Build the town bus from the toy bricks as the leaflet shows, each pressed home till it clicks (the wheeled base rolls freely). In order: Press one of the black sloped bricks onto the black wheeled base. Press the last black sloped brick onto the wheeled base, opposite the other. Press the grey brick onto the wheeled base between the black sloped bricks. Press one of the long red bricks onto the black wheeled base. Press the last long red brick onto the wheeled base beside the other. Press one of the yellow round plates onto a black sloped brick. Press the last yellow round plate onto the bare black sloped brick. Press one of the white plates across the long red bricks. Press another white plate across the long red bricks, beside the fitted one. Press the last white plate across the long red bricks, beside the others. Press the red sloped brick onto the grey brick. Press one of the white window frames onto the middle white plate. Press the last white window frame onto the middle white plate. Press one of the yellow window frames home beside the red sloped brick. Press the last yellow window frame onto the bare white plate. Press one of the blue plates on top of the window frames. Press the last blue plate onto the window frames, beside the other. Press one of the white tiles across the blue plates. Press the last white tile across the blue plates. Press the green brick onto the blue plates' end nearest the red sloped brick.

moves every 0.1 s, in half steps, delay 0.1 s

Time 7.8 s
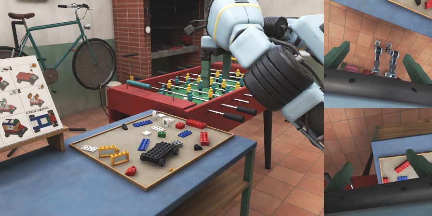C519 R602567514500600500439500421110e669538542 L542546449499600500560500580110e558528383

hold
R500494500e493508504 L500494500
R500482498e483516510 L502482499e504482499
R502468500e477512511 L502468499e507468498
R502456500e478498505 L502454499e508458500
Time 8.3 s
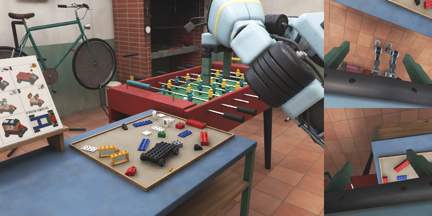C519 R602564514500600500439500420110e667540542 L543543449499600500560500580110e558527383

R500446498502500500500e486476497 L500444498501500502500e511454505
R500448498e496464493 L500448500e511456505
R500456498e501460494 L500458500500500500500e507460504
R500460500e505460495 L500460500e506460501
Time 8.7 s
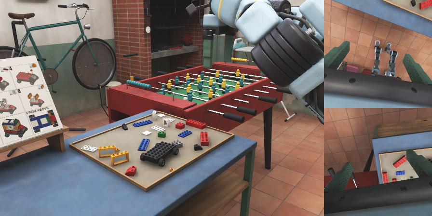C519 R603553513500600501439500420110e664535542 L543531448498600501560500580110e560517383

R500460502e505458495 L500458500e508458500
R500460500e503460495 L500460500e508458502
R500460500e503460495 L500462500e506460501
R498466501e505462495 L498468501e504462501
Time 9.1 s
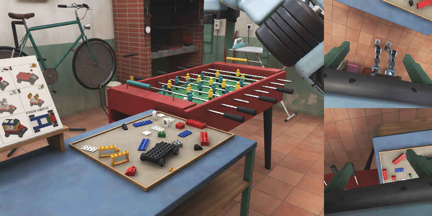C519 R603543513500600501439500420110e665526541 L543522448499600501560500580110e562508384

R498482501498500500500e504470499 L497480503e500468498
R498498501 L497498503499500498500e498486500
R498504501
L498502500500500500500
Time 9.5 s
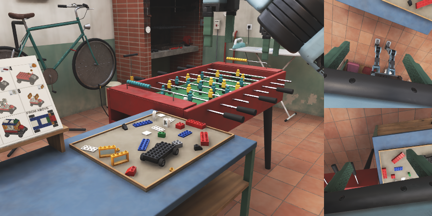C519 R602541514500600500439500420110e666520540 L542520449500600500560500580110e562501384

hold
hold
hold
B502500505
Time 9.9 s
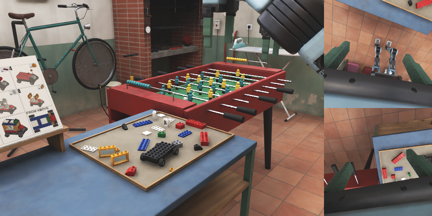C519 R602540514500600500439500420110e665520540 L542519449499600501560500580110e562502384

B506499514
B510499525
B514498534
B518498542
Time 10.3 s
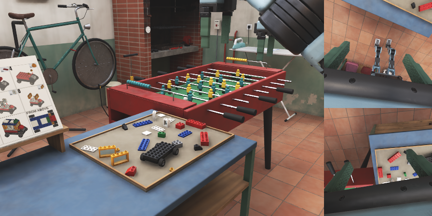C519 R595540512500600500444500417110e659520541 L539519443499600501556500583110e562501381

B522498550
B525498558
B527498565
B529498570
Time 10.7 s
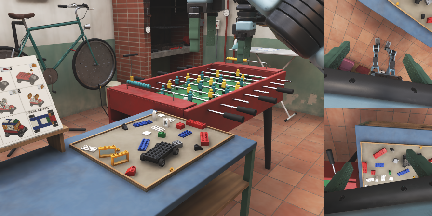C519 R572540504500600500458500409110e632520544 L528519428499600500542500591110e561501370

B531498574
B532498577
B533498579
L498500500 B533498578
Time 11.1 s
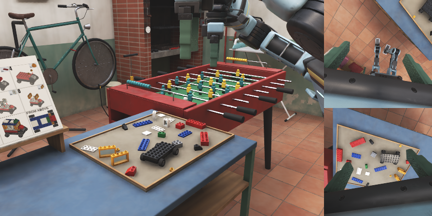C519 R543540487500600500480500402110e594520539 L518519402499600500519500598110e564501354

B533498577
B531498575
B530498572
B528497567
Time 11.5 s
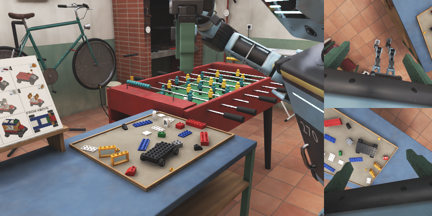C519 R519541463501600500504500400110e555520525 L514519374499600500496500600110e570501339

B526497562
B522498554
B519499546
B516499538
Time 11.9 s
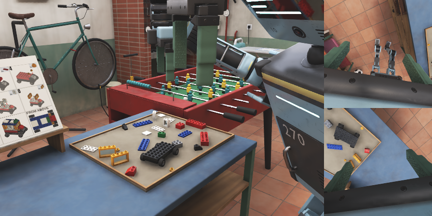C519 R504541441501600500522500402110e527520508 L515519353499600500478500598110e577501327

B512499529
B508499519
B504499509
hold
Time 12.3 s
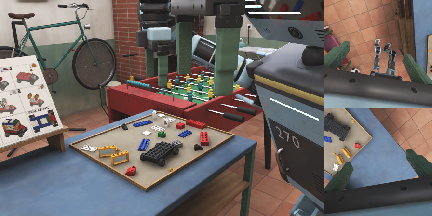C519 R499540430500600500530500404110e515520497 L517519343499600500470500595110e582502322

hold
hold
hold
hold
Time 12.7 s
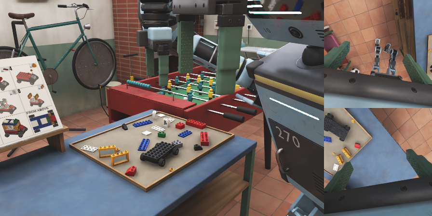C519 R499540430500600500530500404110e514520497 L517519344499600500470500595110e582501322

hold
hold
R497488514500514500483e509484513
R490478531500530500465e520468528
R484482547500546500500e530460545
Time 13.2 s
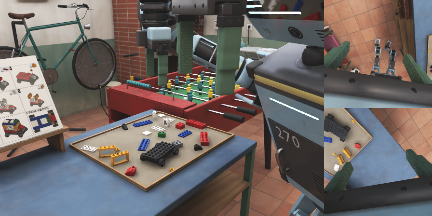C519 R499540431500600500525500403103e515519498 L517519344499600500470500595110e582501322

R481494559500558500469e535462556
R479498565500564500500e529478557
R479500567500566500479e520494552
R477504566500566500500e516504550
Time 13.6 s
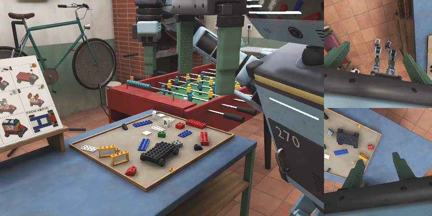C519 R495537443500600500484500401058e522512509 L517519344499600500470500595110e582501322

R477504566500566500479e517506548
R479506567502566500500e517508546
R479508567502566500500e518508544
R479510567500566500500e516512543
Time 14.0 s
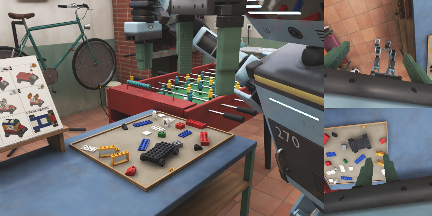C519 R490538459500600500437500422023e525513520 L517519344499600500470500595110e582502322

R479510567500566502500e516510541
R479512567502566500500e517512539
R477516566500566500500e516514535
R477516566500566500500
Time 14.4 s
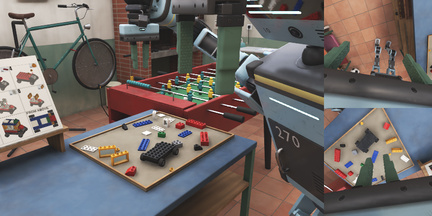C519 R485541474500600501407501463023e529516529 L517519344499600500470500595110e582501322

R478516569500566500500
R479516567502566500500
R479522567502566500500
R477524566500568500500e515514529
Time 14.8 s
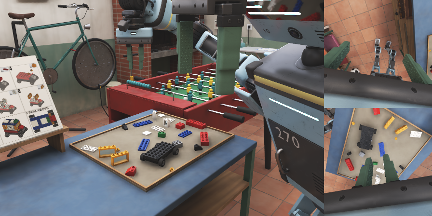C519 R481545488501600500401501514023e532519536 L517519344499600500470500595110e582502322

R477524566500566500500
R479526567502566500500
R479532567502566500500
R477532566500566502500
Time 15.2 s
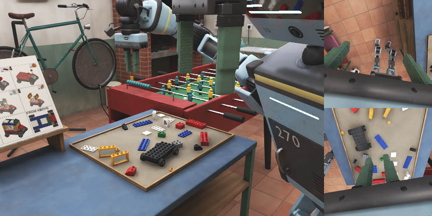C519 R476550504501600501421501561023e535523542 L517519344499600500470500595110e582501322

R479532567500566502500
R479536567502566500500
R479542565502566500500
R479546567500566500500
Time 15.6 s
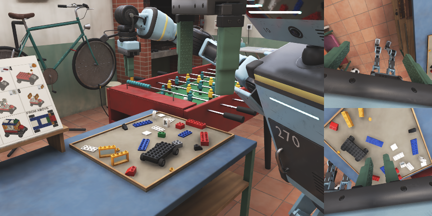C519 R471558519501600500462500592023e537529547 L517519344499600500470500595110e582501322

R478548569500566500500
R479554567500566500500
R477558566501566502500
R477568566502566500500
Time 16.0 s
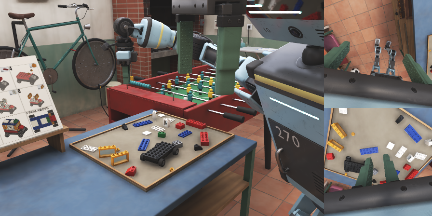C519 R467569533501600500512500599023e538534550 L517519344499600500470500595110e582501322

R479576565500566500500
R480584563500562500500
R481590557501556502500
R483596549501548502500
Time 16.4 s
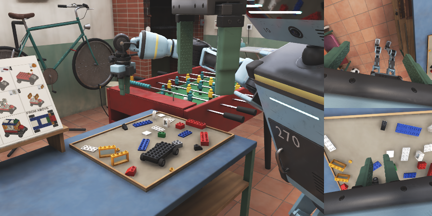C519 R462586548502600500559499581023e537540551 L517519344499600500470500595110e582501322

R488600540500540500500
R491596527500528500500
R494590517501518502500e489520495
R496570509501510502500
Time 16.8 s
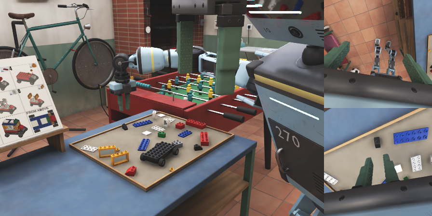C519 R459607557502600500581499559023e535547550 L517519344499600500470500595110e582501322

R497546503
R500524502500502500500
hold
R502500500
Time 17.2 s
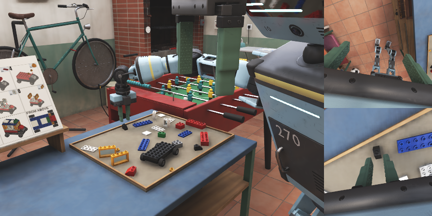C519 R459619559501600500584499555023e533550549 L517519344499600500470500595110e582501322

hold
R500500500
hold
hold
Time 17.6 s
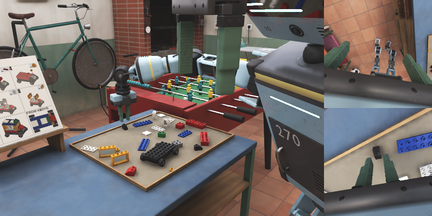C519 R459619559501600500584499555023e534550549 L517519344499600500470500595110e582501322

hold
R498528501
R498554501498502500500
R498546500
R498520500
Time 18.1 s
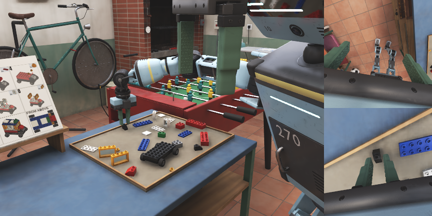C519 R459625559501600500584499554023e532552548 L517519344499600500470500595110e582501322

R500506500
hold
hold
R500500500500500500478
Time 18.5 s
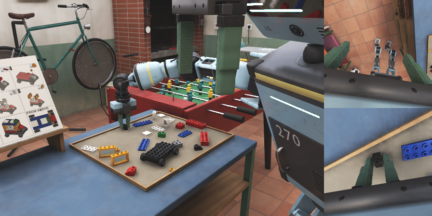C519 R458627559501600500584499554023e531553547 L517519344499600500470500595110e582501322

hold
hold
hold
hold
hold
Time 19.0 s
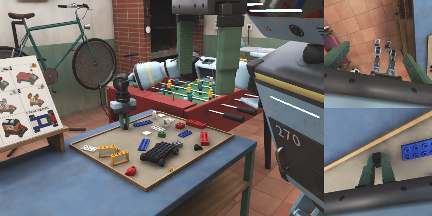C519 R458627559501600500584499554015e532553547 L517519344499600500470500595110e582501322

R504478493500494500500
R512458485500484500500
R527452468500464500500
R540458448500448500500
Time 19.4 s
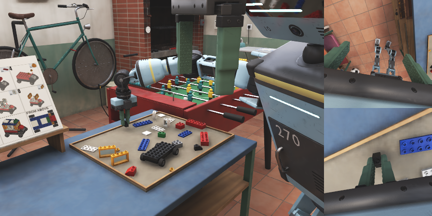C519 R460622556501600500579500562015e534551550 L517519344499600500470500595110e582501322

R546466440500440500500
R548474440500436500500
R548482440499436498500
R549486438499438498500
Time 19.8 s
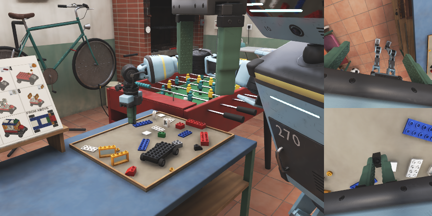C519 R470614543500600500542500591015e544550557 L517519344499600500470500595110e582501322

R547488438499438498500
R547490438499436498500
R548494440500436500500
R548494440500438500500
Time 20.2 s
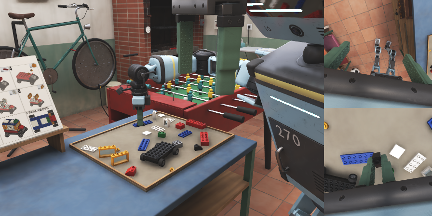C519 R481612529501600500495500600015e550552561 L517519344499600500470500595110e582501322

R549496438499438498500
R547498438499436498500
R546500440500436500500
R548504442500438500500
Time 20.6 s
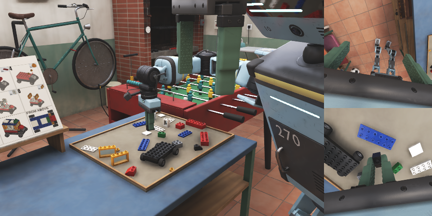C519 R491611515501600501448500585015e552552562 L517519344499600500470500595110e582501322

R542506447499446498500
R537510452499452498500
R525516465498466500500
R515518481500480500500
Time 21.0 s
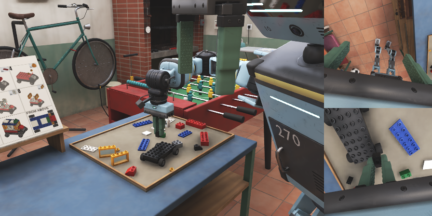C519 R500613504501600501419500558015e551552561 L517519344499600500470500595110e582501322

R506512491
R501504496500498500500
R500502500
hold
hold
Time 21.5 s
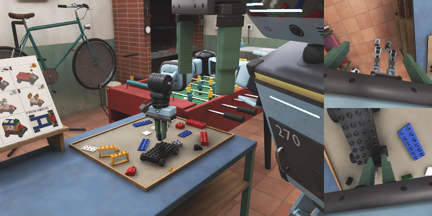C519 R502615502501600501415501553015e550553561 L517519344499600500470500595110e582501322

hold
R500510500
R498518500
R498516500
R500512500
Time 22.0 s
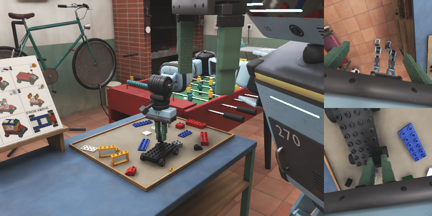C519 R501617502501600501415501553015e550553561 L517519344499600500470500595110e582501322

R500514500
R500518502
R500516502
hold
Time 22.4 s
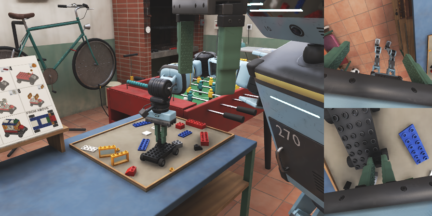C519 R501619502501600501415500553015e549553561 L517519343499600500470500595110e582501322

hold
hold
R501506502
R500500500500500500510
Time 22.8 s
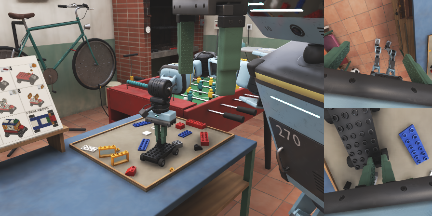C519 R501619502501600501415500553015e549553561 L517519343499600500470500595110e582501322

R500498500500500500506
hold
hold
hold
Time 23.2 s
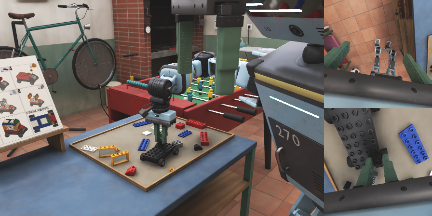C519 R501619502501600501415500553021e549553561 L517519344499600500470500595110e582501322

hold
R500476500
R502454500500502500500
R514452510500514500500
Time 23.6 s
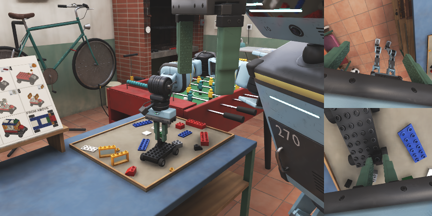C519 R501615502501600501415500553021e550553561 L517519344499600500470500595110e582501322

R529460518500528500506
R535478523498534500500
R535496523498534500500
R532512521500532500496
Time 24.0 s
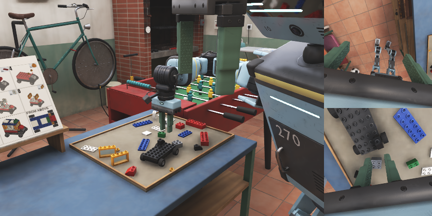C519 R508609506501600500428501570027e556554564 L517519344499600500470500595110e582501322

R527518517500528500500
R516508510500518498500
R507496504
R502494500
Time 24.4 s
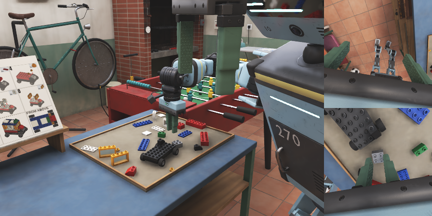C519 R512611509501600500441501581023e563556567 L517519344499600500470500595110e582501322

R500498500500500500500
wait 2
B498502500
B494509500
B489517500
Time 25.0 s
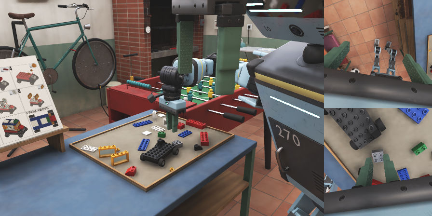C519 R513610509501600500441501581023e564556566 L517519344499600500470500595110e582501322

B485524500
B483527500
B484526500
B487521501
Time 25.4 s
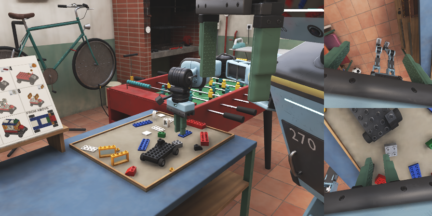C519 R521610502501600500441501581023e572556559 L526519336499600500470500595110e591501315

B492513501
R497502503
hold
hold
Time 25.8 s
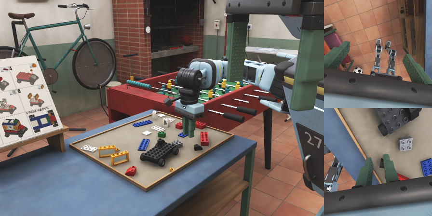C519 R527610496501600500441500581023e578556554 L533519330499600500470500595110e597501309

hold
hold
hold
hold
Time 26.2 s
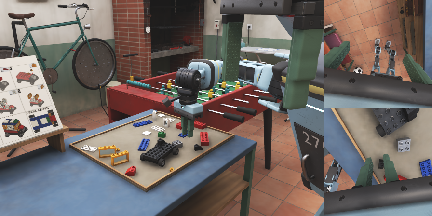C519 R527610497501600500441501581023e577556554 L532519331499600500470500595110e596501310

hold
hold
hold
R507488504500506500500
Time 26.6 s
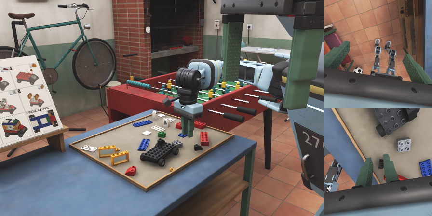C519 R527610497501600500441501581023e577556554 L532519331499600500470500595110e596501310

R512478509500514500500
R519484513500520500500
R527496517500524500500
R532510521500530500500
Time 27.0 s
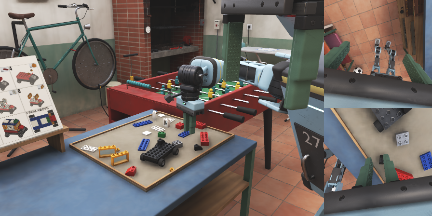C519 R529607499501600500449501586023e581557555 L532519331499600500470500595110e596501310

R532522521500532500500
R528540520500528500500
R523552516500524500500
R514548510500514500500
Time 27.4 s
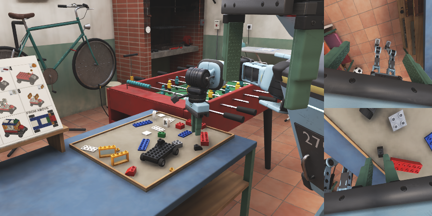C519 R536612503501600500470500595023e590559557 L532519331499600500470500595110e596501310

R507536504e509506498
R502520500500502500500e504506501
Re502504500
hold
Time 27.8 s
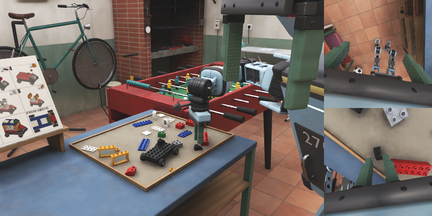C519 R538620505501600500476500597023e593560558 L532519331499600500470500595110e596501310

hold
hold
R500522500
R500542502
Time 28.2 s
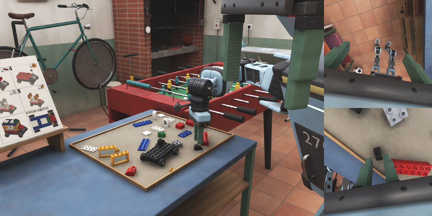C519 R538621504500600500477500597023e593560558 L532519331499600500470500595110e596501310

R500534502
R500518500
R500508500
hold
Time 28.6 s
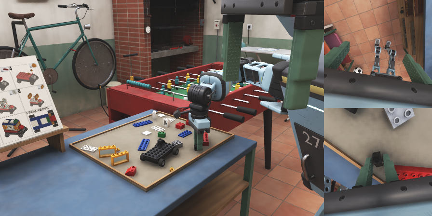C519 R538627505501600500477500597023e592560558 L532519331499600500470500595110e596501310

hold
R500498500500498500478
hold
hold
hold
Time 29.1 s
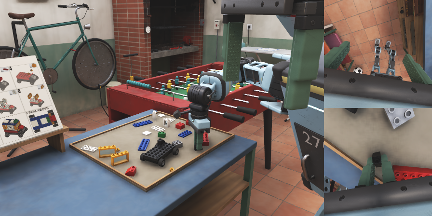C519 R538627505501600500476500597015e592560558 L532519331499600500470500595110e596501310

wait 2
R497478497500496500500
R487454495500490500500
R464444487500470498500
R439446478500450498500
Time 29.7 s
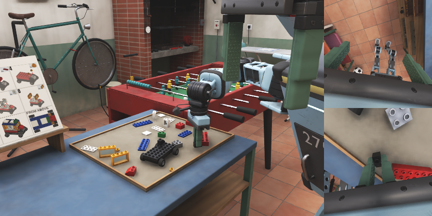C519 R537622504500600500472500596015e592559558 L532519331499600500470500595110e596501310

R426458475500440500500
R426476475500438500500
R430492476500440500500
R439504480500450502500
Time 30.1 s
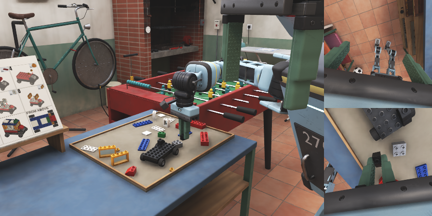C519 R522613499502600500435501576015e575555554 L532519331499600500470500595110e596501310

R458516487500464502500
R477524492500480500500
R491516496500492500500
R498506500
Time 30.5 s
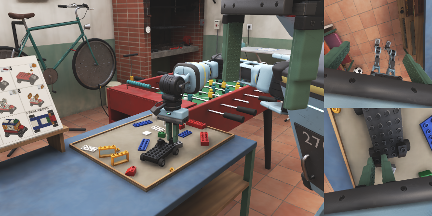C519 R512616496502600500416501554015e566554550 L532519331499600500470500595110e596501310

R500500500500500502500
hold
R500500500
hold
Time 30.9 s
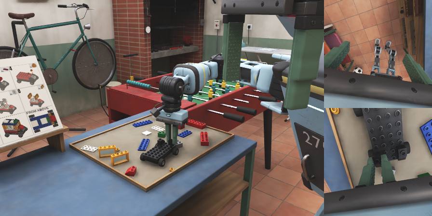C519 R512617496501600500415501553015e566554550 L532519331499600500470500595110e596501310

hold
R500504502
R500508502
R500510500
R500510500
R500514502
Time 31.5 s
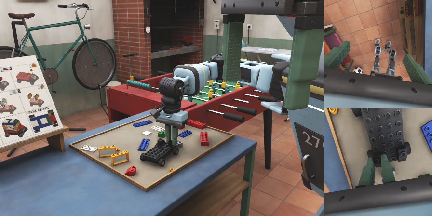C519 R512618496501600500415501553015e566554550 L532519331499600500470500595110e596501310

R501518502
R500516502
hold
hold
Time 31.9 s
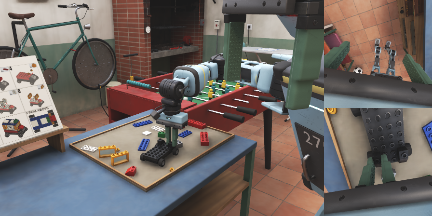C519 R512619496501600500415501553015e566555549 L532519331499600500470500595110e596501310

hold
hold
R501508502
R500502500500500500510
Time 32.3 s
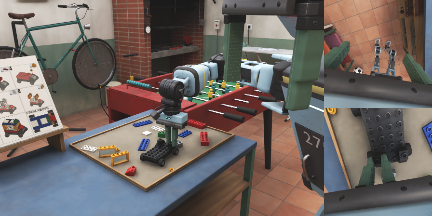C519 R512619496501600500415500553015e566555549 L532519331499600500470500595110e596501310

R500500500500500500506
hold
hold
hold
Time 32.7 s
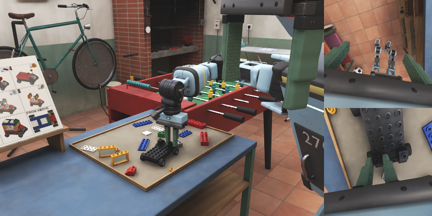C519 R512619496501600500415501553021e566555550 L532519331499600500470500595110e596501310

hold
R500480500
R501458502500494500500
R505458512500474500500
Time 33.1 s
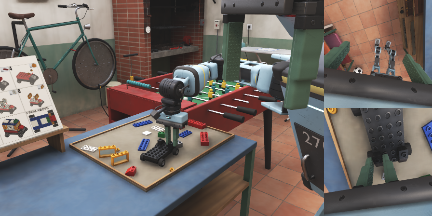C519 R512618496501600500415501553021e566554550 L532519331499600500470500595110e596501310

R509470523500454500509
R509480529500442498500
R511488530500440498500
R513498530500440500500
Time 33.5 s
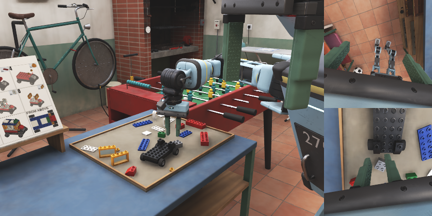C519 R513610500501600500403501525030e570554552 L532519331499600500470500595110e596501310

R511504530500440500500
R512510528500440500500
R512518528500440500500e525510506
R510528527500446500500e523514508 Le498504500
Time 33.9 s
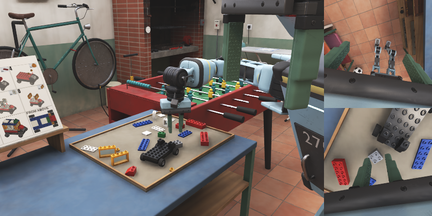C519 R516611507501600500402501479030e576555554 L532519331499600500470500595110e596501310

R509534523500454500500
R505534514500470500500
R504536507500488498500
R500520502500496500500
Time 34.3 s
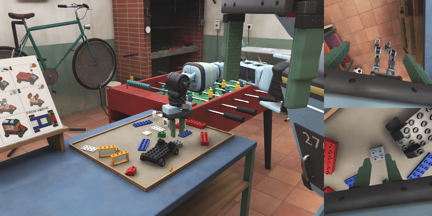C519 R518618512501600500415501448030e580557555 L532519331499600500470500595110e596501310

R500506500
hold
hold
hold
R500512500
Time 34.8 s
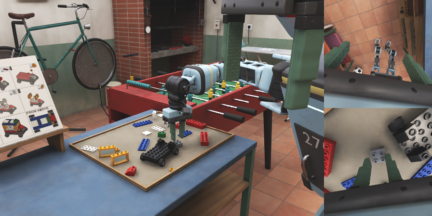C519 R518620512501600500416501446030e580557555 L532519331499600500470500595110e596501310

R500524500
R500520500
R498512500
hold
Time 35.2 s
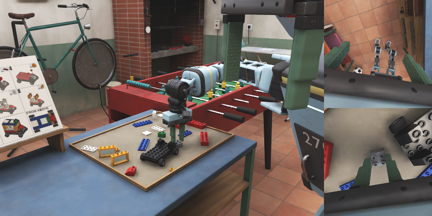C519 R518624512501600500416501447030e580557555 L532519331499600500470500595110e596501310

hold
R500502500500500500471
hold
hold
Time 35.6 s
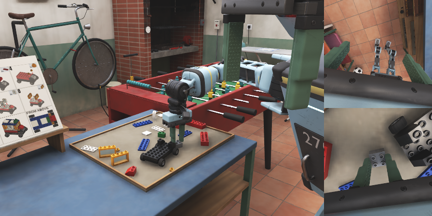C519 R518624512501600500415501447025e580557555 L532519331499600500470500595110e596501310

hold
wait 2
R500482500
R497458497500496500500
R490436489500488500500
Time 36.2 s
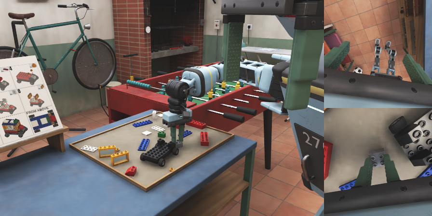C519 R518623512501600500415501447025e580557555 L532519331499600500470500595110e596501310

R485428480500480500500
R476438473500474500500
R472456470500470498500
R473474468500470498500
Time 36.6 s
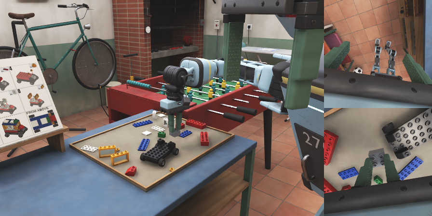C519 R514609508500600500424500435025e576555554 L532519331499600500470500595110e596501310

R474488471500470500500
R478502474500472502500
R481514479500478502500e476492490
R487526486500486500500e483494494
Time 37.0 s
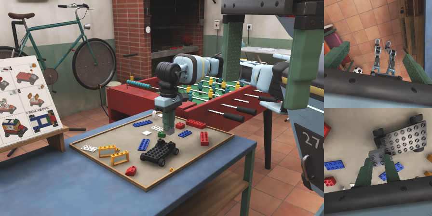C519 R509605501501600500441501420025e567553550 L532519331499600500470500595110e596501310

R494528492500492500500e489498495
R499520498e496500499
hold
R500500500
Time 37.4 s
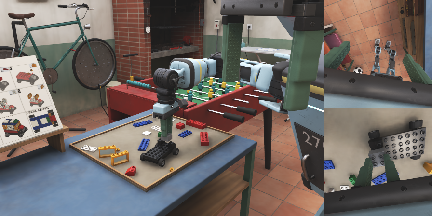C519 R507610499501600500447501415025e565553549 L532519331499600500470500595110e596501309

hold
hold
R500502500
R500506500
R500508500
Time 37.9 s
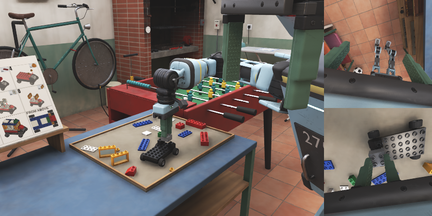C519 R507611499501600500447501415025e565553549 L532519331499600500470500595110e596501309

R500510500
R500508500
hold
hold
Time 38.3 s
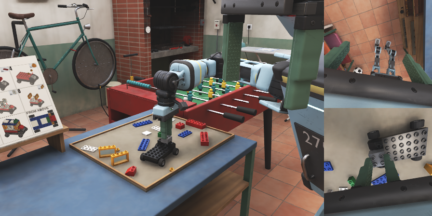C519 R507612499501600500447501415025e565553549 L532519331499600500470500595110e596501309

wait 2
R500508500
R500516500
R500516502
R500510502
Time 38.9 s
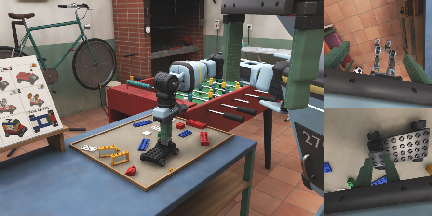C519 R507615499501600500447501415025e565553549 L532519331499600500470500595110e596501309

R500510500
R500512500
R501520502
R501526504
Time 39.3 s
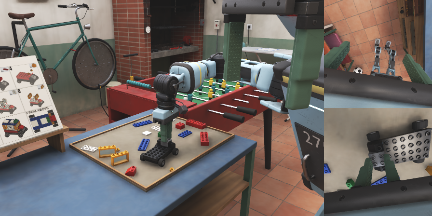C519 R507616499500600500447500415025e565553549 L532519331499600500470500595110e596501309

R501522504
hold
hold
R501512502
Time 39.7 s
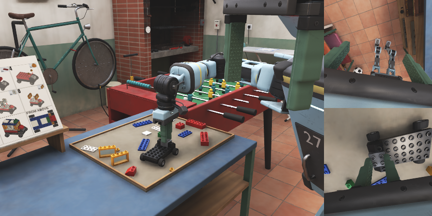C519 R507616499500600500447500415025e565553549 L532519331499600500470500595110e596501309

R500502500500500500500
R500500500
R500500500500500500510
R500500500500500500505
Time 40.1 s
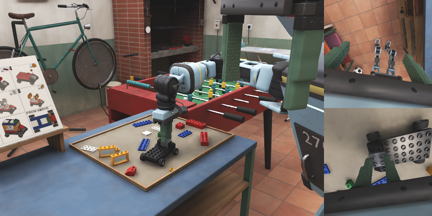C519 R507616499500600500447500415025e565554549 L532519331499600500470500595110e596501310

hold
hold
hold
hold
R503478503500502500500
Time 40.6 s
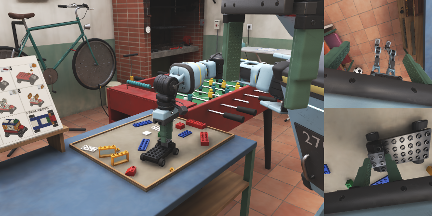C519 R507616499500600500447500415030e565554549 L532519331499600500470500595110e596501310

R511456507500508500500
R532448519500526500500
R555452535500544500500
R569470544500554500500
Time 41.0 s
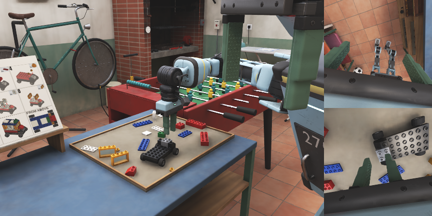C519 R512607502500600500435500424030e569553551 L532519331499600500470500595110e596501309

R576492548500560498500e586528526
R578506551500562498500e595536524
R578514549500560498500e595538516
R578524549500560498500e600528511
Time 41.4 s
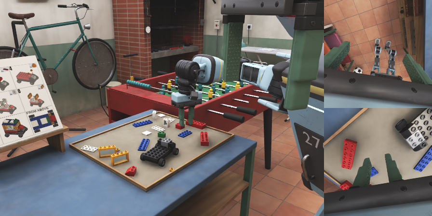C519 R528605513500600500408500461030e588559557 L532519331499600500470500595110e596501310

R576534548500560498500e604526504
R566544542500552500500e596522498
R550550531500540500500e576516493
R530546520500524498500e545510495
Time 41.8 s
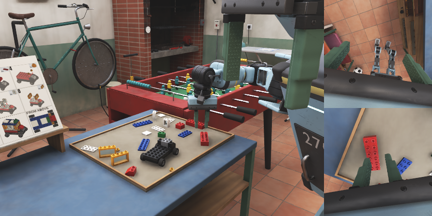C519 R544614523500600500400500502030e610565558 L532519331499600500470500595110e596501310

R513534507500510500500e521502497
R505522503e507504498 Le502498500
hold
R498500500
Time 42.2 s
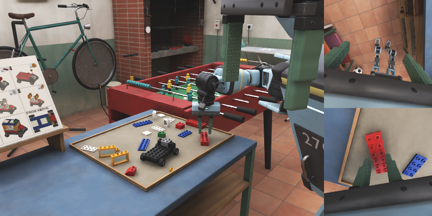C519 R547620525500600500400500510030e617567557 L532519331499600500470500595110e596501310

hold
hold
hold
hold
R500512500
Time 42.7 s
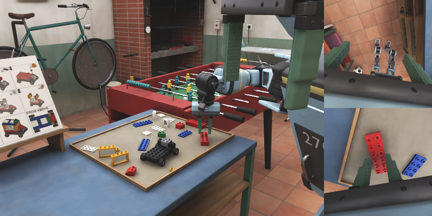C519 R547620524501600500400501509030e616567557 L532519331499600500470500595110e596501310

R500524500
R500520500
R500512500
hold
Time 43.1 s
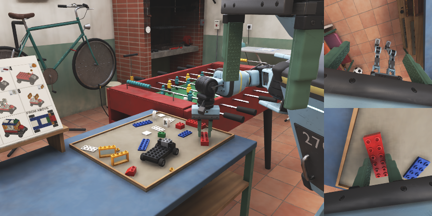C519 R547624524500600500400500509030e616567557 L532519331499600500470500595110e596501310

hold
R500502500500500500471
hold
hold
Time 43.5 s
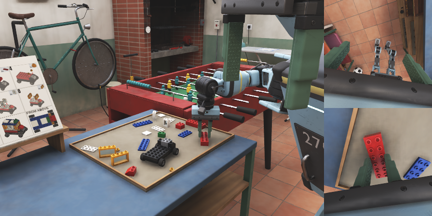C519 R547624524500600500400500509025e616567557 L532519331499600500470500595110e596501310

hold
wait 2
R499476498
R491448494500502500500e485504500
R475428483500506500500e458500504
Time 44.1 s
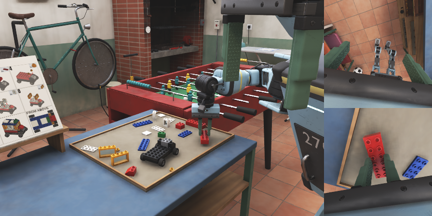C519 R547620524500600500400500510025e616566557 L532519331499600500470500595110e596501310

R458420471500510498500e426484508
R442428458500514498500e405474507
R430440449500518500500e397468500
R421454445500520500500e387464490
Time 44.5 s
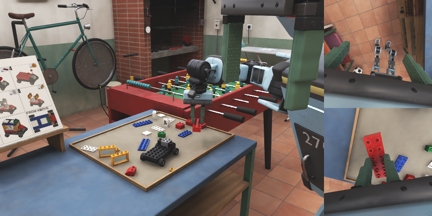C519 R536604517501600500402501519025e602564558 L532519331499600500470500595110e596501310

R418466442500520500500
R416480439500522502500
R415488437500522502500
R414496439500522502500
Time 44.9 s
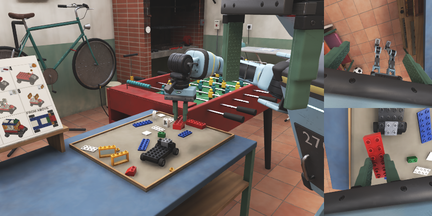C519 R518598504501600500406501535025e577555554 L532519331499600500470500595110e597501310

R414500439500522502500
R416506439500522502500e416472450
R422516443500520502500e425476446
R447546464500512502500
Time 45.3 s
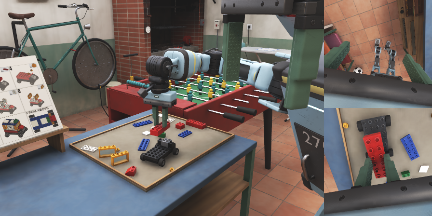C519 R499598490501600500413501550025e557549544 L532519331499600500470500595110e597501310

R479574486500504500500
R496570501
R500550502500500502500
R501526502
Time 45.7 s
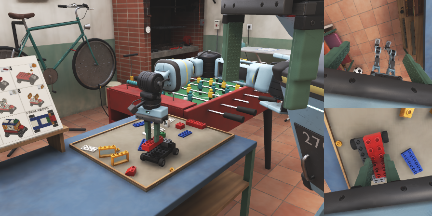C519 R494611487501600500415501553025e550550539 L532519331499600500470500595110e596501310

R502508500
hold
hold
hold
R503504505
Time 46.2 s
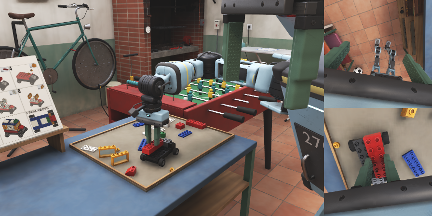C519 R494614487501600500415500553025e550551539 L532519331499600500470500595110e597501310

R504508509
R504508507
hold
R500504502
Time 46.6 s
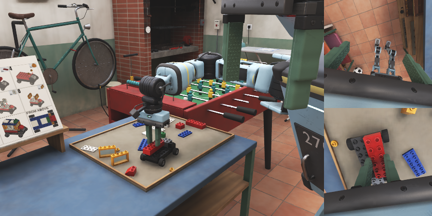C519 R495615488501600500415501553025e551551540 L532519331499600500470500595110e596501310

R500506502
R500510500
R501514502
R501524504
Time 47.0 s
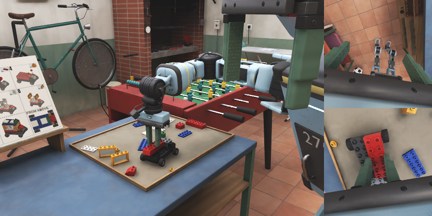C519 R495615488500600500415500553025e551551540 L532519331499600500470500595110e597501310

R500534506
R502542509
R503550511
R501546511
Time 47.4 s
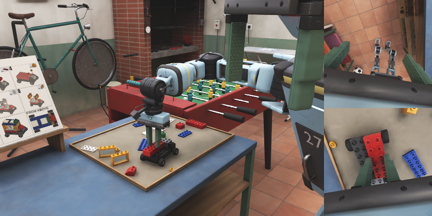C519 R495616488499600499415500553025e551552540 L532519331499600500470500595110e597501310

hold
hold
hold
R501524504500500498500
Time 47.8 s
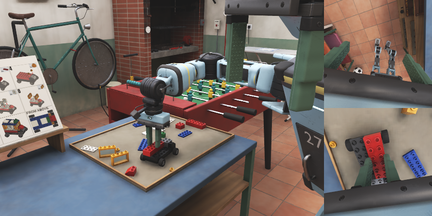C519 R495616488499600499415500553025e551552540 L533519331499600500470500595110e596501310

R500504502500500500500
R500500500
hold
R500500498
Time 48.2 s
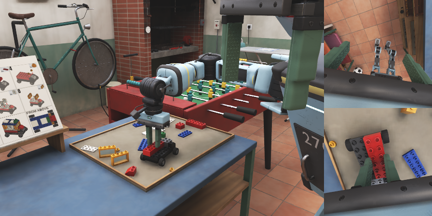C519 R495616489500600499415500553025e552552540 L531519331499600500470500595110e596501310

R500500498500500500510
R498500500500500500505
R500502500
hold
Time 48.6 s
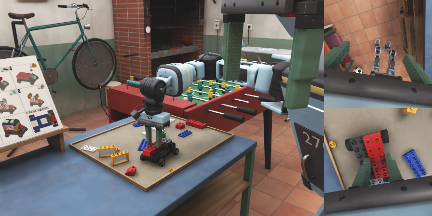C519 R495616489500600499415500553030e552552540 L532519331499600500470500595110e597501310

hold
hold
hold
R504482509
R513466522
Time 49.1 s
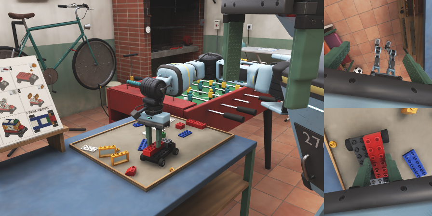C519 R495616489499600499415500553030e552552540 L532519331499600500470500595110e597501310

R529468547500502500500
R544480571500506500516
R549490583500506500500
R551500585500504498522
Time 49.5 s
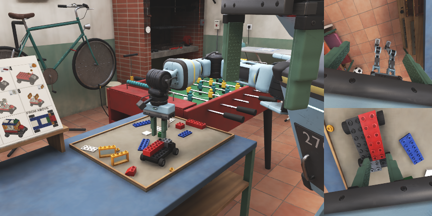C519 R501610498499600499416500555040e561553547 L532519331499600500470500595110e597501310

R551504583500504498500
R551504583500506498518
R553504584e580524525 Le500500500
R552506586500504498518
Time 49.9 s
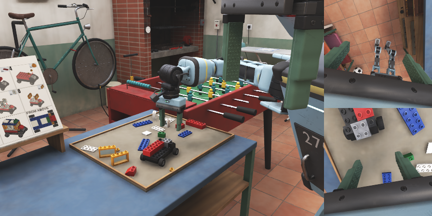C519 R512610517500600499419500558076e580556555 L532519331499600500470500595110e597501310

R551506585500506500500
R551508585
R553508584502504499500e571516504
R553510584502506499500e566516500
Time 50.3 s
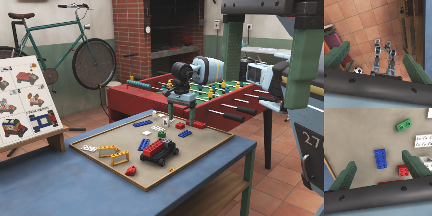C519 R524611536500600499420500561094e598561558 L532519331499600500470500595110e597501310

R551514585500506500500e563518495
R549516583500504498500
R547520576500504498500
R541524566500504500500
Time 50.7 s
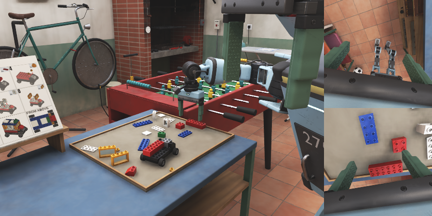C519 R536614554501600499423501563094e612564558 L532519331499600500470500595110e597501310

R527526546502504500500e526510496
R514526524
R505516512
hold
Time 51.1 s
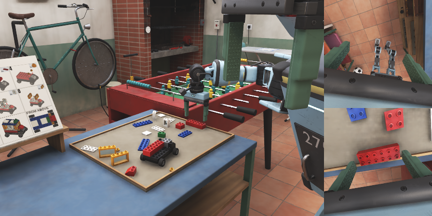C519 R542619565500600500424500565094e618565557 L532519331499600500470500595110e597501310

hold
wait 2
R499512498
R499524498
R500522500
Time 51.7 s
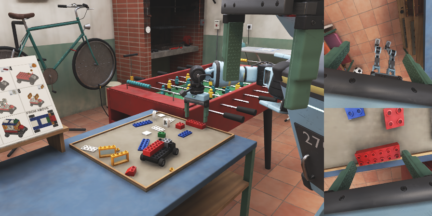C519 R542621565501600500424500565094e618565557 L532519331499600500470500595110e597501310

R500512500
R500506500
hold
R500502500500500500483
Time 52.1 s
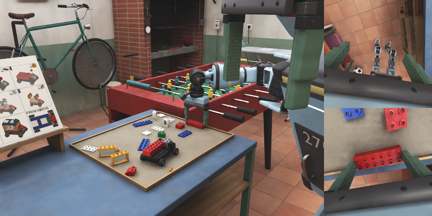C519 R542624565501600500424500565094e618565557 L532519331499600500470500595110e597501310

hold
hold
hold
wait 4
R499478498500502500500
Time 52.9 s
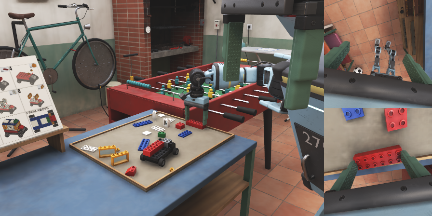C519 R542624565501600500424501565089e618565557 L532519331499600500470500595110e597501310

R495450488500506500500e494498500
R484432467500516500500e484498500
R474428448500526500500e470490503
R467438434500530498500
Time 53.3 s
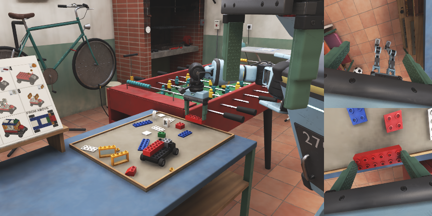C519 R541615562500600500429500570089e617565557 L532519331499600500470500595110e597501310

R467452428499534498500e457474508 Le500502500
R465462427500536500500
R465470427500536500500
R464476425498536500500
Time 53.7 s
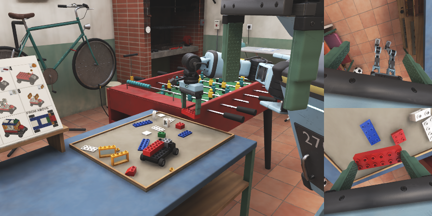C519 R533603546501600500449500586089e608560558 L532519331499600500470500595110e596501310

R465480425500536500500
R465486425500536500500
R465488425500536500500
R463492427500538500500
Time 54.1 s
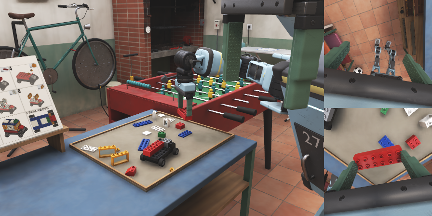C519 R525599530501600500474500597089e595557558 L532519331499600500470500595110e597501310

R463494427500538502500
R465498427500536502500
R467500428498536500500
R465500425498536500500
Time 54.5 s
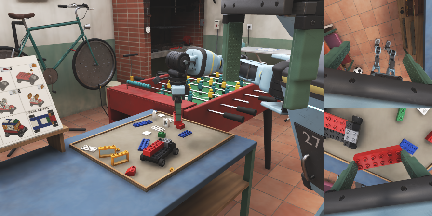C519 R517597514501600501502499600089e580554555 L532519331499600500470500595110e597501310

R464498425500536500500
R463500427500536500500
R465502427500536500500
R465506427500536502500e439486464
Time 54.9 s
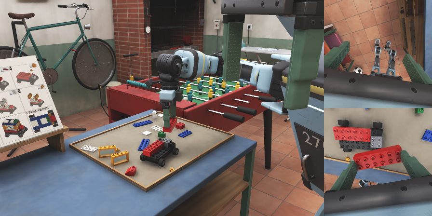C519 R509597497501600500530500595089e564552549 L532519331499600500470500595110e597501310

R468518432500534502500
R477546453500522500500
R489572477500512500500
R498566493
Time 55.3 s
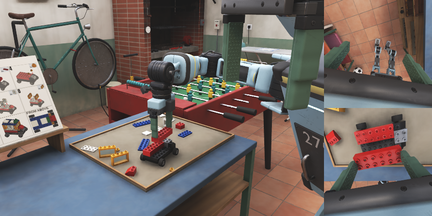C519 R502603483501600500551499586089e552551541 L532519331499600500470500595110e597501310

R500548498
R500524500
hold
hold
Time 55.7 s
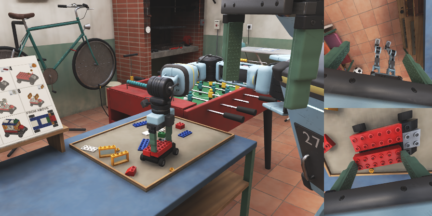C519 R502614482501600500553499585089e552554540 L532519331499600500470500595110e597501310

hold
hold
R498504508
R497506514
R499506510
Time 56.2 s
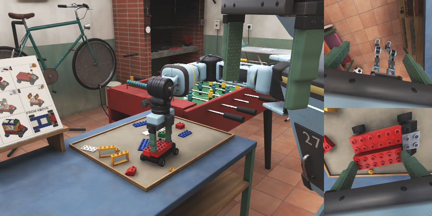C519 R502614483501600500553500585089e552554541 L532519331499600500470500595110e597501310

R499506504
R500506502
R500506500
hold
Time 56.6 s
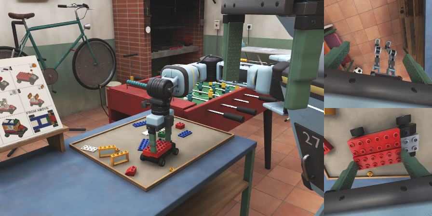C519 R502615484501600500553499585089e552555541 L532519331499600500470500595110e597501310

hold
hold
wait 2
R500502500
R500500500500500500510
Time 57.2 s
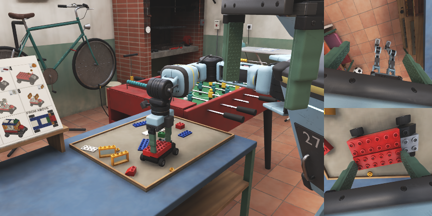C519 R502615484501600500553499585089e552555541 L532519331499600500470500595110e597501310

R500500500500500500505
hold
hold
R500498500
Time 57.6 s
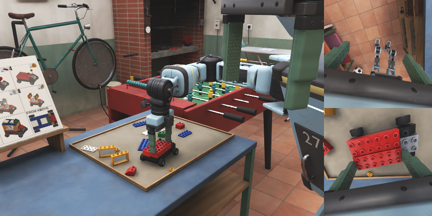C519 R501615484501600501553499585094e552555541 L532519331499600500470500595110e597501310

R500492500
R500486500
hold
hold
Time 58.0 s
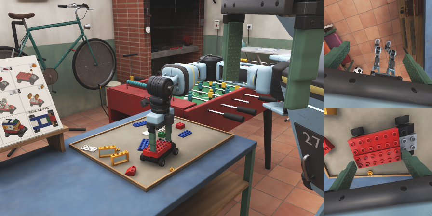C519 R502613484501600500553499585094e552554541 L532519331499600500470500595110e597501310

R500502500500500500483
hold
R500500500
hold
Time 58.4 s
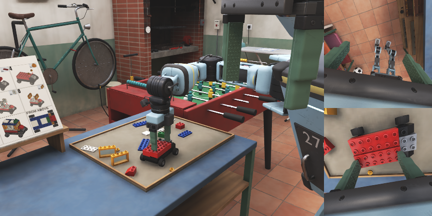C519 R502614484501600500553499585077e552554541 L532519331499600500470500595110e597501310

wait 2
R500504500
R500508500
R500512500
R500512500
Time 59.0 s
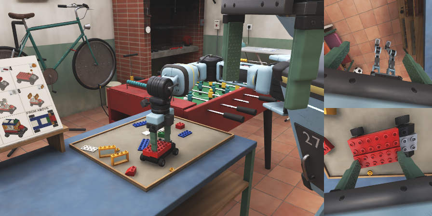C519 R502614484501600500553499585077e552554541 L532519331499600500470500595110e597501310

R501522504
R500532506
R502542509
R501548511
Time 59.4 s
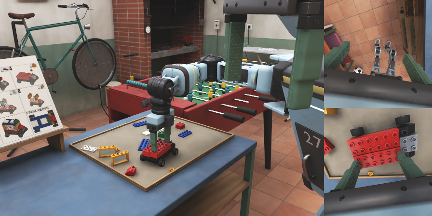C519 R501615484500600500553500585077e553555541 L532519331499600500470500595110e597501310

R502546509
R500546508
hold
hold
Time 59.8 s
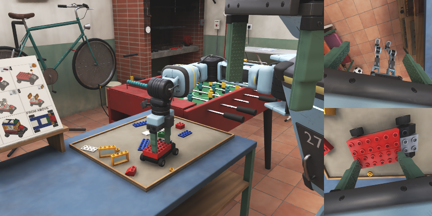C519 R502615484500600500553500585077e552555541 L533519331499600500470500595110e596501310

R501524504
R502502500500500500500
R507484489500504500500
R513472472500508500500e490484491
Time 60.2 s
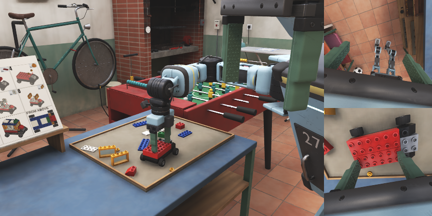C519 R502615484501600500553499585077e553555541 L531519331499600500470500595110e596501310

R526484447500514500500
R537510429500522500469
R533536434500520500500
R525550451500514500460
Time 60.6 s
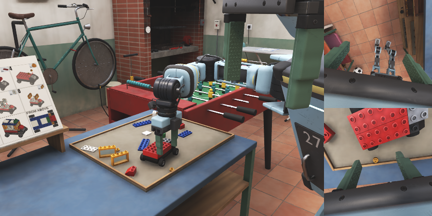C519 R508614472500600500564500577064e549554538 L532519331499600500470500595110e597500310

R515548473500508500460
R507538489500504500472
R500520498
R500508500
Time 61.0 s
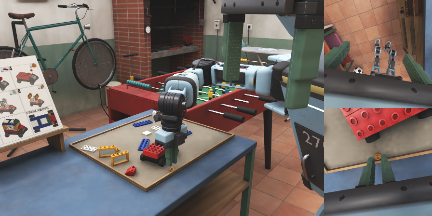C519 R511623467500600501568499573014e545557534 L532519331499600500470500595110e597500310

R500502500
hold
hold
R500512500
R500524500
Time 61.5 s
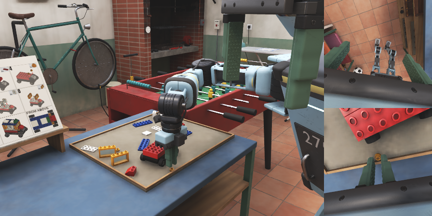C519 R510623467500600501568499573014e545557534 L532519331499600500470500595110e597500310

R500522500
R500512500498500500500
hold
hold
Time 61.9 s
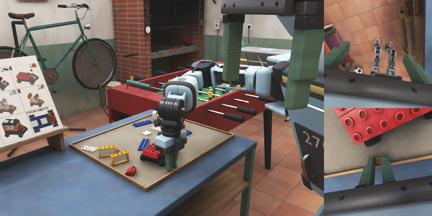C519 R510627466501600500568500573014e545558534 L532519331499600500470500595110e597501310

R500502500500500500486
hold
hold
hold
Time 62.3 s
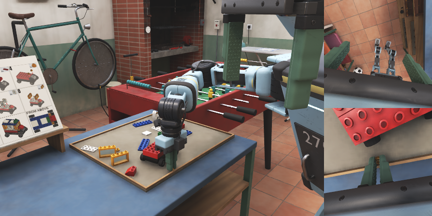C519 R511627467501600500568500573008e545558534 L532519331499600500470500595110e597500310

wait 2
R499476504500498500500
R495450511500494500500e508480508
R491432529500484500500e516472517
R486430546500474500500
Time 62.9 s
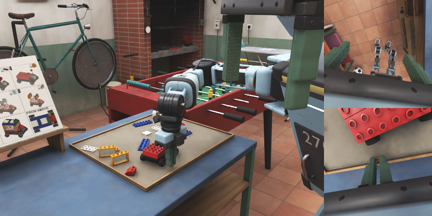C519 R510622468501600500566500575008e546556535 L532519331499600500470500595110e597500310

R483442558500466500500
R480456561500464500500
R480474561500464498500
R480482561500464500500
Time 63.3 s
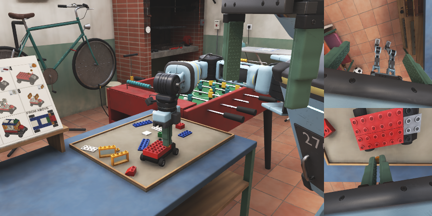C519 R507609479501600499547500588008e553553541 L532519331499600500470500595110e596501310

R480488563502464500500
R480496561502464500500
R484506556500466500500
R485516550500470500500
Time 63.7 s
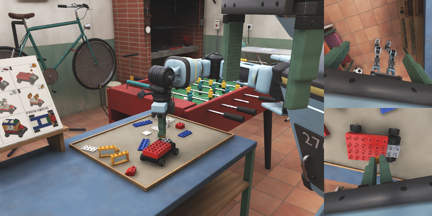C519 R502606493501600500520500598008e558553545 L532519331499600500470500595110e596501310

R489524534500480500500
R493528519500488500500
R498520510
hold
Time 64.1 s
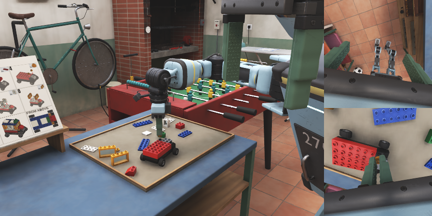C519 R500611501501600499504500600008e561554547 L532519331499600500470500595110e596501310

hold
hold
hold
R499504498
R499508498
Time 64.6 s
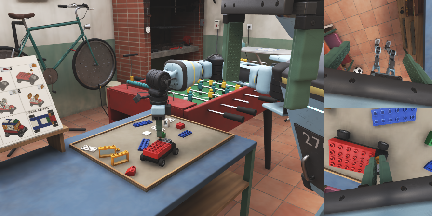C519 R500612501501600500504500600008e561555547 L532519331499600500470500595110e596501310

R500510500
R500510500
R502512500
R501516502
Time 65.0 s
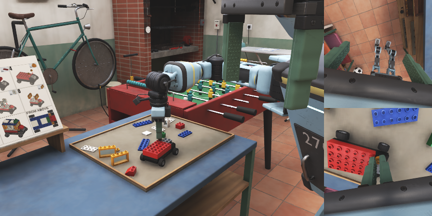C519 R500614501501600500504500600008e561555547 L532519331499600500470500595110e596501310

R501514502
hold
hold
hold
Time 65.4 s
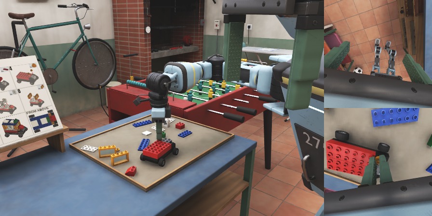C519 R500615501501600500504500600008e561555547 L532519331499600500470500595110e596501310

hold
R500506500
R500500500500500500500
hold
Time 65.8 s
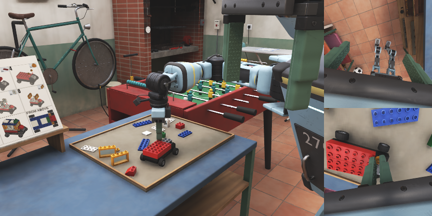C519 R500615501501600500504500600008e561555547 L532519331499600500470500595110e596501310

R500500500500500500510
R500500500500500500505
hold
hold
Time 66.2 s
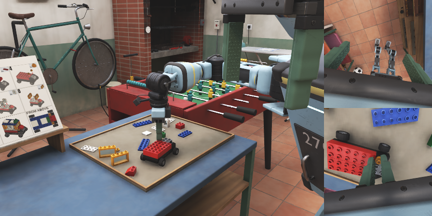C519 R500615501501600500504500600013e561555547 L532519331499600500470500595110e596501310

hold
hold
R494478500
R481460501
R450468502e468484479
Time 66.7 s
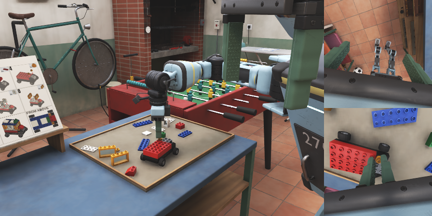C519 R499611501501600500504500600013e561555547 L532519331499600500470500595110e596501310

R418488504
R404502504
R402516504
R402522504
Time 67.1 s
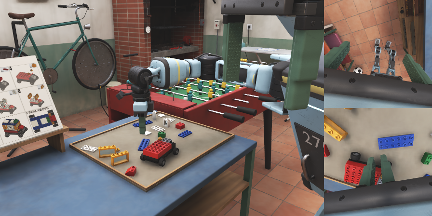C519 R481609502502600499504501600013e551553539 L532519331499600500470500595110e597501310

R406532505501500502500
R420542504
R435550504
R458548504
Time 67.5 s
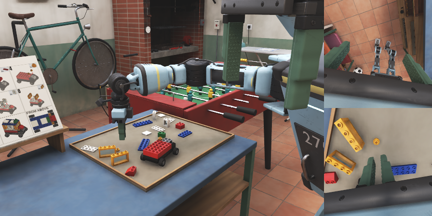C519 R462617503501600500504500600013e537555525 L532519331499600500470500595110e597501310

R481540501
R496522501
hold
hold
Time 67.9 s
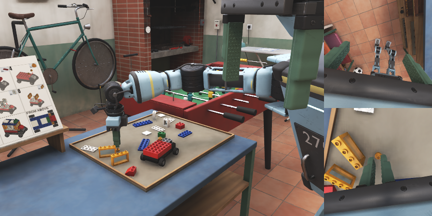C519 R458623504501600500503500600013e533559519 L532519331499600500470500595110e597501310

R500502502
hold
hold
hold
R500512498
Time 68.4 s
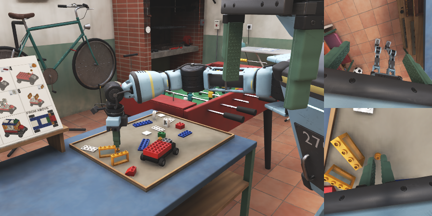C519 R458624504500600500504500600013e533559519 L532519331499600500470500595110e597501310

R502522499
R502520500
R500510502
R498506500
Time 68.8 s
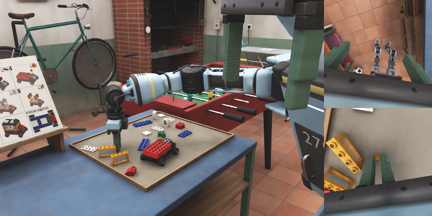C519 R458627504501600500504500600013e533560519 L532519331499600500470500595110e597501310

hold
hold
R500502500500500500487
hold
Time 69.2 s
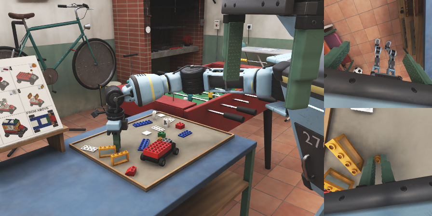C519 R458627504500600500504500600013e533561518 L532519331499600500470500595110e597501310

hold
hold
hold
hold
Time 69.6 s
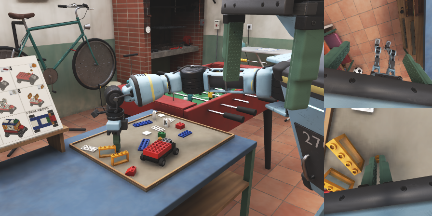C519 R458627504500600500504500600008e533561518 L532519331499600500470500595110e597501310

R506480501
R515456500
R536440495
R563440489e544466561
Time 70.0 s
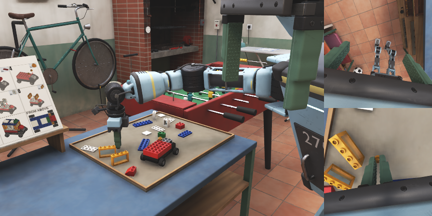C519 R459623504500600500504500600008e534558521 L532519331499600500470500595110e597501310

R582446488
R592460486
R595470485
R595480485
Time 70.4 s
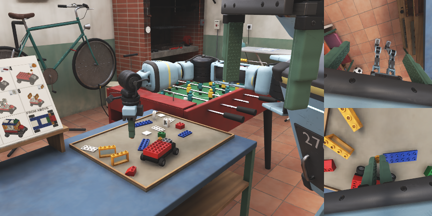C519 R476611501500600500504500600008e545553535 L532519331499600500470500595110e596501310

R599486486
R599492486
R592500486
R582508488
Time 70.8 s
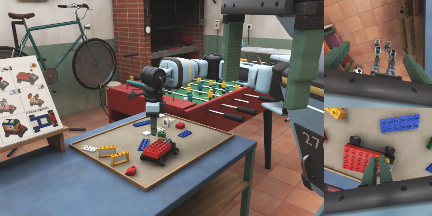C519 R497608497500600500504500600008e558553545 L532519331499600500470500595110e596501310

R556518490
R531522493
R513516497
R504506499
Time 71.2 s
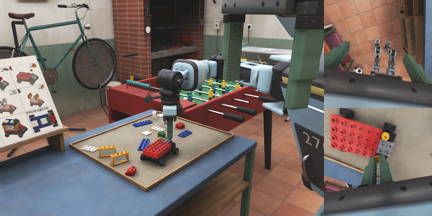C519 R510611495500600500504500600008e565555549 L532519331499600500470500595110e596501310

hold
hold
hold
R500504500
R500510500
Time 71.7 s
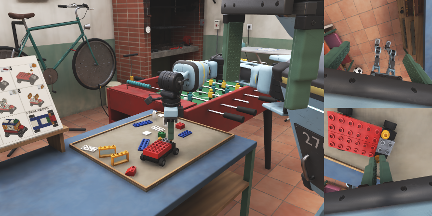C519 R511612495501600500504500600008e565555549 L532519331499600500470500595110e596501310

R500510500
R498508500
R500512502
R501516502
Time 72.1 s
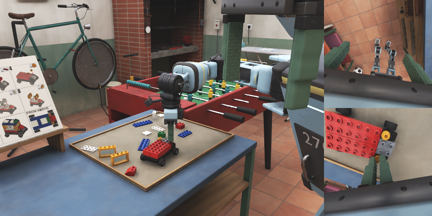C519 R511614495501600500504500600008e565555549 L532519331499600500470500595110e596501310

R500514502
hold
hold
hold
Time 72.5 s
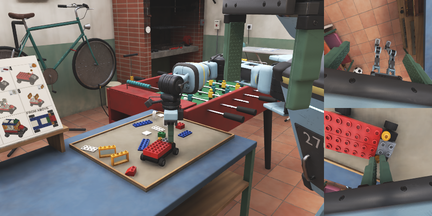C519 R511615495500600500504500600008e565555549 L532519331499600500470500595110e596501310

hold
hold
R500506502
R500500500
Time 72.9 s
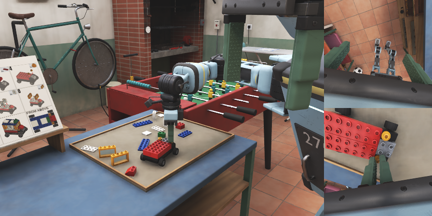C519 R511615495500600500504500600008e565555549 L532519331499600500470500595110e596501310

hold
R500500500500500500510
R500500500500500500505
hold
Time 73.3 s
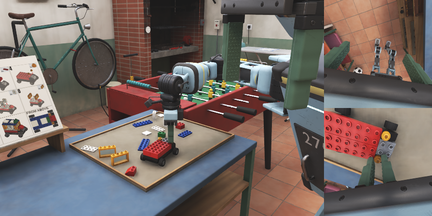C519 R511615495500600500504500600018e565555549 L532519331499600500470500595110e596501310

hold
hold
hold
R501478504500498500500
R500456515500494500500
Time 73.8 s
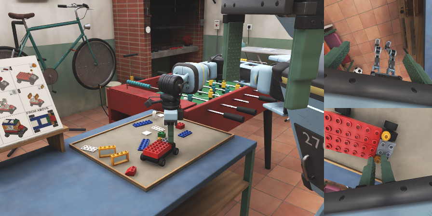C519 R511614495501600500503500600013e565555549 L532519331499600500470500595110e596501310

R499452545500484500500
R500462574500474500516
R500480591500470500500
R500496595500468500500
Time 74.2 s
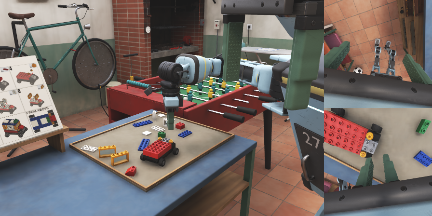C519 R511605507500600500489500599028e571554552 L532519331499600500470500595110e596501310

R500504597500466500500
R500506599500464500500
R500508599502464500500e535508509 Le500498500
R500510599502466500500e529510507
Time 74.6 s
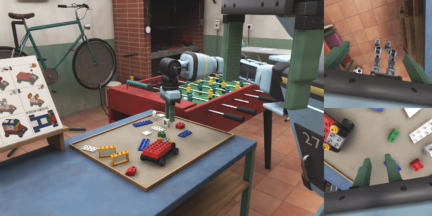C519 R511605529501600499463501593029e582555556 L532519331499600500470500595110e596501310

R500512597500466500500e523506506
R500516597500464500500
R500518599502464500500
R500520597502466500500
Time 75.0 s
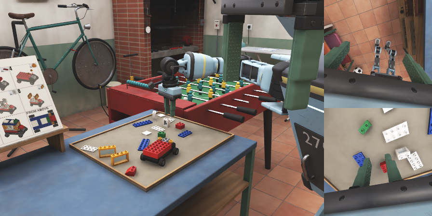C519 R511608551501600499440501580029e587556557 L532519331499600500470500595110e597501310

R499526595502466500500
R499532593502466500500
R500538582502470500500
R498544565500476500500
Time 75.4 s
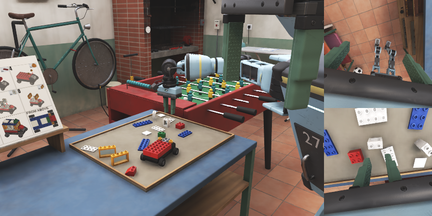C519 R511615572501600500422501562029e586555557 L532519331499600500470500595110e597501310

R497542543500484500500
R499536520502492500500
R500522506
hold
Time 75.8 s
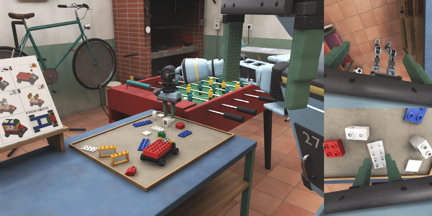C519 R511623580501600500416501554029e583556556 L532519331499600500470500595110e597501310

hold
hold
hold
R500512500
R500522500
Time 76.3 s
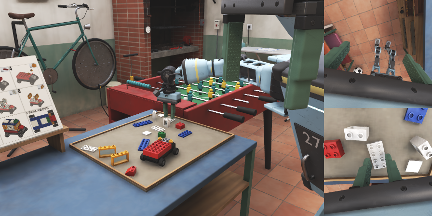C519 R511624580501600500416501554029e583556556 L532519331499600500470500595110e597501310

R500520500
R500512500
hold
hold
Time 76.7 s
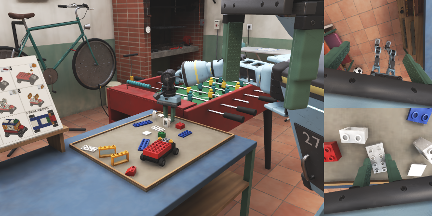C519 R511627580501600500416501554029e582556556 L532519331499600500470500595110e597501310

R500502500500500500471
hold
hold
hold
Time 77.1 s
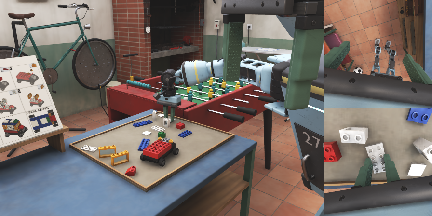C519 R511627580501600500416500554025e582556556 L532519331499600500470500595110e597501310

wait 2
R500478500
R500450500e509502504
R499422498e511502505
R500406492500504500500e507498504
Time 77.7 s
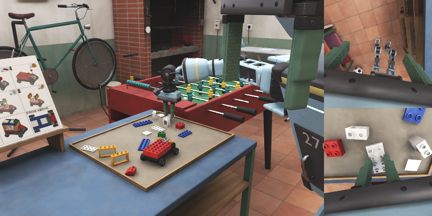C519 R511620580501600500416500554025e583556556 L532519331499600500470500595110e596501310

R497408470500516500500e506496501
R494422443500530500500
R492456417500542498500
R490486401499550498500
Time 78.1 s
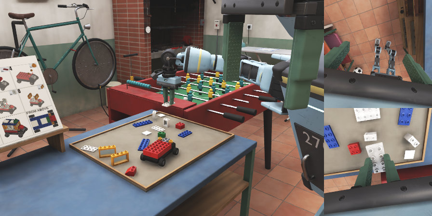C519 R510601571500600501426499567025e585555557 L532519331499600500470500595110e597501310

R488498392498554500500
R490502392500556500500
R491502390498556500500
R488500392498556500500
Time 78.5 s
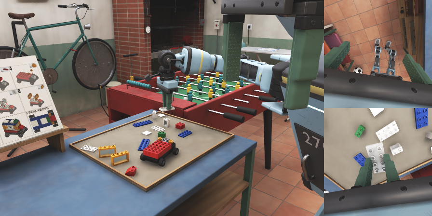C519 R508601547501600501459499591025e584555556 L532519331499600500470500595110e596501310

R488500392500556500500
R490502392500556500500
R490502394498556500500
R490500394498556501500
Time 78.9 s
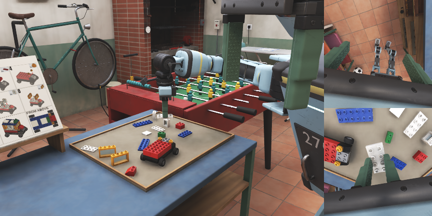C519 R505601523501600501501499600025e576554554 L532519331499600500470500595110e597501310

R490502392500556500500
R491508397500554500500e441490471
R492528411500546500500e451492473 Le498500500
R492544434498536500500
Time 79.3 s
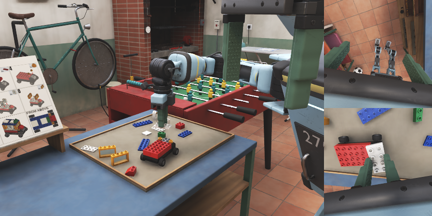C519 R503602500500600501541499591025e564553548 L532519331499600500470500595110e597500310

R497548462498522500500
R498536485
R501524496
hold
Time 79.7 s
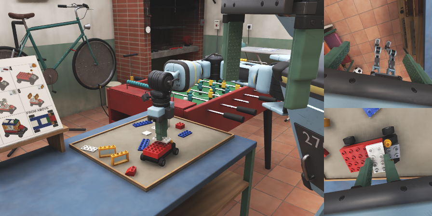C519 R502612493501600500553499585025e558554545 L532519331499600500470500595110e596501310

hold
hold
hold
R500502502
R500506502500502500500
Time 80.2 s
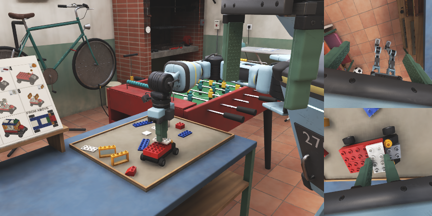C519 R502612493501600500552500585025e558554545 L532519331499600500470500595110e596501310

R501508502
R501506502
R500504500
R500506500
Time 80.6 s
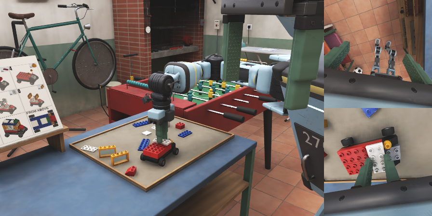C519 R502613493501600500553499585025e558554545 L532519331499600500470500595110e596501310

R500510500
R500512502
R501520502
R501528504
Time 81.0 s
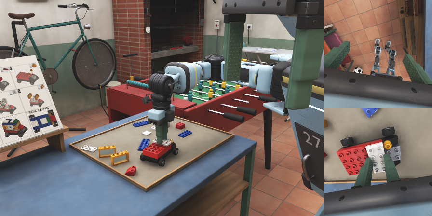C519 R502614493500600500553500585025e558554545 L532519331499600500470500595110e596501310

R502532507
R502536507
hold
hold
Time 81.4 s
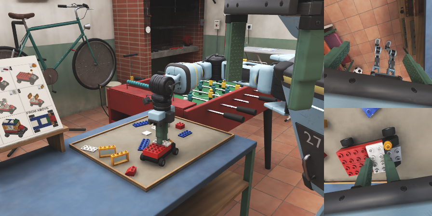C519 R502615493499600500553501585025e559555545 L532519331499600500470500595110e596501310

hold
hold
R501518504500500498500
R500504502500500500500
R500500500
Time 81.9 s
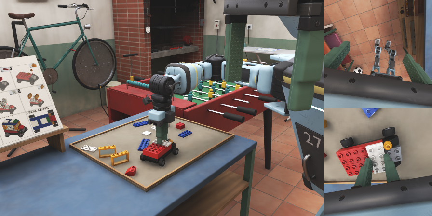C519 R502615493500600500553501585025e559555546 L532519331499600500470500595110e596501310

R500500500500500500510
R500500500500500500505
hold
hold
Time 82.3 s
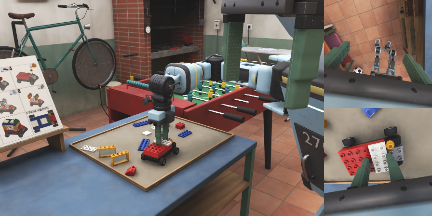C519 R502615493500600500553500585030e559555546 L532519331499600500470500595110e596501310

hold
hold
R499478504500498500500
R498456514500492500500
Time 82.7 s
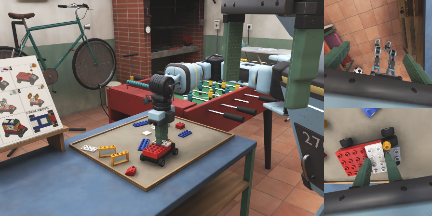C519 R502614493500600500553500585030e559555546 L532519331499600500470500595110e596501310

R495446542500474500500
R494450571500456500516
R493472591500444500500
R493494599500438498531
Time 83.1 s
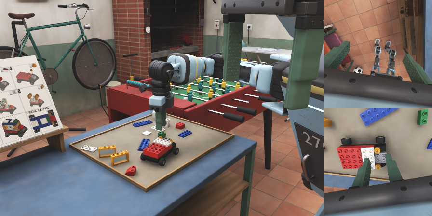C519 R501603505500600499531501595038e563553548 L532519331499600500470500595110e596501310

R491506601500436498500
R491512601502436500500
R492518603502436500500
R493524601502436500500
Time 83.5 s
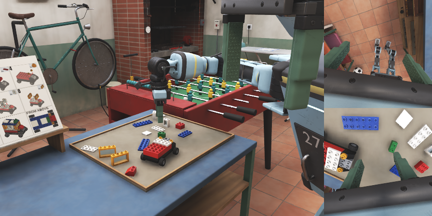C519 R500605527501600499483501598062e571554552 L532519331499600500470500595110e596501310

R491536599502438500500
R491544593500442500500
R493552577500450500500
R496558557501462502500
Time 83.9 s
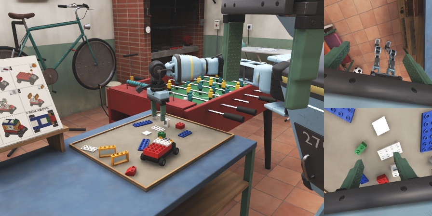C519 R498613549501600499441501581062e574555553 L532519331499600500470500595110e597501310

R498552532501478502500
R498540514500490500500
R499522504
hold
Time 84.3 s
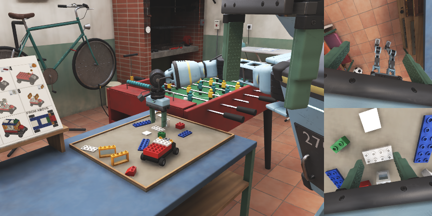C519 R498623555501600500430501571062e573556553 L532519331499600500470500595110e596501310

hold
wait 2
R499512498
R499524498
R500522500
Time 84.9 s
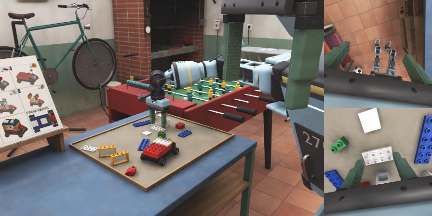C519 R498624555501600500430501571062e573556553 L532519331499600500470500595110e596501310

R502512500
R500506500
hold
hold
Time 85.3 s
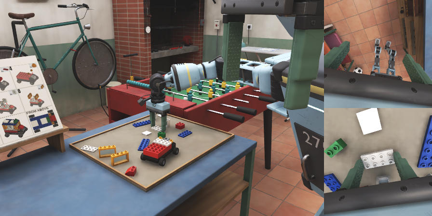C519 R498627555501600500430501571062e572556553 L532519331499600500470500595110e596501310

R500502500500500500483
hold
hold
hold
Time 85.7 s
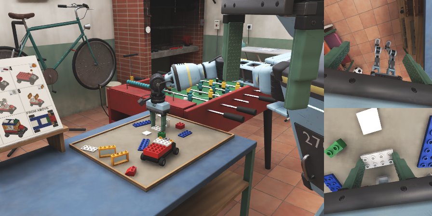C519 R498627555500600500430500571057e573556553 L532519331499600500470500595110e596501310

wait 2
R499478496
R501452490500498500500
R501432471500496500500
R501426449500496500500
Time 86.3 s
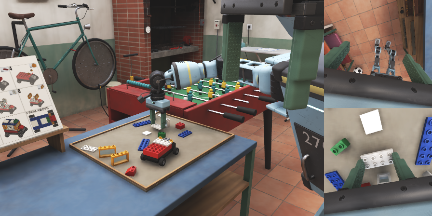C519 R498622554500600500429500571057e573555553 L532519331499600500470500595110e596501310

R501434430500494498500
R500446418500492498500
R500458411500490500500
R501466407500490500500
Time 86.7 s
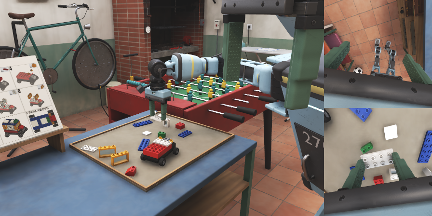C519 R498608539500600501426500567057e573554553 L532519331499600500470500595110e596501310

R502474403498492500500
R500482401498490500500
R501490399498490500500
R501496399500490500500
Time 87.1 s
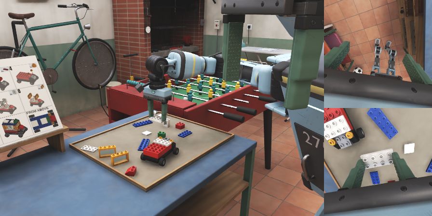C519 R498602518500600500421500562057e567554550 L532519331499600500470500595110e596501310

R501500399500490500500e453496474
R502508403500490500500
R500526418498492500500
R502546436499494498500
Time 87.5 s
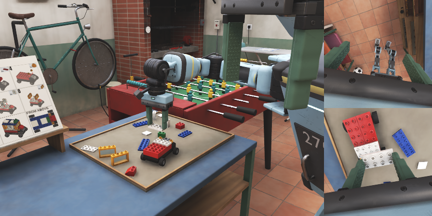C519 R498602496500600501417499555057e557554544 L532519331499600500470500595110e596501310

R502548461
R500538484
R499520498500500502500
R500506500
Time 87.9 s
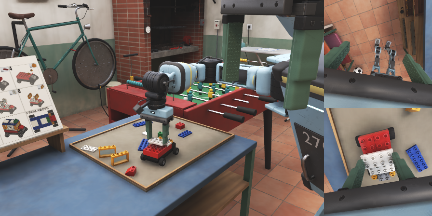C519 R498611486501600500415501553057e552557541 L532519331499600500470500595110e596501310

hold
hold
hold
R501504502
R501508504
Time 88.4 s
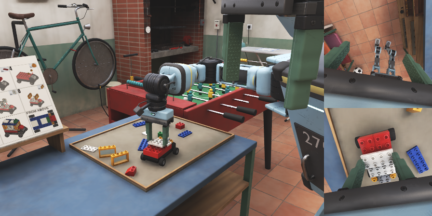C519 R498612486500600500415500553057e552557541 L532519331499600500470500595110e596501310

R501508504
R501506502
R500506500
R500506500
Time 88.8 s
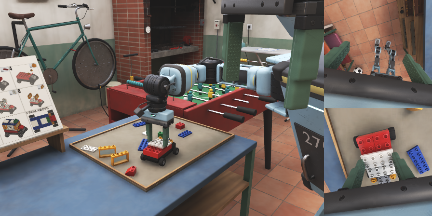C519 R498613487500600500415500553057e553557541 L532519331499600500470500595110e596501310

R500508502
R501514502
R501520504
R501528504
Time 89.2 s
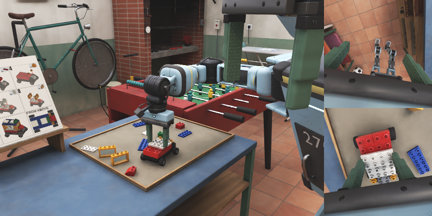C519 R498614487500600500415500553057e553557541 L532519331499600500470500595110e596501310

R500534506
R500536506500500498500
R500538506
hold
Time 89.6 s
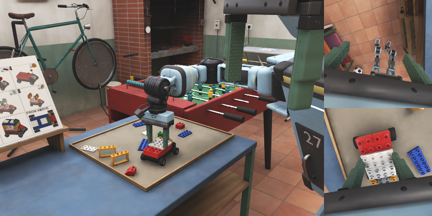C519 R498615487500600499415500553057e553558541 L532519331499600500470500595110e596501310

hold
hold
R501520504
R500504502500500500500
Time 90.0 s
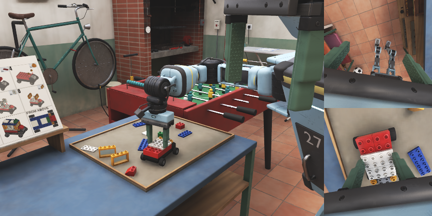C519 R498615487500600499415500553057e553558541 L532519331499600500470500595110e596501310

R500500500
hold
hold
R498500500500500500510
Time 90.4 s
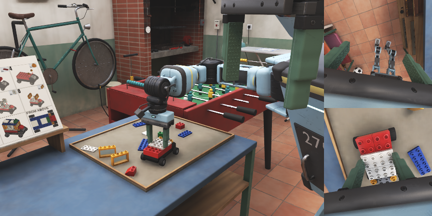C519 R498615487500600499415500553057e553558542 L532519331499600500470500595110e596501310

R498500500500500500505
hold
hold
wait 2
R498482501
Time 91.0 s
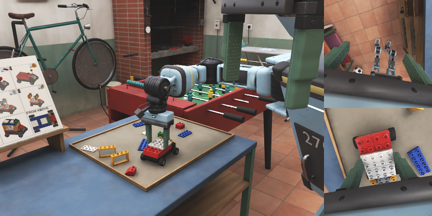C519 R498615487500600499415500553062e553558541 L532519331499600500470500595110e596501310

R493464504
R471456515500496500500
R449462528500494498500e481486485
R432478538500492498500e474488479
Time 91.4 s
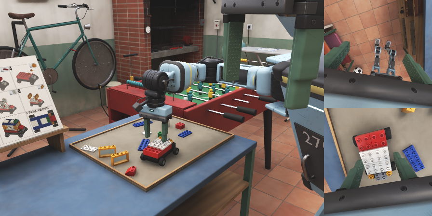C519 R495608489499600499415500552062e552556541 L532519331499600500470500595110e596501310

R428500539502492499500
R442524535502494500500
R458534526502494500500
R478518515
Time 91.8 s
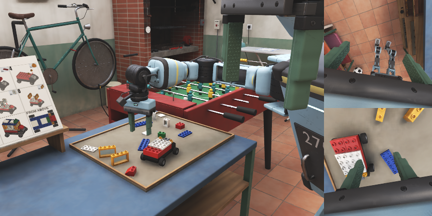C519 R481607497501600500412501547062e547555536 L532519331499600500470500595110e596501310

R493496504
R498490500500500502500
hold
hold
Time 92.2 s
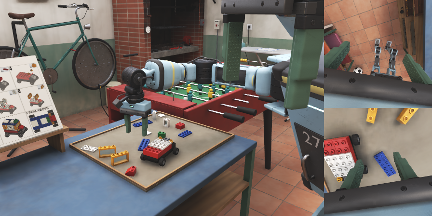C519 R478609499501600500411500546062e546556535 L532519331499600500470500595110e597501310

hold
B504499500
B516497500
B532495500
B544493500
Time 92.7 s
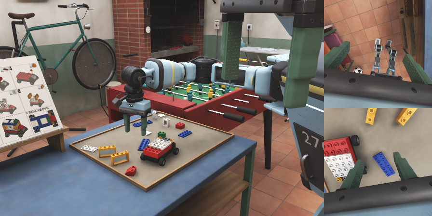C519 R476608499500600500411500546062e543556535 L531518331499600500470500595110e594501309

R490508498 B550492499
B548493499
B538494500
B523496500
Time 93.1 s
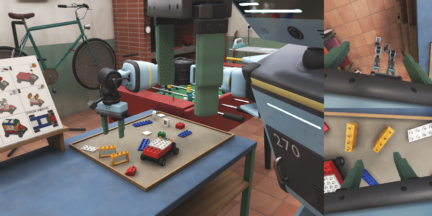C519 R454609496501600500411500546062e523556532 L507520328499600500470500595110e573501306

hold
hold
hold
hold
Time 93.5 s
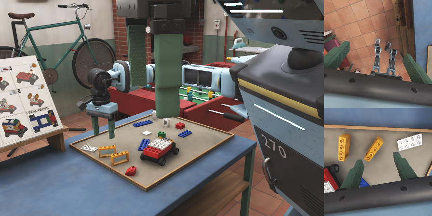C519 R449609495501600500411500546062e516556531 L502519327499600500470500595110e567501306

hold
hold
hold
hold
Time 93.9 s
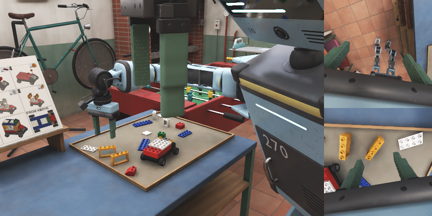C519 R449609495500600500411500546062e517556531 L502519327499600500470500595110e567501306

hold
hold
R481494512500498500500
R459490525500496500500
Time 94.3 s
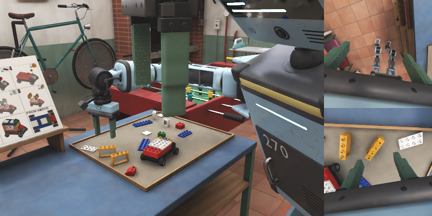C519 R449609495500600500411500546062e517556531 L502519327499600500470500595110e567501306

R437506536500492500500
R426530541500490500500
R433552537500492500500
R449564528
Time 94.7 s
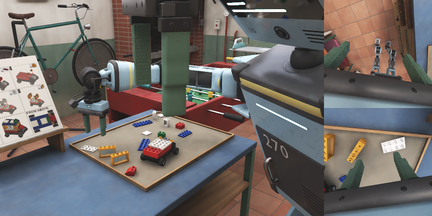C519 R437610502501600500409501541062e510557524 L502519327499600500470500595110e567501306

R470560519502498500500
R488546507
R498526501501498502500
hold
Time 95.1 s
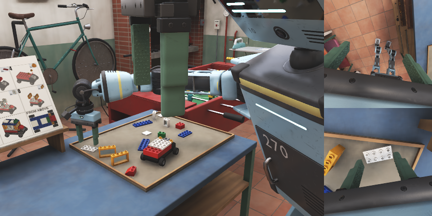C519 R429622506501600500408501539062e505561516 L502519327499600500470500595110e567501306

hold
hold
hold
R500512502
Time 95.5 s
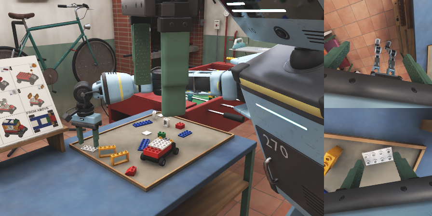C519 R429624506500600500408500538062e505562516 L502519327499600500470500595110e567501306

R500522502
R500520500
R500512498
R500506500
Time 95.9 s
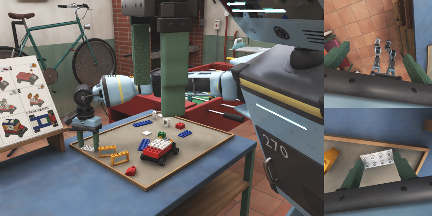C519 R429627507500600500408500538062e505563516 L502519327499600500470500595110e567501306

R500502500
hold
R500502500500500500483
hold
hold
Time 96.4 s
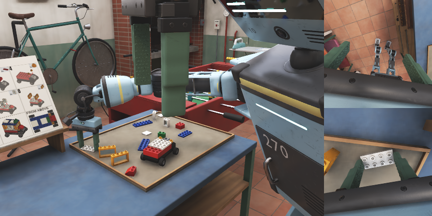C519 R429627507500600500408500539059e505563516 L502519327499600500470500595110e567501306

hold
hold
hold
R507478498
R516450494500502500500
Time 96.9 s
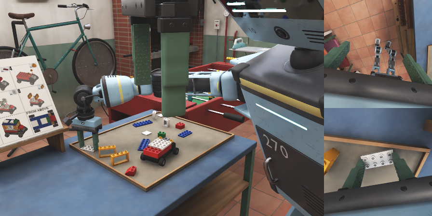C519 R429627506501600500408500538057e505563516 L502519327499600500470500595110e567501306

R541436484500504500500
R569438472500504500500
R585448468498506500500
R590458463499506498500
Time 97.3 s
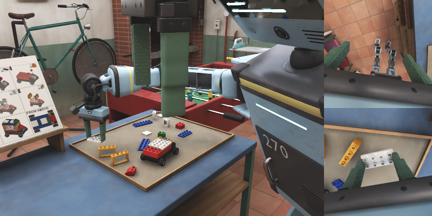C519 R440614502499600501409499541057e512559525 L502519327499600500470500595110e567501306

R595470460499506498500
R597478459499508498500
R599484459499508498500
R599488459499508498500
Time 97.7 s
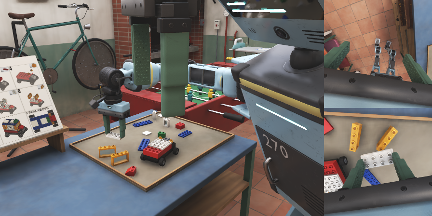C519 R461607493500600500411499546057e523556536 L502519327499600500470500595110e567501306

R599494459499508498500
R599500459500506498500
R594506462500506498500
R583514465499506498500
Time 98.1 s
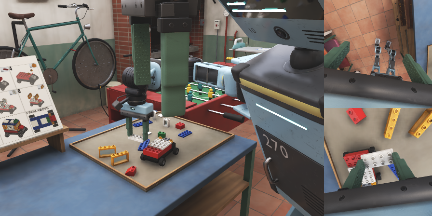C519 R483606484499600501414499551057e532556542 L502519327499600500470500595110e567501306

R555526477499504498500
R528530487
R512520495
R502508499
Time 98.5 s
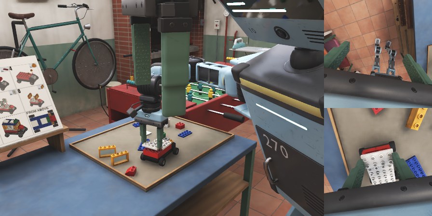C519 R494611480501600501415500553057e535556544 L502519327499600500470500595110e567501306

hold
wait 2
R501502502
R501506502
R501508502
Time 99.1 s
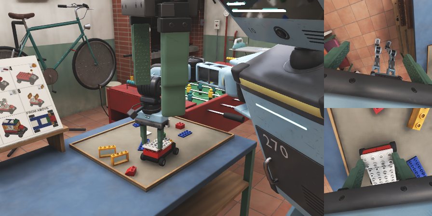C519 R494612480501600500415500553057e535556544 L502519327499600500470500595110e567501306

R502506500
R500506500
R500506500
R500508500
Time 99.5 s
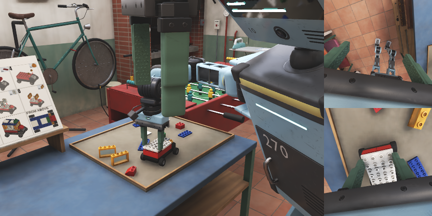C519 R494613480501600500415500553057e535556545 L502519327499600500470500595110e567501306

R500512502
R501520502
R501526504
R501532504
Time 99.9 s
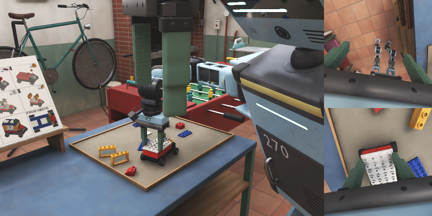C519 R494614480500600500415500553057e536557545 L503519327499600500470500595110e567501306

R500534506
R500536506
hold
hold
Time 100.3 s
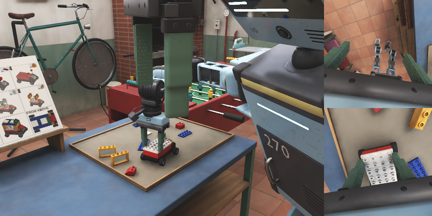C519 R494615480500600500415500553057e536557545 L503519327499600500470500595110e567501305

R501534504
R500518502
R500502500500500500500
R500500500
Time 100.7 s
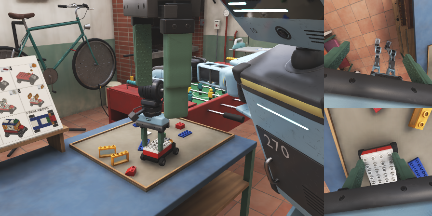C519 R494615480500600500415500553057e536557545 L503519327499600500470500595110e567501305

R500498500
hold
R498500500500500500510
R498500500500500500505
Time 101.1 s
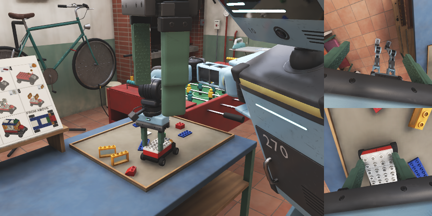C519 R494614480500600499415500553057e536557545 L502519327499600500470500595110e567501306

hold
hold
hold
hold
R495484495500496500500
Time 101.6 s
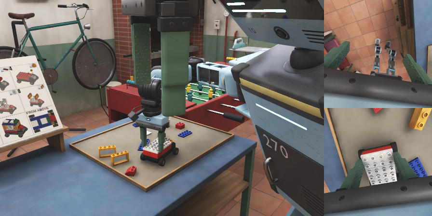C519 R494614480500600499415500553062e536557545 L502519327499600500470500595110e567501306

R489470487500492500500e482490491
R473476468500484500500
R458492454502474499484
R452508446502470499500
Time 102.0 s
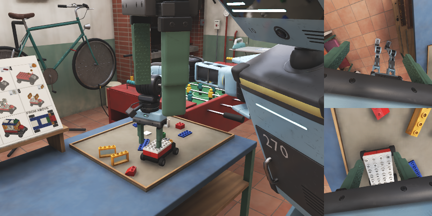C519 R491610477499600499412500547062e531555542 L503519327499600500470500595110e567501306

R452518444500470500470
R459530450500472500500
R467538461500478500482
R478538474500486500500
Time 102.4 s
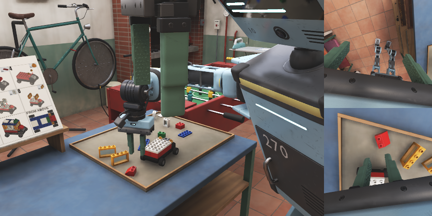C519 R481614465501600500403501526029e518558532 L502519327499600500470500595110e567501306

R490532489500494500500
R499518498500498502500
hold
R500500500
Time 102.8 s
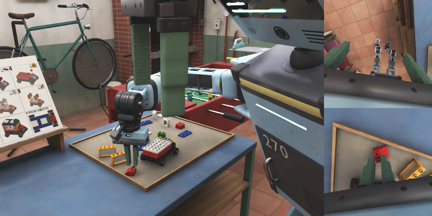C519 R478620462501600501402500519013e514561528 L502519327499600500470500595110e567501306

hold
hold
hold
hold
R502512500
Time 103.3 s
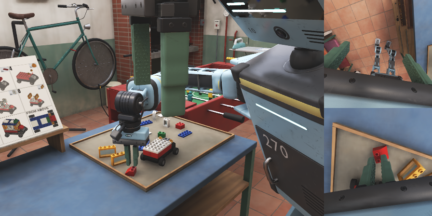C519 R477620462500600500402500519013e515561528 L502519327499600500470500595110e567501306

R502524500
R500522502
R500512502
R500504500
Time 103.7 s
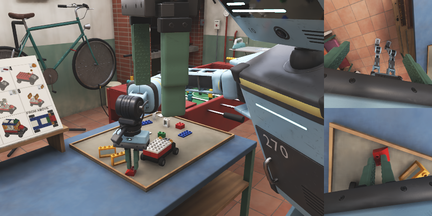C519 R478624462500600500402500519013e515562528 L502519327499600500470500595110e567501306

hold
R500502500500500500487
hold
hold
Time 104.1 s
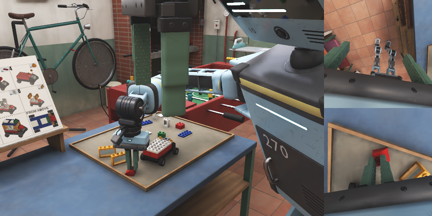C519 R478624462500600500402500519009e515562528 L502519327499600500470500595110e567501306

hold
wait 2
R501478502500502498500
R505452505500508498500
R512430518500526500500e516470519
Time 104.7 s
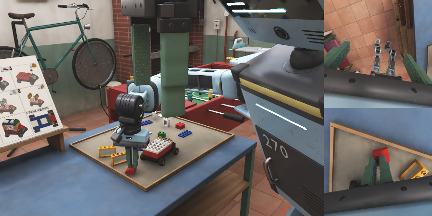C519 R478621462501600500402501521009e515561529 L502519327499600500470500595110e567501306

R523422531500544500500
R529432538500556500500
R533450541500562500500
R532462543500564500500
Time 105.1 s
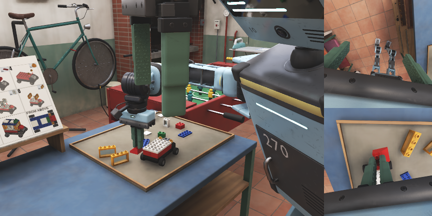C519 R483606469500600500416500554009e520556534 L502519327499600500470500595110e567501305

R532470543500562498500
R532476543500562498500
R530482543500564500500
R530488543500564500500
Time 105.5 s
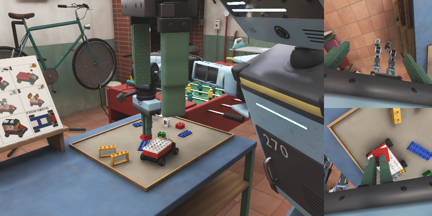C519 R490599479500600500451500587009e530554542 L502519327499600500470500595110e567501305

R532492543500564498500
R532496543500564498500
R532500543500564500500
R532508543502562500500
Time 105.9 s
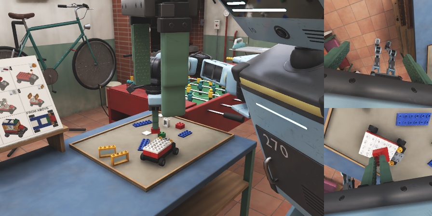C519 R498598488501600500498500600009e542553548 L502519327499600500470500595110e567501305

R532516543502562499500e557504521
R529528538500558498500e555508518
R525538533500548500500
R515538522500532500500
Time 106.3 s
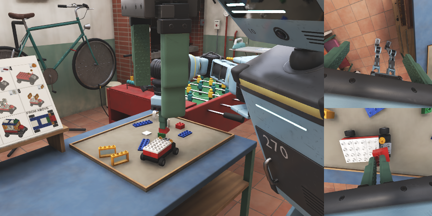C519 R504602497501600500542499591009e555554552 L502519327499600500470500595110e567501306

R508536510500516500500
R501522502
hold
hold
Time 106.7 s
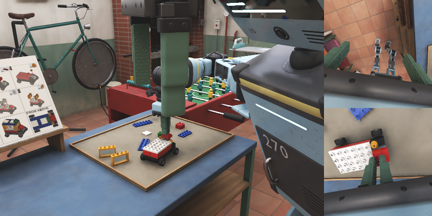C519 R506609499501600501552499585009e560553553 L502519327499600500470500595110e567501306

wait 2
R499504498
R499506498
R499506498
R499506498
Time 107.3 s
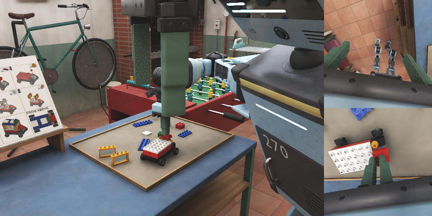C519 R506609499501600501552499585009e560553553 L502519327499600500470500595110e567501306

R500506500
R500506500
hold
hold
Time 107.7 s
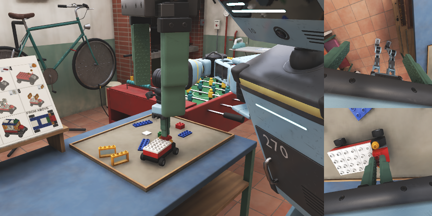C519 R506610499501600501552499585009e559553553 L502519327499600500470500595110e567501306

hold
hold
hold
R500506500
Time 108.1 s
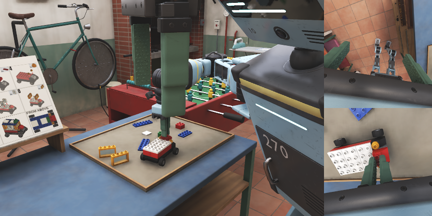C519 R506610499501600501552499585009e559553553 L502519327499600500470500595110e567501306

R500512502
R501518502
R501522504
R501520504
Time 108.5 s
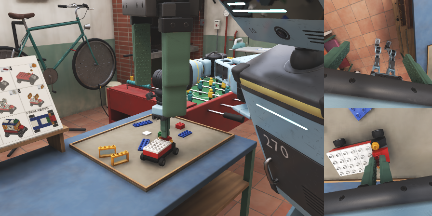C519 R506611499500600500552499585009e559553553 L503519327499600500470500595110e567501306

hold
hold
R500510502
R500500500500500500500
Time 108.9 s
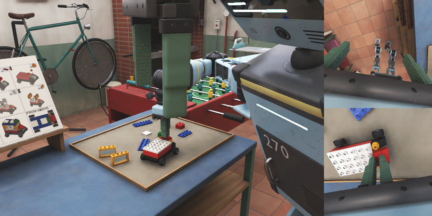C519 R506611499500600500552499585009e560553553 L503519327499600500470500595110e567501306

R500498500
R500498500500500500510
R500498500500500500505
hold
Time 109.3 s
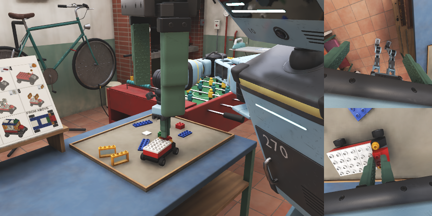C519 R506611499500600500552499585018e560553553 L502519327499600500470500595110e567501306

R500500500
hold
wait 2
R501478504500498500500
R501458513500492500500
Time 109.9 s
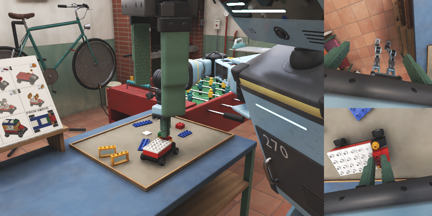C519 R506611499500600500552499585014e560553553 L502519327499600500470500595110e567501306

R500454541500476500500
R500462572500460500516e552506507
R503480594500450500500
R503498602500444500500
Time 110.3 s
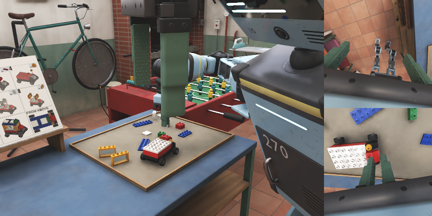C519 R506602508500600500536500593018e567553554 L502519327499600500470500595110e567501306

R502506604500442498500
R500508603500442500500e544504499
R500512603500442500500e535508499
R502514604502442500500e525504498
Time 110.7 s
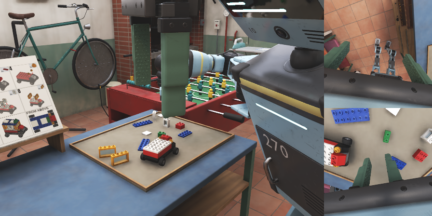C519 R507602531501600499494501600030e579553554 L502519327499600500470500595110e567501305

R502520604502442500500e519500499
R501526599502442500500e511502499
R502532587502450500500e504502499
R502538573502458500500e500502500
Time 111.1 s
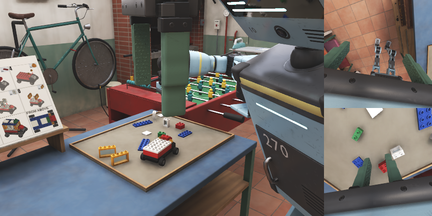C519 R507607553501600500452501588030e584554554 L502519327499600500470500595110e567501305

R501538546500472500500e500502500
R498532522500486500500
R498518508
hold
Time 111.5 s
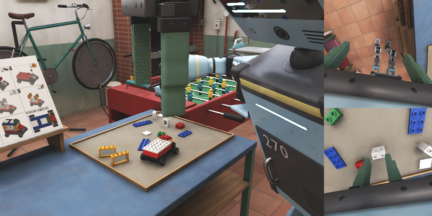C519 R508615565501600499434501575030e583555554 L502519327499600500470500595110e567501306

hold
hold
hold
R500514498
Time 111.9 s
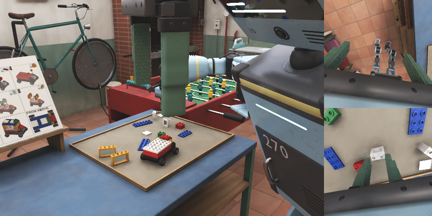C519 R507615565501600500434501575030e583555554 L502519327499600500470500595110e567501306

R502524499
R500520500
R500512500
R500506500
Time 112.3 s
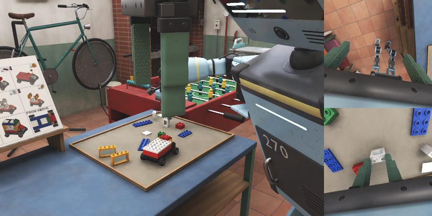C519 R508619565501600500434501575030e583555554 L502519327499600500470500595110e567501306

hold
R500502500500500500471
hold
hold
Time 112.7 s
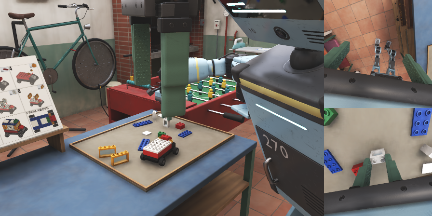C519 R508619565501600500434500575025e583555554 L502519327499600500470500595110e567501306

hold
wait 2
R500478494500504500500
R496454483500508500500e506500500
R491444461500518500500e500500500
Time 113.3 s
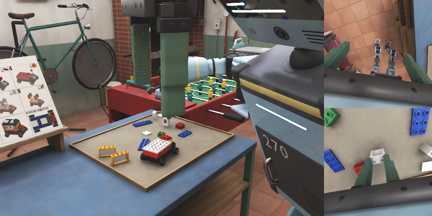C519 R507616564500600500436500576024e583554554 L502519327499600500470500595110e567501306

R489446439500530500500e494498500
R487456429500534500500e487498501
R485468428500536500500e481498501
R487476429498536500500e473498501
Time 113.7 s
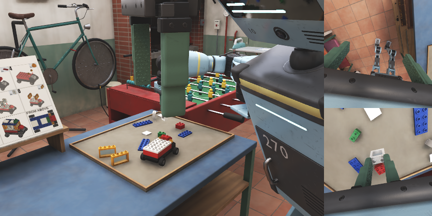C519 R505605550500600501454499589024e582554554 L502519327499600500470500595110e567501306

R487480429498536500500e473498501
R485482428500536500500e469496500
R486486426500534500500e465498499
R486488426498536500500e459500498
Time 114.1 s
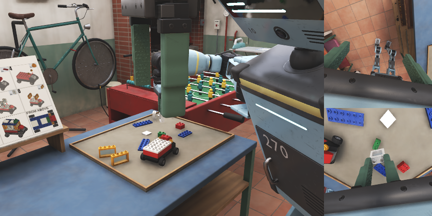C519 R502601534500600501480499598024e576553555 L502519327499600500470500595110e567501306

R487490429498536500500e455502497
R487492429500536500500
R485494428500536500500
R486496426498536500500
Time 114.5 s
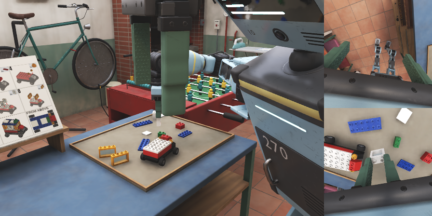C519 R499599518500600501507499600024e567554554 L502519327499600500470500595110e567501306

R486498426500536500500
R487500429500536500500
R487502431498534500500
R488506435498532500500
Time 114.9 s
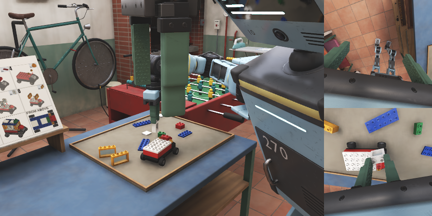C519 R495598502501600501534499594024e554553552 L502519327499600500470500595110e567501306

R490510444500528500500
R492516459500520502500
R494518474500512502500
R499512489500506500500
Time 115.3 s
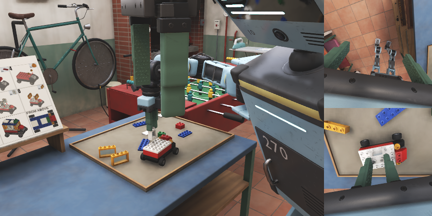C519 R493601491500600500551500586024e544554549 L502519327499600500470500595110e567501306

hold
R500502500
hold
R500500500
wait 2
R500504500500502500500
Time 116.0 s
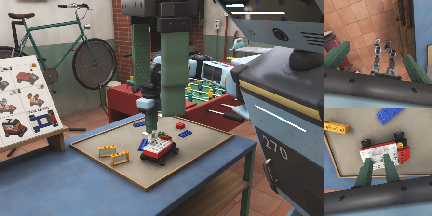C519 R493602490500600500552499585024e543555548 L502519327499600500470500595110e567501306

R500508500
R500510500
R500510500
R500514502
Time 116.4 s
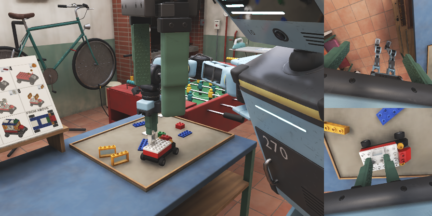C519 R493604490501600500553499585024e543555548 L502519327499600500470500595110e567501306

R500518502
R500516502
hold
hold
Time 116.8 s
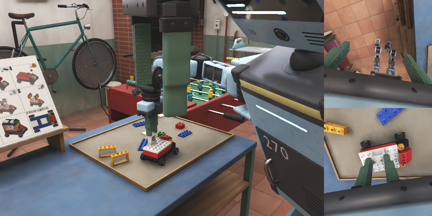C519 R493605490500600500553500585024e543555548 L503519327499600500470500595110e567501306

hold
hold
R500506502
R500500500
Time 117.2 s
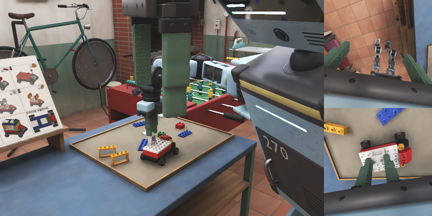C519 R493605490500600500553500585024e543555548 L503519327499600500470500595110e567501306

hold
R500500500500500500510
R500500500500500500505
hold
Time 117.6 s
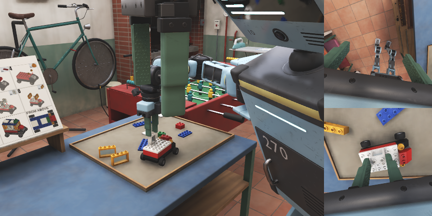C519 R493605490500600500553500585034e543555548 L502519327499600500470500595110e567501306

hold
hold
hold
R499476504
R500456515500498500500
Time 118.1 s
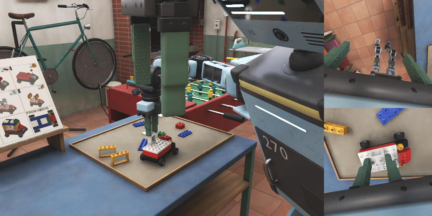C519 R493604490501600500553499585029e543555548 L502519327499600500470500595110e567501306

R499460545500494500500
R499474578500488500500
R499488595500486500500
R499500601500486500500e560500517
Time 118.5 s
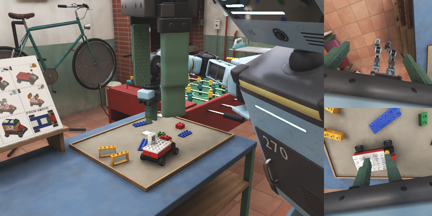C519 R493596503500600500547500588029e550553551 L502519327499600500470500595110e567501306

R499504601500486500500e556506514
R499504601500484500500
R499508601502484500500
R499510601502486500500
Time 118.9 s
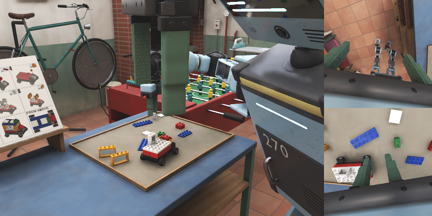C519 R493597525501600499537500593029e562553554 L502519327499600500470500595110e567500306

R497508600502486500500
R497508600502484500500
R499512601500484500500e512504501
R499514601500486500500e508508500
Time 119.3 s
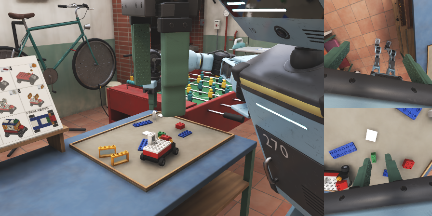C519 R493599548501600500526500597029e568553554 L502519327499600500470500595110e567501305

R497516600502486500500e498504500
R498520598502486500500e490500499
R498524597502484500500e482500499
R497528594502484500500
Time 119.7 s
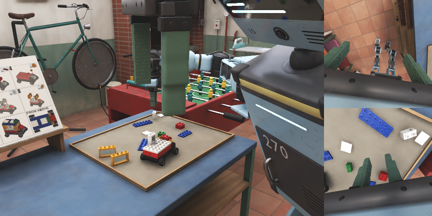C519 R493604570501600500515500599029e568554554 L502519327499600500470500595110e567501306

R497536586500488500500
R498542574500490500500
R498540547502492500500
R498534522
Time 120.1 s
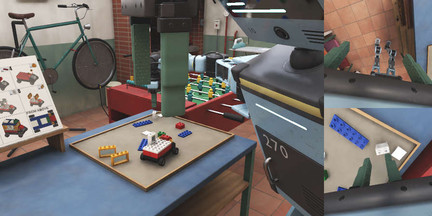C519 R493612588501600499506501600029e561554553 L502519327499600500470500595110e567501306

R497520505
hold
hold
R500500500
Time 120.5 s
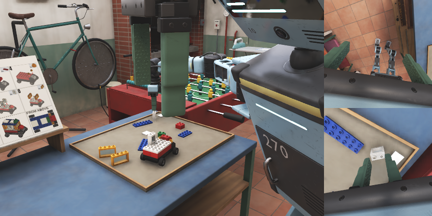C519 R492615589501600500505500600029e559554553 L502519327499600500470500595110e567501306

hold
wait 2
R500512500
R500524500
R500522500
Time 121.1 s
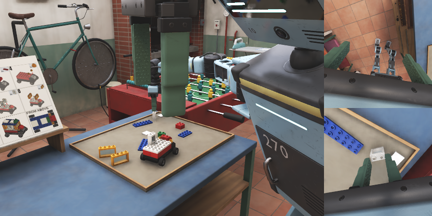C519 R492617589501600500505500600029e559554553 L502519327499600500470500595110e567501306

R500512500
hold
R500502500
R500502500500500500471
hold
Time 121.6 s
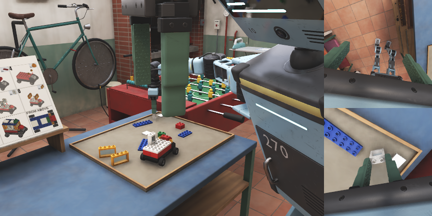C519 R492619589501600500505500600029e559554553 L502519327499600500470500595110e567501306

hold
hold
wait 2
R501476496
R501450488
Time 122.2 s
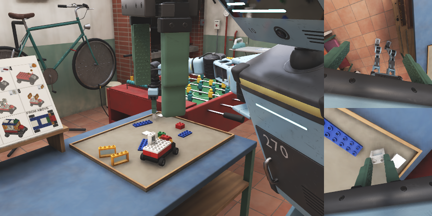C519 R492619589501600500505500600024e559554553 L502519327499600500470500595110e567501306

R503434466500504500500e528500503
R507430442500508500500e534502505
R509436426500510500500e534498505
R510446414498512500500e530498504
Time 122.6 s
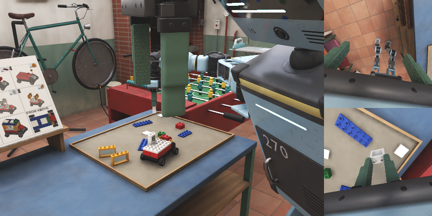C519 R493606582500600501508499600024e565554554 L502519327499600500470500595110e567501306

R510454405498514500500e524500502
R511464402499514498500
R511470400498514500500
R511476400498514500500
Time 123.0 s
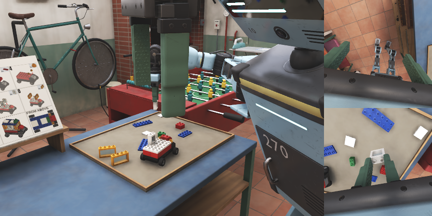C519 R495596562500600501518499598024e570553554 L502519327499600500470500595110e567501306

R512480398498514500500e498500500
R510484395498514500500e490502499
R510488395498514500500e482506499
R511490393498514500500
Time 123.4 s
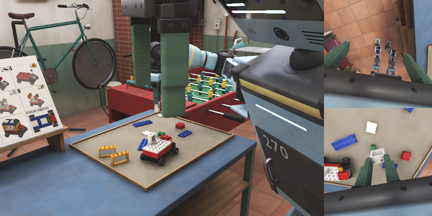C519 R497591540500600501528499596024e571553554 L502519327499600500470500595110e567501306

R511496393499514498500
R510498395499514498500
R510500395498514500500
R510502395498514500500
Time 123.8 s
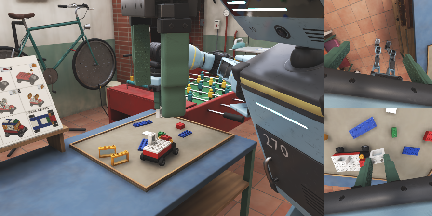C519 R500589517500600501539499592024e564553554 L502519327499600500470500595110e567500305

R512508396498514500500
R511518400498514500500
R510536414498512500500
R507548432498510500500
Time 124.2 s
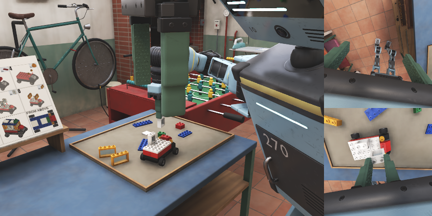C519 R502591494500600501549499587024e551552551 L502519327499600500470500595110e567500305

R505548458
R503540482500502500500
R501524496
R500506500
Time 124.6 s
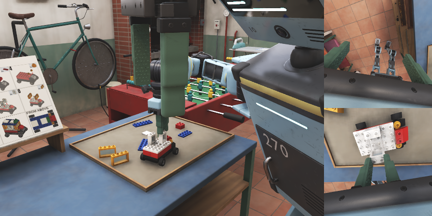C519 R503601484501600500553499585024e544553549 L502519327499600500470500595110e567500305

hold
hold
hold
R500504500
R500508500
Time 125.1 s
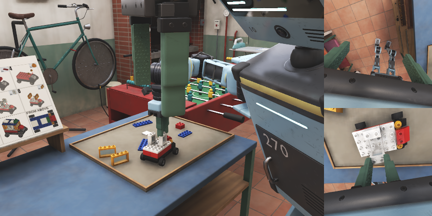C519 R503602484501600500553499585024e544553549 L502519327499600500470500595110e567500305

R500510500
R500510500
R500514502
R500518502
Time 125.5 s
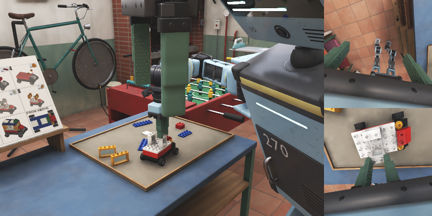C519 R503604484501600500553499585024e544553549 L502519327499600500470500595110e567500305

R500516502
hold
hold
hold
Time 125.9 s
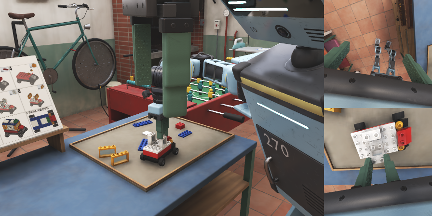C519 R503605484500600500553500585024e544553549 L503519327499600500470500595110e567500305

R500506502
R500500500500500500500
hold
R500500500500500500510
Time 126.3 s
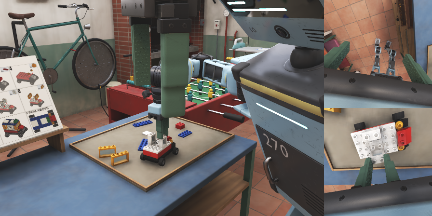C519 R503605484501600500553499585024e544553549 L502519327499600500470500595110e567501305

R500500500500500500505
hold
hold
hold
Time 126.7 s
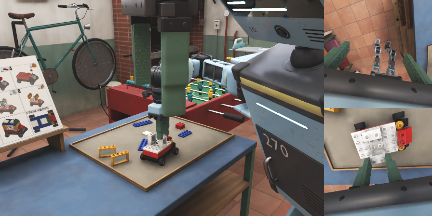C519 R503605484501600500553499585029e544553549 L502519327499600500470500595110e567500305

hold
R494478499500502500500
R484460498500506500500
R454468494500514500500
R422488490500524500516
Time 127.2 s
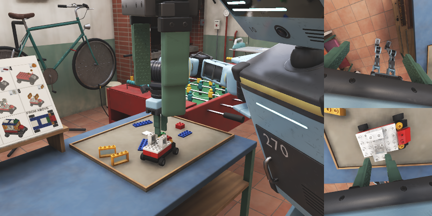C519 R500599484500600500556500583029e542553548 L503519327499600500470500595110e567500305

R406504488500530500500
R404516490500530500531e441502466
R408528489500528500500e443504463
R414534490501528502500
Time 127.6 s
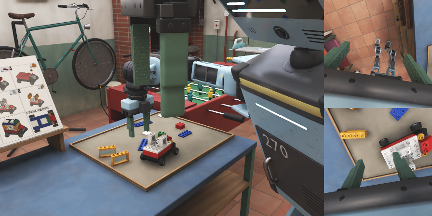C519 R480601481501600500572499569061e530554541 L502519327499600500470500595110e567501305

R426548491501524502500
R442556493500520502500
R466550495500512502500
R484538498
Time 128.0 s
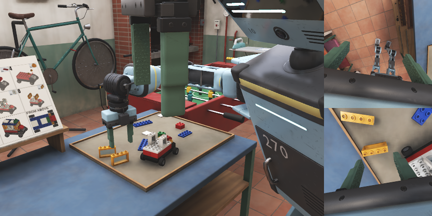C519 R465611479501600500583499556061e520557534 L502519327499600500470500595110e567501306

R496522501
R500508500500500500500
hold
R500500500
hold
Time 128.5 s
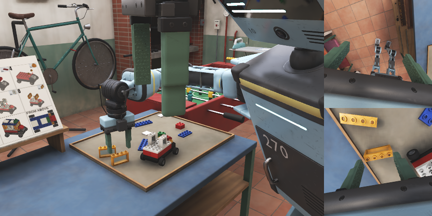C519 R464615479501600500583499555061e519559533 L502519327499600500470500595110e567501306

hold
R500512500
R500524500
R500522500
R500512500
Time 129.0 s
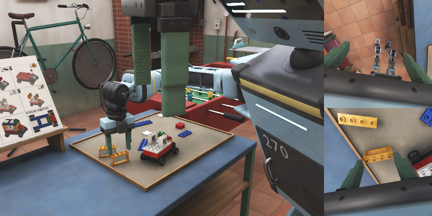C519 R464618479500600500583499555061e519560533 L502519327499600500470500595110e567501306

R500506500
hold
R500502500500500500483
hold
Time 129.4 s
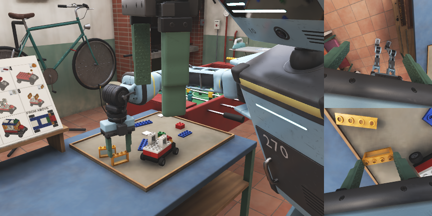C519 R464619480500600500583500555061e519560533 L502519327499600500470500595110e567501306

hold
hold
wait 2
R502476500500498500500
R504444501500494500500
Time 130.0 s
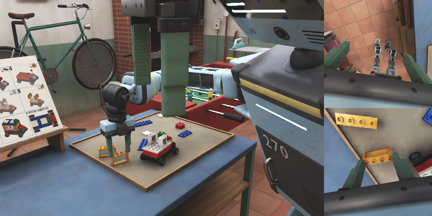C519 R464619480501600500583499555056e519560533 L502519327499600500470500595110e567501306

R513416505500482500500
R522400510500468500500
R534402513500452500500
R541412517500440498500
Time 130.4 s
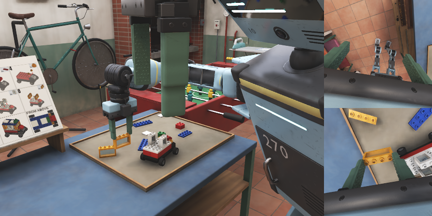C519 R468600481500600500572500570056e521556535 L502519327499600500470500595110e567501306

R543430517500434498500e524476519
R545448518500432498500
R545462518500432500500
R545472518500432500500
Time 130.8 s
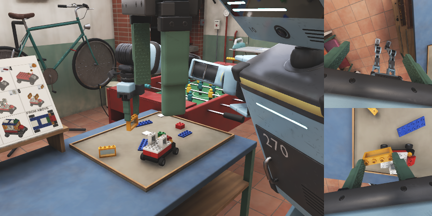C519 R478585485500600500528500596056e526551539 L502519327499600500470500595110e567500305

R545478518500432498500
R545486520500432498500
R545494518500432500500
R545498518500432500500
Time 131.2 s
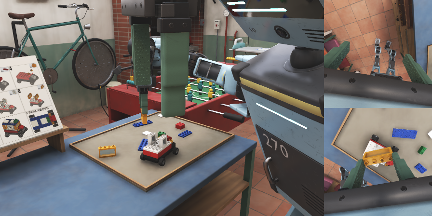C519 R488581489500600500476500597056e533551543 L502519327499600500470500595110e567501305

R545498518500432500500
R545504518500432498500
R545522518500432498500
R541544517500438500500
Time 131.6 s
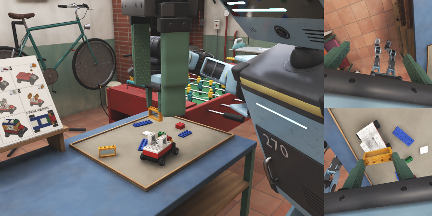C519 R498582492500600500430500572056e543551548 L502519327499600500470500595110e567500305

R524568510500462500500e545510518
R509584504500484500500e528510511
R502572500e515508506
R500546500
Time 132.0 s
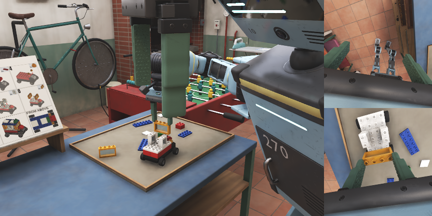C519 R503597494501600501415500552056e552553551 L502519327499600500470500595110e567501306

R500526500
hold
R500500500
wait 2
R503504505
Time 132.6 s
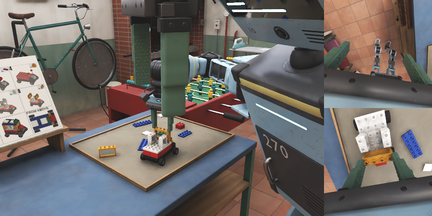C519 R503602494500600500415500552056e553553552 L502519327499600500470500595110e567501306

R504506507
R505506505498500500500
R501506502
R500506502
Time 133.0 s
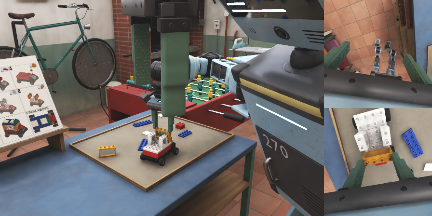C519 R503603495500600500415500553056e555553552 L502519327499600500470500595110e567501306

R500506500
R500508500
R500512500
R501518502
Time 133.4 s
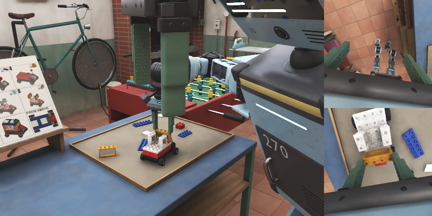C519 R503604495500600500415500552056e555553552 L502519327499600500470500595110e567501306

R501522504500500498500
hold
R501522502
hold
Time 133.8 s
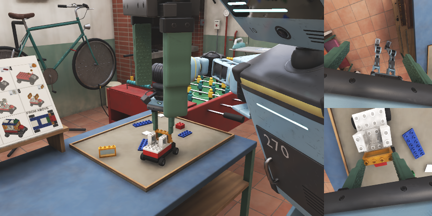C519 R503605496500600499415500552056e556553552 L503519327499600500470500595110e567501305

hold
R501510502
R500502500500500500500
R500500500
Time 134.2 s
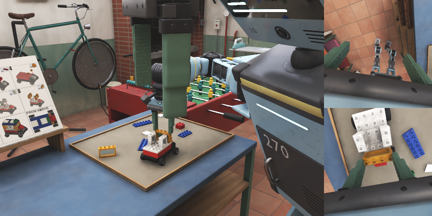C519 R504605496500600500415500552056e556553552 L503519327499600500470500595110e567501305

R500498500500500500510
R500498500500500500505
hold
hold
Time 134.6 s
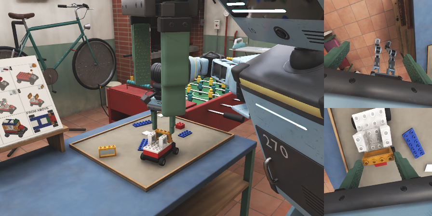C519 R504605496500600500415500552061e556553552 L502519327499600500470500595110e567501306

hold
hold
R496478499500498500500
R486458498500494500500
R460462496500484500500
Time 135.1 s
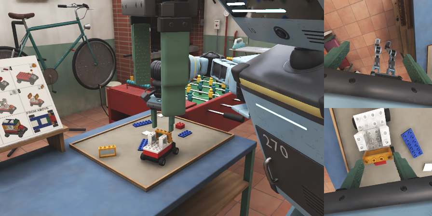C519 R503601496500600499414500551061e555553552 L502519327499600500470500595110e567501306

R435476496500472500500
R423490495500466500500
R419502496502466500500
R419508496502466500500
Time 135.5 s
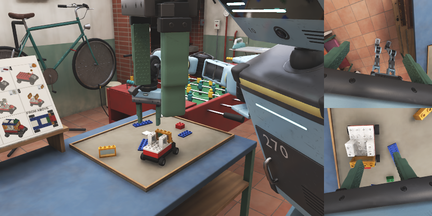C519 R488597495500600499405501532061e545553549 L502519327499600500470500595110e567501306

R421512494500464500500
R419518494500464500500
R419522496500466502500e448500468
R419528496501466502500
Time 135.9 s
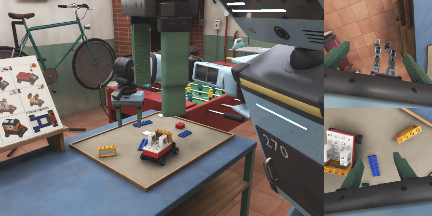C519 R470600494501600499400501505061e531555542 L502519327499600500470500595110e567501306

R423532495501466502500
R431546495502470500500
R441554497500474500500
R461550498500484502500
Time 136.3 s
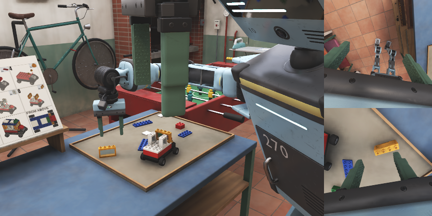C519 R454608493501600500402501481061e520556534 L502519327499600500470500595110e567501306

R484540500500494502500
R496522501
hold
hold
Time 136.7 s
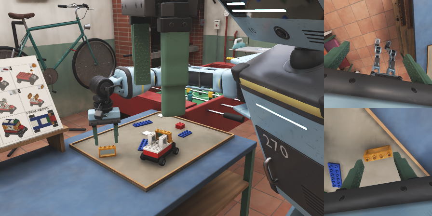C519 R450615493501600500403501476061e517559531 L502519327499600500470500595110e567501306

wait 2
R502514500
R502524500
R500522500
R498512500
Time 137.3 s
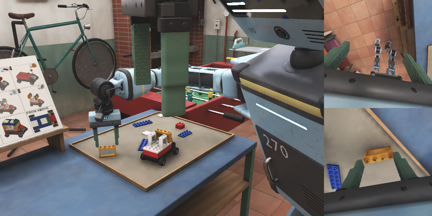C519 R451618493501600500403501476061e517560531 L502519327499600500470500595110e567501306

R500506500
hold
hold
R500502500502500500483
hold
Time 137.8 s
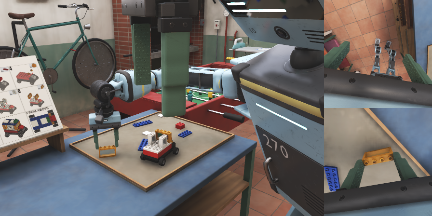C519 R450619493501600500403500476061e517560531 L502519327499600500470500595110e567501306

hold
hold
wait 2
R504478499
R511454497500504500500
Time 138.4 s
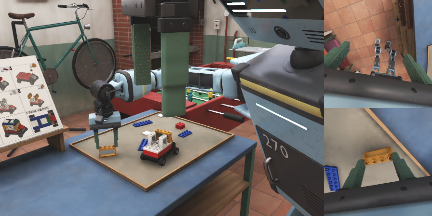C519 R450619493500600501403501476056e517560531 L502519327499600500470500595110e567501306

R529438491498516500500
R549436486500526500500
R560444482500532500500
R563460479500534498500
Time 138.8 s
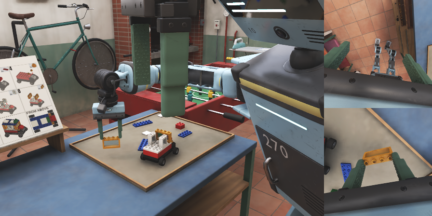C519 R457607491500600501401500487056e520557534 L502519327499600500470500595110e567501306

R563472479500536498500
R563478479500536500500
R563484481498534500500
R563488481499534498500
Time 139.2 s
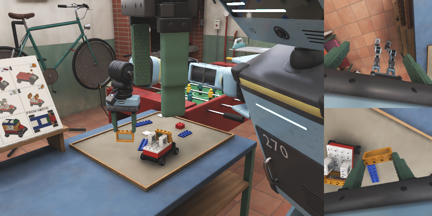C519 R471600486500600501401500514056e526555539 L502519327499600500470500595110e567501306

R565492479500534498500
R563496479500534500500
R556504481500530500500
R547510485500526498500
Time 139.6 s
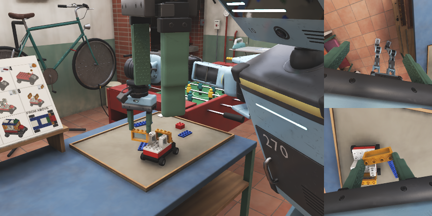C519 R485598482500600501408499539056e531554542 L502519327499600500470500595110e567501306

R534516490499518498500
R520522493498512500500
R509516496
hold
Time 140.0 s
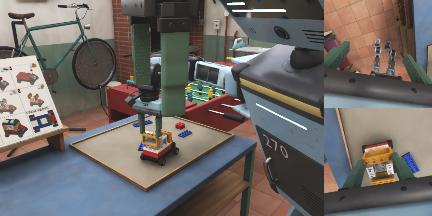C519 R493602479500600501415500553056e533555543 L502519327499600500470500595110e567501306

hold
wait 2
R500504500
R500508500
R500510500
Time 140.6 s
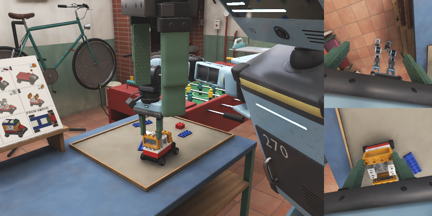C519 R493602479500600500415500553056e533555544 L502519327499600500470500595110e567501306

R500508502
R501510502
R502512500
R500518500498500500500
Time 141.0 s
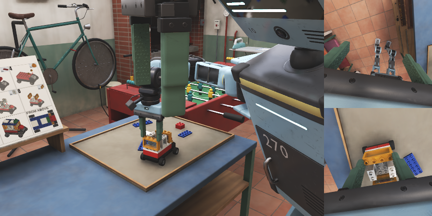C519 R493604479500600500415500553056e534555544 L502519327499600500470500595110e567501306

R501524502
R501520502498500500500
R501520502
hold
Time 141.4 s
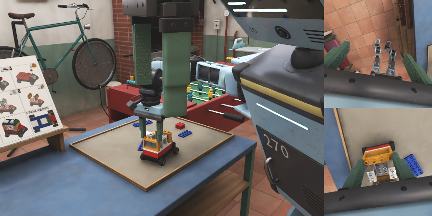C519 R493605479499600499415500553056e535555544 L503519327499600500470500595110e567501305

hold
hold
hold
R500510502
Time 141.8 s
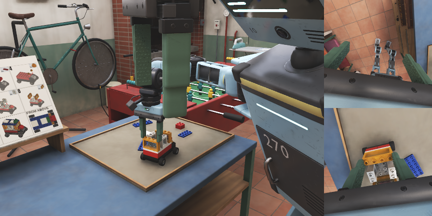C519 R493605479499600499415500553056e535555544 L503519327499600500470500595110e567501305

R500500500500500500500
R500498500
R500498500500500500510
R500498500500500500505
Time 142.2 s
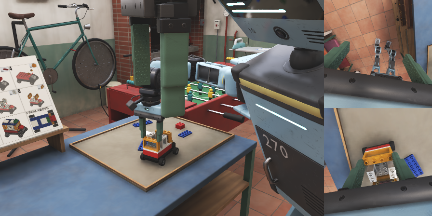C519 R493605479499600499415500553056e535555544 L502519327499600500470500595110e567501306

R500500500
hold
hold
hold
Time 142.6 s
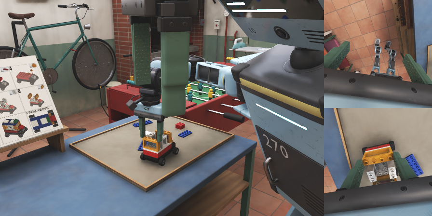C519 R493605479499600499415500553061e535555544 L502519327499600500470500595110e567501306

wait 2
R499476504500504500500
R497452512500510500500
R494450523500522500500
R491460535500532500516
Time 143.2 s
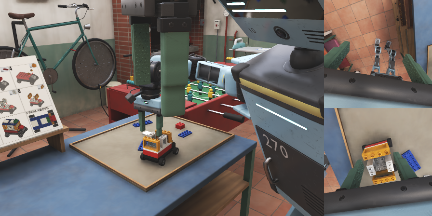C519 R492598481499600499419500558061e535554545 L502519327499600500470500595110e567501306

R490474541500536498500
R488486540502538499531
R488496540502538500500
R490502541500538500500
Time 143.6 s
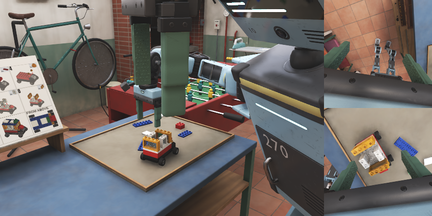C519 R490593490499600500438500578093e539553547 L502519327499600500470500595110e567501306

R490508541500538500500
R490514541500538500500
R490518541500536498500
R490522541500536498500
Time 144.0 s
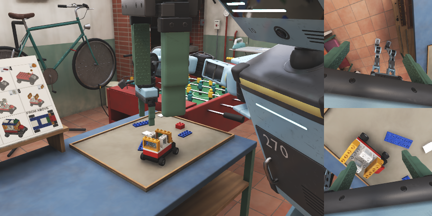C519 R488595499500600500463500593093e544553549 L502519327499600500470500595110e567501306

R490530539500538500500
R490536539502538500500
R490548541502536500500e515508506
R488560538500536500500
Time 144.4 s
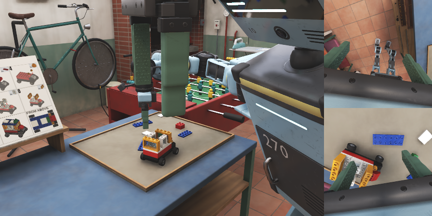C519 R486602508500600500492500600093e549553550 L502519327499600500470500595110e567501306

R489572534500532500500
R493580527500524500500
R498570516500512500500
R499548506500504500500
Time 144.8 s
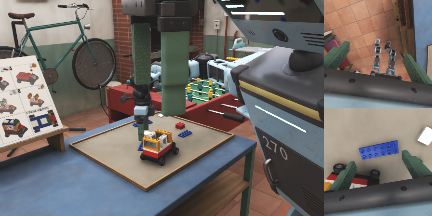C519 R484619515501600500513500599093e550554551 L502519327499600500470500595110e567501306

R500524500
hold
hold
R500500500
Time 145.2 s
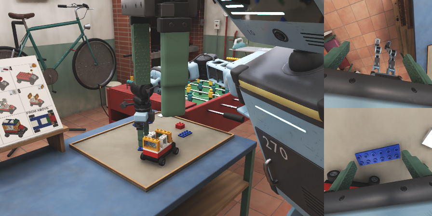C519 R484623515501600500514500599093e550554551 L502519327499600500470500595110e567501306

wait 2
R500512500
R500522500
R498520500
R498512500
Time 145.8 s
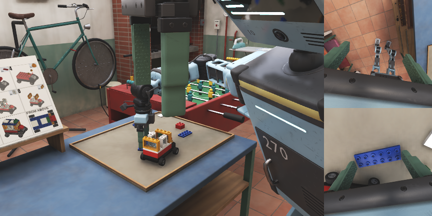C519 R484626515501600500514500599093e549555551 L502519327499600500470500595110e567501306

R500506500
hold
hold
R500502500500502500483
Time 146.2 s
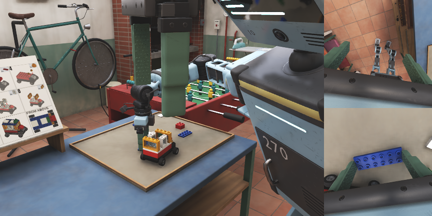C519 R484627515501600500514500599093e549555550 L502519327499600500470500595110e567501306

hold
R500502500500500500500
hold
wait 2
R502476500
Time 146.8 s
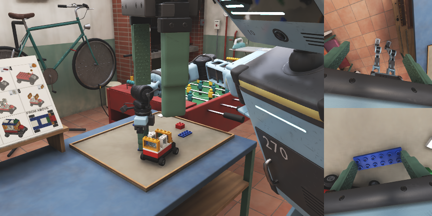C519 R484627515501600500514500599089e549555551 L502519327499600500470500595110e567501306

R502448499500502500500
R505422489500506500500
R510410478500510500500
R516408463500516500500
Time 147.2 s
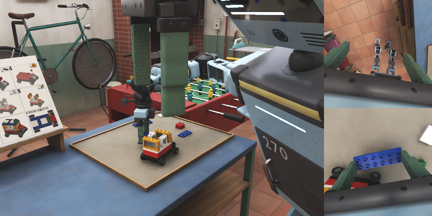C519 R484617514500600500516500599089e551554551 L502519327499600500470500595110e567501306

R521416450500524498500
R526432439500530498500
R530452431500532500500
R532478432500532500500
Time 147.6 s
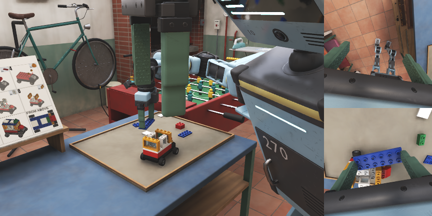C519 R489599503500600500533500594089e548553550 L502519327499600500470500595110e567501306

R528502437498530500500
R519522459498520500500
R509530482499508498500
R501520494
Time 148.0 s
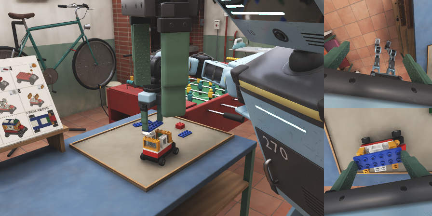C519 R495598490500600500552500585089e544554549 L502519327499600500470500595110e567501306

R500508498
hold
hold
hold
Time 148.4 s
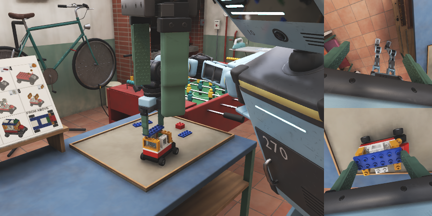C519 R495600490501600500553500585089e543554548 L502519327499600500470500595110e567501306

R500504500
R498508500
R500510500
R500508500
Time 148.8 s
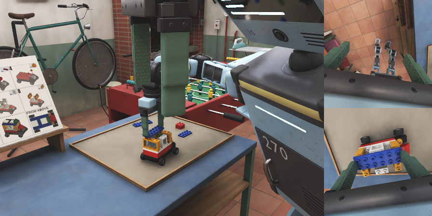C519 R495602489501600500553500585089e543554548 L502519327499600500470500595110e567501306

R500510502
R500514502
R499524504
R501534504
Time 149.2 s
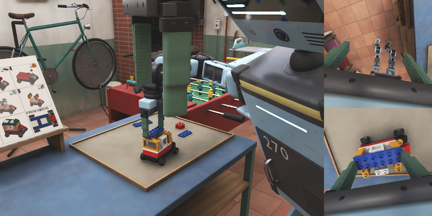C519 R495602490499600500553500585089e544554549 L503519327499600500470500595110e567501306

R501536504
hold
hold
hold
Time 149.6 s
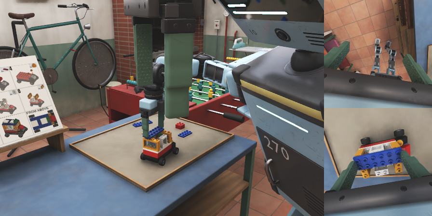C519 R495602490498600501553500585089e544554549 L503519327499600500470500595110e567501306

R500540502
R499542504
R499544504
R499544504497500495500
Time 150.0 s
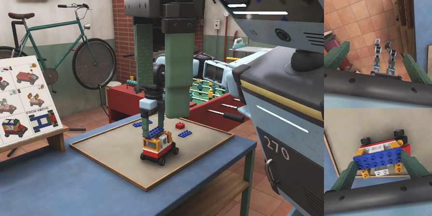C519 R495603490498600501553500585089e544554549 L503519327499600500470500595110e567501306

hold
hold
hold
R500522502499500498500
R500504502500500500500
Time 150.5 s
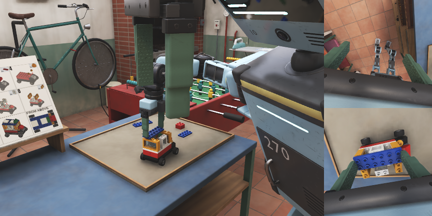C519 R495603490498600501553500585089e544554549 L503519327499600500470500595110e567502306

R500496500
hold
R502496499
R500498500500500500510
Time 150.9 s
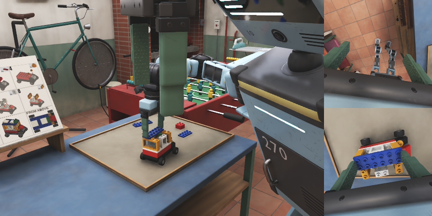C519 R495603490498600501553500585089e544554549 L502519327499600500470500595110e567501306

R498500500500500500505
R498498500
R500492500499500496500
R502488500498500493500
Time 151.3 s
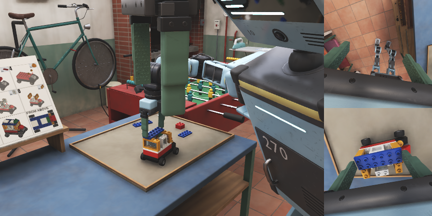C519 R495602490497600501553500585094e544554549 L502519327499600500470500595110e567501306

R502492500
hold
hold
R500502500500500500483
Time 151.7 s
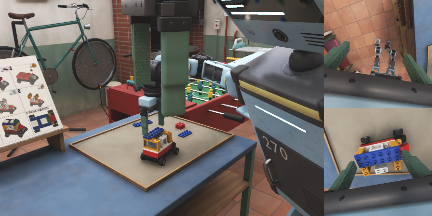C519 R495600490500600500553500585094e544554549 L502519327499600500470500595110e567501306

hold
hold
hold
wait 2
R500504500
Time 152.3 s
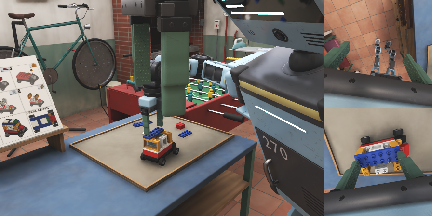C519 R495601490500600500553500585077e544554549 L502519327499600500470500595110e567501306

R500508498
R500512500
R500514500
R501520502
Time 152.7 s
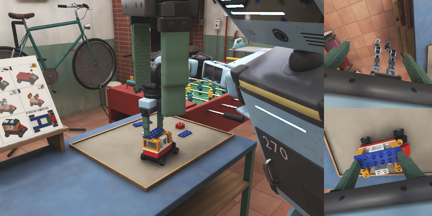C519 R495602490500600500553500585077e544554549 L502519327499600500470500595110e567501306

R501528502
R501530502
hold
hold
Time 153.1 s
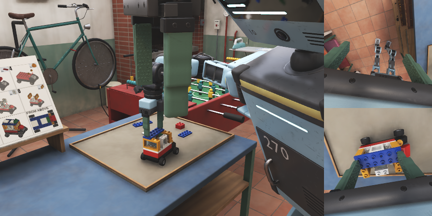C519 R495602490500600501553500585077e544554549 L503519327499600500470500595110e567501306

hold
R500514500
R499500504500500500500
R498486516500502502500
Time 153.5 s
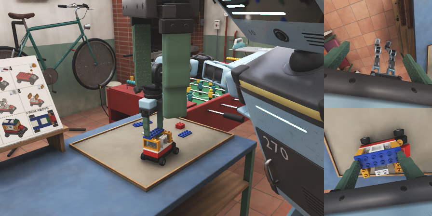C519 R495602490500600500553500585077e544554549 L502519327499600500470500595110e567502306

R493476535500506502500
R489478561500510500500
R483488582500512500517e544492515
R480498594500514500500e544498513
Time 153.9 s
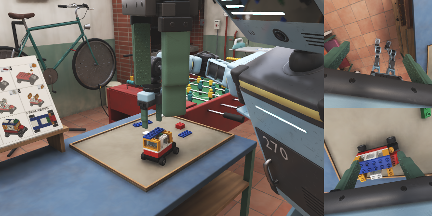C519 R493598500500600500557500582077e549552550 L503519327499600500470500595110e567501306

R480502596500514500500
R480506596500514500500
R480510594502514500500
R480512596502514500500
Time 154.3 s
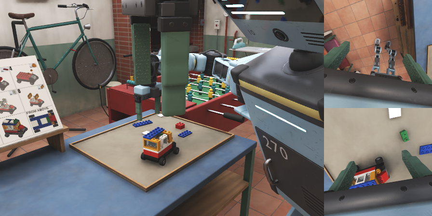C519 R489599521500600500566500575094e558552553 L502519327499600500470500595110e567501306

R482514596500514500500
R482518595500514500500
R480522594502514500500
R479526592502514500500e488510499
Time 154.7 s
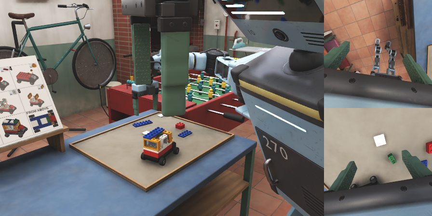C519 R485602543500600500574500568094e561550553 L502519327499600500470500595110e567501306

R482530588500514500500
R480538586500512500500
R483548582502512500500
R485554568502510500500
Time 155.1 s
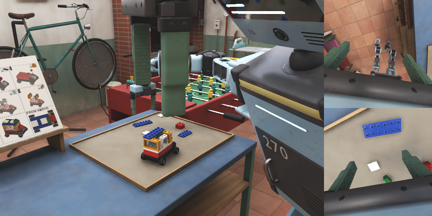C519 R481610562501600499580500560094e557552553 L502519327499600500470500595110e567501306

R487558552502508500500
R491552529
R497540512
R500522502
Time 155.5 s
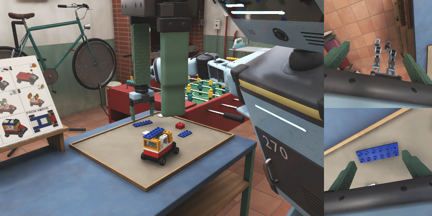C519 R479621572501600500583500556094e552554551 L502519327499600500470500595110e567501306

hold
R499500498500502500500
R500500500
R500500500500500500500
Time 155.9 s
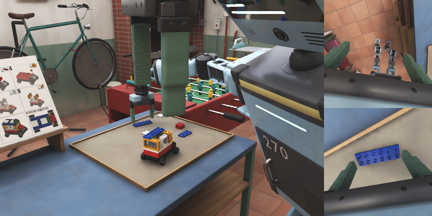C519 R479623572500600500583500555094e551554551 L502519327499600500470500595110e567501306

hold
hold
R500512500
R500524500
R498522500
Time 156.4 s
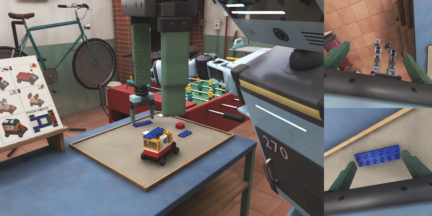C519 R479625572500600500583499555094e551554551 L502519327499600500470500595110e567501306

R499514498
hold
R500502500
R500502500500500500483
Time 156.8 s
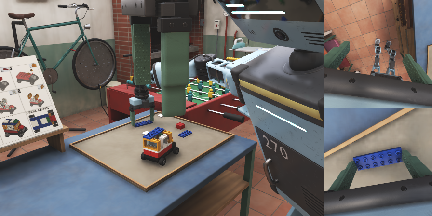C519 R479627572500600500583500555094e550555551 L502519327499600500470500595110e567501306

hold
hold
hold
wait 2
R500478498
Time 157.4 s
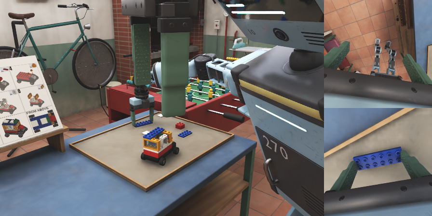C519 R479627572500600500583500555089e550555551 L502519327499600500470500595110e567501306

R502452490500498500500
R509434471500496500500
R514426452500494500500
R518432437500492500500e531492508
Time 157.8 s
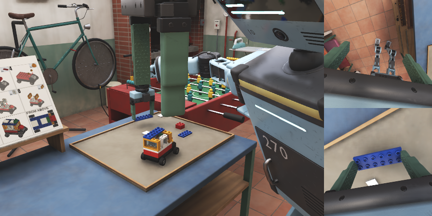C519 R480616568500600500582500557089e554553552 L502519327499600500470500595110e567501306

R521442425498490500500e532496506
R523452417499488498500e526498504
R524460413499488498500
R525466409498488500500
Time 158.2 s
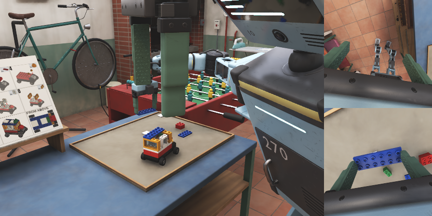C519 R484604551500600501577500564089e561551553 L502519327499600500470500595110e567502306

R526472407498486500500
R526478406498486500500
R527482404499488498500
R527484404499488498500e484508498
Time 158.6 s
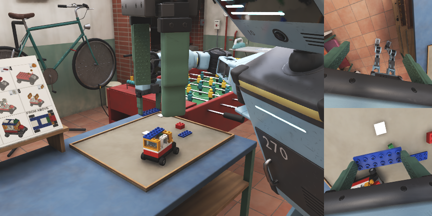C519 R490598530500600501570500571089e563550554 L502519327499600500470500595110e567501306

R527488404498486500500
R527492404500486500500
R527496404500486500500
R527498404498486500500
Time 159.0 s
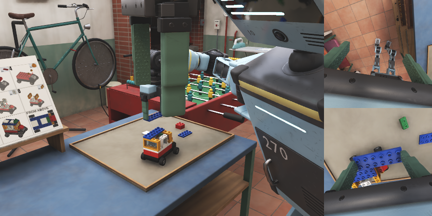C519 R496595509500600501563499578089e559551553 L502519327499600500470500595110e567501306

R526500406499486498500
R524506413499488498500
R521512425498490500500
R513524456
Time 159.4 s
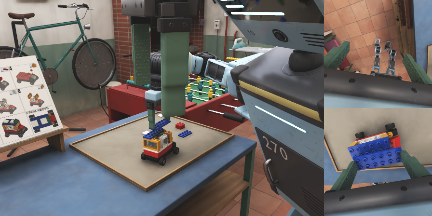C519 R501596489500600501555499584089e548553550 L502519327499600500470500595110e567501306

R504530484
R500522498
R500508500500498500500
hold
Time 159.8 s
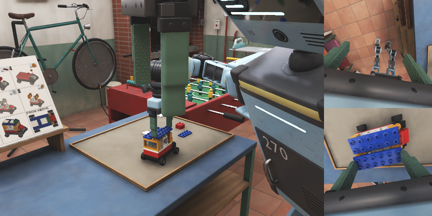C519 R502601485500600500554500584089e545554549 L502519327499600500470500595110e567501306

hold
hold
hold
R498502501
R497506503
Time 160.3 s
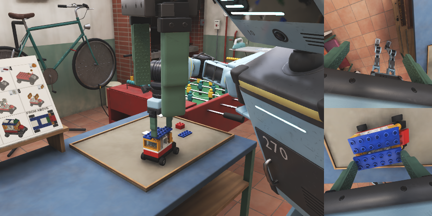C519 R502601485500600500553500585089e545554549 L502519327499600500470500595110e567501306

R497508503
R498506501
R500506500500502500500
R500508500
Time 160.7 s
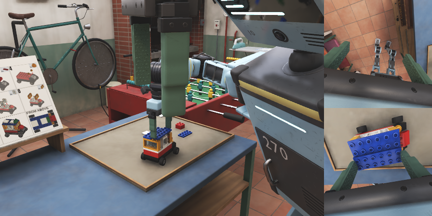C519 R502602486500600500553500585089e545554549 L502519327499600500470500595110e567501306

R500510500
R500514500
R500524502
R499530504
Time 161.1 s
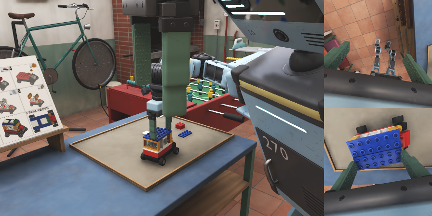C519 R502603486500600500554500584089e545554549 L503519327499600500470500595110e567501306

R500528502
hold
hold
hold
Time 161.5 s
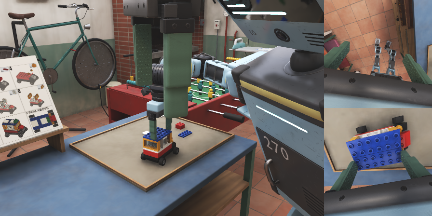C519 R502603486500600501554500584089e545554549 L503519327499600500470500595110e567502306

R500514502500500500500
R500502500
R500500500
R500500500500500500510
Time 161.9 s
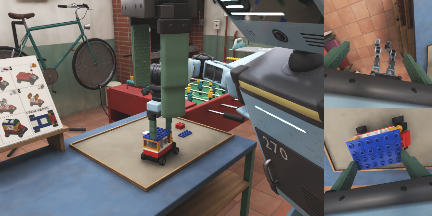C519 R502603486500600500554500584089e545554549 L502519327499600500470500595110e567502306

R500500500500500500505
hold
hold
hold
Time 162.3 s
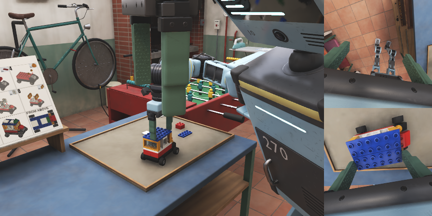C519 R502603486500600500554500584094e545554549 L502519327499600500470500595110e567501306

hold
hold
R499476504500498500500
R494454515500490500500
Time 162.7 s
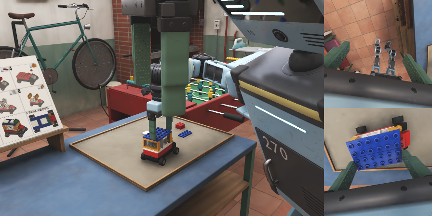C519 R502603486500600501554500584094e545554549 L502519327499600500470500595110e567501306

R487460544500468500500
R479478575500448500486
R472496592500438500500e553496518
R471508596500434500477
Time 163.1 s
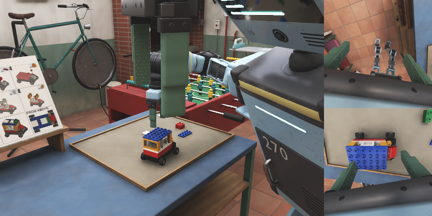C519 R498595498500600500528500596082e551552551 L502519327499600500470500595110e567501306

R471516596500434500500
R471524596502434499486
R471532596502432500500
R472540594502434500486
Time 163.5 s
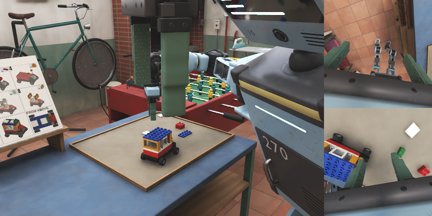C519 R492600519501600500477500597053e560551553 L502519327499600500470500595110e567501306

R473554590502436500500
R474564584500440500500
R479570567500454500500
R484574546501466502500e488514499
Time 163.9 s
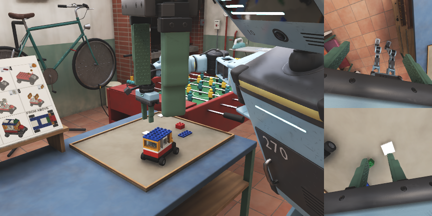C519 R487612539501600500437501577039e561550553 L502519327499600500470500595110e567501306

R492564525501480502500e490514499
R496544509501492502500e494502499
R498522501e496498499
R500508498500500500500
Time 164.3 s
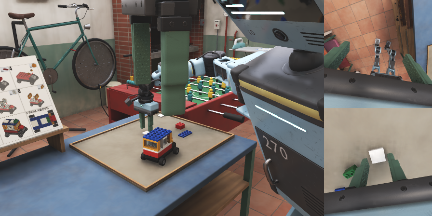C519 R485624544501600501427500569039e559552553 L502519327499600500470500595110e567501306

hold
hold
R500500500
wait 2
R500510500
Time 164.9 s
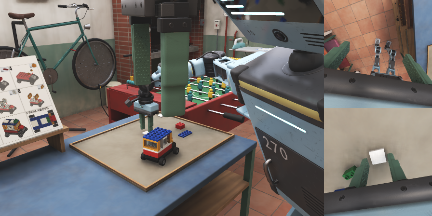C519 R485624543500600500427500569039e559552553 L502519327499600500470500595110e567501306

R500518500
R500518500
R500514500
hold
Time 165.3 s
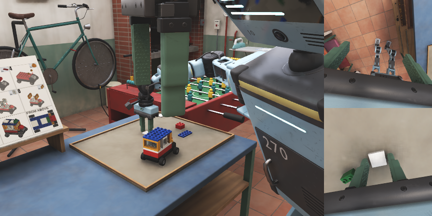C519 R485628543500600500427500569039e558552553 L502519327499600500470500595110e567501306

R500502500
R500500500500500500480
hold
hold
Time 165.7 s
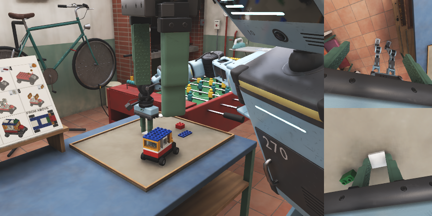C519 R485628543500600500427500569031e558552553 L502519327499600500470500595110e567501306

hold
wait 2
R501474496
R501446490500498500500
R504428474
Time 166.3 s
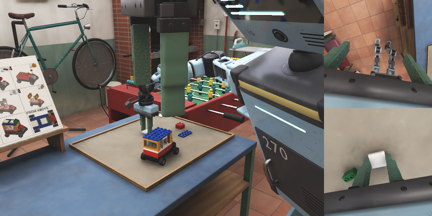C519 R485624543500600500427500568031e559552553 L502519327499600500470500595110e567502306

R508420453500496500500
R511424435500494500500
R512434421499492498500
R513446410499492498500e478508496
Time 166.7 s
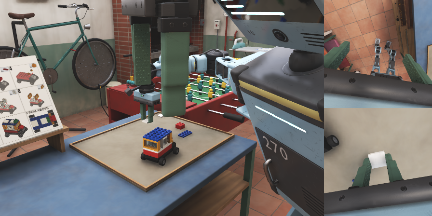C519 R487607531500600500425500566031e561551553 L502519327499600500470500595110e567501306

R514456406500492500500e472512495
R515466403500492500500
R516474399499492498500
R516482397499490498500
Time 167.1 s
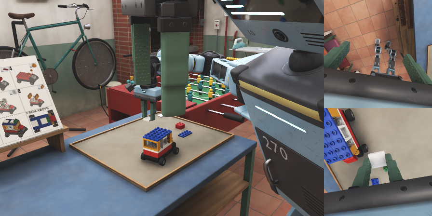C519 R490598510500600501421500561031e555552552 L502519327499600500470500595110e567501306

R516488397500490500500
R515496403500492500500
R514504413498492500500
R510516438498494500500
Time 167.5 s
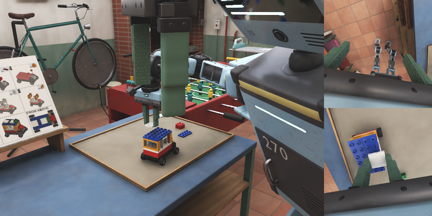C519 R493596488500600501417500555031e542554548 L502519327499600500470500595110e567501306

R506524467
R503518486
R501506496
hold
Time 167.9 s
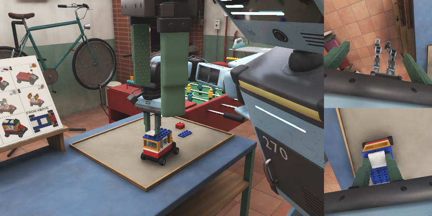C519 R494600481500600500416500554031e536556545 L502519327499600500470500595110e567501306

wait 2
R500504500
R500508500
R500510500
R500510500
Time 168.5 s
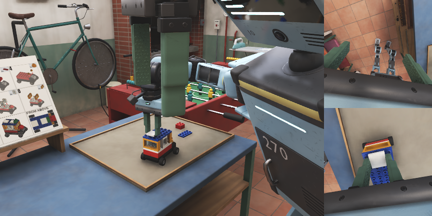C519 R494601481501600500416500554031e536556545 L502519327499600500470500595110e567501306

R500512502
R500514502
R500514502
R500512502
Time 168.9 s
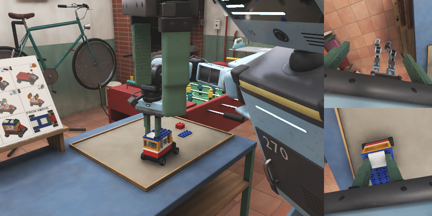C519 R494602481500600500416500554031e536557545 L503519327499600500470500595110e567501306

hold
hold
hold
R500506500
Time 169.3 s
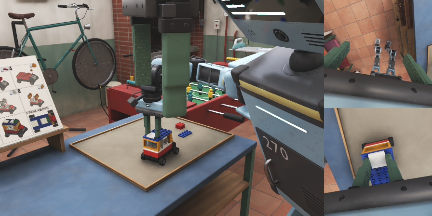C519 R494602481500600500416500554031e536557545 L503519327499600500470500595110e567502306

R500500500
hold
R500500500500500500510
R500500500500500500505
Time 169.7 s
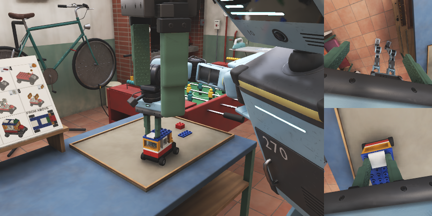C519 R494602481500600500416500554032e536557545 L502519327499600500470500595110e567502306

R500498500
R500492500
R500486500
hold
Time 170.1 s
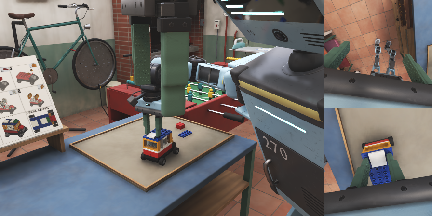C519 R494601481501600500416500554036e536556545 L502519327499600500470500595110e567501306

hold
R500502500500500500478
hold
hold
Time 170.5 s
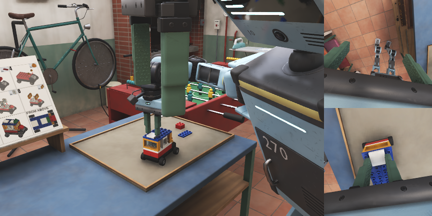C519 R494600481500600500416500554022e536556545 L502519327499600500470500595110e567501306

hold
hold
R500504500
R500510500
R500516500
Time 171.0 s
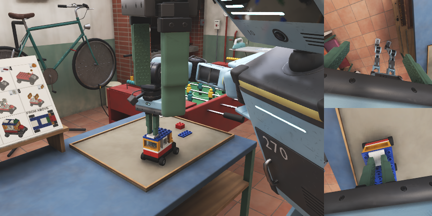C519 R494601481500600500416500554014e536556545 L502519327499600500470500595110e567501306

R500522502
R500522502
hold
hold
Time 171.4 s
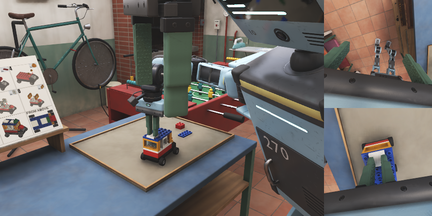C519 R494602481500600500416500554014e536556545 L503519327499600500470500595110e567501306

hold
R500510502
R499498504500500500500
R501486519500502500500
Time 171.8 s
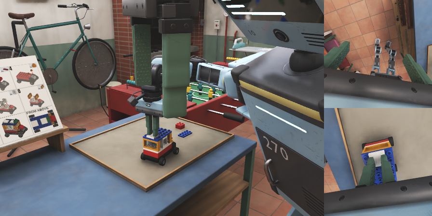C519 R494602481500600500416500554014e536557545 L503519327499600500470500595110e567502306

R502476542500504500500
R504478571500506502500
R505488594500508500513
R506496605500508500500e582486527
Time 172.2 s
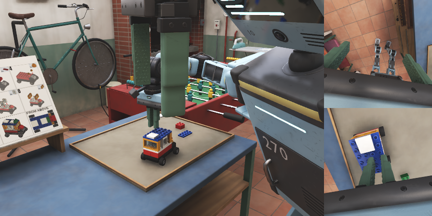C519 R495598493500600500418500557015e544554549 L502519327499600500470500595110e567501306

R506500607500508500517
R504502606500508500500
R506506607502508499500
R506506607502508500500
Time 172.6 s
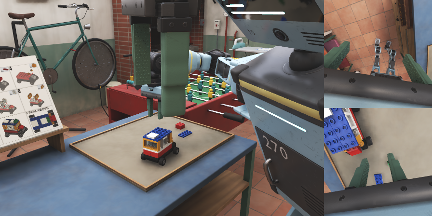C519 R496598517500600499421500562039e562551553 L502519327499600500470500595110e567501306

R506508607500508500500e547496504
R506510607500508500500e539498502
R504512606502508500500e527500501
R504514604502508500500
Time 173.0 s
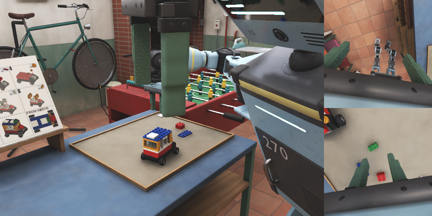C519 R498600541500600499425501567039e572549554 L502519327499600500470500595110e567501306

R504514604502508500500
R506518605502508500500
R505522602500508500500
R505526602500508500500e487508501
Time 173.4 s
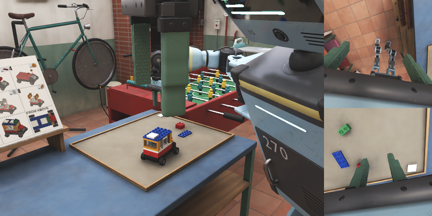C519 R499603564500600500430500571039e575549554 L502519327499600500470500595110e567501306

R503530600502508500500e479512501
R503536600502508500500e473512499
R504542596502508499500
R501552585502506500500
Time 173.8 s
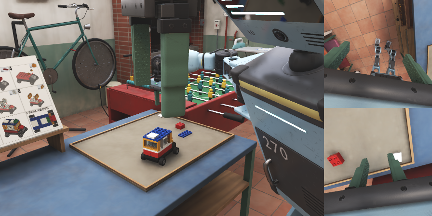C519 R501611586500600499434501575039e571551554 L502519327499600500470500595110e567502306

R501558568502506500500
R499554543
R497544518
R499524504
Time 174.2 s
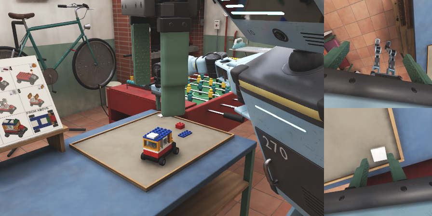C519 R501622599501600500437500578039e562553553 L502519327499600500470500595110e567501306

hold
R498500500
hold
hold
hold
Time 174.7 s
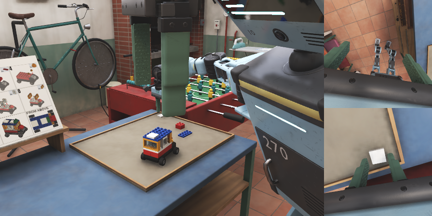C519 R501624600500600501437500577039e561554553 L502519327499600500470500595110e567501306

hold
R500510500
R500520500
R500520500
R500514500
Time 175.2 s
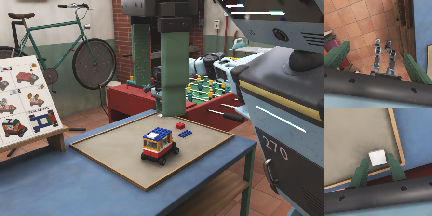C519 R501626600500600500437500578039e560554553 L502519327499600500470500595110e567501306

hold
hold
R500500500498500500480
hold
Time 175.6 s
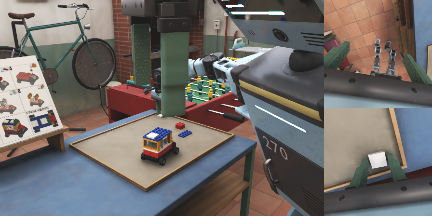C519 R501628600500600501437500577039e560554553 L502519327499600500470500595110e567501306

R500500500500500500500
R500500500
hold
hold
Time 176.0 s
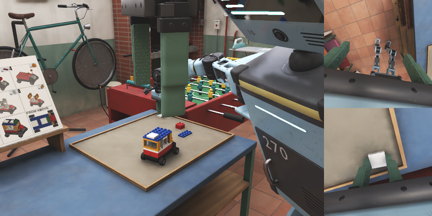C519 R501628600501600500437500578031e559554553 L502519327499600500470500595110e567501306

R499476496
R499452487
R503436466500498500500e540490506
R502430443500494500500e552488505
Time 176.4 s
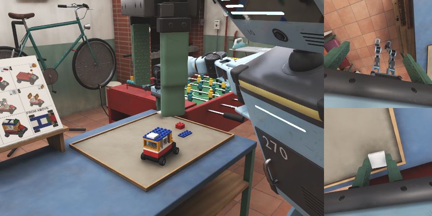C519 R501621597501600500437500577031e562553553 L502519327499600500470500595110e567501306

R501436424500494500500e548486504
R499450413498494500500e543486501
R499458407498492500500e533490500
R500464405498492500500e525492500
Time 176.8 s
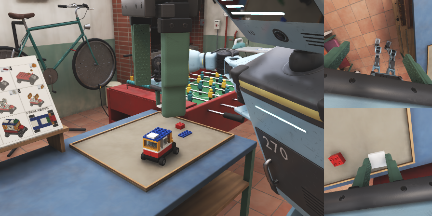C519 R501608580500600501433499574031e573550554 L502519327499600500470500595110e567502306

R500470403498492500500e516494500
R500472401498490500500e515496500
R501478399499490498500e506498500
R499480399498492500500e498498500
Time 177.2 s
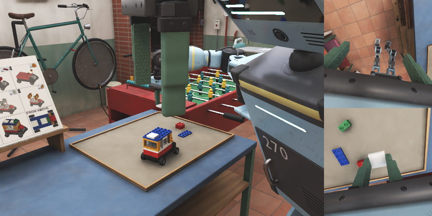C519 R501601559500600501428499569031e578549554 L502519327499600500470500595110e567501306

R500484397498492500500e492500500
R500486397498492500500e484502500
R499488399498490500500e475506502
R501492399498490500500e467506500
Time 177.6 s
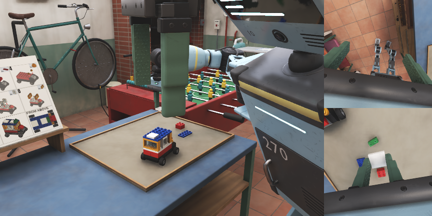C519 R501598536500600501424500565031e576549554 L502519327499600500470500595110e567502306

R499494399498492500500e457502497
R501496397499492498500e451508498
R500494397498490500500e443512496
R499500399498490500500
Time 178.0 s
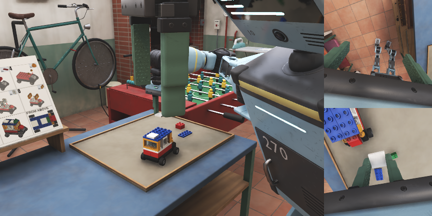C519 R501596514500600500419500559031e567550554 L502519327499600500470500595110e567501306

R499506407498492500500
R501510416500494500500
R501516440500496500500
R501520465498496500500
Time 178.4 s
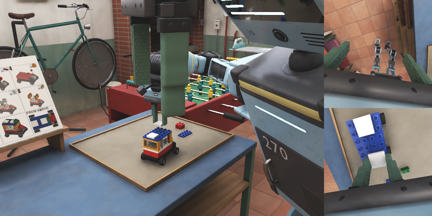C519 R501597494500600501416500554031e552552551 L502519327499600500470500595110e567501306

R500514485498498500500
hold
R500500500
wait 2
R500504500
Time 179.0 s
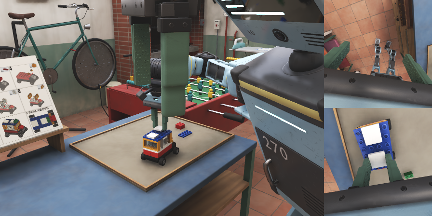C519 R501600491501600500415501553031e549553550 L502519327499600500470500595110e567501306

R500510500
R500510502
R500508502
R500512500
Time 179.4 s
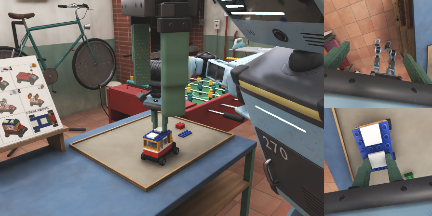C519 R501601491501600500415501553031e549553550 L502519327499600500470500595110e567501306

R500516500
hold
R501512502
hold
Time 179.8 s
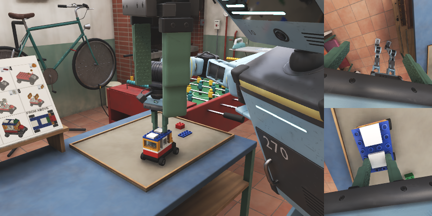C519 R501602491500600500416500554031e549553551 L503519327499600500470500595110e567501306

hold
hold
R500506500
R500500500
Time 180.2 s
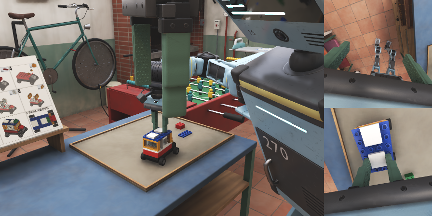C519 R501602491500600500416500554031e549553551 L503519327499600500470500595110e567501306

hold
R500500500500500500510
R500500500500500500505
hold
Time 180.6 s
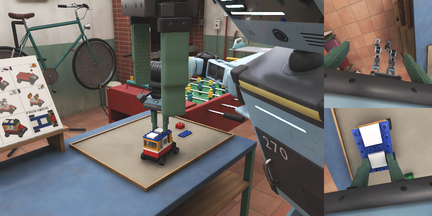C519 R501602491500600500416500554040e549553551 L502519327499600500470500595110e567501306

hold
R500498500
R500492500
R499486498
hold
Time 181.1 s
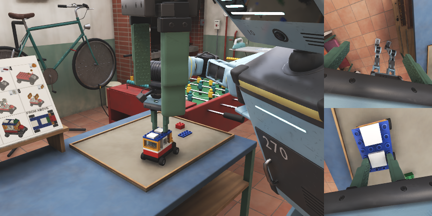C519 R501601491501600500416501554036e549553551 L502519327499600500470500595110e567501306

hold
hold
R500502502502500500478
hold
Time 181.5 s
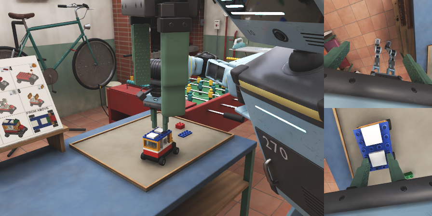C519 R501600491501600500416501553036e549553550 L502519327499600500470500595110e567501306

R500500500500500500500
hold
R500502500
R500506500
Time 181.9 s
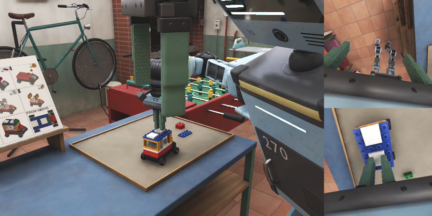C519 R500600491500600500416500554014e549553550 L502519327499600500470500595110e567501306

R502512500
R501520502
R501522502
hold
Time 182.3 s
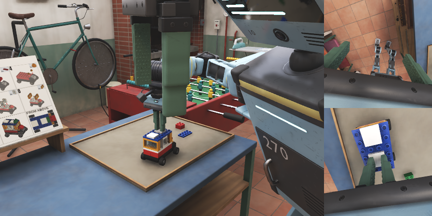C519 R501602491500600500416499554014e549553551 L503519327499600500470500595110e567501306

R500520500
hold
hold
hold
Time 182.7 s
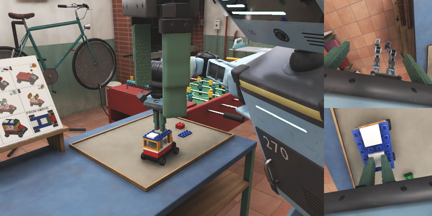C519 R501602491500600500416500554014e549553551 L503519327499600500470500595110e567501306

R500510500
R501498504500500500500
R500484516
R501472537500496500500
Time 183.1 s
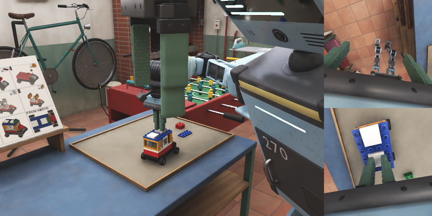C519 R501601492500600500416500554014e549553551 L502519327499600500470500595110e567502306

R501480568500492500500
R503496594500490500516e573488514
R504512604500490500500e574492511
R502524604500490500500e566490507
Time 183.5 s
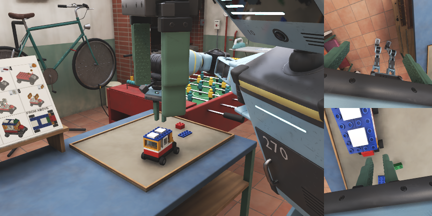C519 R501598508500600500413500548028e561550553 L502519327499600500470500595110e567501306

R502538598500492500500e557494504
R501550591502492500500
R502564575502492500500
R501570554500494500500
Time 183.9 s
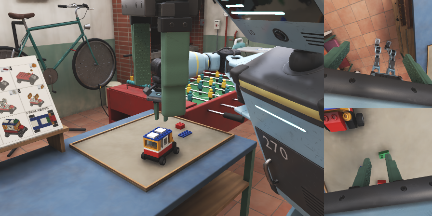C519 R502608530500600500410500543030e574549554 L502519327499600500470500595110e567501306

R500560531
R501544513
R500524502
R500508500
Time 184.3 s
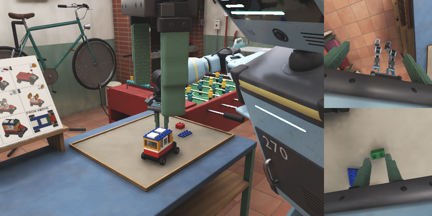C519 R502620536500600500409501541030e575548554 L502519327499600500470500595110e567501306

hold
hold
hold
R500512500
R498522500
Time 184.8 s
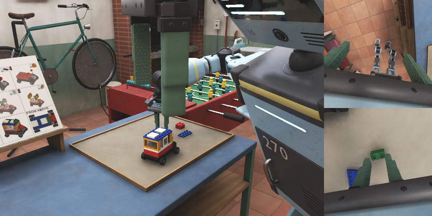C519 R502620536500600500409500541030e575548554 L502519327499600500470500595110e567501306

R498520500
R500512498
hold
R500502500
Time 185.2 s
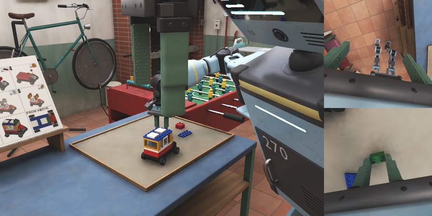C519 R502624535500600500409500541030e573548554 L502519327499600500470500595110e567501306

R500502500500500498470
hold
hold
hold
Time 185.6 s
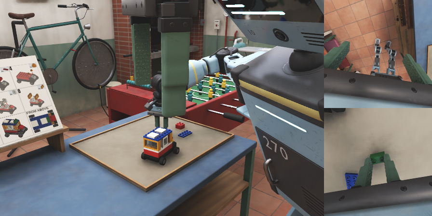C519 R502624535501600500409501541024e573548554 L502519327499600500470500595110e567501306

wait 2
R500480500e510504501
R501454496e512506501
R502432486
R502420476500502500500
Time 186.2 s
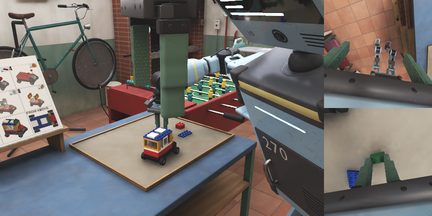C519 R502619535501600500409501541024e574549554 L502519327499600500470500595110e567502306

R502422459500506500500
R503426447500508500500
R504436435500508500500
R505448425500508498500e461508498
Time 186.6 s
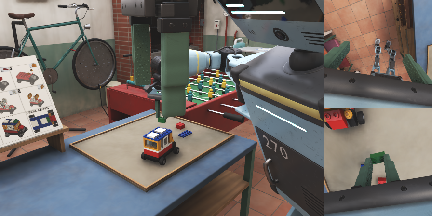C519 R502602527500600500410500544024e574548554 L502519327499600500470500595110e567501306

R505460417499508498500e451514498
R505472415498510500500
R506488419500510500500
R508504428500508498500
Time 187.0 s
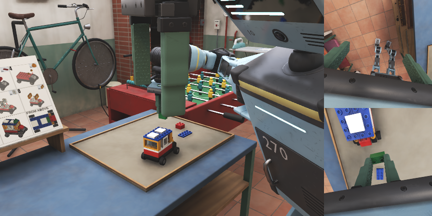C519 R503592509500600500414500551024e564550554 L502519327499600500470500595110e567501306

R505514450498506500500
R500522475
R500516492
R500506498
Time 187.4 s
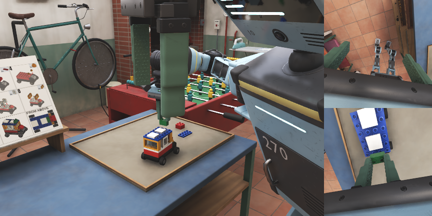C519 R504595497501600500416501554024e557551552 L502519327499600500470500595110e567501306

hold
hold
hold
R500504500
R498506500
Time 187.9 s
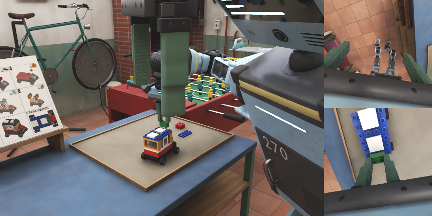C519 R504596497501600500416501554024e557551552 L502519327499600500470500595110e567501306

R499506498
R499506498
R500506500
R500508500
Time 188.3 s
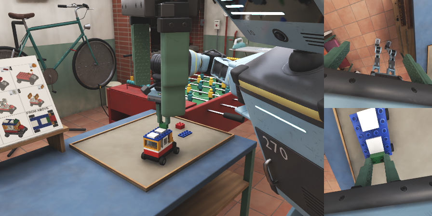C519 R504597497501600500416501554024e556551552 L502519327499600500470500595110e567501306

R502514500
R501518502
R500514502
hold
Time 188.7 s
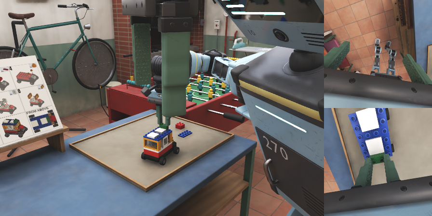C519 R504598497500600500416500554024e557551552 L503519327499600500470500595110e567501306

hold
hold
hold
R500506500
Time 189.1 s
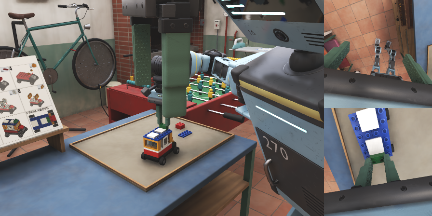C519 R504598497500600500416501554024e557551552 L503519327499600500470500595110e567501306

R500500500
R500498500500500500500
R500498500500500500510
R500498500500500500505
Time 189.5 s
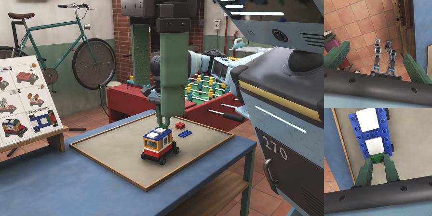C519 R504598497501600500416501554024e557551552 L502519327499600500470500595110e567502306

hold
hold
hold
hold
R498482493
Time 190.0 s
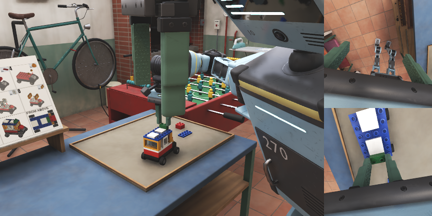C519 R504598497501600500416501554029e557551552 L502519327499600500470500595110e567501306

R495462480
R489458454
R483464428500500500517
R483472413
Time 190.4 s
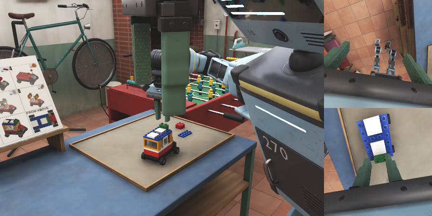C519 R503592492501600500416501554029e550552551 L503519327499600500470500595110e567501306

R489482406500500500533
R494492403e403506442
R498496402500500500521e408502433
R503500406
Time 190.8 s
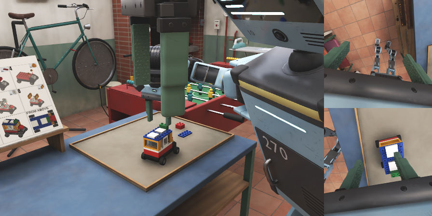C519 R500587471500600500416500554063e527555540 L502519327499600500470500595110e567501306

R510506405
R514510413e435502430
R515510425e451488440
R510500453e473480462
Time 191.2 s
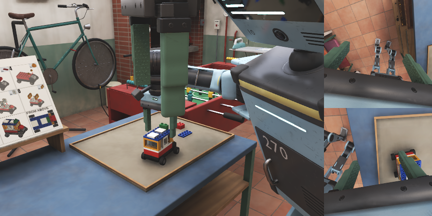C519 R502588451501600501416500554080e510556524 L502519327499600500470500595110e567501306

R505488481e488486481
R503490497
R500496500
R500498500500500500500
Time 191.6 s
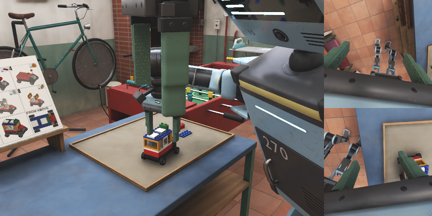C519 R503587445500600500416500554080e506554518 L502519327499600500470500595110e567501306

R500500500
hold
hold
hold
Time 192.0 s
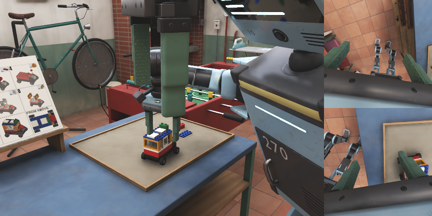C519 R503587444500600500416500554080e506554518 L502519327499600500470500595110e567501306

hold
hold
hold
hold
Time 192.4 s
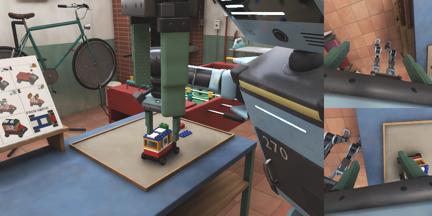C519 R503587445500600500416500554080e506554518 L502519327499600500470500595110e567501306

hold
hold
hold
hold
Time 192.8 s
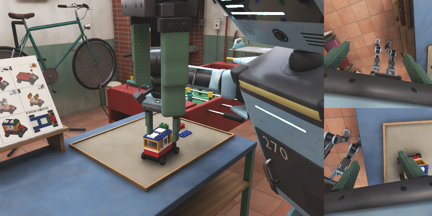C519 R503587445500600500416500554080e506554518 L502519327499600500470500595110e567501306

done
